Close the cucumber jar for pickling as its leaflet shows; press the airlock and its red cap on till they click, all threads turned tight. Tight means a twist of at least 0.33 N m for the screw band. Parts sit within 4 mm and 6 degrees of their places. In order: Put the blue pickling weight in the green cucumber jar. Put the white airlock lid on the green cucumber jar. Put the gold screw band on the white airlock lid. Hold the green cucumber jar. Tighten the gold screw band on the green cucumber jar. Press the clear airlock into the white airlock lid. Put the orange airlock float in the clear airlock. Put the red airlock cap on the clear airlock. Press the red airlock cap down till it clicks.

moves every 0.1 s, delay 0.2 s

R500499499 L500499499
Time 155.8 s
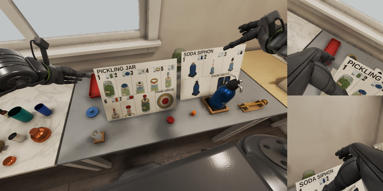C553 R582546346467566568565464567081t513490603i518589604m503590605r489590602l476588586e626533240 L444576332570559540569457441081t513510603i518411604m503411605r489410602l476412586e378553246

hold
Li501500500r500509501l500502501
Lm501500500r500536496l502520506
Li502500500m502500500r502554473l505545497
Lr502543457l506551473
Lr502519462l503531461
Ll501510471
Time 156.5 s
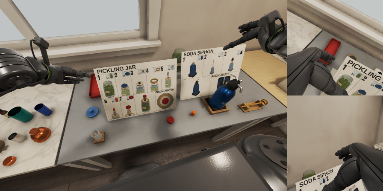C553 R582546346467566568565464567081t513490603i518589604m503590605r489590602l476588586e626533240 L444576332570559540569457441081t513510603i519411604m504411605r490448596l478435591e378553246

Ll500500487
Lr500500496l501500495
L501500498500500499500
L506500497499501495500r500500498
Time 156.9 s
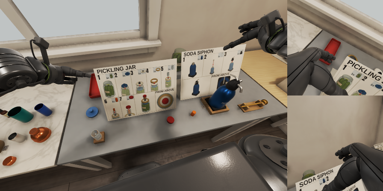C553 R582546346467566568565464567081t513490603i518589604m503590605r489590602l476588586e626533240 L444576332570559540569457441081t513511603i520411604m505411605r491467558l482468553e378553246

L515501496497502488500
L526500494494502478500
L537497491490502468500
L545491489487502458500
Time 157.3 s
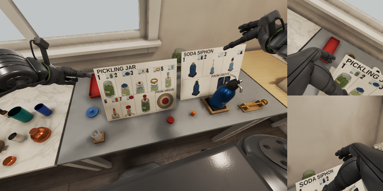C553 R582546346467566568565464567081t513490603i518589604m503590605r489590602l476588586e626533240 L446576332574555539566453441081t513511603i520411604m505411605r492467556l482467550e378553247

L549482488483501448500
L548471490479498439500
L541460495474495431500e504521505
L528451503468491424500e505525504
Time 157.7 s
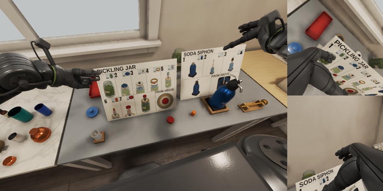C553 R582546346467566568565464567081t513490603i518589604m503590605r489590602l476588586e626533240 L461573329592523531537422449081t513511603i520411604m505411605r492467556l482467550e379558248

L510448514462487419500e505526503
L488452526457483416500e506531501
L466467538452479414500
L447488546447475414500
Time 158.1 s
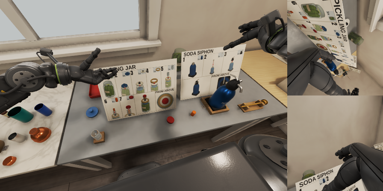C553 R582546346467566568565464567081t513490603i518589604m503590605r489590602l476588586e626533240 L472556329580459544463409481081t513511603i520411604m505411605r492467556l482467550e381565250

L434517549442473415500e510538495
L431546544439472419500e510536493
L435575534437471423500e511537491
L445595518436471429500e512535490
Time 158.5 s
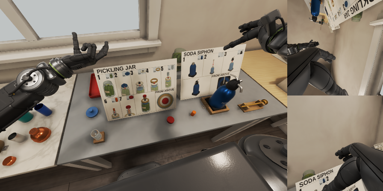C553 R582546346467566568565464567081t513490603i518589604m503590605r489590602l476588586e626533240 L455548345509453588402478499081t513511603i520411604m505411605r492467556l482467550e383576249

L455608501437471435500e512533489
L463614485437469443500e513532488
L471612471438470451500e513530488
L479601461443472460500e513526490
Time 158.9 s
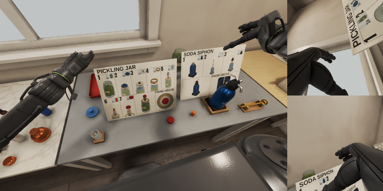C553 R582546346467566568565464567081t513490603i518589604m503590605r489590602l476588586e626533240 L434580355471537588422545456081t513511603i520411604m505411605r492467556l482467550e386588246

L486585457450476468500e512522491
L491565459458481476500e511518493
L495547464467486483500e509514495
L498531472476491488500e507510497
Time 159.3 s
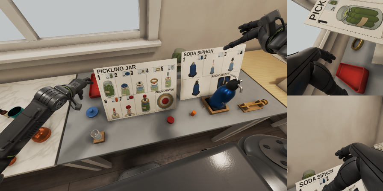C553 R582546346467566568565464567081t513490603i518589604m503590605r489590602l476588586e626533240 L426617342485593534466527410081t513511603i520411604m505411605r492467556l482467550e390597241

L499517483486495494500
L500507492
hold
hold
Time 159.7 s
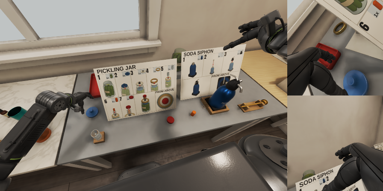C553 R582546346467566568565464567081t513490603i518589604m503590605r489590602l476588586e626533240 L425630331500600502481502402081t513511603i520411604m505411605r492467556l482467550e393601240

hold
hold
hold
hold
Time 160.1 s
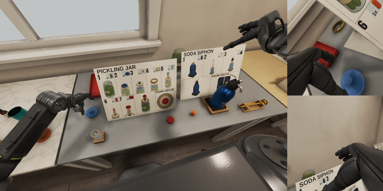C553 R582546346467566568565464567081t513490603i518589604m503590605r489590602l476588586e626533240 L425631331500600500482500402081t513511603i520411604m505411605r492467556l482467550e393601240

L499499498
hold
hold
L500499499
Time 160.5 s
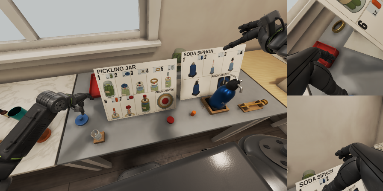C553 R582546346467566568565464567081t513490603i518589604m503590605r489590602l476588586e626533240 L425631331500600500482500402081t513511603i520411604m505411605r492467556l482467550e393601240

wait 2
L493498490t500495501i500508501m500505500
L486497481500501500500t500490501i500513501m500511500
L477497471t500489501i500514500m500512500
L472498467500501499500t500488500i500511500m500512500
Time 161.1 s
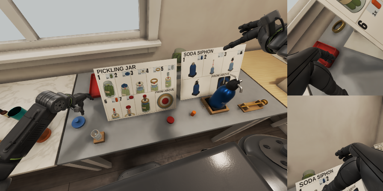C553 R582546346467566568565464567081t513490603i518589604m503590605r489590602l476588586e626533240 L425631330500600500482500402081t513509604i520413605m505412605r492467556l482467550e393601239

L472500468t500488500i500505500m500511500
L475501471t500495500i500505500m500505500
R500500499 L480502477i500501500
L485502483t500492500i500505500m500503500r500500499l500500499
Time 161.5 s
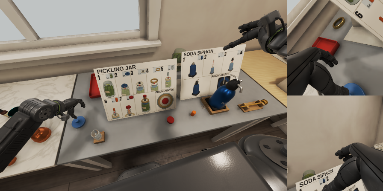C553 R582546346467566568565464567081t513490603i518589604m503590605r489590602l476588586e626533240 L416630320500600500480500402054t513494605i520429605m505427605r492467556l482467550e386595227

L491501490t500498500i500501500m500502500r500499500l500499500
L496500495t500495500i500503500m500503500l500500499
Lt500501500i500499500m500501500l500500501
hold
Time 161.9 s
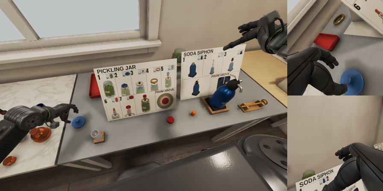C553 R582546346467566568565464567081t513490603i518589604m503590605r489590602l476588586e626533240 L410631314500600500480500402044t513488605i520433605m505431605r492466555l482467550e383590220

hold
L500509500t500499500i500502500m500502500
L500519500t500495500i500503500m500503500r500500499l500500499
L500526500t500498500i500502500m500502500r500501500
L501526500t500494499i500503500m500504499r500500499
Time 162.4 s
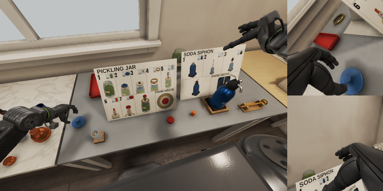C553 R582546346467566568565464567081t513490603i518589604m503590605r489590602l476588586e626533240 L410631314500600500480500402044t513489605i520432605m505432605r492466556l482467551e383590220

L500522500t500501500i501500500m501500500r500501500
L501517499i500499500m500499500
L500510499i500499500
hold
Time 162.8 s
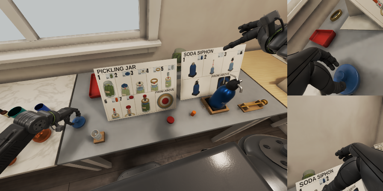C553 R582546346467566568565464567081t513490603i518589604m503590605r489590602l476588586e626533240 L410640314501600500480500402036t513484604i520435605m505436605r492466555l482467550e385593220

Lr500499500
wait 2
L500500500t500494500i500506500m500505500
Lt500488500i500511500m500511500
L500501500499500501500t500488500i500512500m500512500
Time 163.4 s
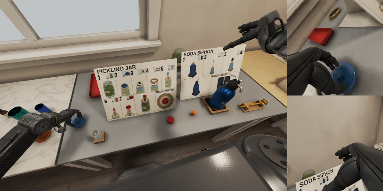C553 R582546346467566568565464567081t513490603i518589604m503590605r489590602l476588586e626533240 L410643314500600500480500402040t513487605i520434605m505434605r492466555l482467550e386594220

L500500500t500495499i500503500m500502500
Lt501484495i499508498m500507497r500500498l501500499
Lt500499499i500502499m500502499r500501500l501500500
Lt501488497i499508498m500508498r500500499l500500499
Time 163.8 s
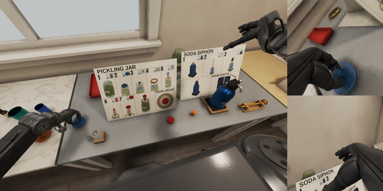C553 R582546346467566568565464567081t513490603i518589604m503590605r489590602l476588586e626533240 L410643314500600499480499402019t513476605i520445606m505444605r492466555l482467550e386595220

Lt503477490i498514495m499512495r500500498l500500498
Lt504469486i497517494m499515494
Lt503472487i498515494m499513494r500500498l501500498
Lt503475489i498515495m500512495r500500498l501499498
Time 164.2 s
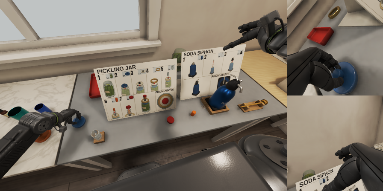C553 R582546346467566568565464567081t513490603i518589604m503590605r489590602l476588586e626533240 L410643314500600499480499402015t513474604i520447605m505447604r492466554l482467548e386595220

Lt502478491i498513496m501510496r500500498
Lt502481493i497511497m501509497r500500498l500500498
Lt501486495i498508497m500506497r500500498l500500498
R500495498e500496500 L500495499t501489497i498507498m500505498r500500498e500496499
R500487498e500488500 L500487499t500491497i499506498m500504498r500499498e500488499
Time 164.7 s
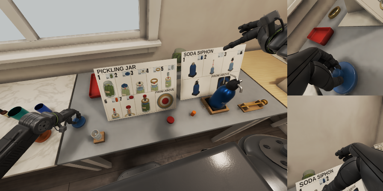C553 R582546346467566568565464567081t513490603i518589604m503590605r489590602l476588586e626533240 L410643314500600499480499402014t513473604i520447605m505447605r492466551l483466545e386595220

R500477498e500479500 L500477499t500492498i499505499m500504499l500499499e500479499
R500470498e500473500 L500469499e499472499
R500466499e500471501 L500466499t501489497i499506498r500499499e498469500
R500468499e500472501 L500467499l500499499e498470500
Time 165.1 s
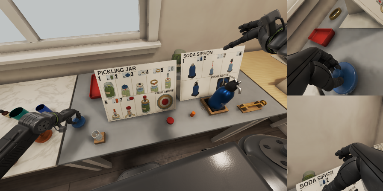C553 R582546346467566568565464567081t513490603i518589604m503590605r489590602l476588586e626533240 L410643314500600499480499402015t513474604i520447605m505446605r492466548l482466544e386595220

R500470499e500473501 L501470499e499472500
R500473499e500473500 L500472499t501490497r499499499e500474499
R501475498e500474499 L500475499e501475499
R501481498e500476499 L500481499e502478499
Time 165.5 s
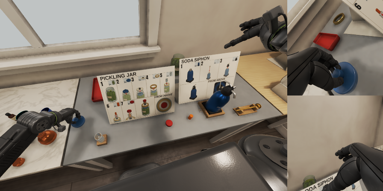C553 R582545346467566568565464567081t513490603i518589604m503590605r489590602l476588586e626532240 L410641314500600499480499402015t513474604i520447605m505446605r492465547l482465543e386594220

hold
hold
hold
L500498499
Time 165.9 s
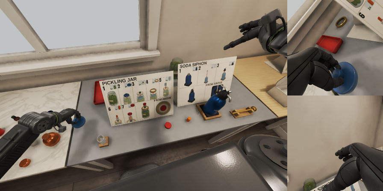C553 R582546346467566568565464567081t513490603i518589604m503590605r489590602l476588586e626533240 L410643314500600499480499402015t513474604i520447605m505446605r491464547l482465542e386595220

hold
hold
L504487500501502500500
L509475503501505500500
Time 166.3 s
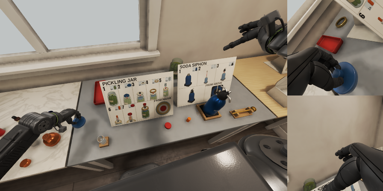C553 R582546346467566568565464567081t513490603i518589604m503590605r489590602l476588586e626533240 L410643314500600499480499402015t513474604i520447605m505446605r491464547l482465542e386595220

L514460505501509500500
L517453506500511500500
L519447505500513500500
L519446505499513500500m500505498
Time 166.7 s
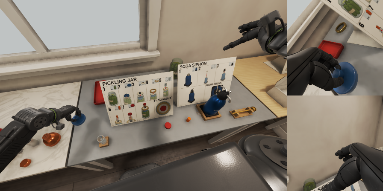C553 R582546346467566568565464567081t513490603i518589604m503590605r489590602l476588586e626533240 L413635316499600500474500403015t513474604i520447605m505446605r491464547l482465542e385593222

L519445505500513499500e494484524
L519445505500512499500e491475525
L518445505500512499500e488466524
L517445505500512500500e489461525
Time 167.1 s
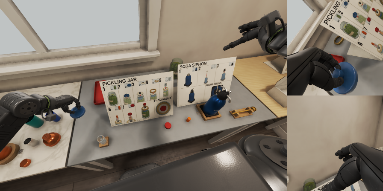C553 R582546346467566568565464567081t513490603i518589604m503590605r489590602l476588586e626533240 L420617318499600500460500408015t513474604i520447605m505446605r491464547l482465542e383589229

L516445505500512500500e491461525
L515446505500512500500e494460525
L513450505500511499500e496463522
L511456504500509499500e498468518
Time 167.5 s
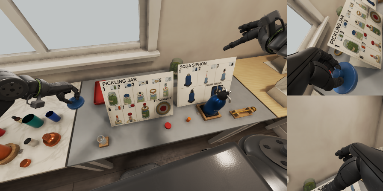C553 R582546346467566568565464567081t513490603i518589604m503590605r489590602l476588586e626533240 L426598320499600500447499415015t513474604i520447605m505446605r491464547l482465542e380577237

L509465503500507499500e499475513
L507474502500505500500e500479511
L504484501e500487506
Le500493503
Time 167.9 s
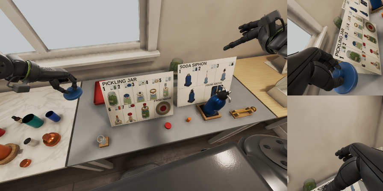C553 R582546346467566568565464567081t513490603i518589604m503590605r489590602l476588586e626533240 L429584321499600500439499421015t513474604i520447605m505446605r491464547l482465542e379566244

hold
hold
hold
B502499497
B509496490
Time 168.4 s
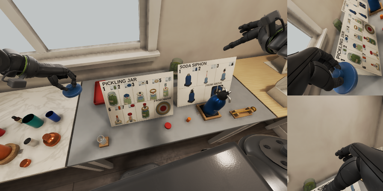C553 R582546346467566568565464567081t513490603i518589604m503590605r489590602l476588586e626533240 L430582322499600500437499422015t513474604i520447605m505446605r491464547l482465542e379562245

B520491478
B530485466
B539480456
B546476448
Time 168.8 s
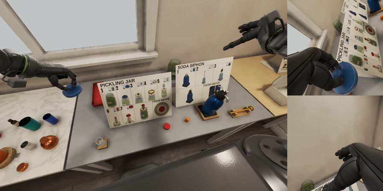C553 R582546346467566568565464566081t513490603i518589604m503590605r489590602l476588586e626533242 L430581323499600500437500422015t513474604i520447605m505446605r491464547l482465542e379563248

B552473441
B556470436
Lt501489497i498507498 B558469433
B557469434
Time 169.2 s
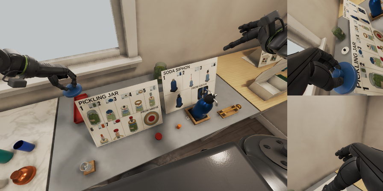C553 R582546346467566568565464567081t513490603i518589604m503590605r489590602l476588586e626533240 L430582322499600500437499422015t513474604i520447605m505446605r491464547l482465542e379563245

B555471436
L502498497 B551473441
B545477448
B537481458
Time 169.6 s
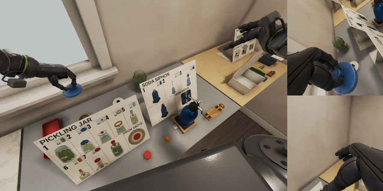C553 R582546346467566567565464567081t513490603i518589604m503590605r489590602l476588586e626532239 L430582322499600499437499422015t513474604i520447605m505446605r491464547l482465542e379562244

B528486468
B519491479
hold
hold
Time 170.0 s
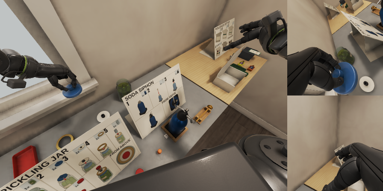C553 R582547345467566567565465567081t513490603i518589604m503590605r489590602l476588586e625532237 L430582321499600499437499422015t513474604i520447605m505446605r491464547l482465542e378562243

hold
hold
hold
hold
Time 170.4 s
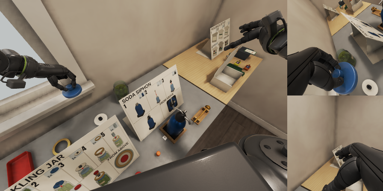C553 R582546345467566568565464567081t513490603i518589604m503590605r489590602l476588586e626532239 L430581321499600500437499422015t513474604i520447605m505446605r491464547l482465542e379562245

hold
R500499498
hold
hold
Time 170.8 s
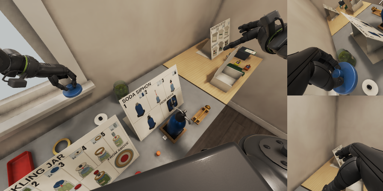C553 R582547346467566567565464567081t513490603i518589604m503590605r489590602l476588586e626533239 L430582322499600499437499422015t513474604i520447605m505446605r491464547l482465542e379563245

hold
hold
L506505508e503497509
L513511518500499500500e505498516
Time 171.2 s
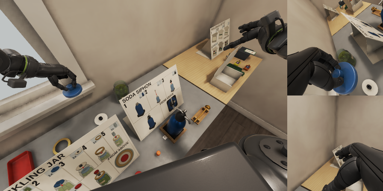C553 R582546346467566568565464567081t513490603i518589604m503590605r489590602l476588586e626533240 L430582322499600500437499422015t513474604i520447605m505446605r491464547l482465542e379563245

L520519528
L524523536500498500500
L527526539500498501500
L528527541501497501500
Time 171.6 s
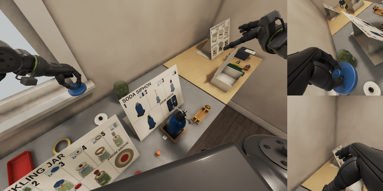C553 R582546346467566568565464567081t513490603i518589604m503590605r489590602l476588586e626533240 L434585327499600499438499422015t513474604i520447605m505446605r491464547l482465542e380562250

L528528540
L528528539501498500500
L528529538501498500500
L528529538501498500500
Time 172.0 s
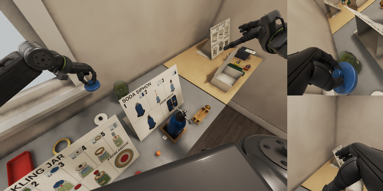C553 R582546346467566568565464567081t513490603i518589604m503590605r489590602l476588586e626533239 L443594341498600499440498420015t513474604i520447605m505446605r491464547l482465542e388566263

L528530539501497500500
L528530538
L527531537501498500500
L526530535501498501500
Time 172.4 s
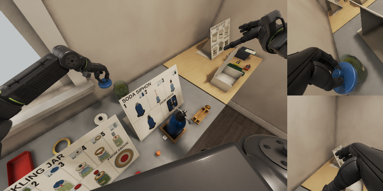C553 R582546346467566568566464567081t513490603i518589604m503590605r489590602l476588586e626532239 L452604355499600498442498419015t513474604i520447605m505446605r491464547l482465542e399571275

L523528531
L519525525501498501500
L513521516
L507517508
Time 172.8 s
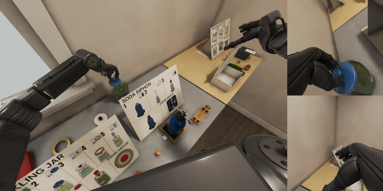C553 R582546346467566568566464567081t513490603i518589604m503590605r489590602l476588586e625532239 L461615367498600498443497418015t513474604i520447605m505446605r491464547l482465542e412574284

L502511502
hold
Lt500490497m501505498
hold
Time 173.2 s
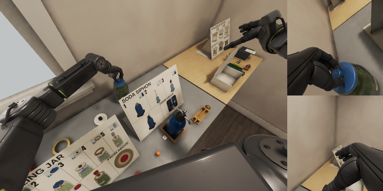C553 R582546346467566568565464567081t513490603i518589604m503590605r489590602l476588586e625532239 L465622372498600498444497417015t513474604i520447605m505446605r491464547l482465542e419577287

hold
L499499498501500499500
L499500497
L498502497
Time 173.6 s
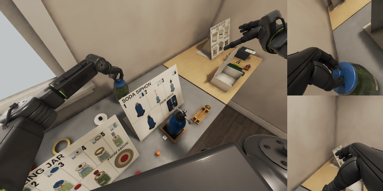C553 R582546346467566568565464567081t513490603i518589604m503590605r489590602l476588586e625532239 L465622372498600499444498417015t512474604i520447605m506446605r491464547l482465542e419577287

L499505498
L499509499
L500513499
L499517499
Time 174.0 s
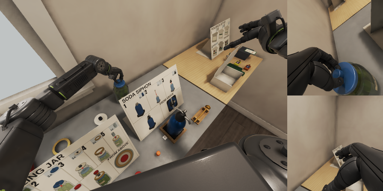C553 R582546346467566568565464567081t513490603i518589604m503590605r489590602l476588586e625532239 L464623371499600499444499417015t512475604i520447605m506446605r491464547l482465542e418578286

L500519498
L500519498
L499516498
L499512499
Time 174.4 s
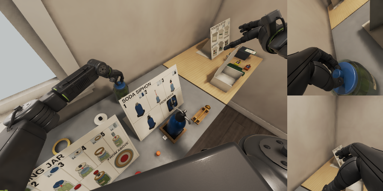C553 R582546346467566568565464567081t513490603i518589604m503590605r489590602l476588586e625532239 L464629372499600499444499417015t512475604i520447605m506446605r491464547l482465542e419580286

L499509499
L500506499t502489497i499506499
L500503498
hold
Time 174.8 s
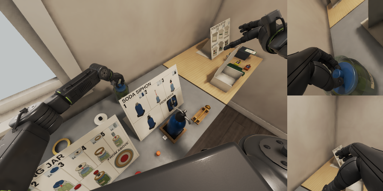C553 R582546346467566568565464567081t513490603i518589604m503590605r489590602l476588586e625532239 L464634372499600499444499417015t512475604i520447605m506446605r491464547l482465542e421583286

Lt501490497i499506498
Lt501491497i499505498m500504498
L499499499t500492498
hold
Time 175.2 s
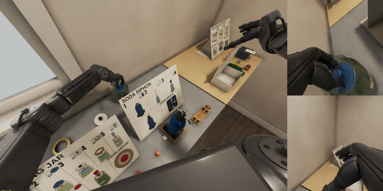C553 R582546346467566568565464567081t513490603i518589604m503590605r489590602l476588586e625532239 L465635372499600499444499417015t513475604i520447606m506447605r491464547l482465542e421583285

L499500499t501493498i499504499m500503499
Lt500497500i500501500m500501500
Lt500501500i500499500m500499500
Li500499500m500498500
Lt500502500i500498500m500498500
Lt500502500i500497500m500497500
Lm500496500
L500500499
Lm500496501
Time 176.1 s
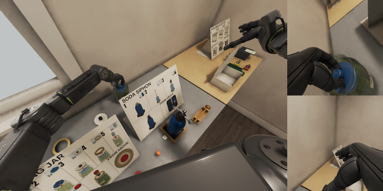C553 R582546346467566568565464567081t513490603i518589604m503590605r489590602l476588586e625533240 L464635372499600500444499417021t513478605i520444606m506446604r491464547l482465542e421583286

L500497499m500495501
L500489499
L499479498499497501500m500495501
L497470493497490503500
L494467485495481506500i500499500m500501500r500500501l500501501
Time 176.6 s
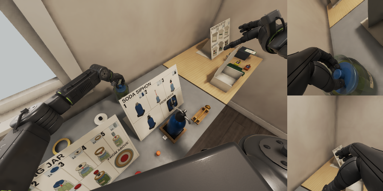C553 R582546346467566568565464567081t513490603i518589604m503590605r489590602l476588586e625533240 L465634372499600500444499417024t513478605i520443606m506441605r491464547l482465542e421583286

L490468474492472508500t500501500r500502505l501502505
L485470465492466510500m500502500r500501504l500501503e480476497
L480473456493462510500l501502503e474468494
L475477450496462509500r500501503l500501504e469459491
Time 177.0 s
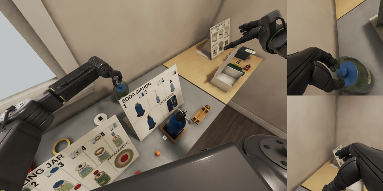C553 R582546346467566568565464567081t513490603i518589604m503590605r489590602l476588586e625533239 L462623366493599492465490407025t513479605i520442606m506441605r491466550l482466545e416578285

L471482445499464506500e466458486
L468488442501467503500r500501503e463459479
L464497442503471501500e464464474
L462508444505475498500e464469469
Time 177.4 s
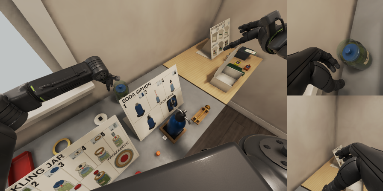C553 R582546346467566568565464567081t513490603i518589604m503590605r489590602l476588586e625533239 L454616349489598485509486401025t513479605i520442606m506442605r491467553l482467549e406567282

L461522451508480495500r500499501e465482464
L462537459509483491500e468503461
L465548471510487488500r500500501e472520460
L469555481511489486500e477530461
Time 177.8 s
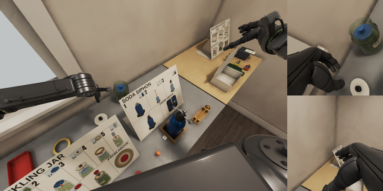C553 R582546346467566568565464567081t513490603i518589604m503590605r489590602l476588586e625532240 L442619332496600491536493407025t513479605i520442606m506442605r491466555l482467550e393556272

L475559490512492484500e484535465
L480558496512495484500e490535470
L486553499512497484500e495532477
L491545500510499485500
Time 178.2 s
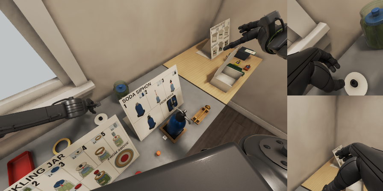C553 R582546346467566568565464567081t513490603i518589604m503590605r489590602l476588586e626533240 L433638327513599505547498412025t513479605i520442606m506442605r491467556l482467550e385565259

L495535500508500488500
L497525500505500491500
L499514500503500495500
hold
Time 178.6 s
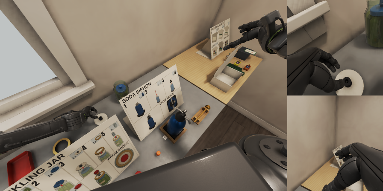C553 R582546346467566568565464567081t513490603i518589604m503590605r489590602l476588586e626533240 L430653328529595515548500412025t513479605i520442606m506442605r491467556l482467550e384574252

hold
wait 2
Lt500502501i500497501m500502499
Lt500510502i498488502m499512491
Lt500521501i496478501m499520476
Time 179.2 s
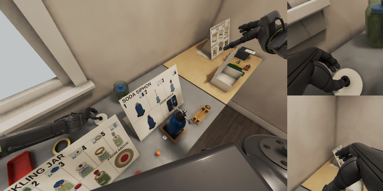C553 R582546346467566568565464567081t513490603i518589604m503590605r489590602l476588586e626533240 L430655328532593517548500412025t513479605i520442606m506442605r491467556l482467550e384577251

Lt500526498i495475497m499517466
Lt500521497i495482496m501509469
Lm501500483
Li498495498m501500492
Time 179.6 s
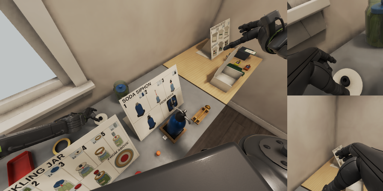C553 R582546346467566568565464567081t513490603i518589604m503590605r489590602l476588586e626533240 L430655328532593517548500412049t512502605i516417606m504463575r491467556l482467550e384577251

hold
hold
L501508500t500498501i499503501
L503517501t500493501i499509501
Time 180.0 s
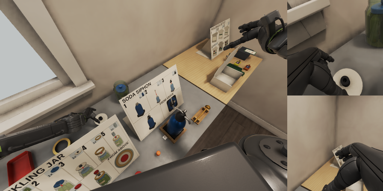C553 R582546346467566568565464567081t513490603i518589604m503590605r489590602l476588586e626533240 L430655328532593517548500412059t512510603i513413605m506463563r491467556l482467550e384577251

L504523502t500489501i500512500
L503523502t500489501i500510500
L502519501501500500500i500509499
L501515500t500496499i500504500
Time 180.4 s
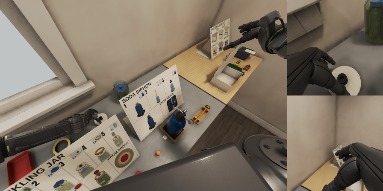C553 R582546346467566568565464567081t513490603i518589604m503590605r489590602l476588586e626533240 L431661329532593517548500412046t512503605i513425606m506463562r491467556l482467550e385580252

L501509499t500496498i500504500
Lt500493499i500503500
Lt500499500i500505500
Lt501487499i502518497m500500498r500499498l501500499
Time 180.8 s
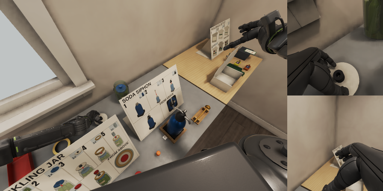C553 R582546346467566568565464567081t513490603i518589604m503590605r489590602l476588586e626533240 L432666329532593518548500412034t513494605i512431605m506463562r491467556l482467550e388584253

Lt500497500i500501500m499500500r500499500l501500500
Lt500493499i500505499m500500499r500500499l500500499
Lt499500500i499498501m500500501r500500501l500500501
L499501498499499501500t500494500i500503500
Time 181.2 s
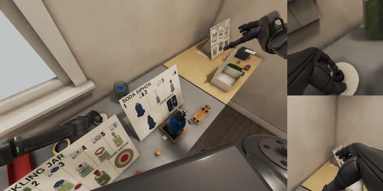C553 R582546346467566568565464567081t513490603i518589604m503590605r489590602l476588586e626533240 L432666329532593518548500412022t513486604i513440605m505463562r491466555l482467549e388584253

Lt500490501i500503501
Lt500495500i500504500
L500500499500500500500t500495500i500504500
Lt500497499
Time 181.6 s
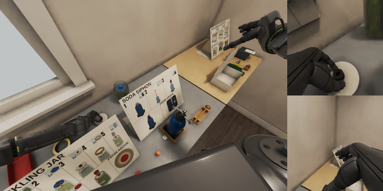C553 R582546346467566568565464567081t513490603i518589604m503590605r489590602l476588586e626533240 L431666329531594517549500413014t513479605i513442605m505463562r491466556l482467550e388584253

Lt501492498i501507498m500500499r500500498l500500498
Lt501488497i502511497m500500497
Li502511497r500500497l501500498
L500497499i501511497m500500497l501499498
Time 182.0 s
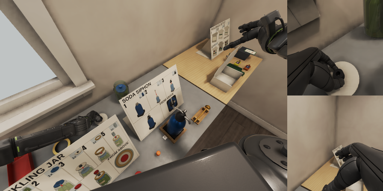C553 R582546346467566568565464567081t513490603i518589604m503590605r489590602l476588586e626533240 L432666329531594517549500413010t513477604i513445605m505463562r491466555l482467549e388584253

L500490499t501489497m500500497r500500498e497492501
L501480500r500500498l500500498e495486502
L504466502m500500497r500500498l500500498e493480502
L509455505500499500500e493477504
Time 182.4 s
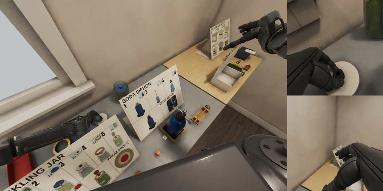C553 R582546346467566568565464567081t513490603i518589604m503590605r489590602l476588586e626533240 L432665329531594517549500413009t513476604i513445605m505463557r492466552l483466547e388584253

L514447509m500500498r500500498l500500498e495475508
L517444512500499500500m500500498r500500498e498475512
L520444515500499500500e501476515
L521445517e504477518
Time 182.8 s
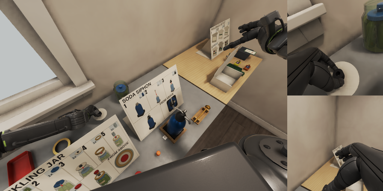C553 R582546346467566568565464567081t513490603i518589604m503590605r489590602l476588586e626533240 L435650331531594518550500413009t513476604i513445605m506463555r492466550l482467545e385576254

L523447520500499500500m500499499r500499499l500499499e508479522
L524449524500499500500e512477527
L526453529500498500500
L527459535
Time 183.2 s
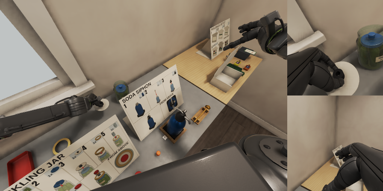C553 R582546346467566568565464567081t513490603i518589604m503590605r489590602l476588586e626533240 L442631338530594518551500414010t513476604i513445605m506463553r492466548l482466544e386568260

L529470541r500499499l500499499
L530481546500499500500
L530493549
L529502549501498500500e544504537
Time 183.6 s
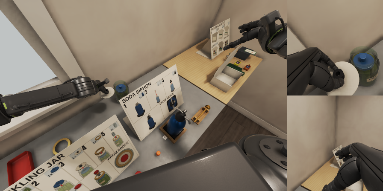C553 R582546346467566568566464567081t513490603i518589604m503590605r489590602l476588586e626533240 L451619350530594518552500415010t513476604i513445605m506462553r492465548l482465543e393562271

L526510544501498500500e543507532
L522514536
L514516523
L507515512
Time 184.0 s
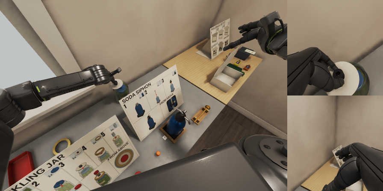C553 R582547346467566568565464567081t513490603i518589604m503590605r489590602l476588586e625532239 L461620366530594518554499416010t513476604i513445605m506462553r492464547l482465542e407563283

L502511504
hold
L499502499
hold
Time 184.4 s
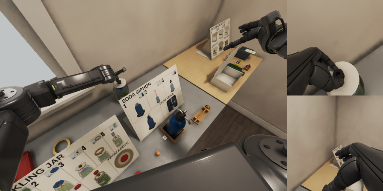C553 R582546346467566568565464567081t513490603i518589604m503590605r489590602l476588586e625533239 L464624371530594519554500416010t513476604i513445605m506462553r492464547l482465542e414566287

hold
hold
hold
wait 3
L498500499497499497500
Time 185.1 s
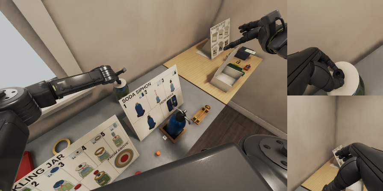C553 R582546346467566568565464567081t513490603i518589604m503590605r489590602l476588586e625533239 L464625371530594519554500416010t513476604i513445605m506462553r492464547l482465542e414567287

L498501499494499495500
L498502498494500495500
L499503498
L499503499
L499502499
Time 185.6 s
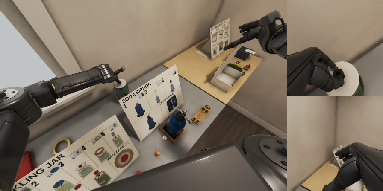C553 R582546346467566568565464567081t513490603i518589604m503590605r489590602l476588586e625533239 L464625371533593514555494416010t513476604i513445605m506462553r492464547l482465542e414567288

L498502501
L497501502
L497502501502500501500
L499502500503500502500
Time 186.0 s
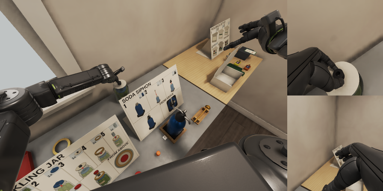C553 R582546346467566568565464567081t513490603i518589604m503590605r489590602l476588586e625533239 L464626371534593513554492416010t513476604i513445605m506462553r492464547l482465542e415567287

L500503497505500503500
L500503497506499504500
L500503496505500503500
L500502497503500502500
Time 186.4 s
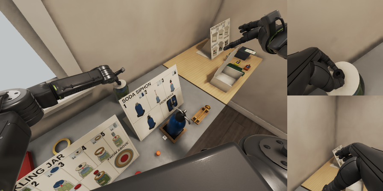C553 R582546346467566568565464567081t513490603i518589604m503590605r489590602l476588586e625533239 L464627372532593516554496416010t513476604i513445605m506462553r492464547l482465542e415568288

hold
hold
hold
L500500499t500495499i501506499
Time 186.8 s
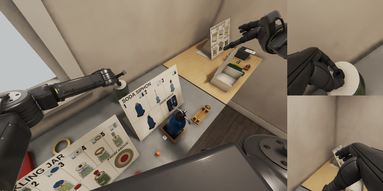C553 R582546346467566568565464567081t513490603i518589604m503590605r489590602l476588586e625533239 L464628372530593520554501416010t513476604i513445605m506462553r492464547l482465542e414569287

L500501499t500501500i500501500
Li500499500
Lt500502500i500499500
Lt500502500i500498500
Lt500503500i500497500
Lt500509500i500492500m500501503r500500502l500501503
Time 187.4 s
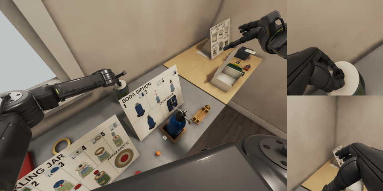C553 R582546346467566568565464567081t513490603i518589604m503590605r489590602l476588586e625533239 L464629372530593520554501416013t513478604i513443605m506462553r492464547l482465542e415569287

Lt500510500m500500505r500501503l500501502
Lt500510500m500500505r500502504l501502505
Li500498500m500500505r500501505l500501502
L499496498t499500500m500501504l501502503e500495501
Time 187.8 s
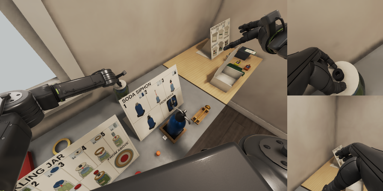C553 R582546346467566568565464567081t513490603i518589604m503590605r489590602l476588586e625533239 L464629372530593520554501416024t513486604i513436605m506463557r492465550l481466545e415569287

L498488498t500497500m500501503r500500504l501501502e498491501
L493479494500500499500m500500502r500500502e490486497
L482474486498501498500l500500501
L469473475496502496500l500500501
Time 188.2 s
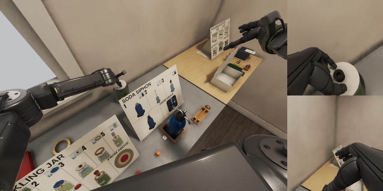C553 R582546346467566568565464567081t513490603i518589604m503590605r489590602l476588586e625533239 L464627371529593520554501416026t513488604i513435605m506464561r492466555l482468548e414568287

L459478463495504495500
L455484455494504494500e450487460
L455493449494504494500l500499501e452491454
L458500447494504494500e457493452
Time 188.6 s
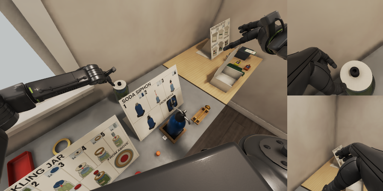C553 R582547346467566568565464567081t513490603i518589604m503590605r489590602l476588586e625533239 L454619363534593516552496415025t513487604i513435605m506463562r492466555l482468549e404563281

L460507445494505495500e461495449
L462514445495505495500
L463519445495505496500
L463523446496505496500
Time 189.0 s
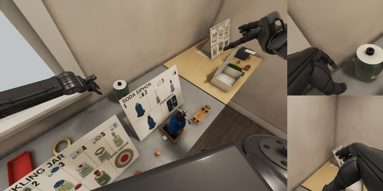C553 R582547346467566568565464567081t513490603i518589604m503590605r489590602l476588586e626533239 L440619345540591509547487413025t513487604i513435605m506463562r492466555l482467550e388560265

L463527448496506496500
L462530450496506496500
L461531453497506497500
L459532456497505498500
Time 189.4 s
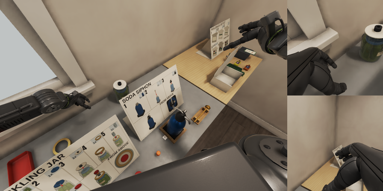C553 R582546346467566568565464567081t513490603i518589604m503590605r489590602l476588586e626533240 L428627328545589502541482411025t513487604i513435605m506463562r492466555l482467550e379562246

L457532459498505499500
L455533462498506499500
L453533465499506499500
L450531468500506500500
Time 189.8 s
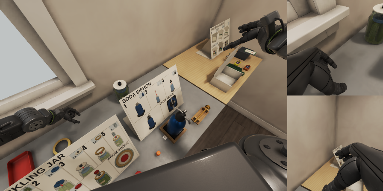C553 R582546346467566568565464567081t513490603i518589604m503590605r489590602l476588586e626533240 L414638313547588497535478409025t513487604i513435605m506463562r492466555l482467550e375563231

L449529471501506501500
L450527475501506502500
L454523480501506502500
L461519485501505502500
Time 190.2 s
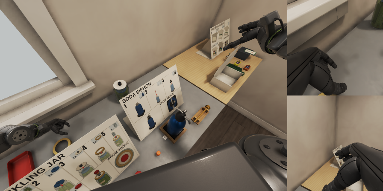C553 R582546346467566568565464567081t513490603i518589604m503590605r489590602l476588586e626533240 L397648302547588493528477407025t513487604i513435605m506463562r492466555l482467550e375563222

L471515489501504502500
L481512493501503502500
L490507495
hold
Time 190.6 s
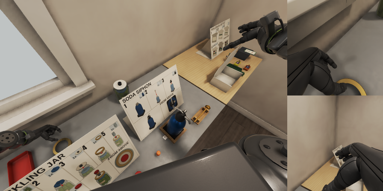C553 R582546346467566568565464567081t513490603i518589604m503590605r489590602l476588586e626533240 L384655297545589491523479405025t513487604i513435605m506463562r492466555l482467550e375566221

hold
hold
hold
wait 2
L502500500
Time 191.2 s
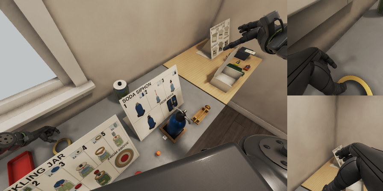C553 R582546346467566568565464567081t513490603i518589604m503590605r489590602l476588586e626533240 L382657297544589491522479405025t513487604i513435605m506463562r492466555l482467550e375567221

hold
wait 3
Lt500502500i500497500m500500502
Lt500508501i502490501m499498515
Lt500516501i504483501m498483534
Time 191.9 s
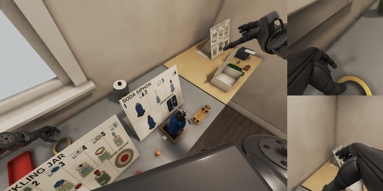C553 R582546346467566568565464567081t513490603i518589604m503590605r489590602l476588586e626533240 L383657297544589491522479405025t513487604i513435605m506463562r492466555l482467550e375567221

Lt500520499i506481499m499463539
Lt500516498i506487498m501455527
Lm502465509
Lm501480500
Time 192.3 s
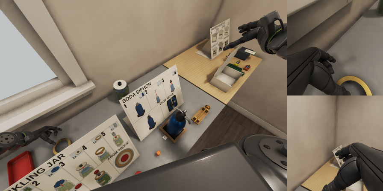C553 R582546346467566568565464567081t513490603i518589604m503590605r489590602l476588586e626533240 L383657297544589491522479405065t513505605i518415606m504439602r492466555l482467550e375567221

hold
Lt500499500i500502500m500501499
L501501499t500493501i500507501m500509500
L502504499t500488501i500512501m500512500
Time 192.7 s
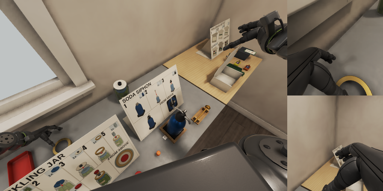C553 R582546346467566568565464567081t513490603i518589604m503590605r489590602l476588586e626533240 L383657297544589491522479405081t513511603i520411605m505411605r492466555l482467550e375567221

L502507499t500485501i500513500m500512500e500501506
L502509499t500487500i500511500m500512500
L502509499t500487500i500511500m500512500
L503510499t500487500i500512500m500512500
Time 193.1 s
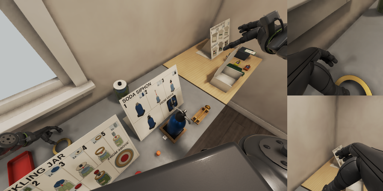C553 R582546346467566568565464567081t513490603i518589604m503590605r489590602l476588586e626533240 L383658297544589491522479405059t513497605i520426605m505425605r492466555l482467550e376567222

L503510499i499504499m500503499l500500499
L502509499t500501500i500501500m500501500l500501500
L502508499t500498500i500503500m500502500l500501500
L502508499t501489498i500507499m500507499r500500499l500500499
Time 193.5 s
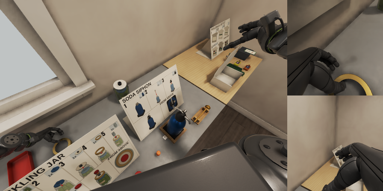C553 R582546346467566568565464567081t513490603i518589604m503590605r489590602l476588586e626533240 L384662297544589491522479405035t513483605i520436605m505436605r492466555l482467550e376568224

L502507499t500499500i500501500m500501500r500500501l500499500
L502506499t500501500i500500501m500500501r500500501
L501505499i500499501m500499501
L501505498
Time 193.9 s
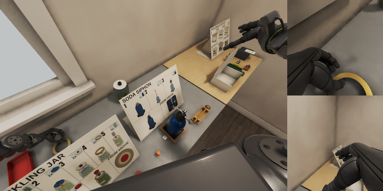C553 R582546346467566568565464567081t513490603i518589604m503590605r489590602l476588586e626533240 L384665297544589491522479405028t513480604i520439605m505439605r492466555l482467550e376570225

L501504498
L501503499
hold
hold
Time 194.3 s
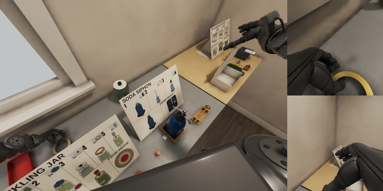C553 R582546346467566568565464567081t513490603i518589604m503590605r489590602l476588586e626533240 L385666297544589491522479405031t513482604i520439606m505439606r492466556l482467550e376571225

L501500499
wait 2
L500500499t500495500i500506500m500505500
L500501499t500490500i500512500m500511500
Lt500488500i500512500m500512500
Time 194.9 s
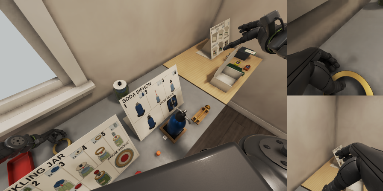C553 R582546346467566568565464567081t513490603i518589604m503590605r489590602l476588586e626533240 L385667297544589491522479405031t513482604i520439606m505439606r492466556l482467550e377572226

Lt500493500m500506499
Lt500496500i500503499m500504499
Lt500498499i500503499r500500499
Lt500496498m500503499r500500498l500500498
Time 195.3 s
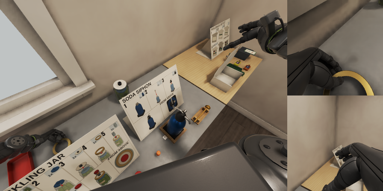C553 R582546346467566568565464567081t513490603i518589604m503590605r489590602l476588586e626533240 L385667297544589491522479405010t513473605i520451606m505449606r492466556l482467550e377572226

Lt500495498i499504499m500504499r500500497
hold
L501498499t501495499r500500498l501500498
L502491499r500500498
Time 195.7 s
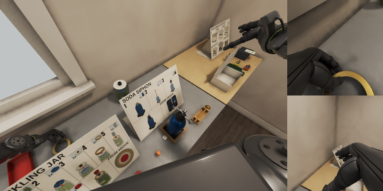C553 R582546346467566568565464567081t513490603i518589604m503590605r489590602l476588586e626533240 L385667297544589491522479405009t512473604i520452605m505451606r492466553l482467548e377572226

L504482500499499500500
L514472504500496500500
L525466510500494500500
L536464515500492500500
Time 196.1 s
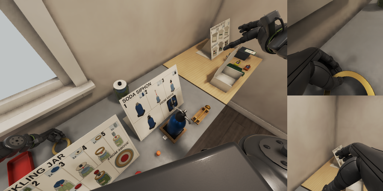C553 R582546346467566568565464567081t513490603i518589604m503590605r489590602l476588586e626533240 L385664297544589491523479405009t513473604i520453605m505451606r492466552l482467547e376570225

L541463518500491500500
L543464521500490500500
L543464522500490500500
L543464524500490499500e500495512
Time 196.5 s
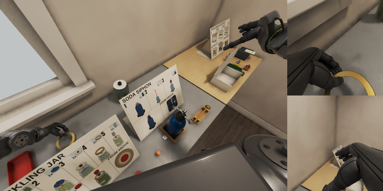C553 R582546346467566568565464567081t513490603i518589604m503590605r489590602l476588586e626533240 L397652302544590495532479408009t513473604i520453605m505451606r492466551l483467547e375563224

L542464525500490499500e501496518
L540464527501490499500e502495524
L539465528500490500500
L537465531501491500500
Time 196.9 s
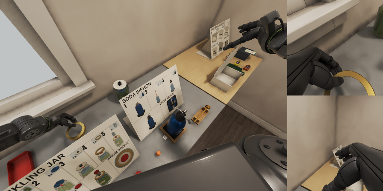C553 R582546346467566568565464567081t513490603i518589604m503590605r489590602l476588586e626533240 L411640310545589500542479412009t513473604i520453605m505451606r492466551l483467547e375561228

L536466533500491500500
L534468536500491500500
L532470539500490499500
L530472543501490500500
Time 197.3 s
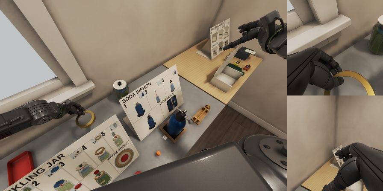C553 R582546346467566568565464567081t513490603i518589604m503590605r489590602l476588586e626533240 L424628322544589505552479417009t513473604i520453605m505451606r492466551l483467547e376560238

L529475545501490500500e522491551
L529479547501491500500
L528483548500490500500
L527487550500490500500
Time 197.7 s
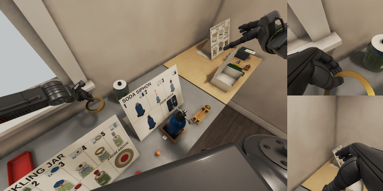C553 R582546346467566568565464567081t513490603i518589604m503590605r489590602l476588586e626533240 L434619337544589510561479424009t513473604i520453605m505451606r492466551l483467547e382558254

L526490551501490500500
L526494551501490500500i500502500r499499499
L526498551501490500500e545503543
L527502550501490500500e550505542
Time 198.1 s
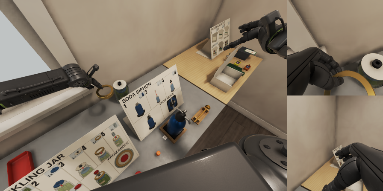C553 R582546346467566568566464567081t513490603i518589604m503590605r489590602l476588586e626533240 L443615354542589515570479431009t513473604i520453605m505451606r492466551l483467547e393556271

L526506548501490500500e552507537
L522512539501492500500
L516517528501494500500
L508520515
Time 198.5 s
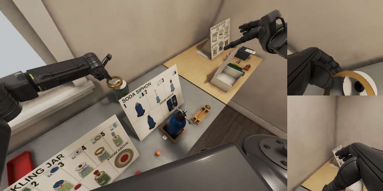C553 R582546346467566568566464567081t513490603i518589604m503590605r489590602l476588586e625533239 L453616372540589519577478440009t513473604i520452606m505451606r491465551l482467547e409558285

L502520505
L499513500
L499507498
L499501499501499501500
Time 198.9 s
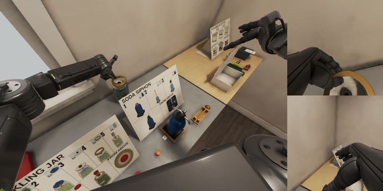C553 R582546346467566568565464567081t513490603i518589604m503590605r489590602l476588586e625533239 L456623378540589521579479443009t513473604i520452606m505451606r491465551l482467547e418562290

L499500499
hold
L499500498500500500500
hold
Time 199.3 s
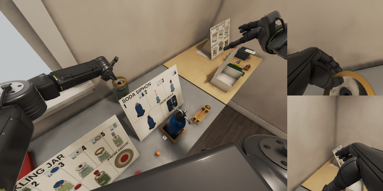C553 R582546346467566568565464567081t513490603i518589604m503590605r489590602l476588586e625533239 L456624378539589522580480443009t513473604i520452606m505451606r491465551l482467547e419563290

L499499498
L499499497503500502500
L500499495508500506500
L501501494510500507500
L501502495508501505500
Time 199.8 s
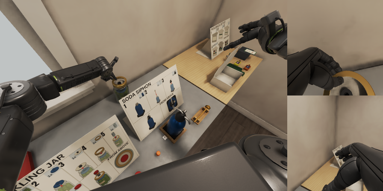C553 R582546346467566568565464567081t513490603i518589604m503590605r489590602l476588586e625533239 L456624377538590523580480443009t513473604i520452606m505451606r491465551l482467547e419563290

L500504497
L499504498
L498503499
L498502500
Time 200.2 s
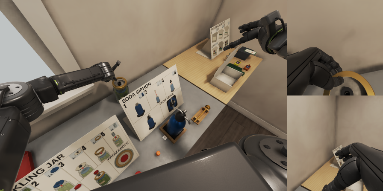C553 R582546346467566568565464567081t513490603i518589604m503590605r489590602l476588586e625533239 L456625377533589531580491441009t513473604i520452606m505451606r491465551l482467547e417564290

L497502500
L497501500
L497502500499500499500
L497503500498500497500
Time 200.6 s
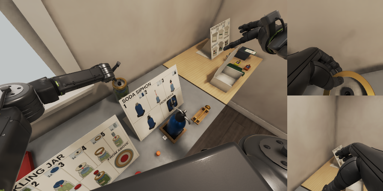C553 R582546346467566568565464567081t513490603i518589604m503590605r489590602l476588586e625533239 L456626377533589531580491441009t513473604i520452606m505451606r491465551l482467547e417565289

L498504500497499495500
L498505499496499494500
L499505499e502500500
L499504499498500497500
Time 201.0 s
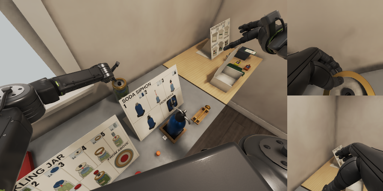C553 R582546346467566568565464567081t513490603i518589604m503590605r489590602l476588586e625533239 L455627377535589529580488442009t513473604i520453606m505451606r491465551l482467547e417565289

hold
hold
hold
hold
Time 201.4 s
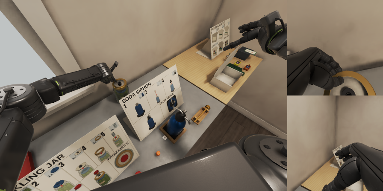C553 R582547346467566568565464567081t513490603i518589604m503590605r489590602l476588586e625533239 L455629377539588527580482442009t513473604i520453606m505452606r491465551l482467547e418566289

hold
L499499498
L498499498
hold
hold
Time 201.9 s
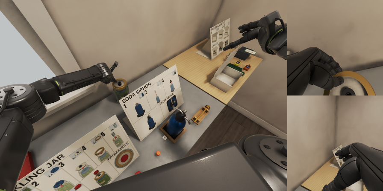C553 R582547346467566568565464567081t513490603i518589604m503590605r489590602l476588586e625533239 L455629377539588527580482442008t513473604i520453606m505452606r491465551l482467547e418566289

hold
L499498498t501496499m500501499
L499495498t500499500i500501500m500501500
L499487498t500501500i500499500m500499500
L500480498501502499500t500501500i500499500m500499500
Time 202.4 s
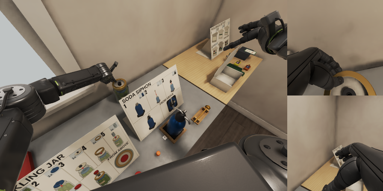C553 R582547346467566568565464567081t513490603i518589604m503590605r489590602l476588586e625533239 L455629377539588527580482442009t513473604i520453606m505452605r491465551l482467547e418566289

L502479494505508496500t500502500i500497500m500498500
L505483490510515493500t500504500i500493500m500494500r500500501l500500501
L506488486513520490500t500508500i500489500m500490500r500500502
L507492485515523488500t500506500l500501502e468505478
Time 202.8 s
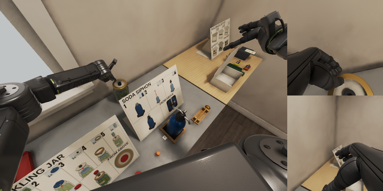C553 R582547346467566568565464567081t513490603i518589604m503590605r489590602l476588586e625533239 L455624377541587527578482440011t513475605i520451606m505450606r491465551l482467547e415564288

L507494484515524487500t500502500i500495499r500500502l500501502e470508476
L508495485516524487500e475510478
L508496485515524487500r500500502l500500501
L508497486515524488500
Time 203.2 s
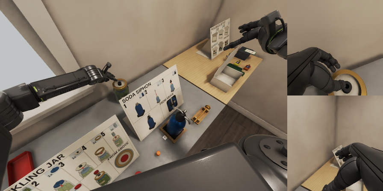C553 R582546346467566568565464567081t513490603i518589604m503590605r489590602l476588586e626533239 L458620373557577528559485420028t513481605i520441606m505441606r491466553l482467549e404565281

L508497487514522489500
L506497489513519490500r500501501l501500501
L503497492508512493500
L501498495504506496500
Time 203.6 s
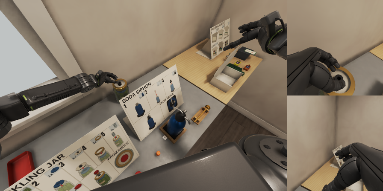C553 R582547346467566568565464567081t513490603i518589604m503590605r489590602l476588586e626533239 L462618368574564522533494406027t513481605i520441605m505440606r491466555l482468549e399567276

hold
hold
hold
hold
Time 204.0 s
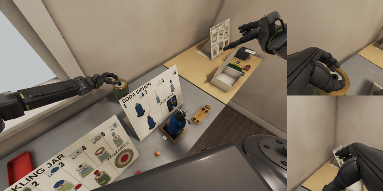C553 R582547346467566568565464567081t513490603i518589604m503590605r489590602l476588586e626533239 L463618366580557518522499403027t513480605i520441605m505440606r491466556l482468550e398564276

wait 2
L502499496500501498500
L507498492500502494500
L511496489501503490500e499500499
L511495487502502486500e499499499
L507492489504499484500e500498501
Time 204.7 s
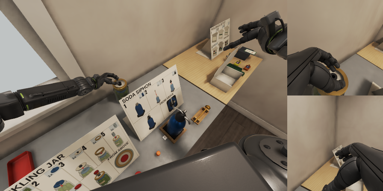C553 R582547346467566568565464567081t513490603i518589604m503590605r489590602l476588586e626533239 L464617366581556517521499402027t513480605i520441605m505440606r491466556l482468550e398563276

L501492493505494484500e500497501
L494494498505489486500e500497501
L488497501504486489500e500499501
L484500503503485493500
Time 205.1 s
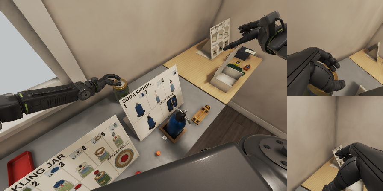C553 R582547346467566568565464567081t513490603i518589604m503590605r489590602l476588586e626533239 L467615362590540519521499402027t513480605i520441605m505440606r491466556l482468550e398563276

L485501503502488496500
L490502501
hold
L499500499500499500500
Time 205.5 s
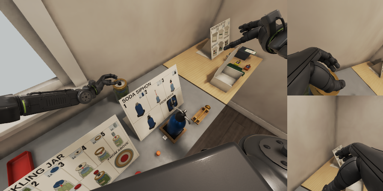C553 R582546346467566568565464567081t513490603i518589604m503590605r489590602l476588586e625532239 L463614364589530535536500407027t513480605i520441605m505440606r491467556l482468550e397562276

hold
hold
hold
Lt499502500i500497500
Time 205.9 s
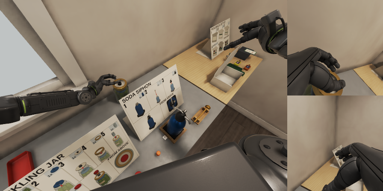C553 R582546346467566568565464567081t513490603i518589604m503590605r489590602l476588586e626533239 L462614364588530537539500408027t513480605i520441605m505440606r491467556l482468550e397562276

Lt499513501i500484500m500491500r500501504l500500501
Lt499531498i499468495m499475498r499492525l500499513
Lt499540490i498461489m499461491r496460541l497482533
Lt500536485i497468487m498464489r498435531l493447532
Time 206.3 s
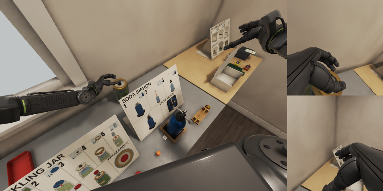C553 R582546346467566568565464567081t513490603i518589604m503590605r489590602l476588586e626533239 L462614364588530537539500408042t512488606i520431605m506435606r491467559l482468551e397562276

Lt500522486i498480488m498473487r499436508l491430506
Lt501510492r501462493l492447487
Li500496497l499476483
Lt500502498r500491495l501493492
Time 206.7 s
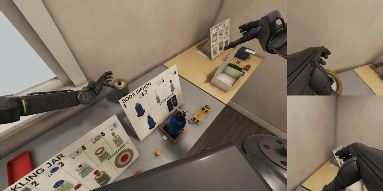C553 R582546346467566568565464567081t513490603i518589604m503590605r489590602l476588586e626532239 L462614364588530537539500408081t512528592i518392591m503393593r489402595l474408582e397562276

R493501501500497499500 L497504498501497499500t500501499
R481505505501492497500 L494512497501493499500
R467510512501486494500 L491521497501489498500
R454515517502481491500 L489527497501486498500
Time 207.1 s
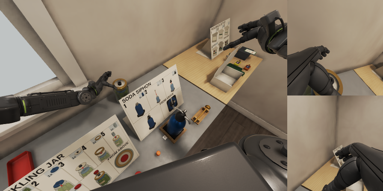C553 R581546346466566567564464568081t513490603i518589604m503590605r489590602l476588586e626533240 L461615364588529538540500408081t512531589i518390590m503389591r489389588l474396571e397562276

R446518521502477489500 L489532497501486498500e506526499
R441519522502474488500 L491533497501487499500e507530498
R439519522502473488500 L494534498501489499500e510531499
R438519522502473487500 L497534500501492499500e514528503
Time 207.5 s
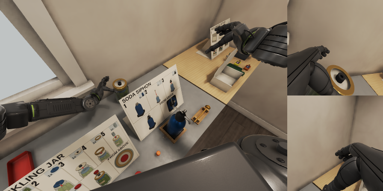C553 R565552352459569560543457579081t513490603i518589604m503590605r489590602l476588586e627537252 L458624364581527552554500416081t513531589i518390590m503389591r489389588l474396571e399568276

R439521521502473487500 L501534501500494499500
R439522521502474487500 L504533503500496500500
R439524519502473487500 L507531505500497500500
R438525517502473487500 L510529508
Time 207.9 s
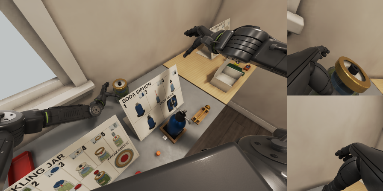C553 R545559360454575547509452587081t513490603i518589604m503590605r489590602l476588586e625549274 L457636365577526559561500421081t513531589i518390590m503389591r489389588l474396571e403578276

R438527514502472486500 L513524511
R439530512502473486500 L515518512500499500500
R441533510502472486500e459522541 L512510510
R442537507501472486500e459516537 L507504505
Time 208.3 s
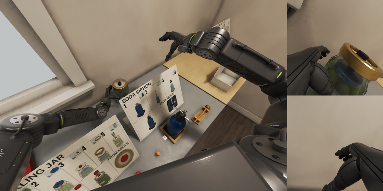C553 R524569366454582533474452584081t513490603i518589604m503590605r489590602l476588586e615566293 L461646368576525560562500422081t513531589i518390590m503389591r489389588l474396571e410586278

R444539504501472485500
R445542502501472485500
R447544501501472485500
R448545500501472485500
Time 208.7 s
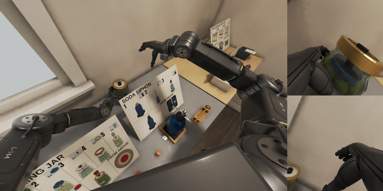C553 R505582368460590519441459569081t513490603i518589604m503590605r489590602l476588586e601572306 L463648370575526561563500422081t513531589i518390590m503389591r489389588l474396571e415589279

R449546500501472485500 L500499499
R449546500501472485500
R450546501501472485500
R451546502500472485500
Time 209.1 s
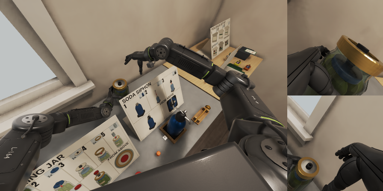C553 R488598369472596508415471545081t513490603i518589604m503590605r489590602l476588586e584576316 L463648370575526561563500422081t513531589i518390590m503389591r489389588l474396571e416589279

R455544502500474485500
R460539502500476487500
R469532502501481489500
R479526501501485492500
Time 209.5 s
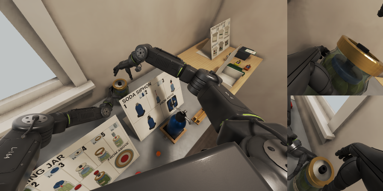C553 R472614370488599501402488515081t513490603i518589604m503590605r489590602l476588586e562579322 L463648370575526561563500422081t513531589i518390590m503389591r489389588l474396571e416589279

R489518500501490495500
R496509499
hold
hold
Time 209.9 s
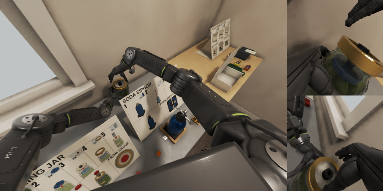C553 R465623370497600499400497497081t513490603i518589604m503590605r489590602l476588586e544578322 L464648370575525561563500422081t513531589i518390590m503389591r489389588l474396571e416589279

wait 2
R500499498500500499500
L501499499
R501498498
hold
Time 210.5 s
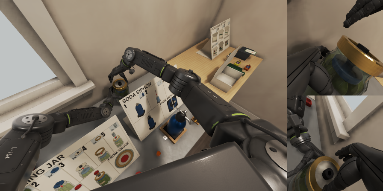C553 R465623371497600500400497497081t513490603i518589604m503590605r489590602l476588586e542578322 L463648370575525561563500422081t513531589i518390590m503389591r489389588l474396571e416589279

L501499499
hold
hold
Lt500495505i500506505m500506505r500506505l502505506
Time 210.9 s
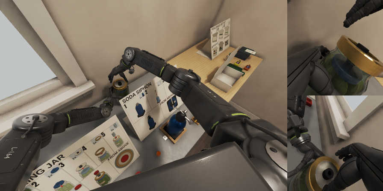C553 R465623370498600500400498497081t513490603i518589604m503590605r489590602l476588586e542578322 L464648370575525561563500422081t513531589i518390590m503389591r489389588l474396571e416589279

Lt500490508i500511509m500511509r500512509l502510510
Lt500489508i500512509m500512509r500513509l501511510
Lt500495504i500513508m500513508r500513508l500511509
Lt500505497i500514508m500513507r500512506l500509507
Lt500505495i500504502m500506502r500505503l500503502
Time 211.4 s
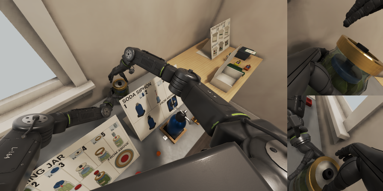C553 R465623371498600500400498497081t513490603i518589604m503590605r489590602l476588586e542578322 L464648370575525561563500422081t513524596i518401599m503400600r489401597l476406581e416589279

Lt500500499m500497498r500499500
Lt501491505i500502500m500496497r500499500
Lt500488507i500501500m500500499r500502501
Lt500495502i500505501
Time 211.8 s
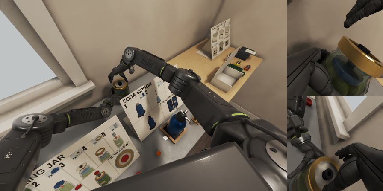C553 R465623370498600500400498497081t513490603i518589604m503590605r489590602l476588586e543578322 L464648370575525561563500423081t513527594i518405601m503405602r489406600l476411585e416589279

Lt500494503i500509504m500506503l501503502
Li500509504r500503501
R501499498 Lt500495502
Lt500495502i500509504m500504502r500503501l500502501
Lm500504501
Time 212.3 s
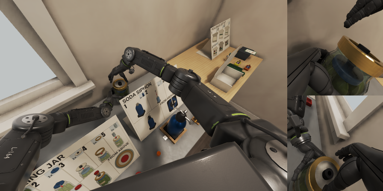C553 R465623370498600500400498497081t513490603i518589604m503590605r489590602l476588586e543578322 L463648370575525561563500423081t513518599i518406602m503407603r489407601l476413586e416589279

Li499510504
Rt500499500i500501500
Rt500494498i500507497m500504498r500502499
Rt498487493i500515491m500511494r500508496l500504497
Rt499483489i500518487m500517489r500515491l499508494
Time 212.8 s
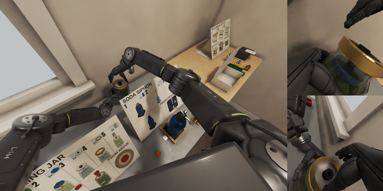C553 R465623370498600500400498497081t512489603i518589604m503590605r489590602l476588586e543578322 L463648370575525561563500423081t513517600i518405602m503407604r489408601l476415587e416589279

Rt500485488i500514489m500516488r500516489l498514488
Ri500509492r500510492l498515486
Ri500504496m500505496r500507494
Rt501499498r500504496l499505494
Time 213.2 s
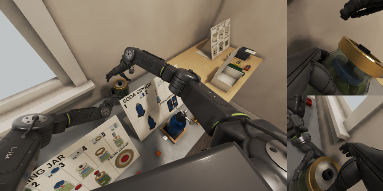C553 R465623370498600500400498497081t512471592i518607592m503607593r489606592l475598578e543578322 L463648370575525561563500423081t513517600i518405602m503407604r489408601l476415587e416589279

hold
R502504498t500505505i500492506m500494505r500493506l502494506
R502514498t500510509i500488510m500488509r500489509l502490511
R502519498t500511509i500488509m500487509r500488509l502491509
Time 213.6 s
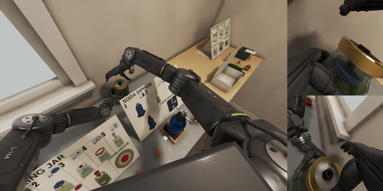C553 R465623370498600500400498497081t513469589i518610590m503610591r489610588l474605570e543578322 L463648370575525561563500423081t513517600i518405602m503407604r489408601l476415587e416589279

R502517498i500487508m500487508r500487508l501491508
R502511498t500505503i500486507m500488506r500487506l500489508
R502505498t500504502i500486505m500488504r500488504l500491506
R502502499t500505503i500489503m500489502r500489502
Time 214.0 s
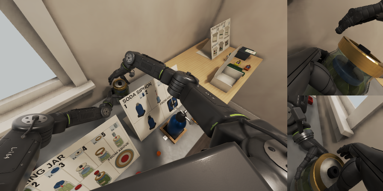C553 R465629370498600500400498497081t513480599i518594602m503595603r489595600l477592583e542580321 L463648370575525561563500423081t513517600i517405602m503407604r489408601l476415587e416589279

R502502499t500507504i500501500m500498501r500494500 Lt501496501i500511504m500502500r500503501
R503502499500506500500t500503501i500497501m500499500r500495500l500496502
R503502499500518500500t500502500i499493502m500498501r500499500l500496502
R502501499501533500500t500507502i499487503m500495501e526503502
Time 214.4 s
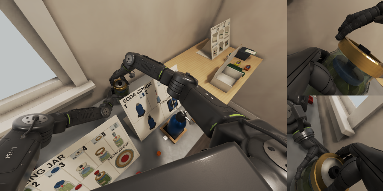C553 R465630370498600500400498497081t513483601i518589604m503588605r489584602l477585587e541581321 L463648370575525561563500423081t513517600i518405602m503407603r489408601l476415587e416589279

R502502499500548500500t501512503r500499500
R502503499500557501500t501512504i499490502m500497500r500498500
R501504499500562501500
R501504500501563501500t502507504i499493502m500499500
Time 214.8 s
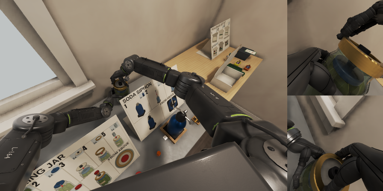C553 R465630371499600501407499536081t512483599i518587605m503586606r489583602l477581589e548581321 L464648370575525561563500423081t513517599i518406602m503407603r489408602l476415587e416589279

R500504500501564501500t503506503i498494501
R500504500501565501500e463505493
R500504499501565500500e452490496
R500504498501559499500e448473499
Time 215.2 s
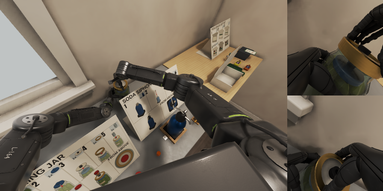C553 R464630371499600502455498589081t511482598i518587605m503587605r489583602l477581589e547583321 L464648370575525561563500422081t513518599i518406602m503408603r490409602l476415587e416589279

R500504498501550499500t504507504e448459500
R501502498501536499500e458463498
R501502499501521500500 Lt502495501i499510503r499503501
R501502498
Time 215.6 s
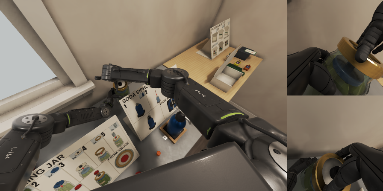C553 R464630372500600502519498598081t511482598i518589604m503588605r489584601l477581589e532576320 L463648370575525561563500422081t513518599i518406602m503408603r490409602l476415587e416589279

hold
hold
hold
R500501495500499499500t500503503i499497501m500499500r501499500e497496500
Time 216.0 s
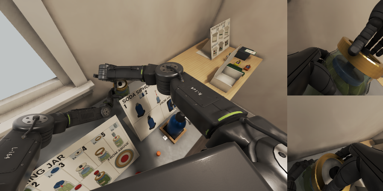C553 R464630372500600503531498595081t512482598i518588605m503587605r489584602l477581589e526570320 L463648370575526561563500422081t513518599i518408602m503408603r489409602l476415587e416589279

R500500495500497499500t499500500i500501500m500501500r500501500
R500499495500495500500t500500499l500501500
R501499496500493500500t500500499i500501500m500501500r500501500l500502499
R501498496501487500500i500501500m500501500r500501500l500502499 Lt502495502i499508503r500504501
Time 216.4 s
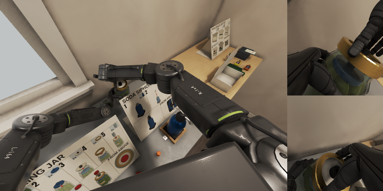C553 R464630372501600502529498596081t512482599i518590604m503589605r488586601l477581589e527569320 L464648370575526561563500422081t513518599i518408602m503408603r489409602l476415587e416589279

R500499496501479500500t500499500i500501499m500502499r500502500l500503498
R500499496500464500500t500498499i500502499m500503498r501503500l500504498e532494509
R501499497500450500500i500502499e540492511
R502499497500440500500m501502498
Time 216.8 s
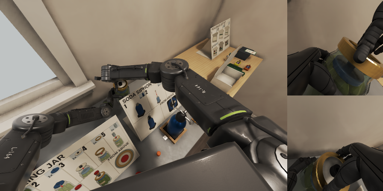C553 R464630371500600503512497599081t512482598i518592603m502592604r488589601l477582589e531568322 L464648370575525561563500422081t513518599i518407602m503408603r489409602l476415587e416589279

R504499497500437501500t500496496i500503498m501504497r500503500l499504498
R504499497499438501500t500493495i500508494m500509494r500507497l500507495
R504499497499441501500i500509494r500511493l500511492
R503498499500444501500r501508495
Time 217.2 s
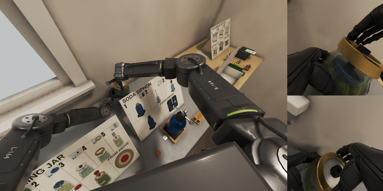C553 R464630370500600502446498584081t512479596i518595601m503596601r489592601l476587586e545565325 L464648370575525561563500422081t513518599i518407602m503408603r489409602l476415587e416589279

R503498500500446502500t501500500m500502499r501507495
R503497501500449502500t501502501i500500499l499504496
R502499499500455502500l499504496
R501499498500465502500 Lt501494502i499508503m500501500r501503501
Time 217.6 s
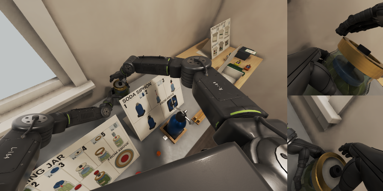C553 R465630370499600501406499533081t512474594i518603596m503603597r490602594l477597579e550567325 L464648370575525561563500422081t513518599i518407602m503408603r489409602l476415587e416589279

R501499498500479502500
hold
hold
hold
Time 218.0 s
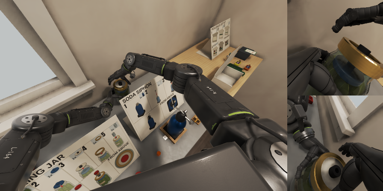C553 R466630370497600500400497496081t512476595i518602595m503603597r490604593l476599577e544573323 L464648370575525561563500422081t513518599i518406602m503408603r490409602l476415587e416589279

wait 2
R502501498500500499500t501501501m500498501r500499501l500498502
R502502498t501506504i500495504m500493505r500493505l500493506
R502502498t501511507i500490507m500488507r500489508l500489508
R501501498501502500500t500510506i500489507m500488506r500488507l500490507
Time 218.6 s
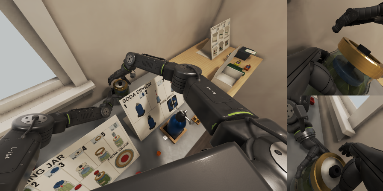C553 R466630370497600500400497495081t512477596i518602595m503602598r490603594l476597578e543574323 L464648370575525561563500422081t513518599i518406602m503408603r490409602l476415587e416589279

R501500498501510500500i500488507m500488504r500487504l501491506e508495502
R500500499501520500500t500497498i500488504m500489502r500488502l501494504
R500500499500534499500t501499499i500501500m500502500r500497501l500499500
R500500499500545500500t501513504i500502499m500502499
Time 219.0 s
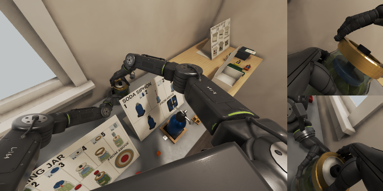C553 R466631370498600501400498501081t512484601i518590604m503589605r490588602l477585587e544574323 L464648370575525561563500422081t513518599i518406602m503408603r490409602l476415587e416589279

R501500499500551500500t500519506i500498500m501500500
R500499498501552501500t500518505i499494501m500498500r500499500
R498499499501553502500t501514504i499493502m500496501
R498499500501554502500t501512503r500496501e481496499
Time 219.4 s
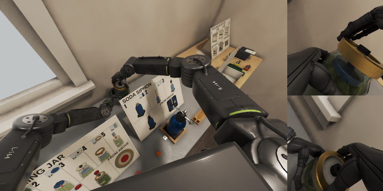C553 R465631370500600501413499550081t512489603i519591603m503591604r490588602l477583588e550567325 L463648370575525561563500422081t513518599i517406602m503408603r490409602l476415587e416589279

R498499501502554502500
R499500501502554501500t502513503
R499500501502554500500e459508491
R500500501501553500500 Lt502493502r500504501
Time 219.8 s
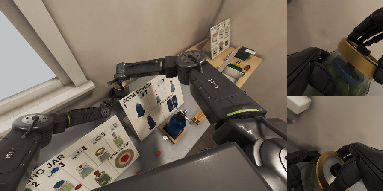C553 R465631371500600502459498591081t512488603i518590603m503591605r489587602l477583588e545563326 L464648370575525561563500422081t513518599i518406602m503408603r490409602l476415587e416589279

R500500500501547500500e454505487
R500500499501538500500e459501487
R501499498501523499500
R501499498501511499500
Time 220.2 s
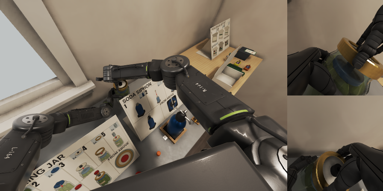C553 R465631371500600502516498599081t512488603i518590603m503590605r489587603l477583588e532566323 L464648370575525561563500422081t513517599i518406602m503408603r489409602l476415587e416589279

hold
hold
hold
R500498498501499500500t501506502i499497501m500498500r501499500l500501499
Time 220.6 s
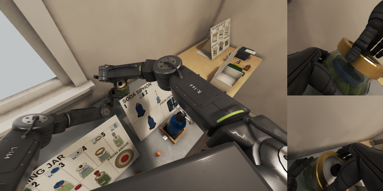C553 R465631371501600502530498595081t512489603i518590603m503590605r489587603l477584588e525565320 L464648370575525561563500422081t513518599i518406602m503408603r489409602l476415587e416589279

R500497498501498500500t500499500i500499500m500499500r500499500l500499500e498495500
R501496498501496500500i500501500m500501500r500501500l500501500
R501497498501493500500t500499500i500501499m500502499r500502500l500503498
R501498498500487500500t500499500i500502499m500502499r500502499l499504498
R501499498500479500500t500498499i500503498m500503498r500502499l500504498
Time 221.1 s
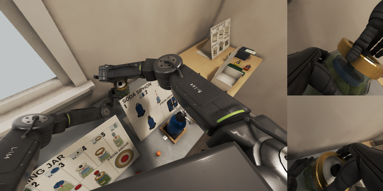C553 R465631371501600503529497596081t512487602i518591603m503591605r489588602l477582589e526563321 L464648370575525561563500422081t513518599i518406602m503408603r489409602l476415587e416589279

R502499498500464499500t500492496i500509494m500508495r501508496l500508495
R502499498500450500500t502488493i500514491m501510493r501511494l499514489e540490511
R503499497499440500500i500510493m501509494r501508495
R503499497499437500500t499496496i500504497m501504497r500507495
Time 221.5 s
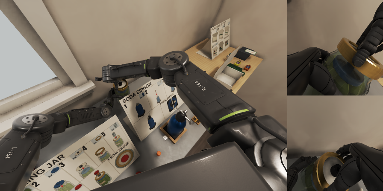C553 R464630371501600503506497600081t512484601i518596600m503596602r489592601l477588585e532562323 L464648370575525561563500422081t513518599i518406602m503408603r489409602l476415587e416589279

R504499497499440500500i500499501e531497504 Lt501493503i500508503r500504501
R503499498499445501500t499500499i500498502e519501502
R503498499500449502500
R502498500500451502500
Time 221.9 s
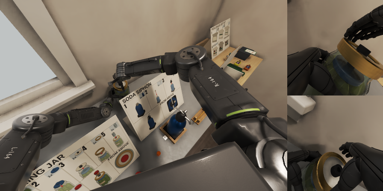C553 R465631370501600502439499579081t513475595i518605594m504604596r489603594l476598578e545559326 L463648370575525561563500422081t513518599i518406602m503408603r489409602l476415587e416589279

R503498500500451502500
R503499499499455501500
R503499498499461502500
R502499498500473502500
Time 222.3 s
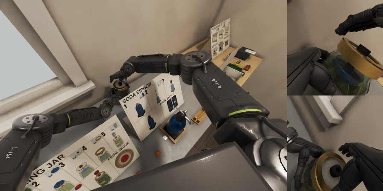C553 R465631370500600502405499532081t513475594i518603596m504604596r489604594l476599577e548565326 L464648370575525561563500422081t513517600i518406602m503407603r489409602l476415587e416589279

hold
R501500499500495500500
hold
hold
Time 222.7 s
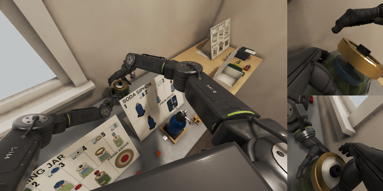C553 R466631370497600500400497496081t513475594i518603596m504604596r489604594l476599577e543572324 L464648370575525561563500422081t513517600i518406602m503407603r489409602l476415587e416589279

hold
R501500499i500497501m500498501r500498501l500498502
R501501499t500505504i500492505m500493505r500493505l500493506
Rt500511507i500488508m500488508r500488508l500489509
R501500498500502501500i500490507m500488507r500488507l501490507
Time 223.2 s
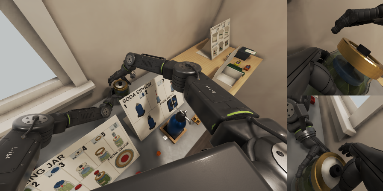C553 R466631370498600500400498495081t513475594i518603596m504604597r489604594l476599577e542572324 L464648370575525561563500422081t513517600i518406602m503407603r489409602l476415587e416589279

R500500498500510501500t500508504i500488505m500487504r500487504l501491506
R500500499500520500500t500504502m500488502r500489501l500497502e514491503
R500500499501533499500t501496497i499499500m500501500r500496500l500498501
R500500499501542499500t502502500i499499501
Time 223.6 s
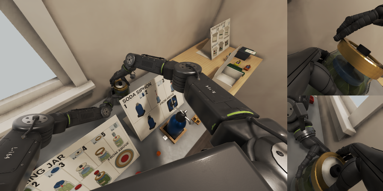C553 R466631370498600500400498498081t512484601i518590604m504589605r489589602l477587586e544572324 L464648370575525561563500422081t513517600i518406602m503407603r489409602l476415587e416589279

R500500498500547501500t501508502i499496501m499501500r500502500 Lt500493501i499509503
R500500498500547502500t500509503i500493502m499497500r500499501e496472503
R500500499500548501500r500496501
R499499500500551501500t500506502i499489503m500493501l500499501
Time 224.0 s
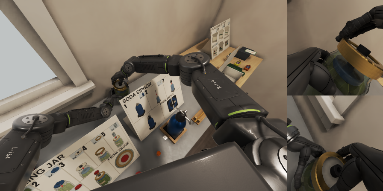C553 R465631370499600502409499541081t513485601i518589604m504590605r489586602l477584587e548563326 L464648370575525561563500422081t513517600i518406602m503407603r489409602l476415587e416589279

R499499500501553501500t501507501l500497502
R499499500501554501500
R500499500501554500500t500507502m501494501
R500500500501555500500e454509489
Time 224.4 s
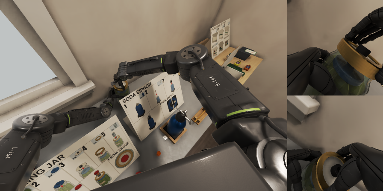C553 R465631371499600502446498584081t513488602i518588604m503589605r489586602l476584588e544559326 L464648370575525561563500422081t513517599i518407602m503407603r489409602l476415587e416589279

R500500499501550500500
R500500498501542500500e458506486
R500500498500529499500
hold
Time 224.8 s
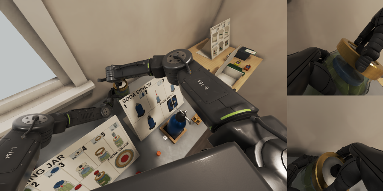C553 R465631372500600503506497600081t513487602i518588604m503588605r489586602l477581589e531561323 L464648370575525561563500422081t513517599i518407602m503407603r489409602l476415587e416589279

hold
hold
hold
R500498497501499500500t501505501i499492502m500495500r501497501
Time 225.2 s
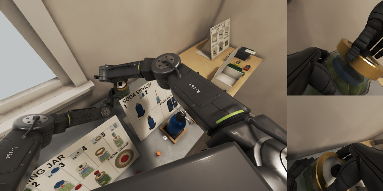C553 R465632372501600502530498595081t512488602i518588604m503589605r489586602l477581589e524563320 L464648370575525561563500422081t513517599i518407602m503407603r489409602l476415587e416589279

R500497497501497500500t500501500i500498500m500499500r500499500
R501497497500496500500t500499500i500501500m500501500r500501500
R500497497500494500500t500498500i500501499m500501500r500501500l500501499
R500498497500488500500t500499500i500502499m500502499r500502500l500502499
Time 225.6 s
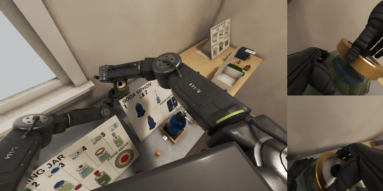C553 R465631372501600503529497596081t513487602i518589604m503590605r489587602l477581589e525562320 L464648370575525561563500422081t513517599i518407602m503407603r489409602l476415587e416589279

R500499497500479500500t500498499i500503498m501502498r500502500l500503498
R502500497500463499500t500496498i500506496m501506496r500507497l499507496e531491510
R502500496499449499500t500491494i500513490m501511493r500512494l500514491
R503500496499440500500t499491494i500517486m500511493r501510494l499517488
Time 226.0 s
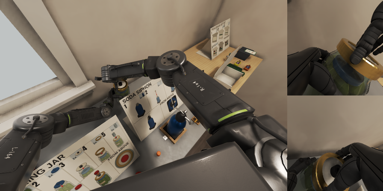C553 R464631371500600503512497599081t513484601i518592603m503592603r489590602l477582589e528561322 L464648370575525561563500422081t513517599i518407602m503407603r489409602l476415587e416589279

R503499497499438500500t500494496i500513490m500506496r501508495e540493507
R503499497499441501500t500497498i500503498r500505497
R503498498500446501500t500499499i500496503r500503498l500502498
R503498499500451501500t499500499i500495504l500501499
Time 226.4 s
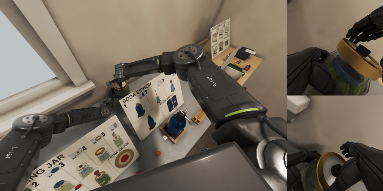C553 R465631370500600502447499585081t512475596i518608591m503603597r490602595l476598577e542558326 L464648370575525561563500422081t513517599i518407602m503407603r489409602l476415587e416589279

R502498500500453502500t500501500
R502498500500453502500
R503499500499455502500
R503499499499460502500
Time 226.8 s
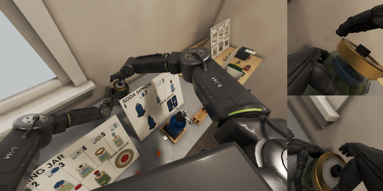C553 R465631370500600502409499540081t512475595i518604595m503603597r490604594l476600576e548561326 L464648370575525561563500422081t513517599i518407602m503407603r489409602l476415587e416589279

R502500498499471501500
R500500497500483501500
Lt500493503i500507503
R501499499
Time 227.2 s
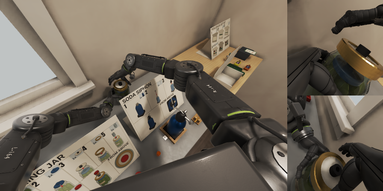C553 R466631370498600500400498498081t513476595i518603595m503603597r490604594l476600576e544571324 L464648370575525561563500422081t513517599i518407602m503407603r489409602l476415587e416589279

hold
Ri500498501r500499501l500499501
Rt500505503i500493505m500494504r500493504l500494505
R502500499t500511507i500488508m500488508r500488507l500489509
R502501499t500511506i500487507m500488507r500488507l500489508
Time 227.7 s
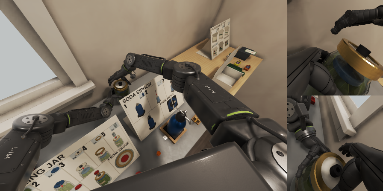C553 R466631370498600500400498494081t513476595i518603596m503603597r490604594l476600576e542572324 L464648370575525561563500422081t513518600i518405602m503408603r489409602l476415587e416589279

Rt500508504i500485505m500488504r500489505l501490507
R501500499499507500500t500505502i500492503m500488502r500489502l501492505
R500500499499516500500t500507503i500501500m500501500r500496501l500498501
R501500499500529500500t501512504i499499501e518484506
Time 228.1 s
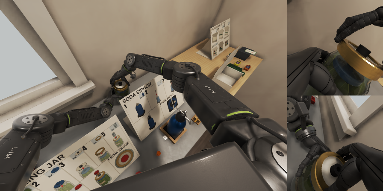C553 R466631370498600500400498494081t513485601i518589604m504590604r490590602l476587586e542572324 L464648370575525561563500422081t513518600i518405602m503408603r489409602l476415587e416589279

R500500499501539500500t501518505i499495502m500501500r500501500
R499501499500546500500t501517504i499493502m500498500r500499500
R499501498500547501500t500515503i499491502r500498500e496466504
R498501498500548501500t500514503r500497501
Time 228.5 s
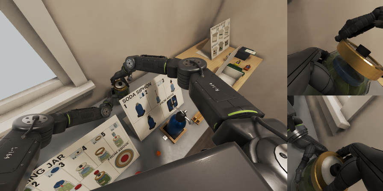C553 R466631371499600501403498522081t513487602i518592603m504591604r489587602l477583589e547567325 L463648370575525561563500422081t513517600i518405602m503408603r489409602l476415587e416589279

R498501499500549501500i499492502
R498500500501552501500m500497501r501496501
R498500501501554500500
R498500501501554500500t503512503m500496501r501497501e465508493
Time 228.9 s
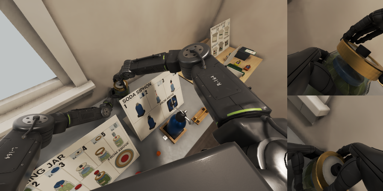C553 R465632371499600501430499571081t511489603i518590603m503591604r489587602l477583589e546557326 L464648370575525561563500422081t513518600i518405602m503408603r489409602l476415587e416589279

R499500501501554500500
R499500501501552499500
R500501500501545499500
R500500499500535499500
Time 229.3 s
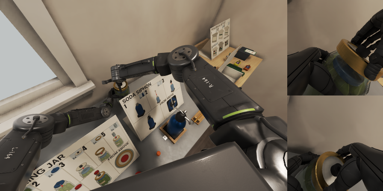C553 R465632371499600502485498599081t512488603i518590603m503590605r489587603l477583588e536559325 L463648370575525561563500422081t513517600i518405602m503408603r489409602l476415587e416590279

R500500499500521499500
R500500498
hold
hold
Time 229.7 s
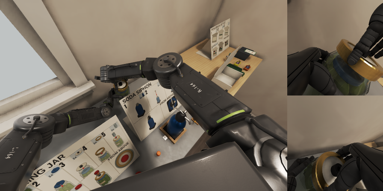C553 R465632372501600502529498596081t512488602i518590603m503590605r489587603l477583588e525563321 L464649370575525561563500422081t513517600i518405602m503408603r489409602l476415587e416590279

R500499498500498500500t503511503i499494502m501498500r501498500
R500497498500497500500t501505502i499497501m500499500r500499500l500501500 Lt500488503i499514504m500503500
R500497499500495500500t500499500i500499500m500500499r500500501e503495501 Lt500485504i499516505m500504501r500505502
R500498498500493500500i500501500m500501500r500501500 Lt500485504
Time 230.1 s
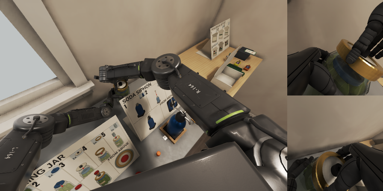C553 R465632372501600502530498595081t511488603i517590603m503590604r489587603l477584588e524563320 L464649370575525561563500422081t513517600i518405602m503408603r489409602l476415587e416589279

R500498498500487500500t500499500i500502499m500502499r501502500l500501499 Li500513504r500507502
R501499497500478500500t500499500i500502499m500502499r501502499l500502499
R502499498500462500500t500497498i500503497m500504497r501504498l500503499
R502500497500448500500t501491495i500510493m500509494r500509494l500510493e540492512
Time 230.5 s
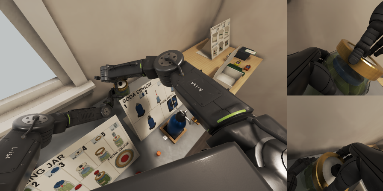C553 R465631372500600503520497598081t511487602i517592603m503593604r489590602l477584587e526561321 L464648370575525561563500422081t513517600i518407602m503408603r489409602l476415587e416589279

R503499497499438500500t502489493i500513491m501512493r500509495l500513490 Le503498503
R503499496499435500500t502492495i501510494m501508495r500510494
R503498497499439501500t500496497i501503498m500502499l499507494
R503499498500445502500t499499499i500498501r500504497l499503497
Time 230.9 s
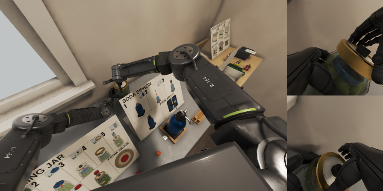C553 R465631371500600502460498592081t513477597i517603595m503603597r489598597l477595580e538558325 L464648370575525561563500422081t513517600i518407602m503408603r489409602l476415587e416589279

R502498500500452502500
R502498500501458502500i500499501
R501498499500466502500
R502499499500478502500
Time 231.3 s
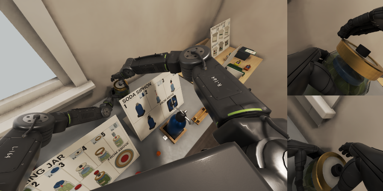C553 R465631370499600501413499550081t512475595i518603595m503603597r489603594l476599577e547559326 L464648370575525561563500422081t513517600i518407602m503408603r489409602l476415587e416589280

Rt500501500 Lt499486503m501504501r501507502
hold
hold
hold
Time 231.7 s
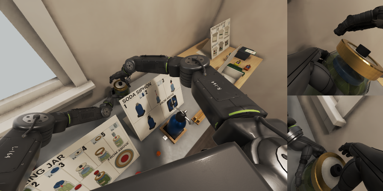C553 R466631370498600501404497526081t512476595i518603595m503603597r489604594l476599577e549567325 L464648370575525561563500422081t513516601i518407602m503407603r489409602l476415587e416589280

R500501498t500503503i500496503m500496503r500496503l500496503
R499503498t500509506i500491506m500490506r500491506l500491507
Rt500511507i500488508m500488508r500488507l500489508
R499501498500501500500i500488506m500488505r500488506l500491506
R500500499500509500500t501506502i500486504m500488502r500488503
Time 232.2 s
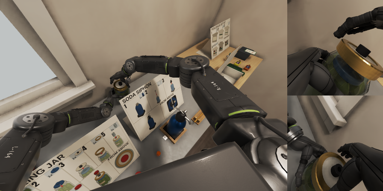C553 R465632370497600501404497526081t512481599i518597600m503597601r489598598l477591584e548567325 L464648370575526561563500422081t513516601i518407602m504407603r490409602l476415587e416589280

R499500499500519500500t501507503i500498501m500501500r500495501l500501500e497480502
R500501499500531499500t501513504i499499500m500503499
R501501499500539499500e490475502
R499500499500545499500r500499501
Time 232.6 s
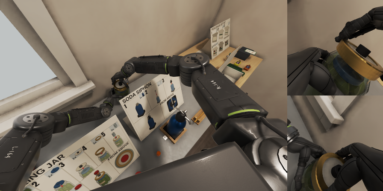C553 R465632370498600501408497539081t512484601i518589604m503589605r489586602l477585588e548565326 L464648370575525561563500422081t513516601i518407602m504407603r490409602l476415587e416589280

R498500500500548500500i500496501m500498500r500496501 Lt498488503i500514504m500505501r500509502
R498500501501550501500t501510503i500494502r501495501
R498500501502550501500t502511503i500493502m500496501e472503495
R499500501502545500500t502513503i499493502r501495501
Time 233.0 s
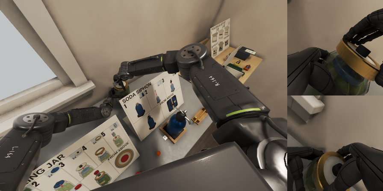C553 R465632371499600501439499579081t512488603i518591603m503591604r489588602l477585587e545558326 L464648370575525561563500422081t513516600i518407602m503408603r489409602l476415587e416589280

R499500500501537499500t501514504
R500500499501525499500t502514504
Rt506514504i498495502
hold
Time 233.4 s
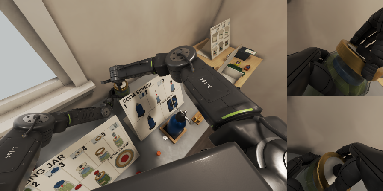C553 R464632371500600502484498599081t509487602i519589604m503591604r490588602l477585587e536559324 L464648370575525561563500422081t513517600i518408603m503408604r489409602l476415587e417589280

hold
hold
R503500499500504500500t501515503i497491502m499494501r500492502 Lt499482504i499514504
R503500499500508500500t501521504i497488503m499492501r500491502 Lt500473505i499519505m500508501r501509502
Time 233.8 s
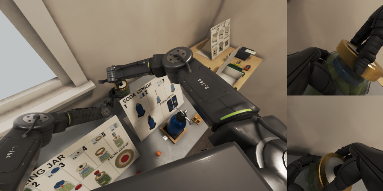C553 R464632371500600502491498600081t513490603i519590604m504591604r490589601l477585587e534560324 L464648370576525560562500422081t513517600i518408603m504408604r490409602l476415587e417589280

R503501499500510500500t501522504i497488503 Lt500471505i499520505r501510502
R504501499500512500500t503526504i497486504m499488502l500498501 Li499521505
R504501499500513500500t504527504i496485504r500490502 Lm499508501
R504502499500514500500t505528504i496484504
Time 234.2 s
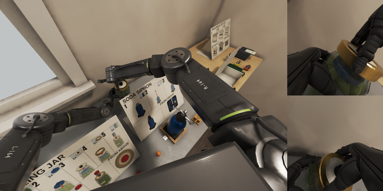C553 R464632371500600502497498600081t511490603i520589604m504591604r490590601l477585587e533560323 L464648370576525560562500422081t513517601i519408603m504408604r490410602l476415587e417588280

hold
Rt504529503i496483503m500487501r500489502
Rt504531503i496482504r500488503 Lt501472505r499506501
hold
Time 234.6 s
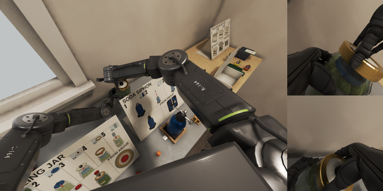C553 R464632372500600502509498600081t512491604i519589604m503591605r489590601l477582589e530561323 L464648370576525560562500421081t513516601i518410604m503410604r490412603l476415587e416588280

R502502497t504532503i496481504m500485502r501487503
R502502497500503499500t504533503i496479504r501488503 Lt502470505
R502503497500505499500t504535502m500484502 Lt502469505i499519504m501507501r500507502
R502503497500508500500t504536502i496479504
R502503497500511500500t505537502i496478504 Lt501471504m500506500
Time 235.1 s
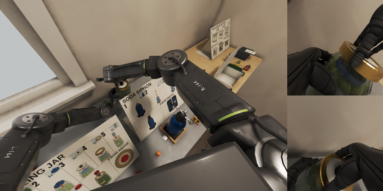C553 R464632372500600502510498600081t512492604i519588605m504591605r489590602l477582589e529561322 L464648370576525560562500421081t513516601i518410604m503411604r490413603l476415587e416588280

R502503497500512500500t505538501m500483501r501487503 Lt501473504i498517503m500505500r500505501
R501504497500513500500 Lt501476504i498515503m500504500
R501504496500513500500t508538501r501486503 Lt501478504i499514503
R501504496500511500500 Lt501480504i499513503r500504501
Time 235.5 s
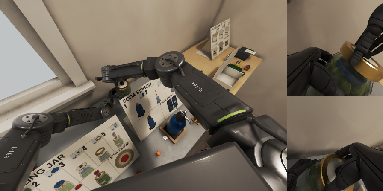C553 R464632372500600503519497598081t510493604i520589604m504591605r489591602l477582589e527562322 L464648369576525560562500421081t513514602i518411604m503411604r490413603l476415587e416588280

Lt500481504
R500504495499504499500t511537501m499482501r501484503 Lt500482503i499511502m500502500r500502500
Lt500488502i499508502m500501500r500501500
Lt500492501i499505501m500499500r500499500
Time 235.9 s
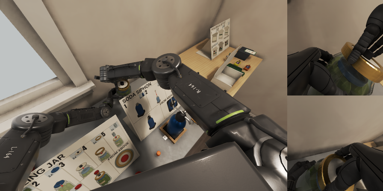C553 R464632373500600503528497596081t509494604i520588605m504592605r490592602l477582589e525563321 L464648369576526559562500421081t513515602i518412604m503412604r490415604l476415587e416588280

Lt500496500i499504501m500499500
R500503496t507527503i497483504m499486502r501491502 Lt499498500i500503501
R500500497500501500500t502509502i498495502m500496501r500496501 L500499501t499498501i500501500
R500496498500500500500t499500500i500501500m501501500r500501500 L499498500t501498501i500499499
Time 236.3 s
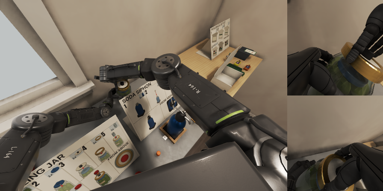C553 R464632373501600503528497596081t512494604i519588605m503591605r489591602l477582589e524563321 L463648370576526560562500421081t512516600i517412604m503411604r490414604l476415587e416588280

R500496498t499499500i500501500m501501499r501502499 L499498499t501498501i500497499m500499500r500499499l500498499
R500496498t500499499i500502499m500502498r501502499l500502499 Lt500499500i500496499m500498500r500498499l500497498
Rt500499499i500502498m500502498r501502498l500503499 Lt500500499i500496498m500497500r500497498l500497498
Rt500496498i500506496m500505496r500504497l500506497 Lt499503498i500494497m500493498r500493497l500494496
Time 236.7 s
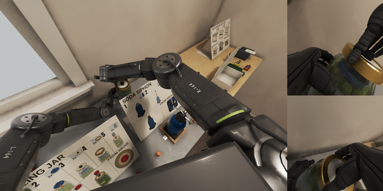C553 R465632372501600503527497596081t511491604i519590604m504594604r489594601l477582589e525563320 L463648369576526560562500422081t513518600i518411604m503411604r490413603l476414586e416588279

Rt500488495i499511494m500510493r500510493l500511493 Lt502508495i500488492m500488493r500487493l499489492
Rt501485492i499515491m500513491r500510492l498517486 Lt500512490i500485490m500484489r500485491l498485487
Rt501486492i499510493m500509493 Lt499510491i500487490r500485490l498489489
Rt500492494m500503497r500504497 Lt500505494m500491493r500490493l499494493
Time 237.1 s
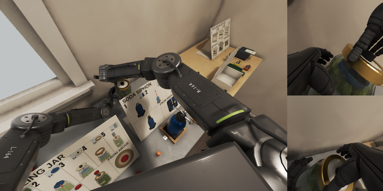C553 R464631372501600503528497596081t511484600i519599599m504602599r489601596l477591584e525563321 L463648369575525561563500422081t513524596i518401598m503401600r489403598l476404580e416588279

Lr500494495l499497496
R501495499t501498498 L499498497t501500500r500497497
R501487499t501499499l499503497 L497495492
R506475499498497502500 L494490487
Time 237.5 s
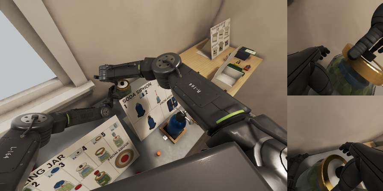C553 R464631372501600503528497596081t512473594i518606593m504607594r489607591l476600576e525563320 L463648369575525561563500422081t513531589i518391590m503390591r489390589l474397572e416588279

R516464499493491505500 L492482484
R530458497489485509500 L492473484500501500500l500498498
R543455497486482512500 L494462487
R552455495486481515500e585477508 L496454491500502500500e475467495
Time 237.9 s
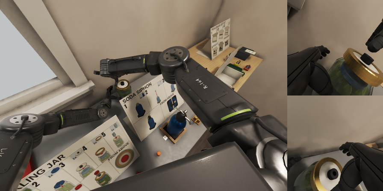C553 R467623372498600499523502597081t513473593i518606593m504607594r489607591l475602573e530558323 L461644366575526561563500423081t513531589i518391590m503389591r489389588l474396572e412586278

R556456493486482517500e586482500 L498448492e477464495
R558458491488484518500 L499446491501503499500e479464494
R558460490490486518500 L501445489e480464492
R559463489492488519500 L502445487502503498500e482465491
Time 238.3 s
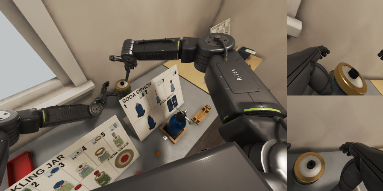C553 R483608370483597481500519598081t513473593i518606593m504607594r489607591l475603573e557550326 L459629362576526560562500422081t513531589i518391590m503389591r489389588l474395570e402576275

R560466487494489519500 L503445485502503498500
R562468485497491520500 L503447482502503498500
R563472482499492520500 L503450476502503498500
R563475479502493521500 L502453471502502497500
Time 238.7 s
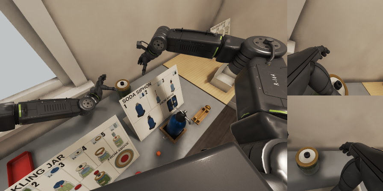C553 R502596366466589470481525595081t513473593i518606593m504607594r489607591l475603573e585549319 L459611358578524558560500420081t513531589i518391590m503389591r489389588l474395570e395563272

R562478477504494521500 L502456467
R559481478506496520500 L502460466502501497500
R553484480507497518500 L502464468e487479479
R543487484507498515500 L501468471502502498500
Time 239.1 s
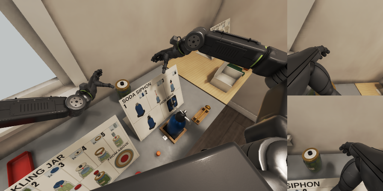C553 R522587359448580469469515594081t513473593i518606593m504607594r489607591l475603573e607553303 L460595349579521558559500419081t513531589i518391590m503389591r489389588l474395570e388554265

R533490488506498511500 L501472475
R523494492504499508500 L500477479501501498500
R512497495 L500480483
L500485487
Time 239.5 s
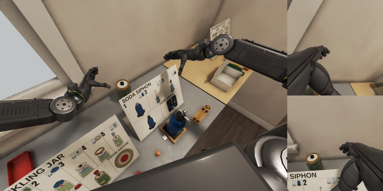C553 R536583355436572474465502594081t513473593i518606593m504607594r489607591l475603573e620554287 L460584339580519557558500418081t513531589i518391590m503389591r489389588l474395570e384548258

L500491492
hold
hold
hold
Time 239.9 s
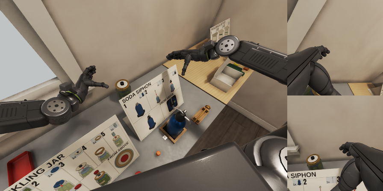C553 R539582354434571475464500593081t513473593i518606593m504607594r489607591l475603573e622554284 L460580335580518557558499419081t513531589i518391590m503389591r489389588l474395570e382545254

R500499498
hold
B500497504
B499491513
B497483524
B496476534
B496469544
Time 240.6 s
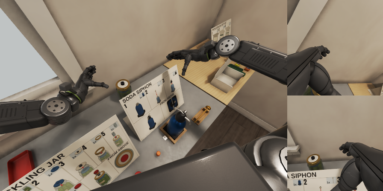C553 R539582354434571475465500593081t513473593i518606593m504607594r489607591l475603573e623554284 L461580335580517557558499418081t513531589i518391590m503389591r489389588l474395570e383545254

B496462553
B496456561
B496452568
B495448574
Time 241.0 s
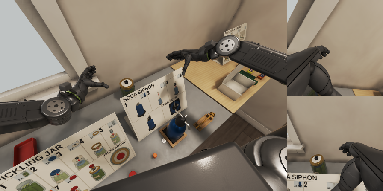C553 R539582354434571475465500593081t513473593i518606593m504607594r489607591l475603573e622554284 L461580335580517557558499418081t513531589i518391590m503389591r489389588l474395570e383545254

B495444578
B495441582
B495440584
B495440585
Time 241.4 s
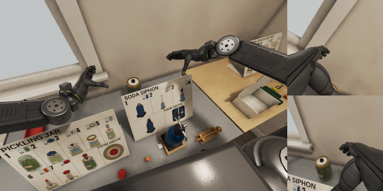C553 R539582354434571475464500593081t513473593i518606593m504607594r489607591l475603573e622554284 L461580335580517557558499418081t513531589i518391590m503389591r489389588l474395570e383545254

B495440584
B495441582
B495444579
B496447574
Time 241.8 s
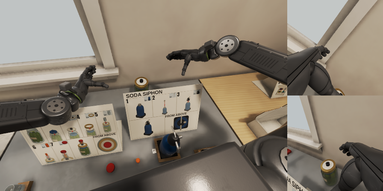C553 R538582354434571475464500593081t513473593i518606593m504607594r489607591l475603573e621554284 L460580336580518557558499418081t513531589i518391590m503389591r489389588l474395570e382545254

B496452568
B496457561
B496462554
B496468545
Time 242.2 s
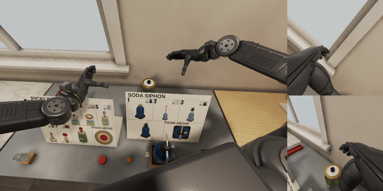C553 R538582354434571475464500593081t513473593i518606593m504607594r489607591l475603573e621554284 L460580336580518557558500418081t513531589i518391590m503389591r489389588l474395570e382545254

B497476535
B498483524
B499490513
hold
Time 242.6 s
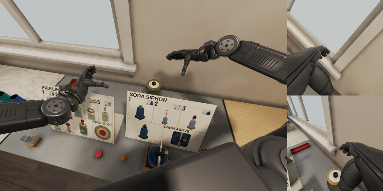C553 R538582354434571475464500593081t513473593i518606593m504607594r489607591l475603573e621554284 L460580335580518557558500418081t513531589i518391590m503389591r489389588l474395570e381545254

hold
hold
hold
hold
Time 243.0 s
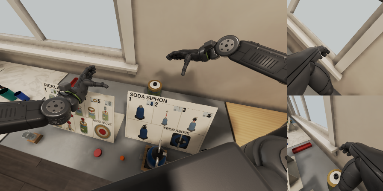C553 R538582354434571475464500593081t513473593i518606593m504607594r489607591l475603573e621554283 L460580335580518557558499418081t513531589i518391590m503389591r489389588l474395570e382545253

hold
hold
hold
hold
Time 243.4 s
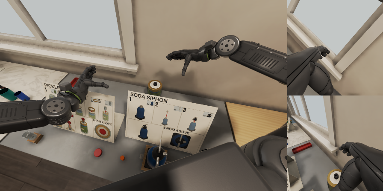C553 R539582354434571475465500593081t513473593i518606593m504607594r489607591l475603573e622554283 L460580335580518557558499418081t513531589i518391590m503389591r489389588l474395570e382545254

Lt500498501i500502502m500501501r500501501
Lt500493506i501508507m501506505r499513506l500504505
Lt502487511i502517513m501513510r500554504l502529518
Lt500483512i502516511m502516512r502572480l506561509
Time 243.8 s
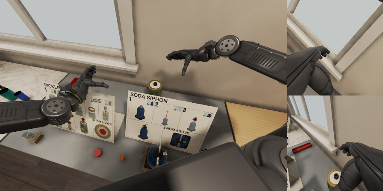C553 R539582354434571475464500593081t513473593i518606593m504607594r489607591l475603573e622554283 L461580335580518557558499418081t513530590i518392591m503390591r489390589l474395570e382545254

Lt501486508m501515509r503556462l507565480
Lt499491504i500507503m501510505r502524467l506541465
Li500503501
hold
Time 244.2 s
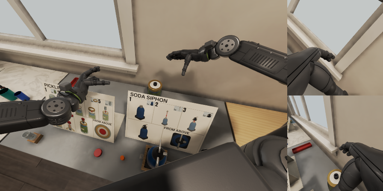C553 R539582354434571475464500593081t513473593i518606593m504607594r489607591l475603573e622554283 L461580335580518557558499418081t514513602i520408603m505407604r491464566l481463570e382545254

Lr500500498
L501499499l500500498
L503497500501502499500r500500498
L507493502503504498500e500507502
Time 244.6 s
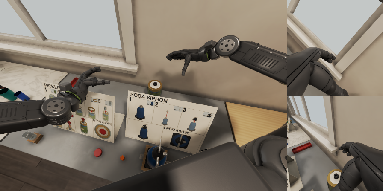C553 R539582354434571475464500593081t513473593i518606593m504607594r489607591l475603573e622554283 L461580335580518557558499418081t513510603i520411604m505411605r491466558l482468553e382545254

L511489503505506497500r500500498l500500498e499511502
L514485505506508497500e500516503
L516481506508510496500e500520503
L516477507510511496500e500525503
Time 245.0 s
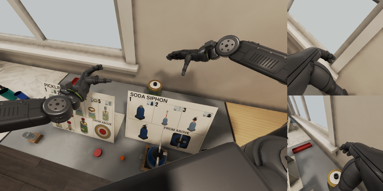C553 R539582354434571475465500593081t513473593i518606593m504607594r489607591l475603573e622554283 L463577336583514553554501416081t513510603i520411604m505411605r491466556l482468551e382547255

Re499501501 L514473508512511495500e501530501
L509471509513511496500e501533500
L502470510514510496500e501537497
L492472511514508498500e502540494
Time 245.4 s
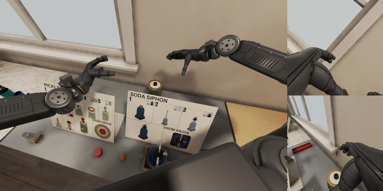C553 R539582354434571475465500593081t513473593i518606593m504607594r489607591l475603573e622554283 L469569339590504543543509410081t513510603i520411604m505411605r491466555l482468550e382554255

L481475512514505499500e502543490
L469480513513502502500e503543487
L456487513512498504500e504545482
L442496513509495506500
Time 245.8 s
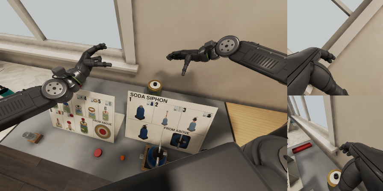C553 R539582354434571475465500593081t513473593i518606593m504607594r489607591l475603573e622554283 L467560343594497535535523409081t513510603i520411604m505411605r491466555l482468550e383567254

L428507512506491508500
L416519509502488510500
L406530503498485512500e506538465
L398541496493483513500e507534462
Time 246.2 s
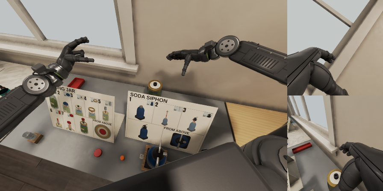C553 R539582354434571475465500593081t513473593i518606593m504607594r489607591l475603573e622555283 L447559348592501540537534414081t513510603i520411604m505411605r491466555l482468550e384581247

L392550486488481513500e507530460
L389557475484480513500e507524458
L388562463481479512500e507519457
L391563452479479511500e506513458
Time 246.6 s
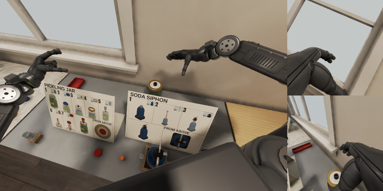C553 R539582354434571475464500593081t513473593i518606593m504607594r489607591l475603573e622554283 L412573347581518556548534419081t513510603i520411604m505411605r491466555l482468550e386592234

L398561442477480509500e506509459
L406556435477481507500e505505462
L416550431477483506500e505502465
L428543430478484505500e504499468
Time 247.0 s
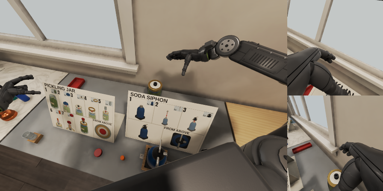C553 R539582354434571475464500593081t513473593i518606593m504607594r489607591l475603573e622555284 L375595332563542566563521426081t513510603i520411604m505411605r491466555l482468550e388598219

L439536433480486503500e504498472
L451529439482488502500e503497476
L462522448485490501500e502496481
L473515460489493501500e502496486
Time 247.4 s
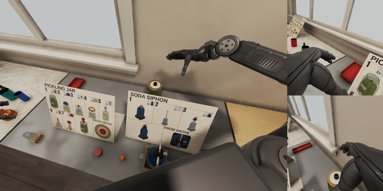C553 R539582354434571475464500593081t513473593i518606593m504607594r489607591l475603573e622555284 L350611309548561563576507435081t513510603i520411604m505411605r491466555l482468550e390599207

L483508473493495501500e501497491
L492504486
hold
L500500499499500500500
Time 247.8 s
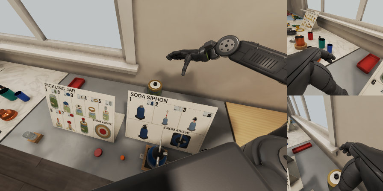C553 R539582354434571475464500593081t513473593i518606593m504607594r489607591l475603573e622555284 L340616295542569559581500441081t513510603i520411604m505411605r491466555l482468550e391598202

hold
hold
L501512498500499500500t500499500i500503501m500501500
L501526497500497500500t500494501i500509501m500507500
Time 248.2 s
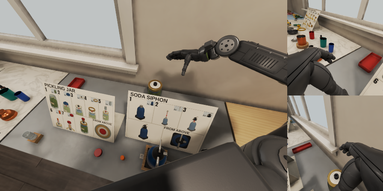C553 R539582354434571475464500593081t513473593i518606593m504607594r489607591l475603573e622555284 L340617295542569558581500442081t513510603i520411604m505411605r491466555l482468550e391597201

L501542496500495500500t500491501m500512500
L501550496500494500500i500506500m500512500
L502551497500494500500t499494500i500506500m500505500
L502546498500494501500t499495500m500503500
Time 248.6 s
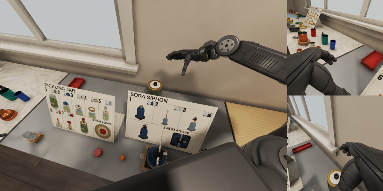C553 R539582354434571475465500593081t513473593i518606593m504607594r489607591l475603573e622555284 L339626294540569560583500445071t513503604i520419605m505420605r491466555l482468550e393600202

L502536500500495501500t500495500m500503500
L502527501500496501500t501487501i500506501m500508500r500500498l501499498
L502515501t500499500i500501500m500501500r500500501l501500500
Li500499500m500498500r500500501
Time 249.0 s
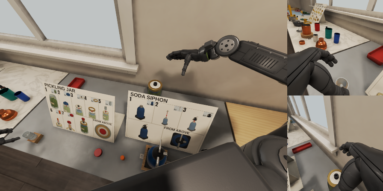C553 R539582354434571475465500593081t513473593i518606593m504607594r489607591l475603573e622555284 L340641294536569562587500450059t513497605i520425605m505425605r491466555l482468550e398607204

Ll500500501
hold
hold
L502508502t500498500i500502500m500502500
L503517505t500494500m500503500
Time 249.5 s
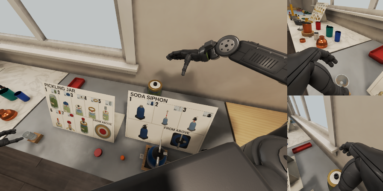C553 R539582354434571475464500593081t513473593i518606593m504607594r489607591l475603573e622555284 L340644294535570563587500451059t513496605i520425605m505425605r491466556l482467550e400609205

L504523507t500498500m500502500
L504523507t500494500i500503500m500503500r500500499
L504520505t500501500i500501500m499500500r501500500
L503515503t500502500m500499500r501500500
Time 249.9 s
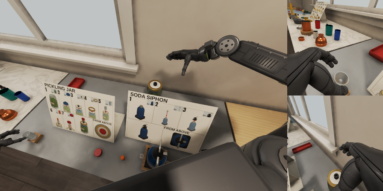C553 R539582354434571475465500593081t513473593i518606593m504607594r489607591l475603573e622555284 L341649296535570563587500451053t513493605i520427605m505427605r491466556l482467550e401610207

L502509501i500499500m500499500r500500501
Lr499500500
hold
hold
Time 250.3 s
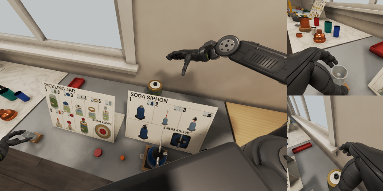C553 R539582354434571475465500593081t513473593i518606593m504607594r489607591l475603573e622555284 L342655297535570563587500451054t512494605i520428605m505427605r492466556l482467550e402612210

L501500500500499500500t500497500i500503500m500503500
L501501500t500492500i500508500m500508500
Lt500488500i500512500m500512500
L500500499t500489500i500512500m500512500
Lt500498500i500501500m500501500
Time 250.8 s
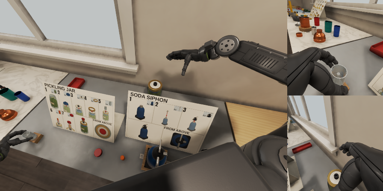C553 R539582354434571475465500593081t513473593i518606593m504607594r489607591l475603573e622555284 L342655298535570563588500452048t513491605i520431605m505430605r491467555l482467550e402612210

Lt501493499i500502499m500502499r500499498l500500498
Lt501489498i500503499m500504498r500500497
Lt501491498i500505499l501500498
Lt500491498i499506499m500506499r500500498l501499498
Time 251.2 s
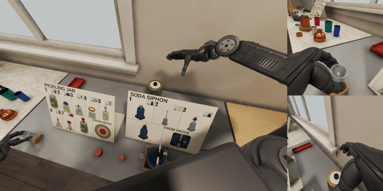C553 R539582354434571475464500593081t513473593i518606593m504607594r489607591l475603573e622555284 L342655298535570563588500452033t513484605i520438605m505438605r491466555l482467550e402612210

R502499498 L500498499r500500498
R508499493 L500490499r500500498l500500498
R516499488 L501479499r500500498l500500498
R522500483 L506464500
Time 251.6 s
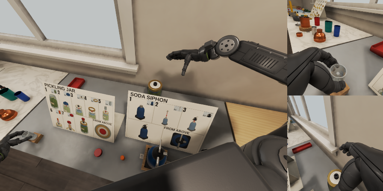C553 R539582354434571475464500593081t513473593i518606593m504607594r489607591l475603573e622555284 L342655298535570563588500452031t513482604i520439605m505439605r491466552l482466547e402612210

R525499482 L512453502t500490498r500499498l500499498
R526500481 L521446504
R526499482 L528445506501501499500
R526500482 L534447508501502499500r500499498l500499499
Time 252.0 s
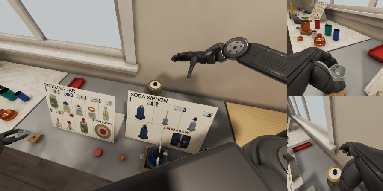C553 R545582350434571475465500594081t513473593i518606593m504607594r489607591l475603573e625554277 L343646298534570563588500452031t513482604i519440605m505439605r492466550l482466545e401610206

R526499482 L537448509
R525499482 L539450509500503500500
R525499482 L541452508500503500500
R525500482 L543454509500503500500
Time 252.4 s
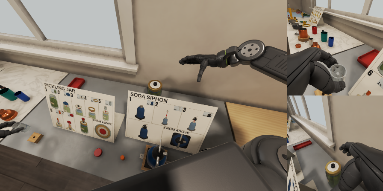C553 R554582344434571475465500594081t513473593i518606593m504607594r489607591l475603573e627553268 L353627301535570563587500451030t512482604i519440605m505439605r492465548l482465543e400607200

R525500482e504503475 L544455509501503499500
R523500483e502503478 L545456509501504499500
R519499486 L546456509500505499500
R512499490 L547458510500505499500
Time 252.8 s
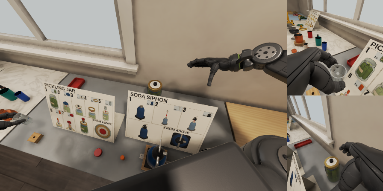C553 R562582338434571475465500594081t513473593i518606593m504607594r489607591l475603573e629552259 L368611304536570562586500449030t512482604i519440605m505439605r492465547l481465543e399606199

L548459510500505500500e483486513
R502500498 L549461511500505500500e475475510
L550462511500506500500e468462509
L551464511500507499500e466455512
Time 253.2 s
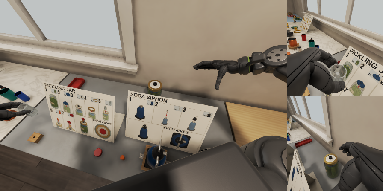C553 R567582334434571475465500594081t513473593i518606593m504607594r489607591l475603573e629553254 L384597307539570560584500445030t512482604i519440605m505439605r492465547l481465543e396604202

L552465511501507499500e467449517
L553467512500507499500e468445523
L554469512500507499500e473445530
L554472512500507499500e481459539
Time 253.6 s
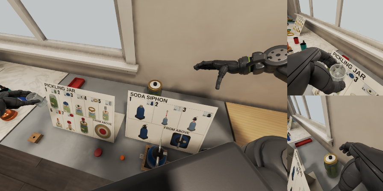C553 R567582334434571475465500593081t513473593i518606593m504607594r489607591l475603573e629553254 L401585311543570557580500440030t512482604i519440605m505439605r492465547l481465543e385590206

L554474513500507499500e491480550
L555476514500508500500e499495561
L557477516500509500500e504495566
L558480518500509500500e505483565
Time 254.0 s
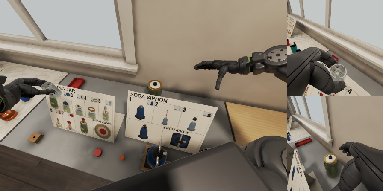C553 R567582334434571475465500593081t513473593i518606593m504607594r489607591l475603573e629553254 L420575316547570554575500434030t512482604i519440605m505439605r492465547l481465543e377575219

L559483519500509500500e506471560
L559488519500510500500e508467555
L559491520500510500500e513471554
L558495521500510500500e518472552
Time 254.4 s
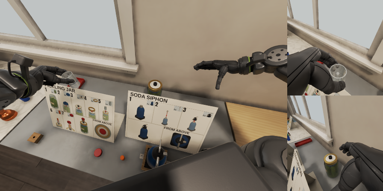C553 R567582334434571475464500593081t513473593i518606593m504607594r489607591l475603573e629552253 L440568322552570549569500428030t512482604i519440605m505439605r492465547l481465543e379571241

L558498523500510500500e522472550
L557503525500511500500e524470545
L556507526500511500500e526476542
L554512527501511500500e530489540
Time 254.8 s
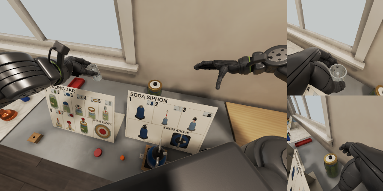C553 R567582334434571475465500593081t513473593i518606593m504607594r489607591l475603573e629552253 L460566329557570543560500420030t512482604i519440605m505439605r492465547l481465543e385561259

L553515528501511500500e534502539
L551519529500512499500e534510535
L549522531500512499500e536514532
L547526531500513499500e535515528
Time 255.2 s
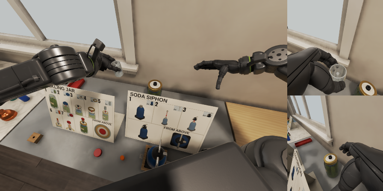C553 R567582334434571475465500593081t513473593i518606593m504607594r489607591l475603573e629552253 L479570338562570535550500413030t512482604i519440605m505439605r492465547l481465543e395556274

L545529532501513500500e536517525
L542532532501513500500e535516522
L540534533501513500500
L537537533501513500500t502491498i500505499m500506498r500499499
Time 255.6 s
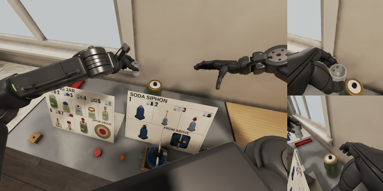C553 R567582334434571475465500593081t513473593i518606593m504607594r489607591l475603573e629552253 L496578349567570525536499407030t512482604i519440605m505439605r492465547l481465543e407560284

L536539533501514499500
L533541533501514499500
L530542533501514499500
L525540529500513500500
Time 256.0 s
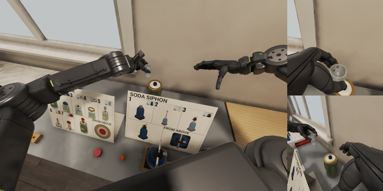C553 R567582334434571475465500593081t513473593i518606593m504607594r489607591l475603573e629552253 L509591360570570514520499402031t513483604i520440605m505439605r492464547l481465543e419566290

L519536525501511500500t500490499i500504500e539507509
L512529517501507500500
L505523509501504500500
L501515503
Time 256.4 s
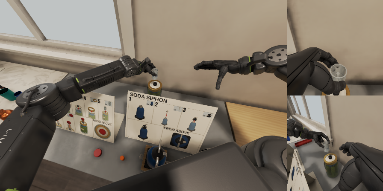C553 R567582334434571475465500593081t513473593i518606593m504607594r489607591l475603573e629552253 L519605369571570502504499400031t514483604i520440605m505439605r492464547l481465543e433570294

hold
hold
hold
hold
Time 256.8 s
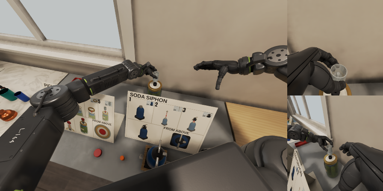C553 R567582334434571475465500593081t513473593i518606593m504607594r489607591l475603573e629552253 L521611372572570499500499400031t513483605i520440606m505439605r492464547l481465543e437572294

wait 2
R498499498 L498498498
hold
R498499498 Lt499490498m500505499
L499499498
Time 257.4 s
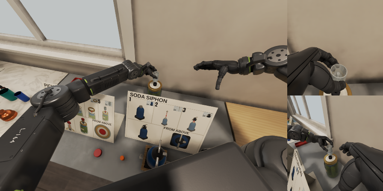C553 R567582334434571475464500593081t513473593i518606593m504607594r489607591l475603573e629552253 L521611372571570500500499400031t513483605i520440606m505439605r492464547l481465543e437572294

hold
hold
L500501496
L501502493500500501500
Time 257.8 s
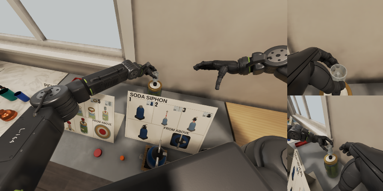C553 R567582334434571475465500593081t513473593i518606593m504607594r489607591l475603573e629552253 L521611372571570500500499400031t512482605i520440606m506439605r492464547l481465543e437572294

L501503493
L501504495
L500504497
L500505498
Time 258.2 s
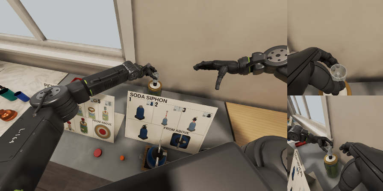C553 R567582334434571475464500593081t513473593i518606593m504607594r489607591l475603573e629552253 L521612371571571500500499400031t512482605i520440606m506439605r492464547l481465543e437573294

L499506499
L499507499t502490498
L499506498
L499505498
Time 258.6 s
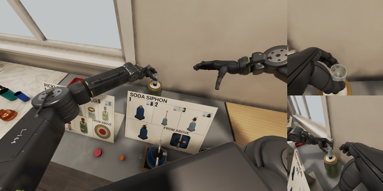C553 R567582334434571475465500593081t513473593i518606593m504607594r489607591l475603573e629552253 L521615371571571500500499400031t512482605i520440606m506439605r492464547l481465543e437574294

L499504498
L499503498
hold
L500500498
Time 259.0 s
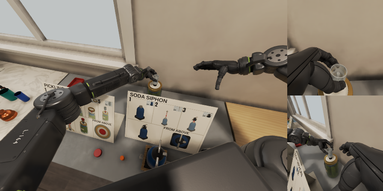C553 R567582334434571475464500593081t513473593i518606593m504607594r489607591l475603573e629552253 L521617371571571500500499400030t513482605i520440606m506439605r492464547l481465543e438575294

hold
hold
L499501498t501482495i498509497m499510497r500500501
L499502498t502471489i498515495m499515494
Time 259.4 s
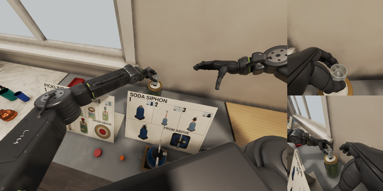C553 R567582334434571475465500593081t513473593i518606593m504607594r489607591l475603573e629552253 L521617371571571500500499400030t513482605i521440606m506439605r492464547l481465543e438575294

L499503499t503467487i498517495m499517494
L499504499t503466487i498518495m499518494
L499506499
L499508499r500500499
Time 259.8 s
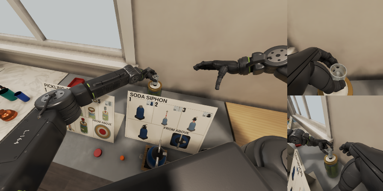C553 R567582334434571475465500593081t513473593i518606593m504607594r489607591l475603573e629552253 L521617371571571500500499400028t514481604i521440605m505440605r492464547l481465543e438576294

L499511499t502469488i498516495m500516494
L500513498t500471490i498515496m500514495
L500513498t499473491i497514497m500513496
L500513498t500474491i497513497
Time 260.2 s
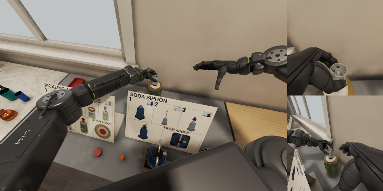C553 R567582334434571475464500593081t513473593i518606593m504607594r489607591l475603573e629553254 L521618372571570500500500400028t516481604i521441605m505440604r492464547l481465543e439576294

Lt499475492i497513497m499512497
L500511499t499474491m499513496
Lt499472490i497515496m499515496
Lt499471489m499515495
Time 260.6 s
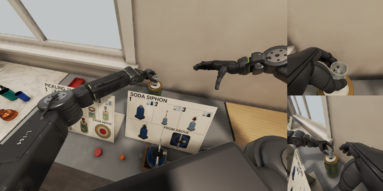C553 R567582334434571475464500593081t513473593i518606593m504607594r489607591l475603573e629553254 L521619372571570500500500400028t517481604i521440605m506440604r492464547l481465543e439577294

Lt499470489i497516495
L500508499
L500502499e501496502
L500496499m498515495
L500494499
L500494499
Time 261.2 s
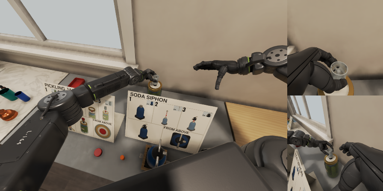C553 R567582334434571475464500593081t513473593i518606593m504607594r489607591l475603573e629553254 L521619372571570500500500400028t518481604i520440605m507440604r492464547l481465543e439577294

hold
Lt502472490i499514496m500514496
Lt502473491i499513497m500513497
L499497498t502474491m500513496
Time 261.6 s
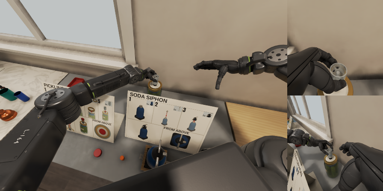C553 R567582334434571475465500593081t513473593i518606593m504607594r489607591l475603573e629552253 L521618371571571500500499400028t515481604i519441605m505440604r492464547l481465543e438575294

Lt502475492i499512497m500512496
Lt502477493i499511497
Lt502483495i499508498m500508497
L499499498t501494499i500503499m500503499
L499501498t500501500i500499500m500499500
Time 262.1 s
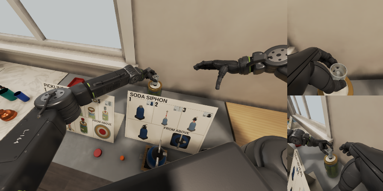C553 R567582334434571475465500593081t513473593i518606593m504607594r489607591l475603573e629552252 L521618371571571500500499400029t515482605i519441605m505440605r492464547l481465543e438575294

hold
Lt500501500i500498500m500498500
Lt500501500i500498500m500498500
Lt500506499i500494500m500494500r500501501l500501501
Lt499510499i500490500m500489500
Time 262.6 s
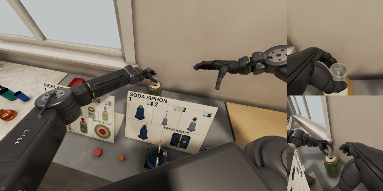C553 R567582334434571475465500593081t513473593i518606593m504607594r489607591l475603573e629552253 L521618371571571500500499400033t515484605i520439605m505438605r492464547l481465543e438575294

Lt499510500i500489500m500489500r500501505l500501502
Lt498507500i500493500m500494500r500501504l501501505
Lt499503500
Lr500502503
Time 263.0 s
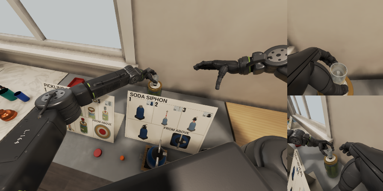C553 R567582334434571475465500593081t513473593i518606593m504607594r489607591l475603573e629552253 L521618371571571500500499400052t514493604i520429606m505428605r492465549l481466544e438575294

L499492498r500501503
L499483498r500500502l500500501
L498468495502501500500
L497455490504502499500r500499501
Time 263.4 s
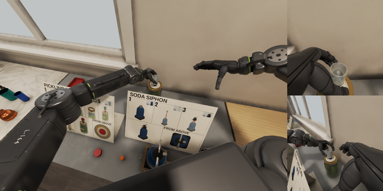C553 R567582334434571475464500593081t513473593i518606593m504607594r489607591l475603573e629552253 L521618371571571500500499400057t513496604i520426606m505426605r492467553l482467549e438575294

L493446480505503499500e472477498
L488444469506504498500r500500501l500501501e461477493
L482450457507505498500
L477457449507505498500
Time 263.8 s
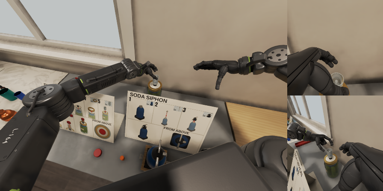C553 R567582334434571475464500593081t513473593i518606593m504607594r489607591l475603573e629552253 L520605368571570501499503400057t513496604i520426606m505426605r492466555l482467549e432570294

L473467443506505498500
L470476440506505498500
L468489438505504498500e452508467
L467500437505504498500e453511462
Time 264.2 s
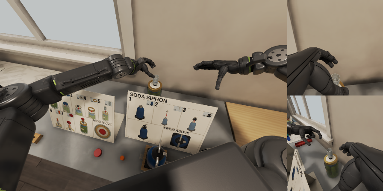C553 R567582334434571475464500593081t513473593i518606593m504607594r489607591l475603573e629552253 L513589354572569504495511401057t513496604i520426606m505426605r492466555l482468550e416566288

L467512438504504498500
L467520439504504499500
L467528442503503499500
L468534445503502499500
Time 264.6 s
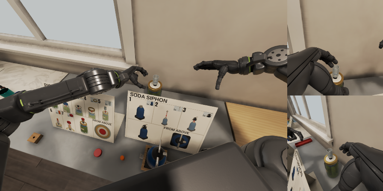C553 R567582334434571475464500593081t513473593i518606593m504607594r489607591l475603573e629552253 L503588333574567506492518402057t513496604i520426606m505426605r492466555l482468550e399570276

L470540447
L472543449501500500500
L473546450
L474548452499499501500e485512442
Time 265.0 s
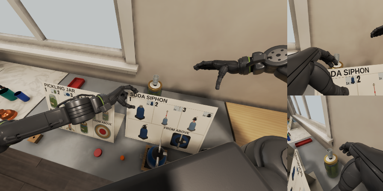C553 R567582334434571475464500593081t513473593i518606593m504607594r489607591l475603573e629552253 L492598315575566507490522403057t513496604i520426606m505426605r492466555l482468550e388579258

L476550453497498501500
L477551455496496502500
L479552456495495502500
L480553457494494503500
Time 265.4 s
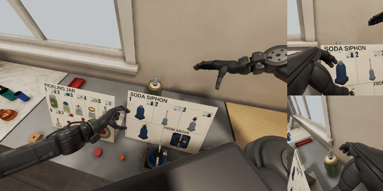C553 R567582334434571475464500593081t513473593i518606593m504607594r489607591l475603573e629552253 L483614299574566509491522403057t513496604i520426606m505426605r492466555l482468550e382585237

L481553457492494504500
L483553459491493504500
L485549463490492504500
L488544468490492504500
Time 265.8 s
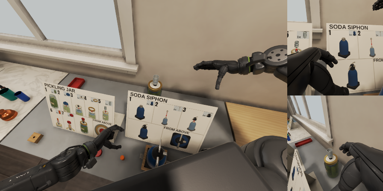C553 R567582334434571475464500593081t513473593i518606593m504607594r489607591l475603573e629552254 L476632285572569509498515401057t513496604i520426606m505426605r492466555l482468550e382588220

L492536475491493504500e505506487
L495529483493494503500e505507494
L498519490496496502500
hold
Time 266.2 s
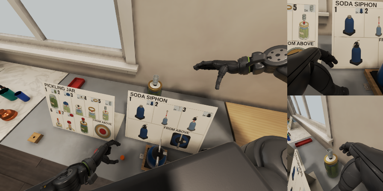C553 R567582334434571475464500593081t513473593i518606593m504607594r489607591l475603573e629553254 L471648274568573507506504400057t513496604i520426606m505426605r492466555l482468550e384590210

hold
hold
hold
hold
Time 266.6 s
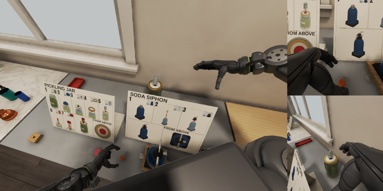C553 R567582334434571475465500593081t513473593i518606593m504607594r489607591l475603573e629552254 L471653271566574507510501400057t513496604i520426606m505426605r492466555l482468550e385591210

hold
L500500500
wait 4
Lt499502500i499497500m500507498
Lt500507501i497491500m499524488
Lt500512500i495487499m499533473
Lt500512499i494489498m501527463
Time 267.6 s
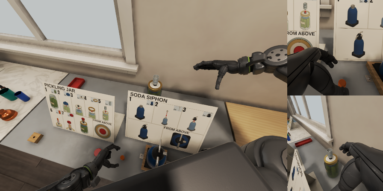C553 R567582334434571475465500593081t513473593i518606593m504607594r489607591l475603573e629552254 L471653272566574507510501400057t513497604i519424606m505431604r492466555l482468550e385591210

Lm501513471
Li498498499m501504488
Lm500501495
hold
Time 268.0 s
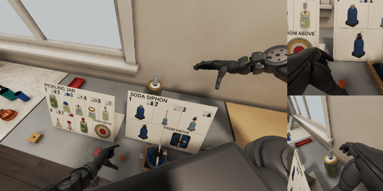C553 R567582334434571475465500593081t513473593i518606593m504607594r489607591l475603573e629552254 L471653272566574507510501400060t512510604i513412604m505463565r492466555l482468550e385591210

L501503499t500497501i500509502
L503510499499500500500t500491501i500514501
L506518500t500489501i500515501
L507523500t500488500i500512500
L507523500t500489500i500506500
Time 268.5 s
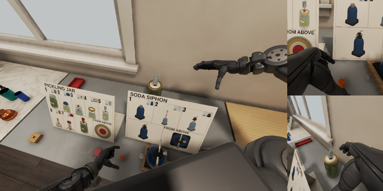C553 R567582334434571475465500593081t513473593i518606593m504607594r489607591l475603573e629552254 L472655272566574507510500400048t513504605i513423605m505464563r492466555l482468550e385592210

L506519499t500489500i500505500
L504513499t500495500i500504500
L502507499t500497500
Lt500497500i500502500
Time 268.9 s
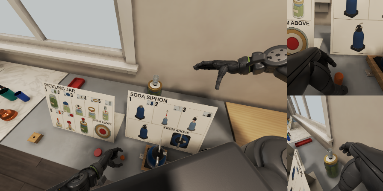C553 R567582334434571475465500593081t513473593i518606593m504607594r489607591l475603573e629552254 L474662272566574506510500400030t513491605i513432605m505464563r492466555l482468550e389598210

Li500504500
Lt500501500i500501500
Lt500499500
L499500499t500496500i500504500
L499501499t500490500i500510500
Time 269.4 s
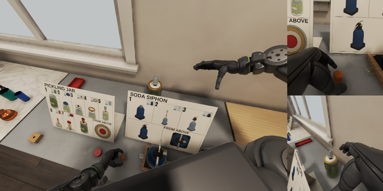C553 R567582334434571475465500593081t513473593i518606593m504607594r489607591l475603573e629552254 L474663272566575506510500400026t513488605i513436605m505464563r492466555l482468550e390599210

L499501500500500499500t500488500i500511500
L499501500t500496499i500504499
Li500501500
Lt500497500i500502500
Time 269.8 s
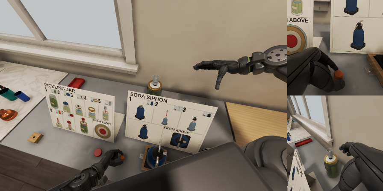C553 R567582334434571475465500593081t513473593i518606593m504607594r489607591l475603573e629552254 L474664272567574506510500400012t513478605i513445606m505464563r492466555l482468550e390599210

Lt500496499i500504499m500500499l500500499
Lt501491499i501509498m500500497r500500498l501500498
Lt501492498i501509498
Lm500500497r500500497l501499498
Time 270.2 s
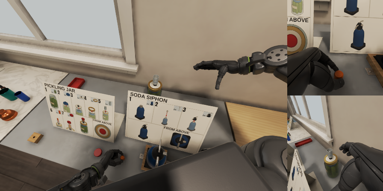C553 R567582334434571475465500593081t513473593i518606593m504607594r489607591l475603573e629552254 L474664272567574506510500400009t513477604i513446605m505464562r492466555l482467550e390599210

L500497499t500491498m500500497l501500498
L500488500r500500498
L500477504m500500497r500500498l500500498
L501464513500499500500
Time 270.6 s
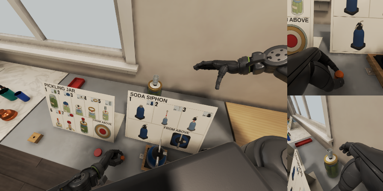C553 R567582334434571475465500593081t513473593i518606593m504607594r489607591l475603573e629552254 L474663272567574506510500400008t513476604i513447605m505463558r492466552l483467547e390599210

L503456523t501493499m500500497r500500498l500500498e488487523
L504451530500499500500r500500498l500500498e490488530
L506449534500499500500i501507498m500499498l500499499e492490534
L507448535500498500500t501495498i501505498r499499499e495493535
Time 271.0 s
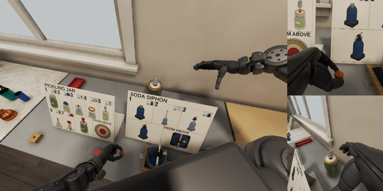C553 R567582334434571475465500593081t513473593i518606593m504607594r489607591l475603573e629553254 L475651277567574507511500401008t512476604i513447605m505463555r492467550l483467545e387596214

L508448535t501496499i501504499m500500501l500499500
L509448535500498500500i500503499m500500502r500499501l500500501
L510448535t500493498i500506498m500500503r500499501
L511448535501498499500t501491498i501508498m500500501r500499500
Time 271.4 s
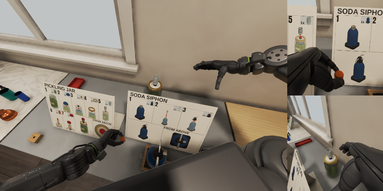C553 R567582334434571475465500593081t513473593i518606593m504607594r489607591l475603573e629552254 L477634289566574508513499401009t513477604i513447605m505463554r492466549l482466544e385593225

L512448535501498499500i501509498m500500499r500499499l500499499
L514449535m500500498r500499498e511490551
L516449535500498500500t500492498l500499498e514487555
L518450535500498500500t500493498i501508498m500499499e518485555
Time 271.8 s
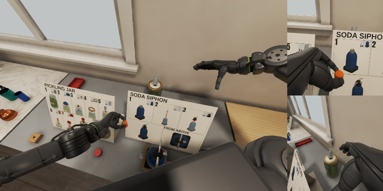C553 R567582334434571475465500593081t513473593i518606593m504607594r489607591l475603573e629552254 L481616302567574510515499401008t513476604i513447605m505463555r492465549l482466545e387592240

L520452535501497500500t500494498i501506498e523484554
L522454537501497500500t500495499
L525457538t500495499i501505498m500501501r500500501l500501501e530477552
L528461540500498500500m500501502e530470550
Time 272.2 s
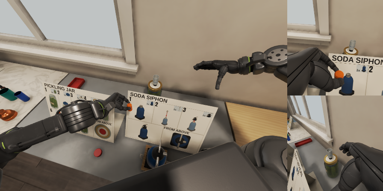C553 R567582334434571475465500593081t513473593i518606593m504607594r489607591l475603573e629552253 L488600314566574511518499402009t513476604i513447605m505462553r492464548l482465543e392587258

L531467542500497500500t501493498i501506498e533469547
L533476545501497499500t501492498i501507498
L534485548501497499500t501491498i501508498m500499499l501499500
L534495550501497499500m500499498r500500499l501499499
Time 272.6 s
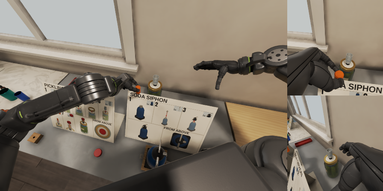C553 R567582334434571475465500593081t513473593i518606593m504607594r489607591l475603573e629552253 L498587329566574513520499402008t512476604i513447605m505463555r492464549l481466544e402578276

L532504551501496500500
L530513551501496500500i501509498l500500499
L527520551501496500500e542502517
L524527550501496499500e541504514
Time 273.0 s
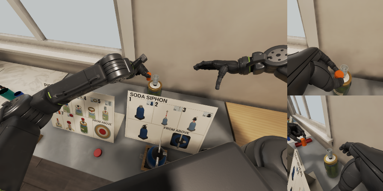C553 R567582334434571475465500593081t513473593i518606593m504607594r489607591l475603573e629552253 L509585346565574515523499403008t513476604i513447605m505462553r492464548l482465543e417574287

L521530547t500493498i501508498r499499499
L516532541502496500500t500494498i501506498
L511530532t500495499i501505499m500500501r500500501l500500501
L506527520m500501502
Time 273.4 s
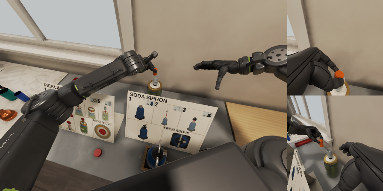C553 R567582334434571475465500593081t513473593i518606593m504607594r489607591l475603573e629552253 L518594363565574516526498404009t512476604i513447605m505462553r491464547l482465543e431575292

L502522510501498500500t501493499i501507498
L499514503
Lt500496499i500504499
Lm500500501r500501501l501501501
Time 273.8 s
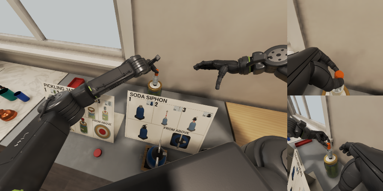C553 R566582334434571475465500593081t513473593i518606593m504607594r489607591l475603573e629552253 L521602371565574519529499404008t512476604i513447605m505463555r492464548l482465544e439578293

Lt500497499m500500502r500501502l501501502
Li501503499
Lm500500502r500500502l500500502
Lt501496499i501504499
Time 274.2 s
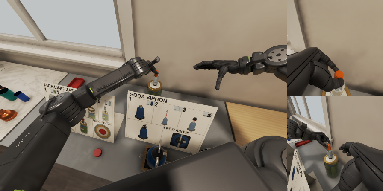C553 R567582334434571475465500593081t513473593i518606593m504607594r489607591l475603573e629552253 L521603371565574519529500404009t512476604i513447606m505463556r492465550l482466545e440579293

L499499498i500505499
hold
hold
L499500497501500500500r500500499
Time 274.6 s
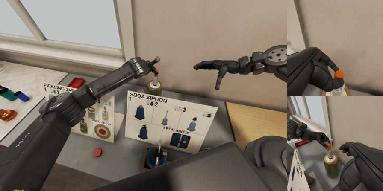C553 R567582334434571475464500593081t513473593i518606593m504607594r489607591l475603573e629552253 L521603371565574519529500404009t513476604i513447605m505464558r492465551l482466547e439579293

L498501497502500499500
L498504497
L498507498
L499510498
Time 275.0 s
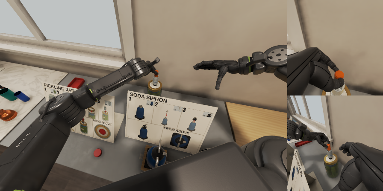C553 R567582334434571475464500593081t513473593i518606593m504607594r489607591l475603573e629552253 L520604371565573520529501404009t513477604i513447605m505464558r492465551l482466547e439580293

L499511498
L500511498
L500510498
L500508498
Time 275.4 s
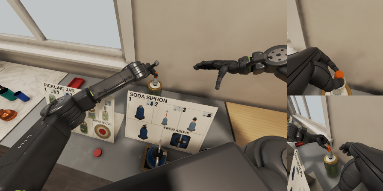C553 R567582334434571475465500593081t513473593i518606593m504607594r489607591l475603573e629552253 L520607371565573521529501404009t513477604i513447605m505464558r492465551l482466547e439582292

L499506499
hold
hold
hold
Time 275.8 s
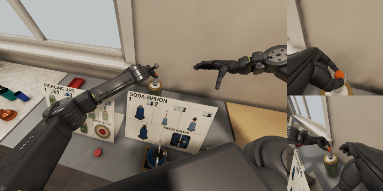C553 R567582334434571475465500593081t513473593i518606593m504607594r489607591l475603573e629552253 L520610371565573521529501404009t513477604i513447605m505464558r492465551l482466547e439583291

hold
L499498498t500498500i500502500
Lt501500500i500501500
Lt500501500i500499500
Lt500502500i500498500
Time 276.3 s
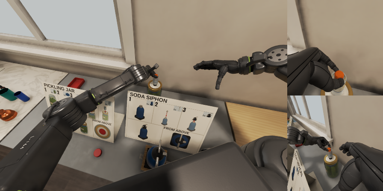C553 R567582334434571475464500593081t513473593i518606593m504607594r489607591l475603573e629552253 L520610371565573521529501404009t513477604i513446606m505464558r492465551l482466547e439584291

Lt500502500i500498500
Lt500503500i500497500
Lt500507500i500492500m500500502r500500502l500500501
Lt500505500l500501502
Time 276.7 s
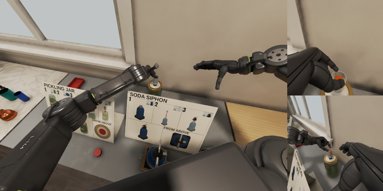C553 R567582334434571475465500593081t513473593i518606593m504607594r489607591l475603573e629552253 L520610370565573521529501404012t513479604i513444606m505463558r492465551l482466547e439584291

hold
Lm500500503r500500502l500501502
L499496499
L499488498e499491503
L497477496501501500500r500501501
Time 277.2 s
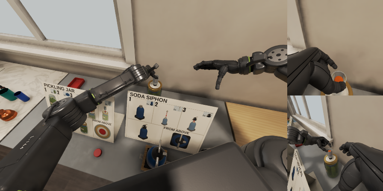C553 R567582334434571475464500593081t513473593i518606593m504607594r489607591l475603573e629552253 L520610370565573521529501404021t513484604i513437606m505464560r492465553l482467549e439584291

L492464490502503498500
L484456481502504496500
L475453472503505495500r500500501e459489493
L468455464503506494500e451490488
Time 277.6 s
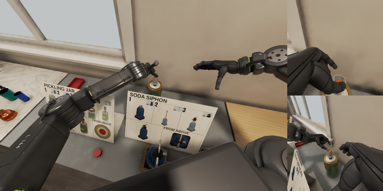C553 R567582334434571475465500593081t513473593i518606593m504607594r489607591l475603573e629552253 L519604370566573521528502404022t513484604i513437606m505464562r492466555l482468550e437581292

L463458459504507494500e447492482
L460463456503507494500e447494477
L458469454503506494500e447496471
L456475452503506494500e447497465
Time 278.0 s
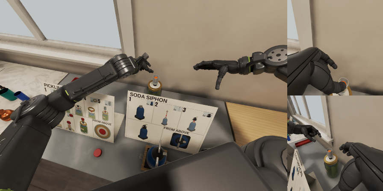C553 R567582334434571475464500593081t513473593i518606593m504607594r489607591l475603573e629552253 L510589359571568519523504403022t513484604i513437606m505464562r492466555l482467550e421577288

L454482450503506494500e447499458
L453491449503506495500e448501451
L453501449502505495500e449503443
L453511450502505495500e453503436
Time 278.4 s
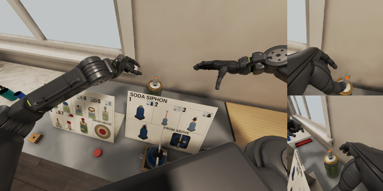C553 R567582334434571475465500593081t513473593i518606593m504607594r489607591l475603573e629552253 L496579344577562518517507402022t513484604i513437606m505464562r492466556l482467550e403577277

L455521451501504495500e458502431
L457528453501503496500
L459535455500502496500
L461540457500501497500
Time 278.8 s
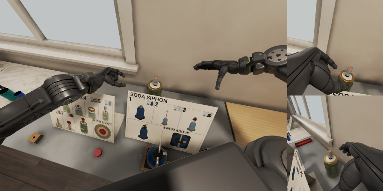C553 R567582334434571475464500593081t513473593i518606593m504607594r489607591l475603573e629552253 L480581328581557516513509401022t513484604i513437606m505464562r492466556l482467550e387578256

L463544459
L465547460500499499500
L467549462499498499500
L469551463498496500500
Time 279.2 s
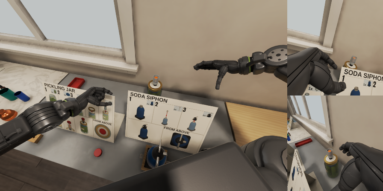C553 R567582334434571475464500593081t513473593i518606593m504607594r489607591l475603573e629552253 L467594313583554515512509401022t513484604i513437606m505464562r492466556l482467550e378576232

L471552463497495502500
L472552464497493503500
L474552465496492504500
L475552465495490505500
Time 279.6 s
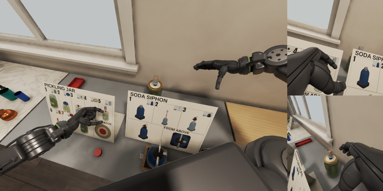C553 R567582334434571475464500593081t513473593i518606593m504607594r489607591l475603573e629552254 L456611301582554518517508402022t513484604i513437606m505464562r492466556l482467550e377573215

L476554466494488506500e514513461
L476554466494485508500e518516460
L476555468493483509500
L478553469492481511500
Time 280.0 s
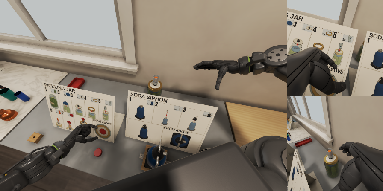C553 R567582334434571475464500593081t513473593i518606593m504607594r489607591l475603573e629552254 L447629290577559524527504404022t513484604i513437606m505464562r492466556l482467550e380576201

L481549474492481511500
L486543478493482511500
L492534485494486509500
L496526491495489507500
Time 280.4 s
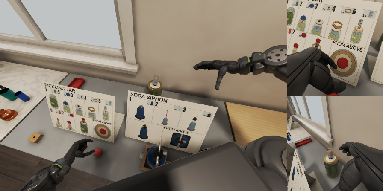C553 R567582334434571475464500593081t513473593i518606593m504607594r489607591l475603573e629552254 L439647281564569533546501411022t513484604i513437606m505464562r492466556l482467550e388583189

L499515496
L499507498
hold
hold
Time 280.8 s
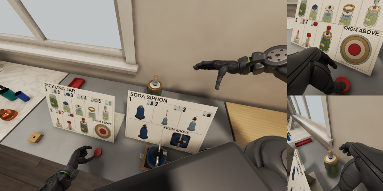C553 R567582334434571475464500593081t513473593i518606593m504607594r489607591l475603573e629552254 L436658277553576537558500418022t513484604i513437606m505464562r492466556l482467550e394590184

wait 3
L500500501
hold
L500500501
hold
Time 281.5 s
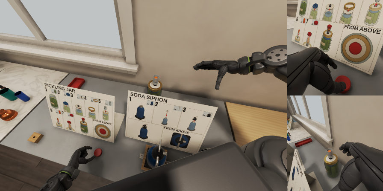C553 R567582334434571475465500593081t513473593i518606593m504607594r489607591l475603573e629552254 L436658277552577537558500419022t513484604i513437606m505464562r492466556l482467550e395590183

hold
L500502500i500501499
L502509500t500505500i500495499
L505518501t500511500i500489500
L506523502t500512500i500488500e513520502
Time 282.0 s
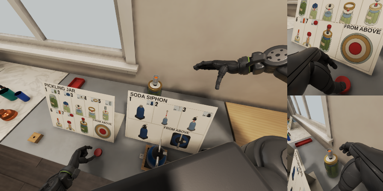C553 R567582334434571475465500593081t513473593i518606593m504607594r489607591l475603573e629552254 L436658277552577537558500419022t513485604i513437605m505464562r492466556l482467550e395591184

L507524503i500492500e513520503
L505520502
L504516501
L502509501
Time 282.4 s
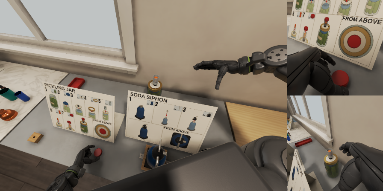C553 R567582334434571475465500593081t513473593i518606593m504607594r489607591l475603573e629552254 L439666278552577537558500419040t513496605i513425605m505464562r492466556l482467550e399596184

hold
hold
hold
L499501499t500497500i500503500
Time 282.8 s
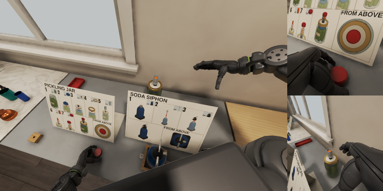C553 R567582334434571475465500593081t513473593i518606593m504607594r489607591l475603573e629552254 L439669279552577537558500419041t512497604i513424605m505464562r492466556l482467550e401600184

L498501499500499500500t500491500i500509500
Lt500488500i500512500
Lt500498500i500503500
Lt501494500i501506500m500500499r500500499l501499499
Lt501489499i501511499m500500497r500500497l501500498
Lt501488498i501512498l501500498
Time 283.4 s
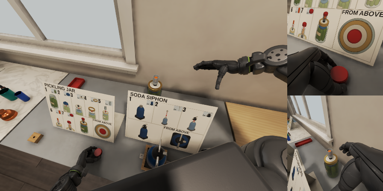C553 R567582334434571475465500593081t513473593i518606593m504607594r489607591l475603573e629553254 L439669278552577538559500419027t513488605i513434605m505464562r492466556l482467550e402600184

Lt501487498i501512498m500500497l501500498
Lt500487498i501513498m500500497r500500498l500500498
L500498499i501512498r500500498l500500498
L500491500m500500497r500500498l500500498
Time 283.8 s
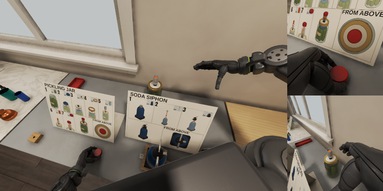C553 R567582334434571475465500593081t513473593i518606593m504607594r489607591l475603573e629552254 L439669278552577538559500419024t513486604i513436605m506463558r492466553l483467547e402600184

L500481502r500500498
L499467508500501500500
L498457516t501488498m500500498r500500498l500499498
L498449523500502500500e466474527
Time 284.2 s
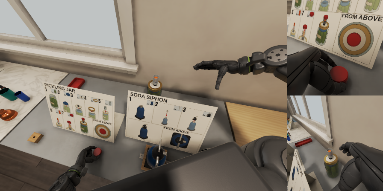C553 R567582334434571475464500593081t513473593i518606593m504607594r489607591l475603573e629553254 L439666279552577538559500419023t512486604i513436605m506463555r492466550l482467545e400598184

L498447527
L499446529500502500500i501511498m500499499r499499499l500499499
L500446530
L502445530500502499500
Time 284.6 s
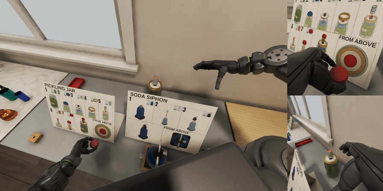C553 R567582334434571475465500593081t513473593i518606593m504607594r489607591l475603573e629553254 L438649287552577537558500418023t512486604i513436605m506463554r492466548l482466543e390591192

L504446530r500499499
L505446530
L507447531501502500500t502489498r500499499
L508448532
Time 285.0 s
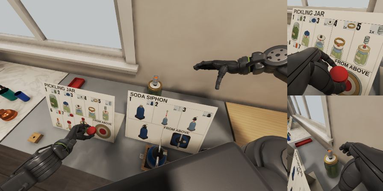C553 R567582334434571475465500593081t513473593i518606593m504607594r489607591l475603573e629552254 L439630297553577535556499417024t512486604i513436605m506462553r491465547l482465543e384585202

L511448532
L515448531e505517550
L519449531501502500500
L523451531t500488498i501512498e510510565
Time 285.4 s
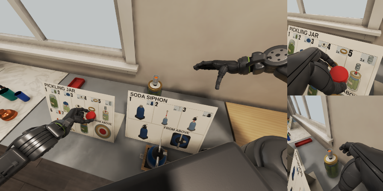C553 R567582334434571475465500593081t513473593i518606593m504607594r489607591l475603573e629552254 L442613308553577535555500417024t513486604i513436605m506462553r491464547l482465543e383589214

L527454532e509498570
L532458532500501500500e509484573
L536463532e510471572
L541469533501501500500e511462569
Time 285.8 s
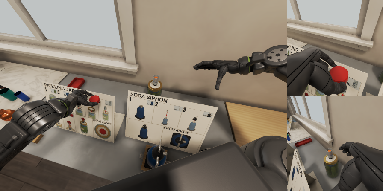C553 R567582334434571475465500593081t513473593i518606593m504607594r489607591l475603573e629552254 L450596319554577534554500416024t513486604i513436605m506462553r491464547l482465543e386593235

L544476533501502499500e516458564
L547483533e523460560
L549490532e529464555
L551497532e534468551
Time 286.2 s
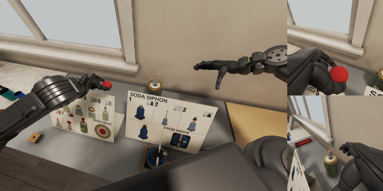C553 R567582334434571475465500593081t513473593i518606593m504607594r489607591l475603573e629552253 L465587331554577533552500415024t513486604i513436605m506462553r491464547l482465543e390582259

L551503531501501500500e536467546
L551508532e539466542
L550512532e539464537
L548516532500501499500e544474533
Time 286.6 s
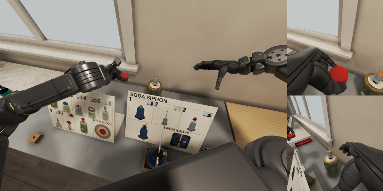C553 R567582334434571475465500593081t513473593i518606593m504607594r489607591l475603573e629552253 L482586342555577533552500414024t513486604i513436605m506462553r491464547l482465543e400570277

L547519532e546489528
L545521532500501499500
L545524532501501499500
L543526532
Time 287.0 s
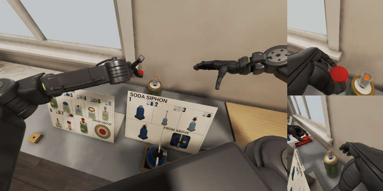C553 R567582334434571475465500593081t513473593i518606593m504607594r489607591l475603573e629552253 L499592354555577532551500414024t513486604i513436605m506462553r491464547l482465543e415560289

L541527532501501499500
L535528529
L529527524
L518524516t500489498i502511498
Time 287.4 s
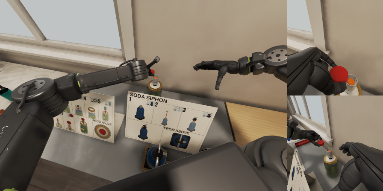C553 R567582334434571475465500593081t513473593i518606593m504607594r489607591l475603573e629552253 L514601365555577531550500413024t513486604i513436605m506462553r491464547l482465543e432565295

L509521508
L503513502
L500507499
Lt501487498i500512498
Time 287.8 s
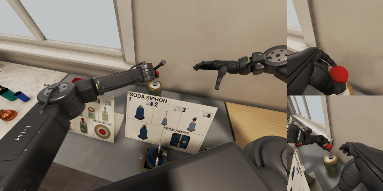C553 R566582334434571475465500593081t513473593i518606593m504607594r489607591l475603573e629552253 L520609371555577531549500413024t512486604i514436605m506462553r491464547l482465543e443570296

hold
hold
hold
hold
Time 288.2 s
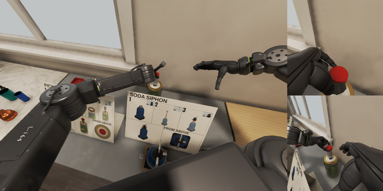C553 R567582334434571475465500593081t513473593i518606593m504607594r489607591l475603573e629552253 L520610371556577532550500413024t512486604i513436605m506462553r491464547l482465543e444572295

hold
L499499498
Lt501488498
L499499498
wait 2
L498497500496500497500
L498496502491500494500
L497498503487500492500
L497501503485500491500
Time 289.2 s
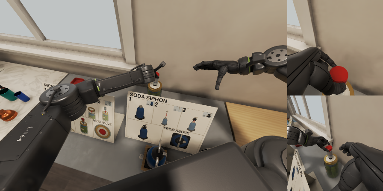C553 R567582334434571475465500593081t513473593i518606593m504607594r489607591l475603573e629552253 L520610371556577531550499413024t512486604i512436605m506462553r491464547l482465543e443572295

L498502501488500493500
L499503499492500495500
L500502496
L501502494
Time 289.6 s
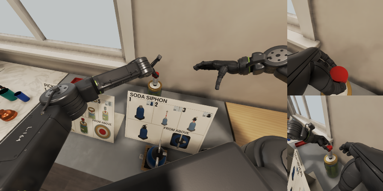C553 R567582334434571475465500593081t513473593i518606593m504607594r489607591l475603573e629552253 L520610372563575519549480415024t512486604i512436605m506462553r491464547l482465543e444571295

L502501493502500501500
L502501494504500502500
L502501495507500504500e500499500
L501501495510500505500t501489499i501512498e500499501
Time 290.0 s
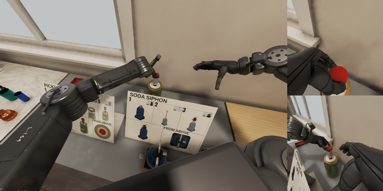C553 R567582334434571475464500593081t513473593i518606593m504607594r489607591l475603573e629552253 L520611371565574517548477415024t512486604i512436605m506462553r491464547l482465543e444572295

L501502495511500506500
L501502496511500506500
L500503497510501506500t501490499i501512498
L500503498508501505500t501491498i501511498
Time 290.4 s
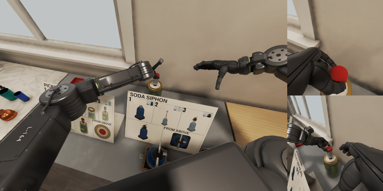C553 R567582334434571475464500593081t513473593i518606593m504607594r489607591l475603573e629552252 L521611370560576525549489414024t512485604i512436605m506462553r491464547l482465543e443572295

L499503499506500503500t501491499
L499503499t501491499i501510499
Lt501490498i501511498
L499501499500500500500t501489498
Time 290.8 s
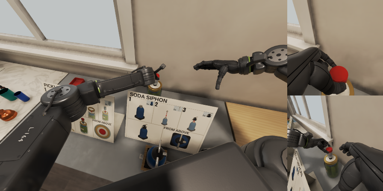C553 R567582334434571475464500593081t513473593i518606593m504607594r489607591l475603573e629552253 L521612370556576532549500413024t513486604i512436605m506462553r491464547l482465543e443573295

hold
hold
hold
Lt500491499i501509499
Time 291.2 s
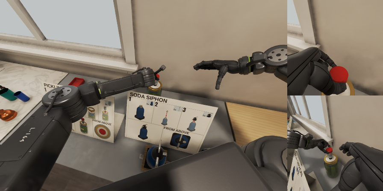C553 R567582334434571475464500593081t513473593i518606593m504607594r489607591l475603573e629552253 L521613370556576533549501413024t513486604i512436605m506462553r491464547l482465543e444573295

Lt500497500i500503500
Lt500501500i500499500
Lt500501500i500499500
Lt500502500i500498500
Lt500502500i500498500
Lt500505500i500495500m500500501r500501501l500500501
Lt500506500i500493500m500501505r500502503l501502502
L499500498i501494500m500500505r500501505l500501504
Li501497500m500500505l500501503
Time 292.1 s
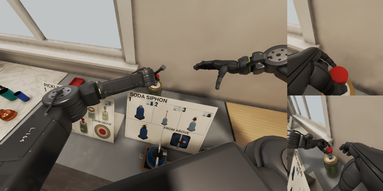C553 R567582334434571475464500593081t513473593i518606593m504607594r489607591l475603573e629552253 L521613370556576533549501413032t512491605i512431605m506462554r492465548l482465543e444573295

Lm500500505r500500502
Lr500500502l500500503
L499498499
L499497499r500500502
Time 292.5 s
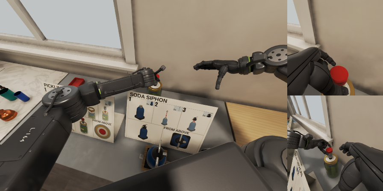C553 R567582334434571475465500593081t513473593i518606593m504607594r489607591l475603573e629552253 L521613370556576533549501413037t512495605i513427605m506463561r492466552l482467547e444574295

L499494499m500500501r500500502
L499491498l501500501
L500487498
L500486496
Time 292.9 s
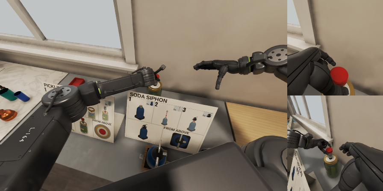C553 R567582334434571475465500593081t513473593i518606593m504607594r489607591l475603573e629552253 L521612370556576533549501413037t513495604i513427605m506463562r492466554l482467549e443573295

L502486494
L505489489e500493501
L508493484
L509498481
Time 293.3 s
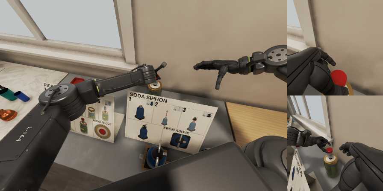C553 R567582334434571475464500593081t513473593i518606593m504607594r489607591l475603573e629552253 L521608369556576533549501413037t513495604i513427605m505463563r492466555l482467550e443572295

L509502482
L506502487
hold
hold
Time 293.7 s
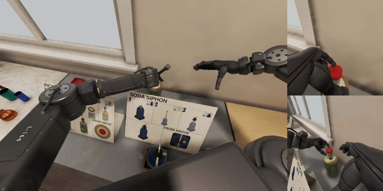C553 R567582334434571475465500593081t513473593i518606593m504607594r489607591l475603573e629552253 L524608364556576533550501413037t513495604i513427605m505463563r492466555l482467550e443571296

hold
L499502499
L499504499
L500505498
L500505498
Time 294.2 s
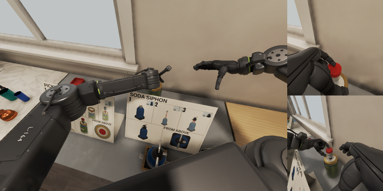C553 R566582334434571475464500593081t513473593i518606593m504607594r489607591l475603573e629552253 L525609363556576533549501413037t513495604i513427605m505463563r492466555l482467550e443572295

L500506498
L499507499
L500508499
L500510500
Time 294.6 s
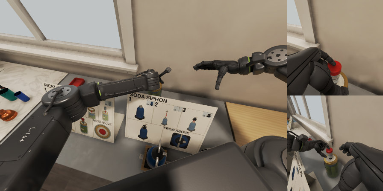C553 R566582334434571475465500593081t513473593i518606593m504607594r489607591l475603573e629552253 L525610363556576533549502413037t513495604i513427605m505463563r492466555l482467550e444573295

Li498501500
L500508501
hold
hold
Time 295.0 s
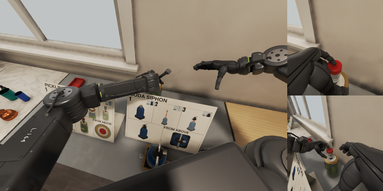C553 R567582334434571475464500593081t513473593i518606593m504607594r489607591l475603573e629553254 L525611364556576534549503413038t513495604i515426605m505463563r492466555l482467550e444574296

L501499501t500506500i496495500e502494502
L499490500t500511500i495488499
L489480494497500499500t500512500i495488499
L475472486i498489498
L461471477i501498500
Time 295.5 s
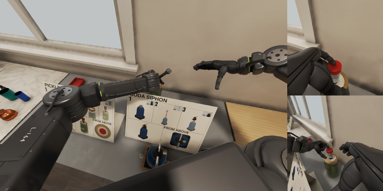C553 R567582334434571475465500593081t513473593i518606593m504607594r489607591l475603573e629552254 L525610364555576534550503413045t512500605i513421606m505463563r492466555l482467550e444573296

L453474472i502501501e451487491
L454481473e452489488
L460487476e458492487
L469493481e467495488
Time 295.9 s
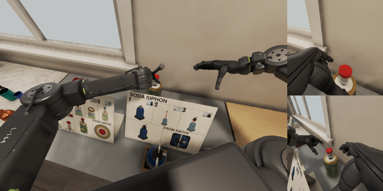C553 R566582334434571475464500593081t513473593i518606593m504607594r489607591l475603573e629552253 L515602357556576533550501413057t512508604i512413604m505463563r492466555l482467550e431569294

L477495486
L486496491
hold
L497499497
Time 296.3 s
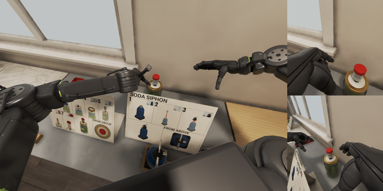C553 R567582334434571475464500593081t513473593i518606593m504607594r489607591l475603573e629552253 L503598351556576533550501413057t512508604i512414605m505463563r492466555l482467550e419567290

hold
hold
hold
hold
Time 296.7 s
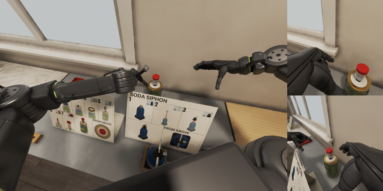C553 R567582334434571475465500593081t513473593i518606593m504607594r489607591l475603573e629552253 L501598350556576533550501413057t512508604i512414605m505463563r492466555l482467550e417566289

hold
hold
hold
hold
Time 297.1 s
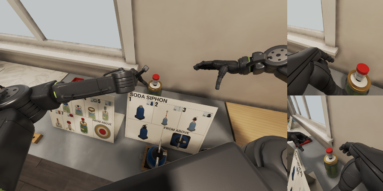C553 R567582334434571475464500593081t513473593i518606593m504607594r489607591l475603573e629552253 L501598350556576533550501413057t512508604i512414605m505463563r492466555l482467550e417566289

hold
hold
hold
hold
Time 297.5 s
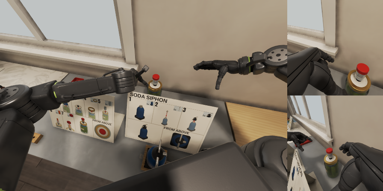C553 R567582334434571475464500593081t513473593i518606593m504607594r489607591l475603573e629552253 L501598350556576533550501413057t512508604i512414605m505463563r492466555l482467550e417566289

done
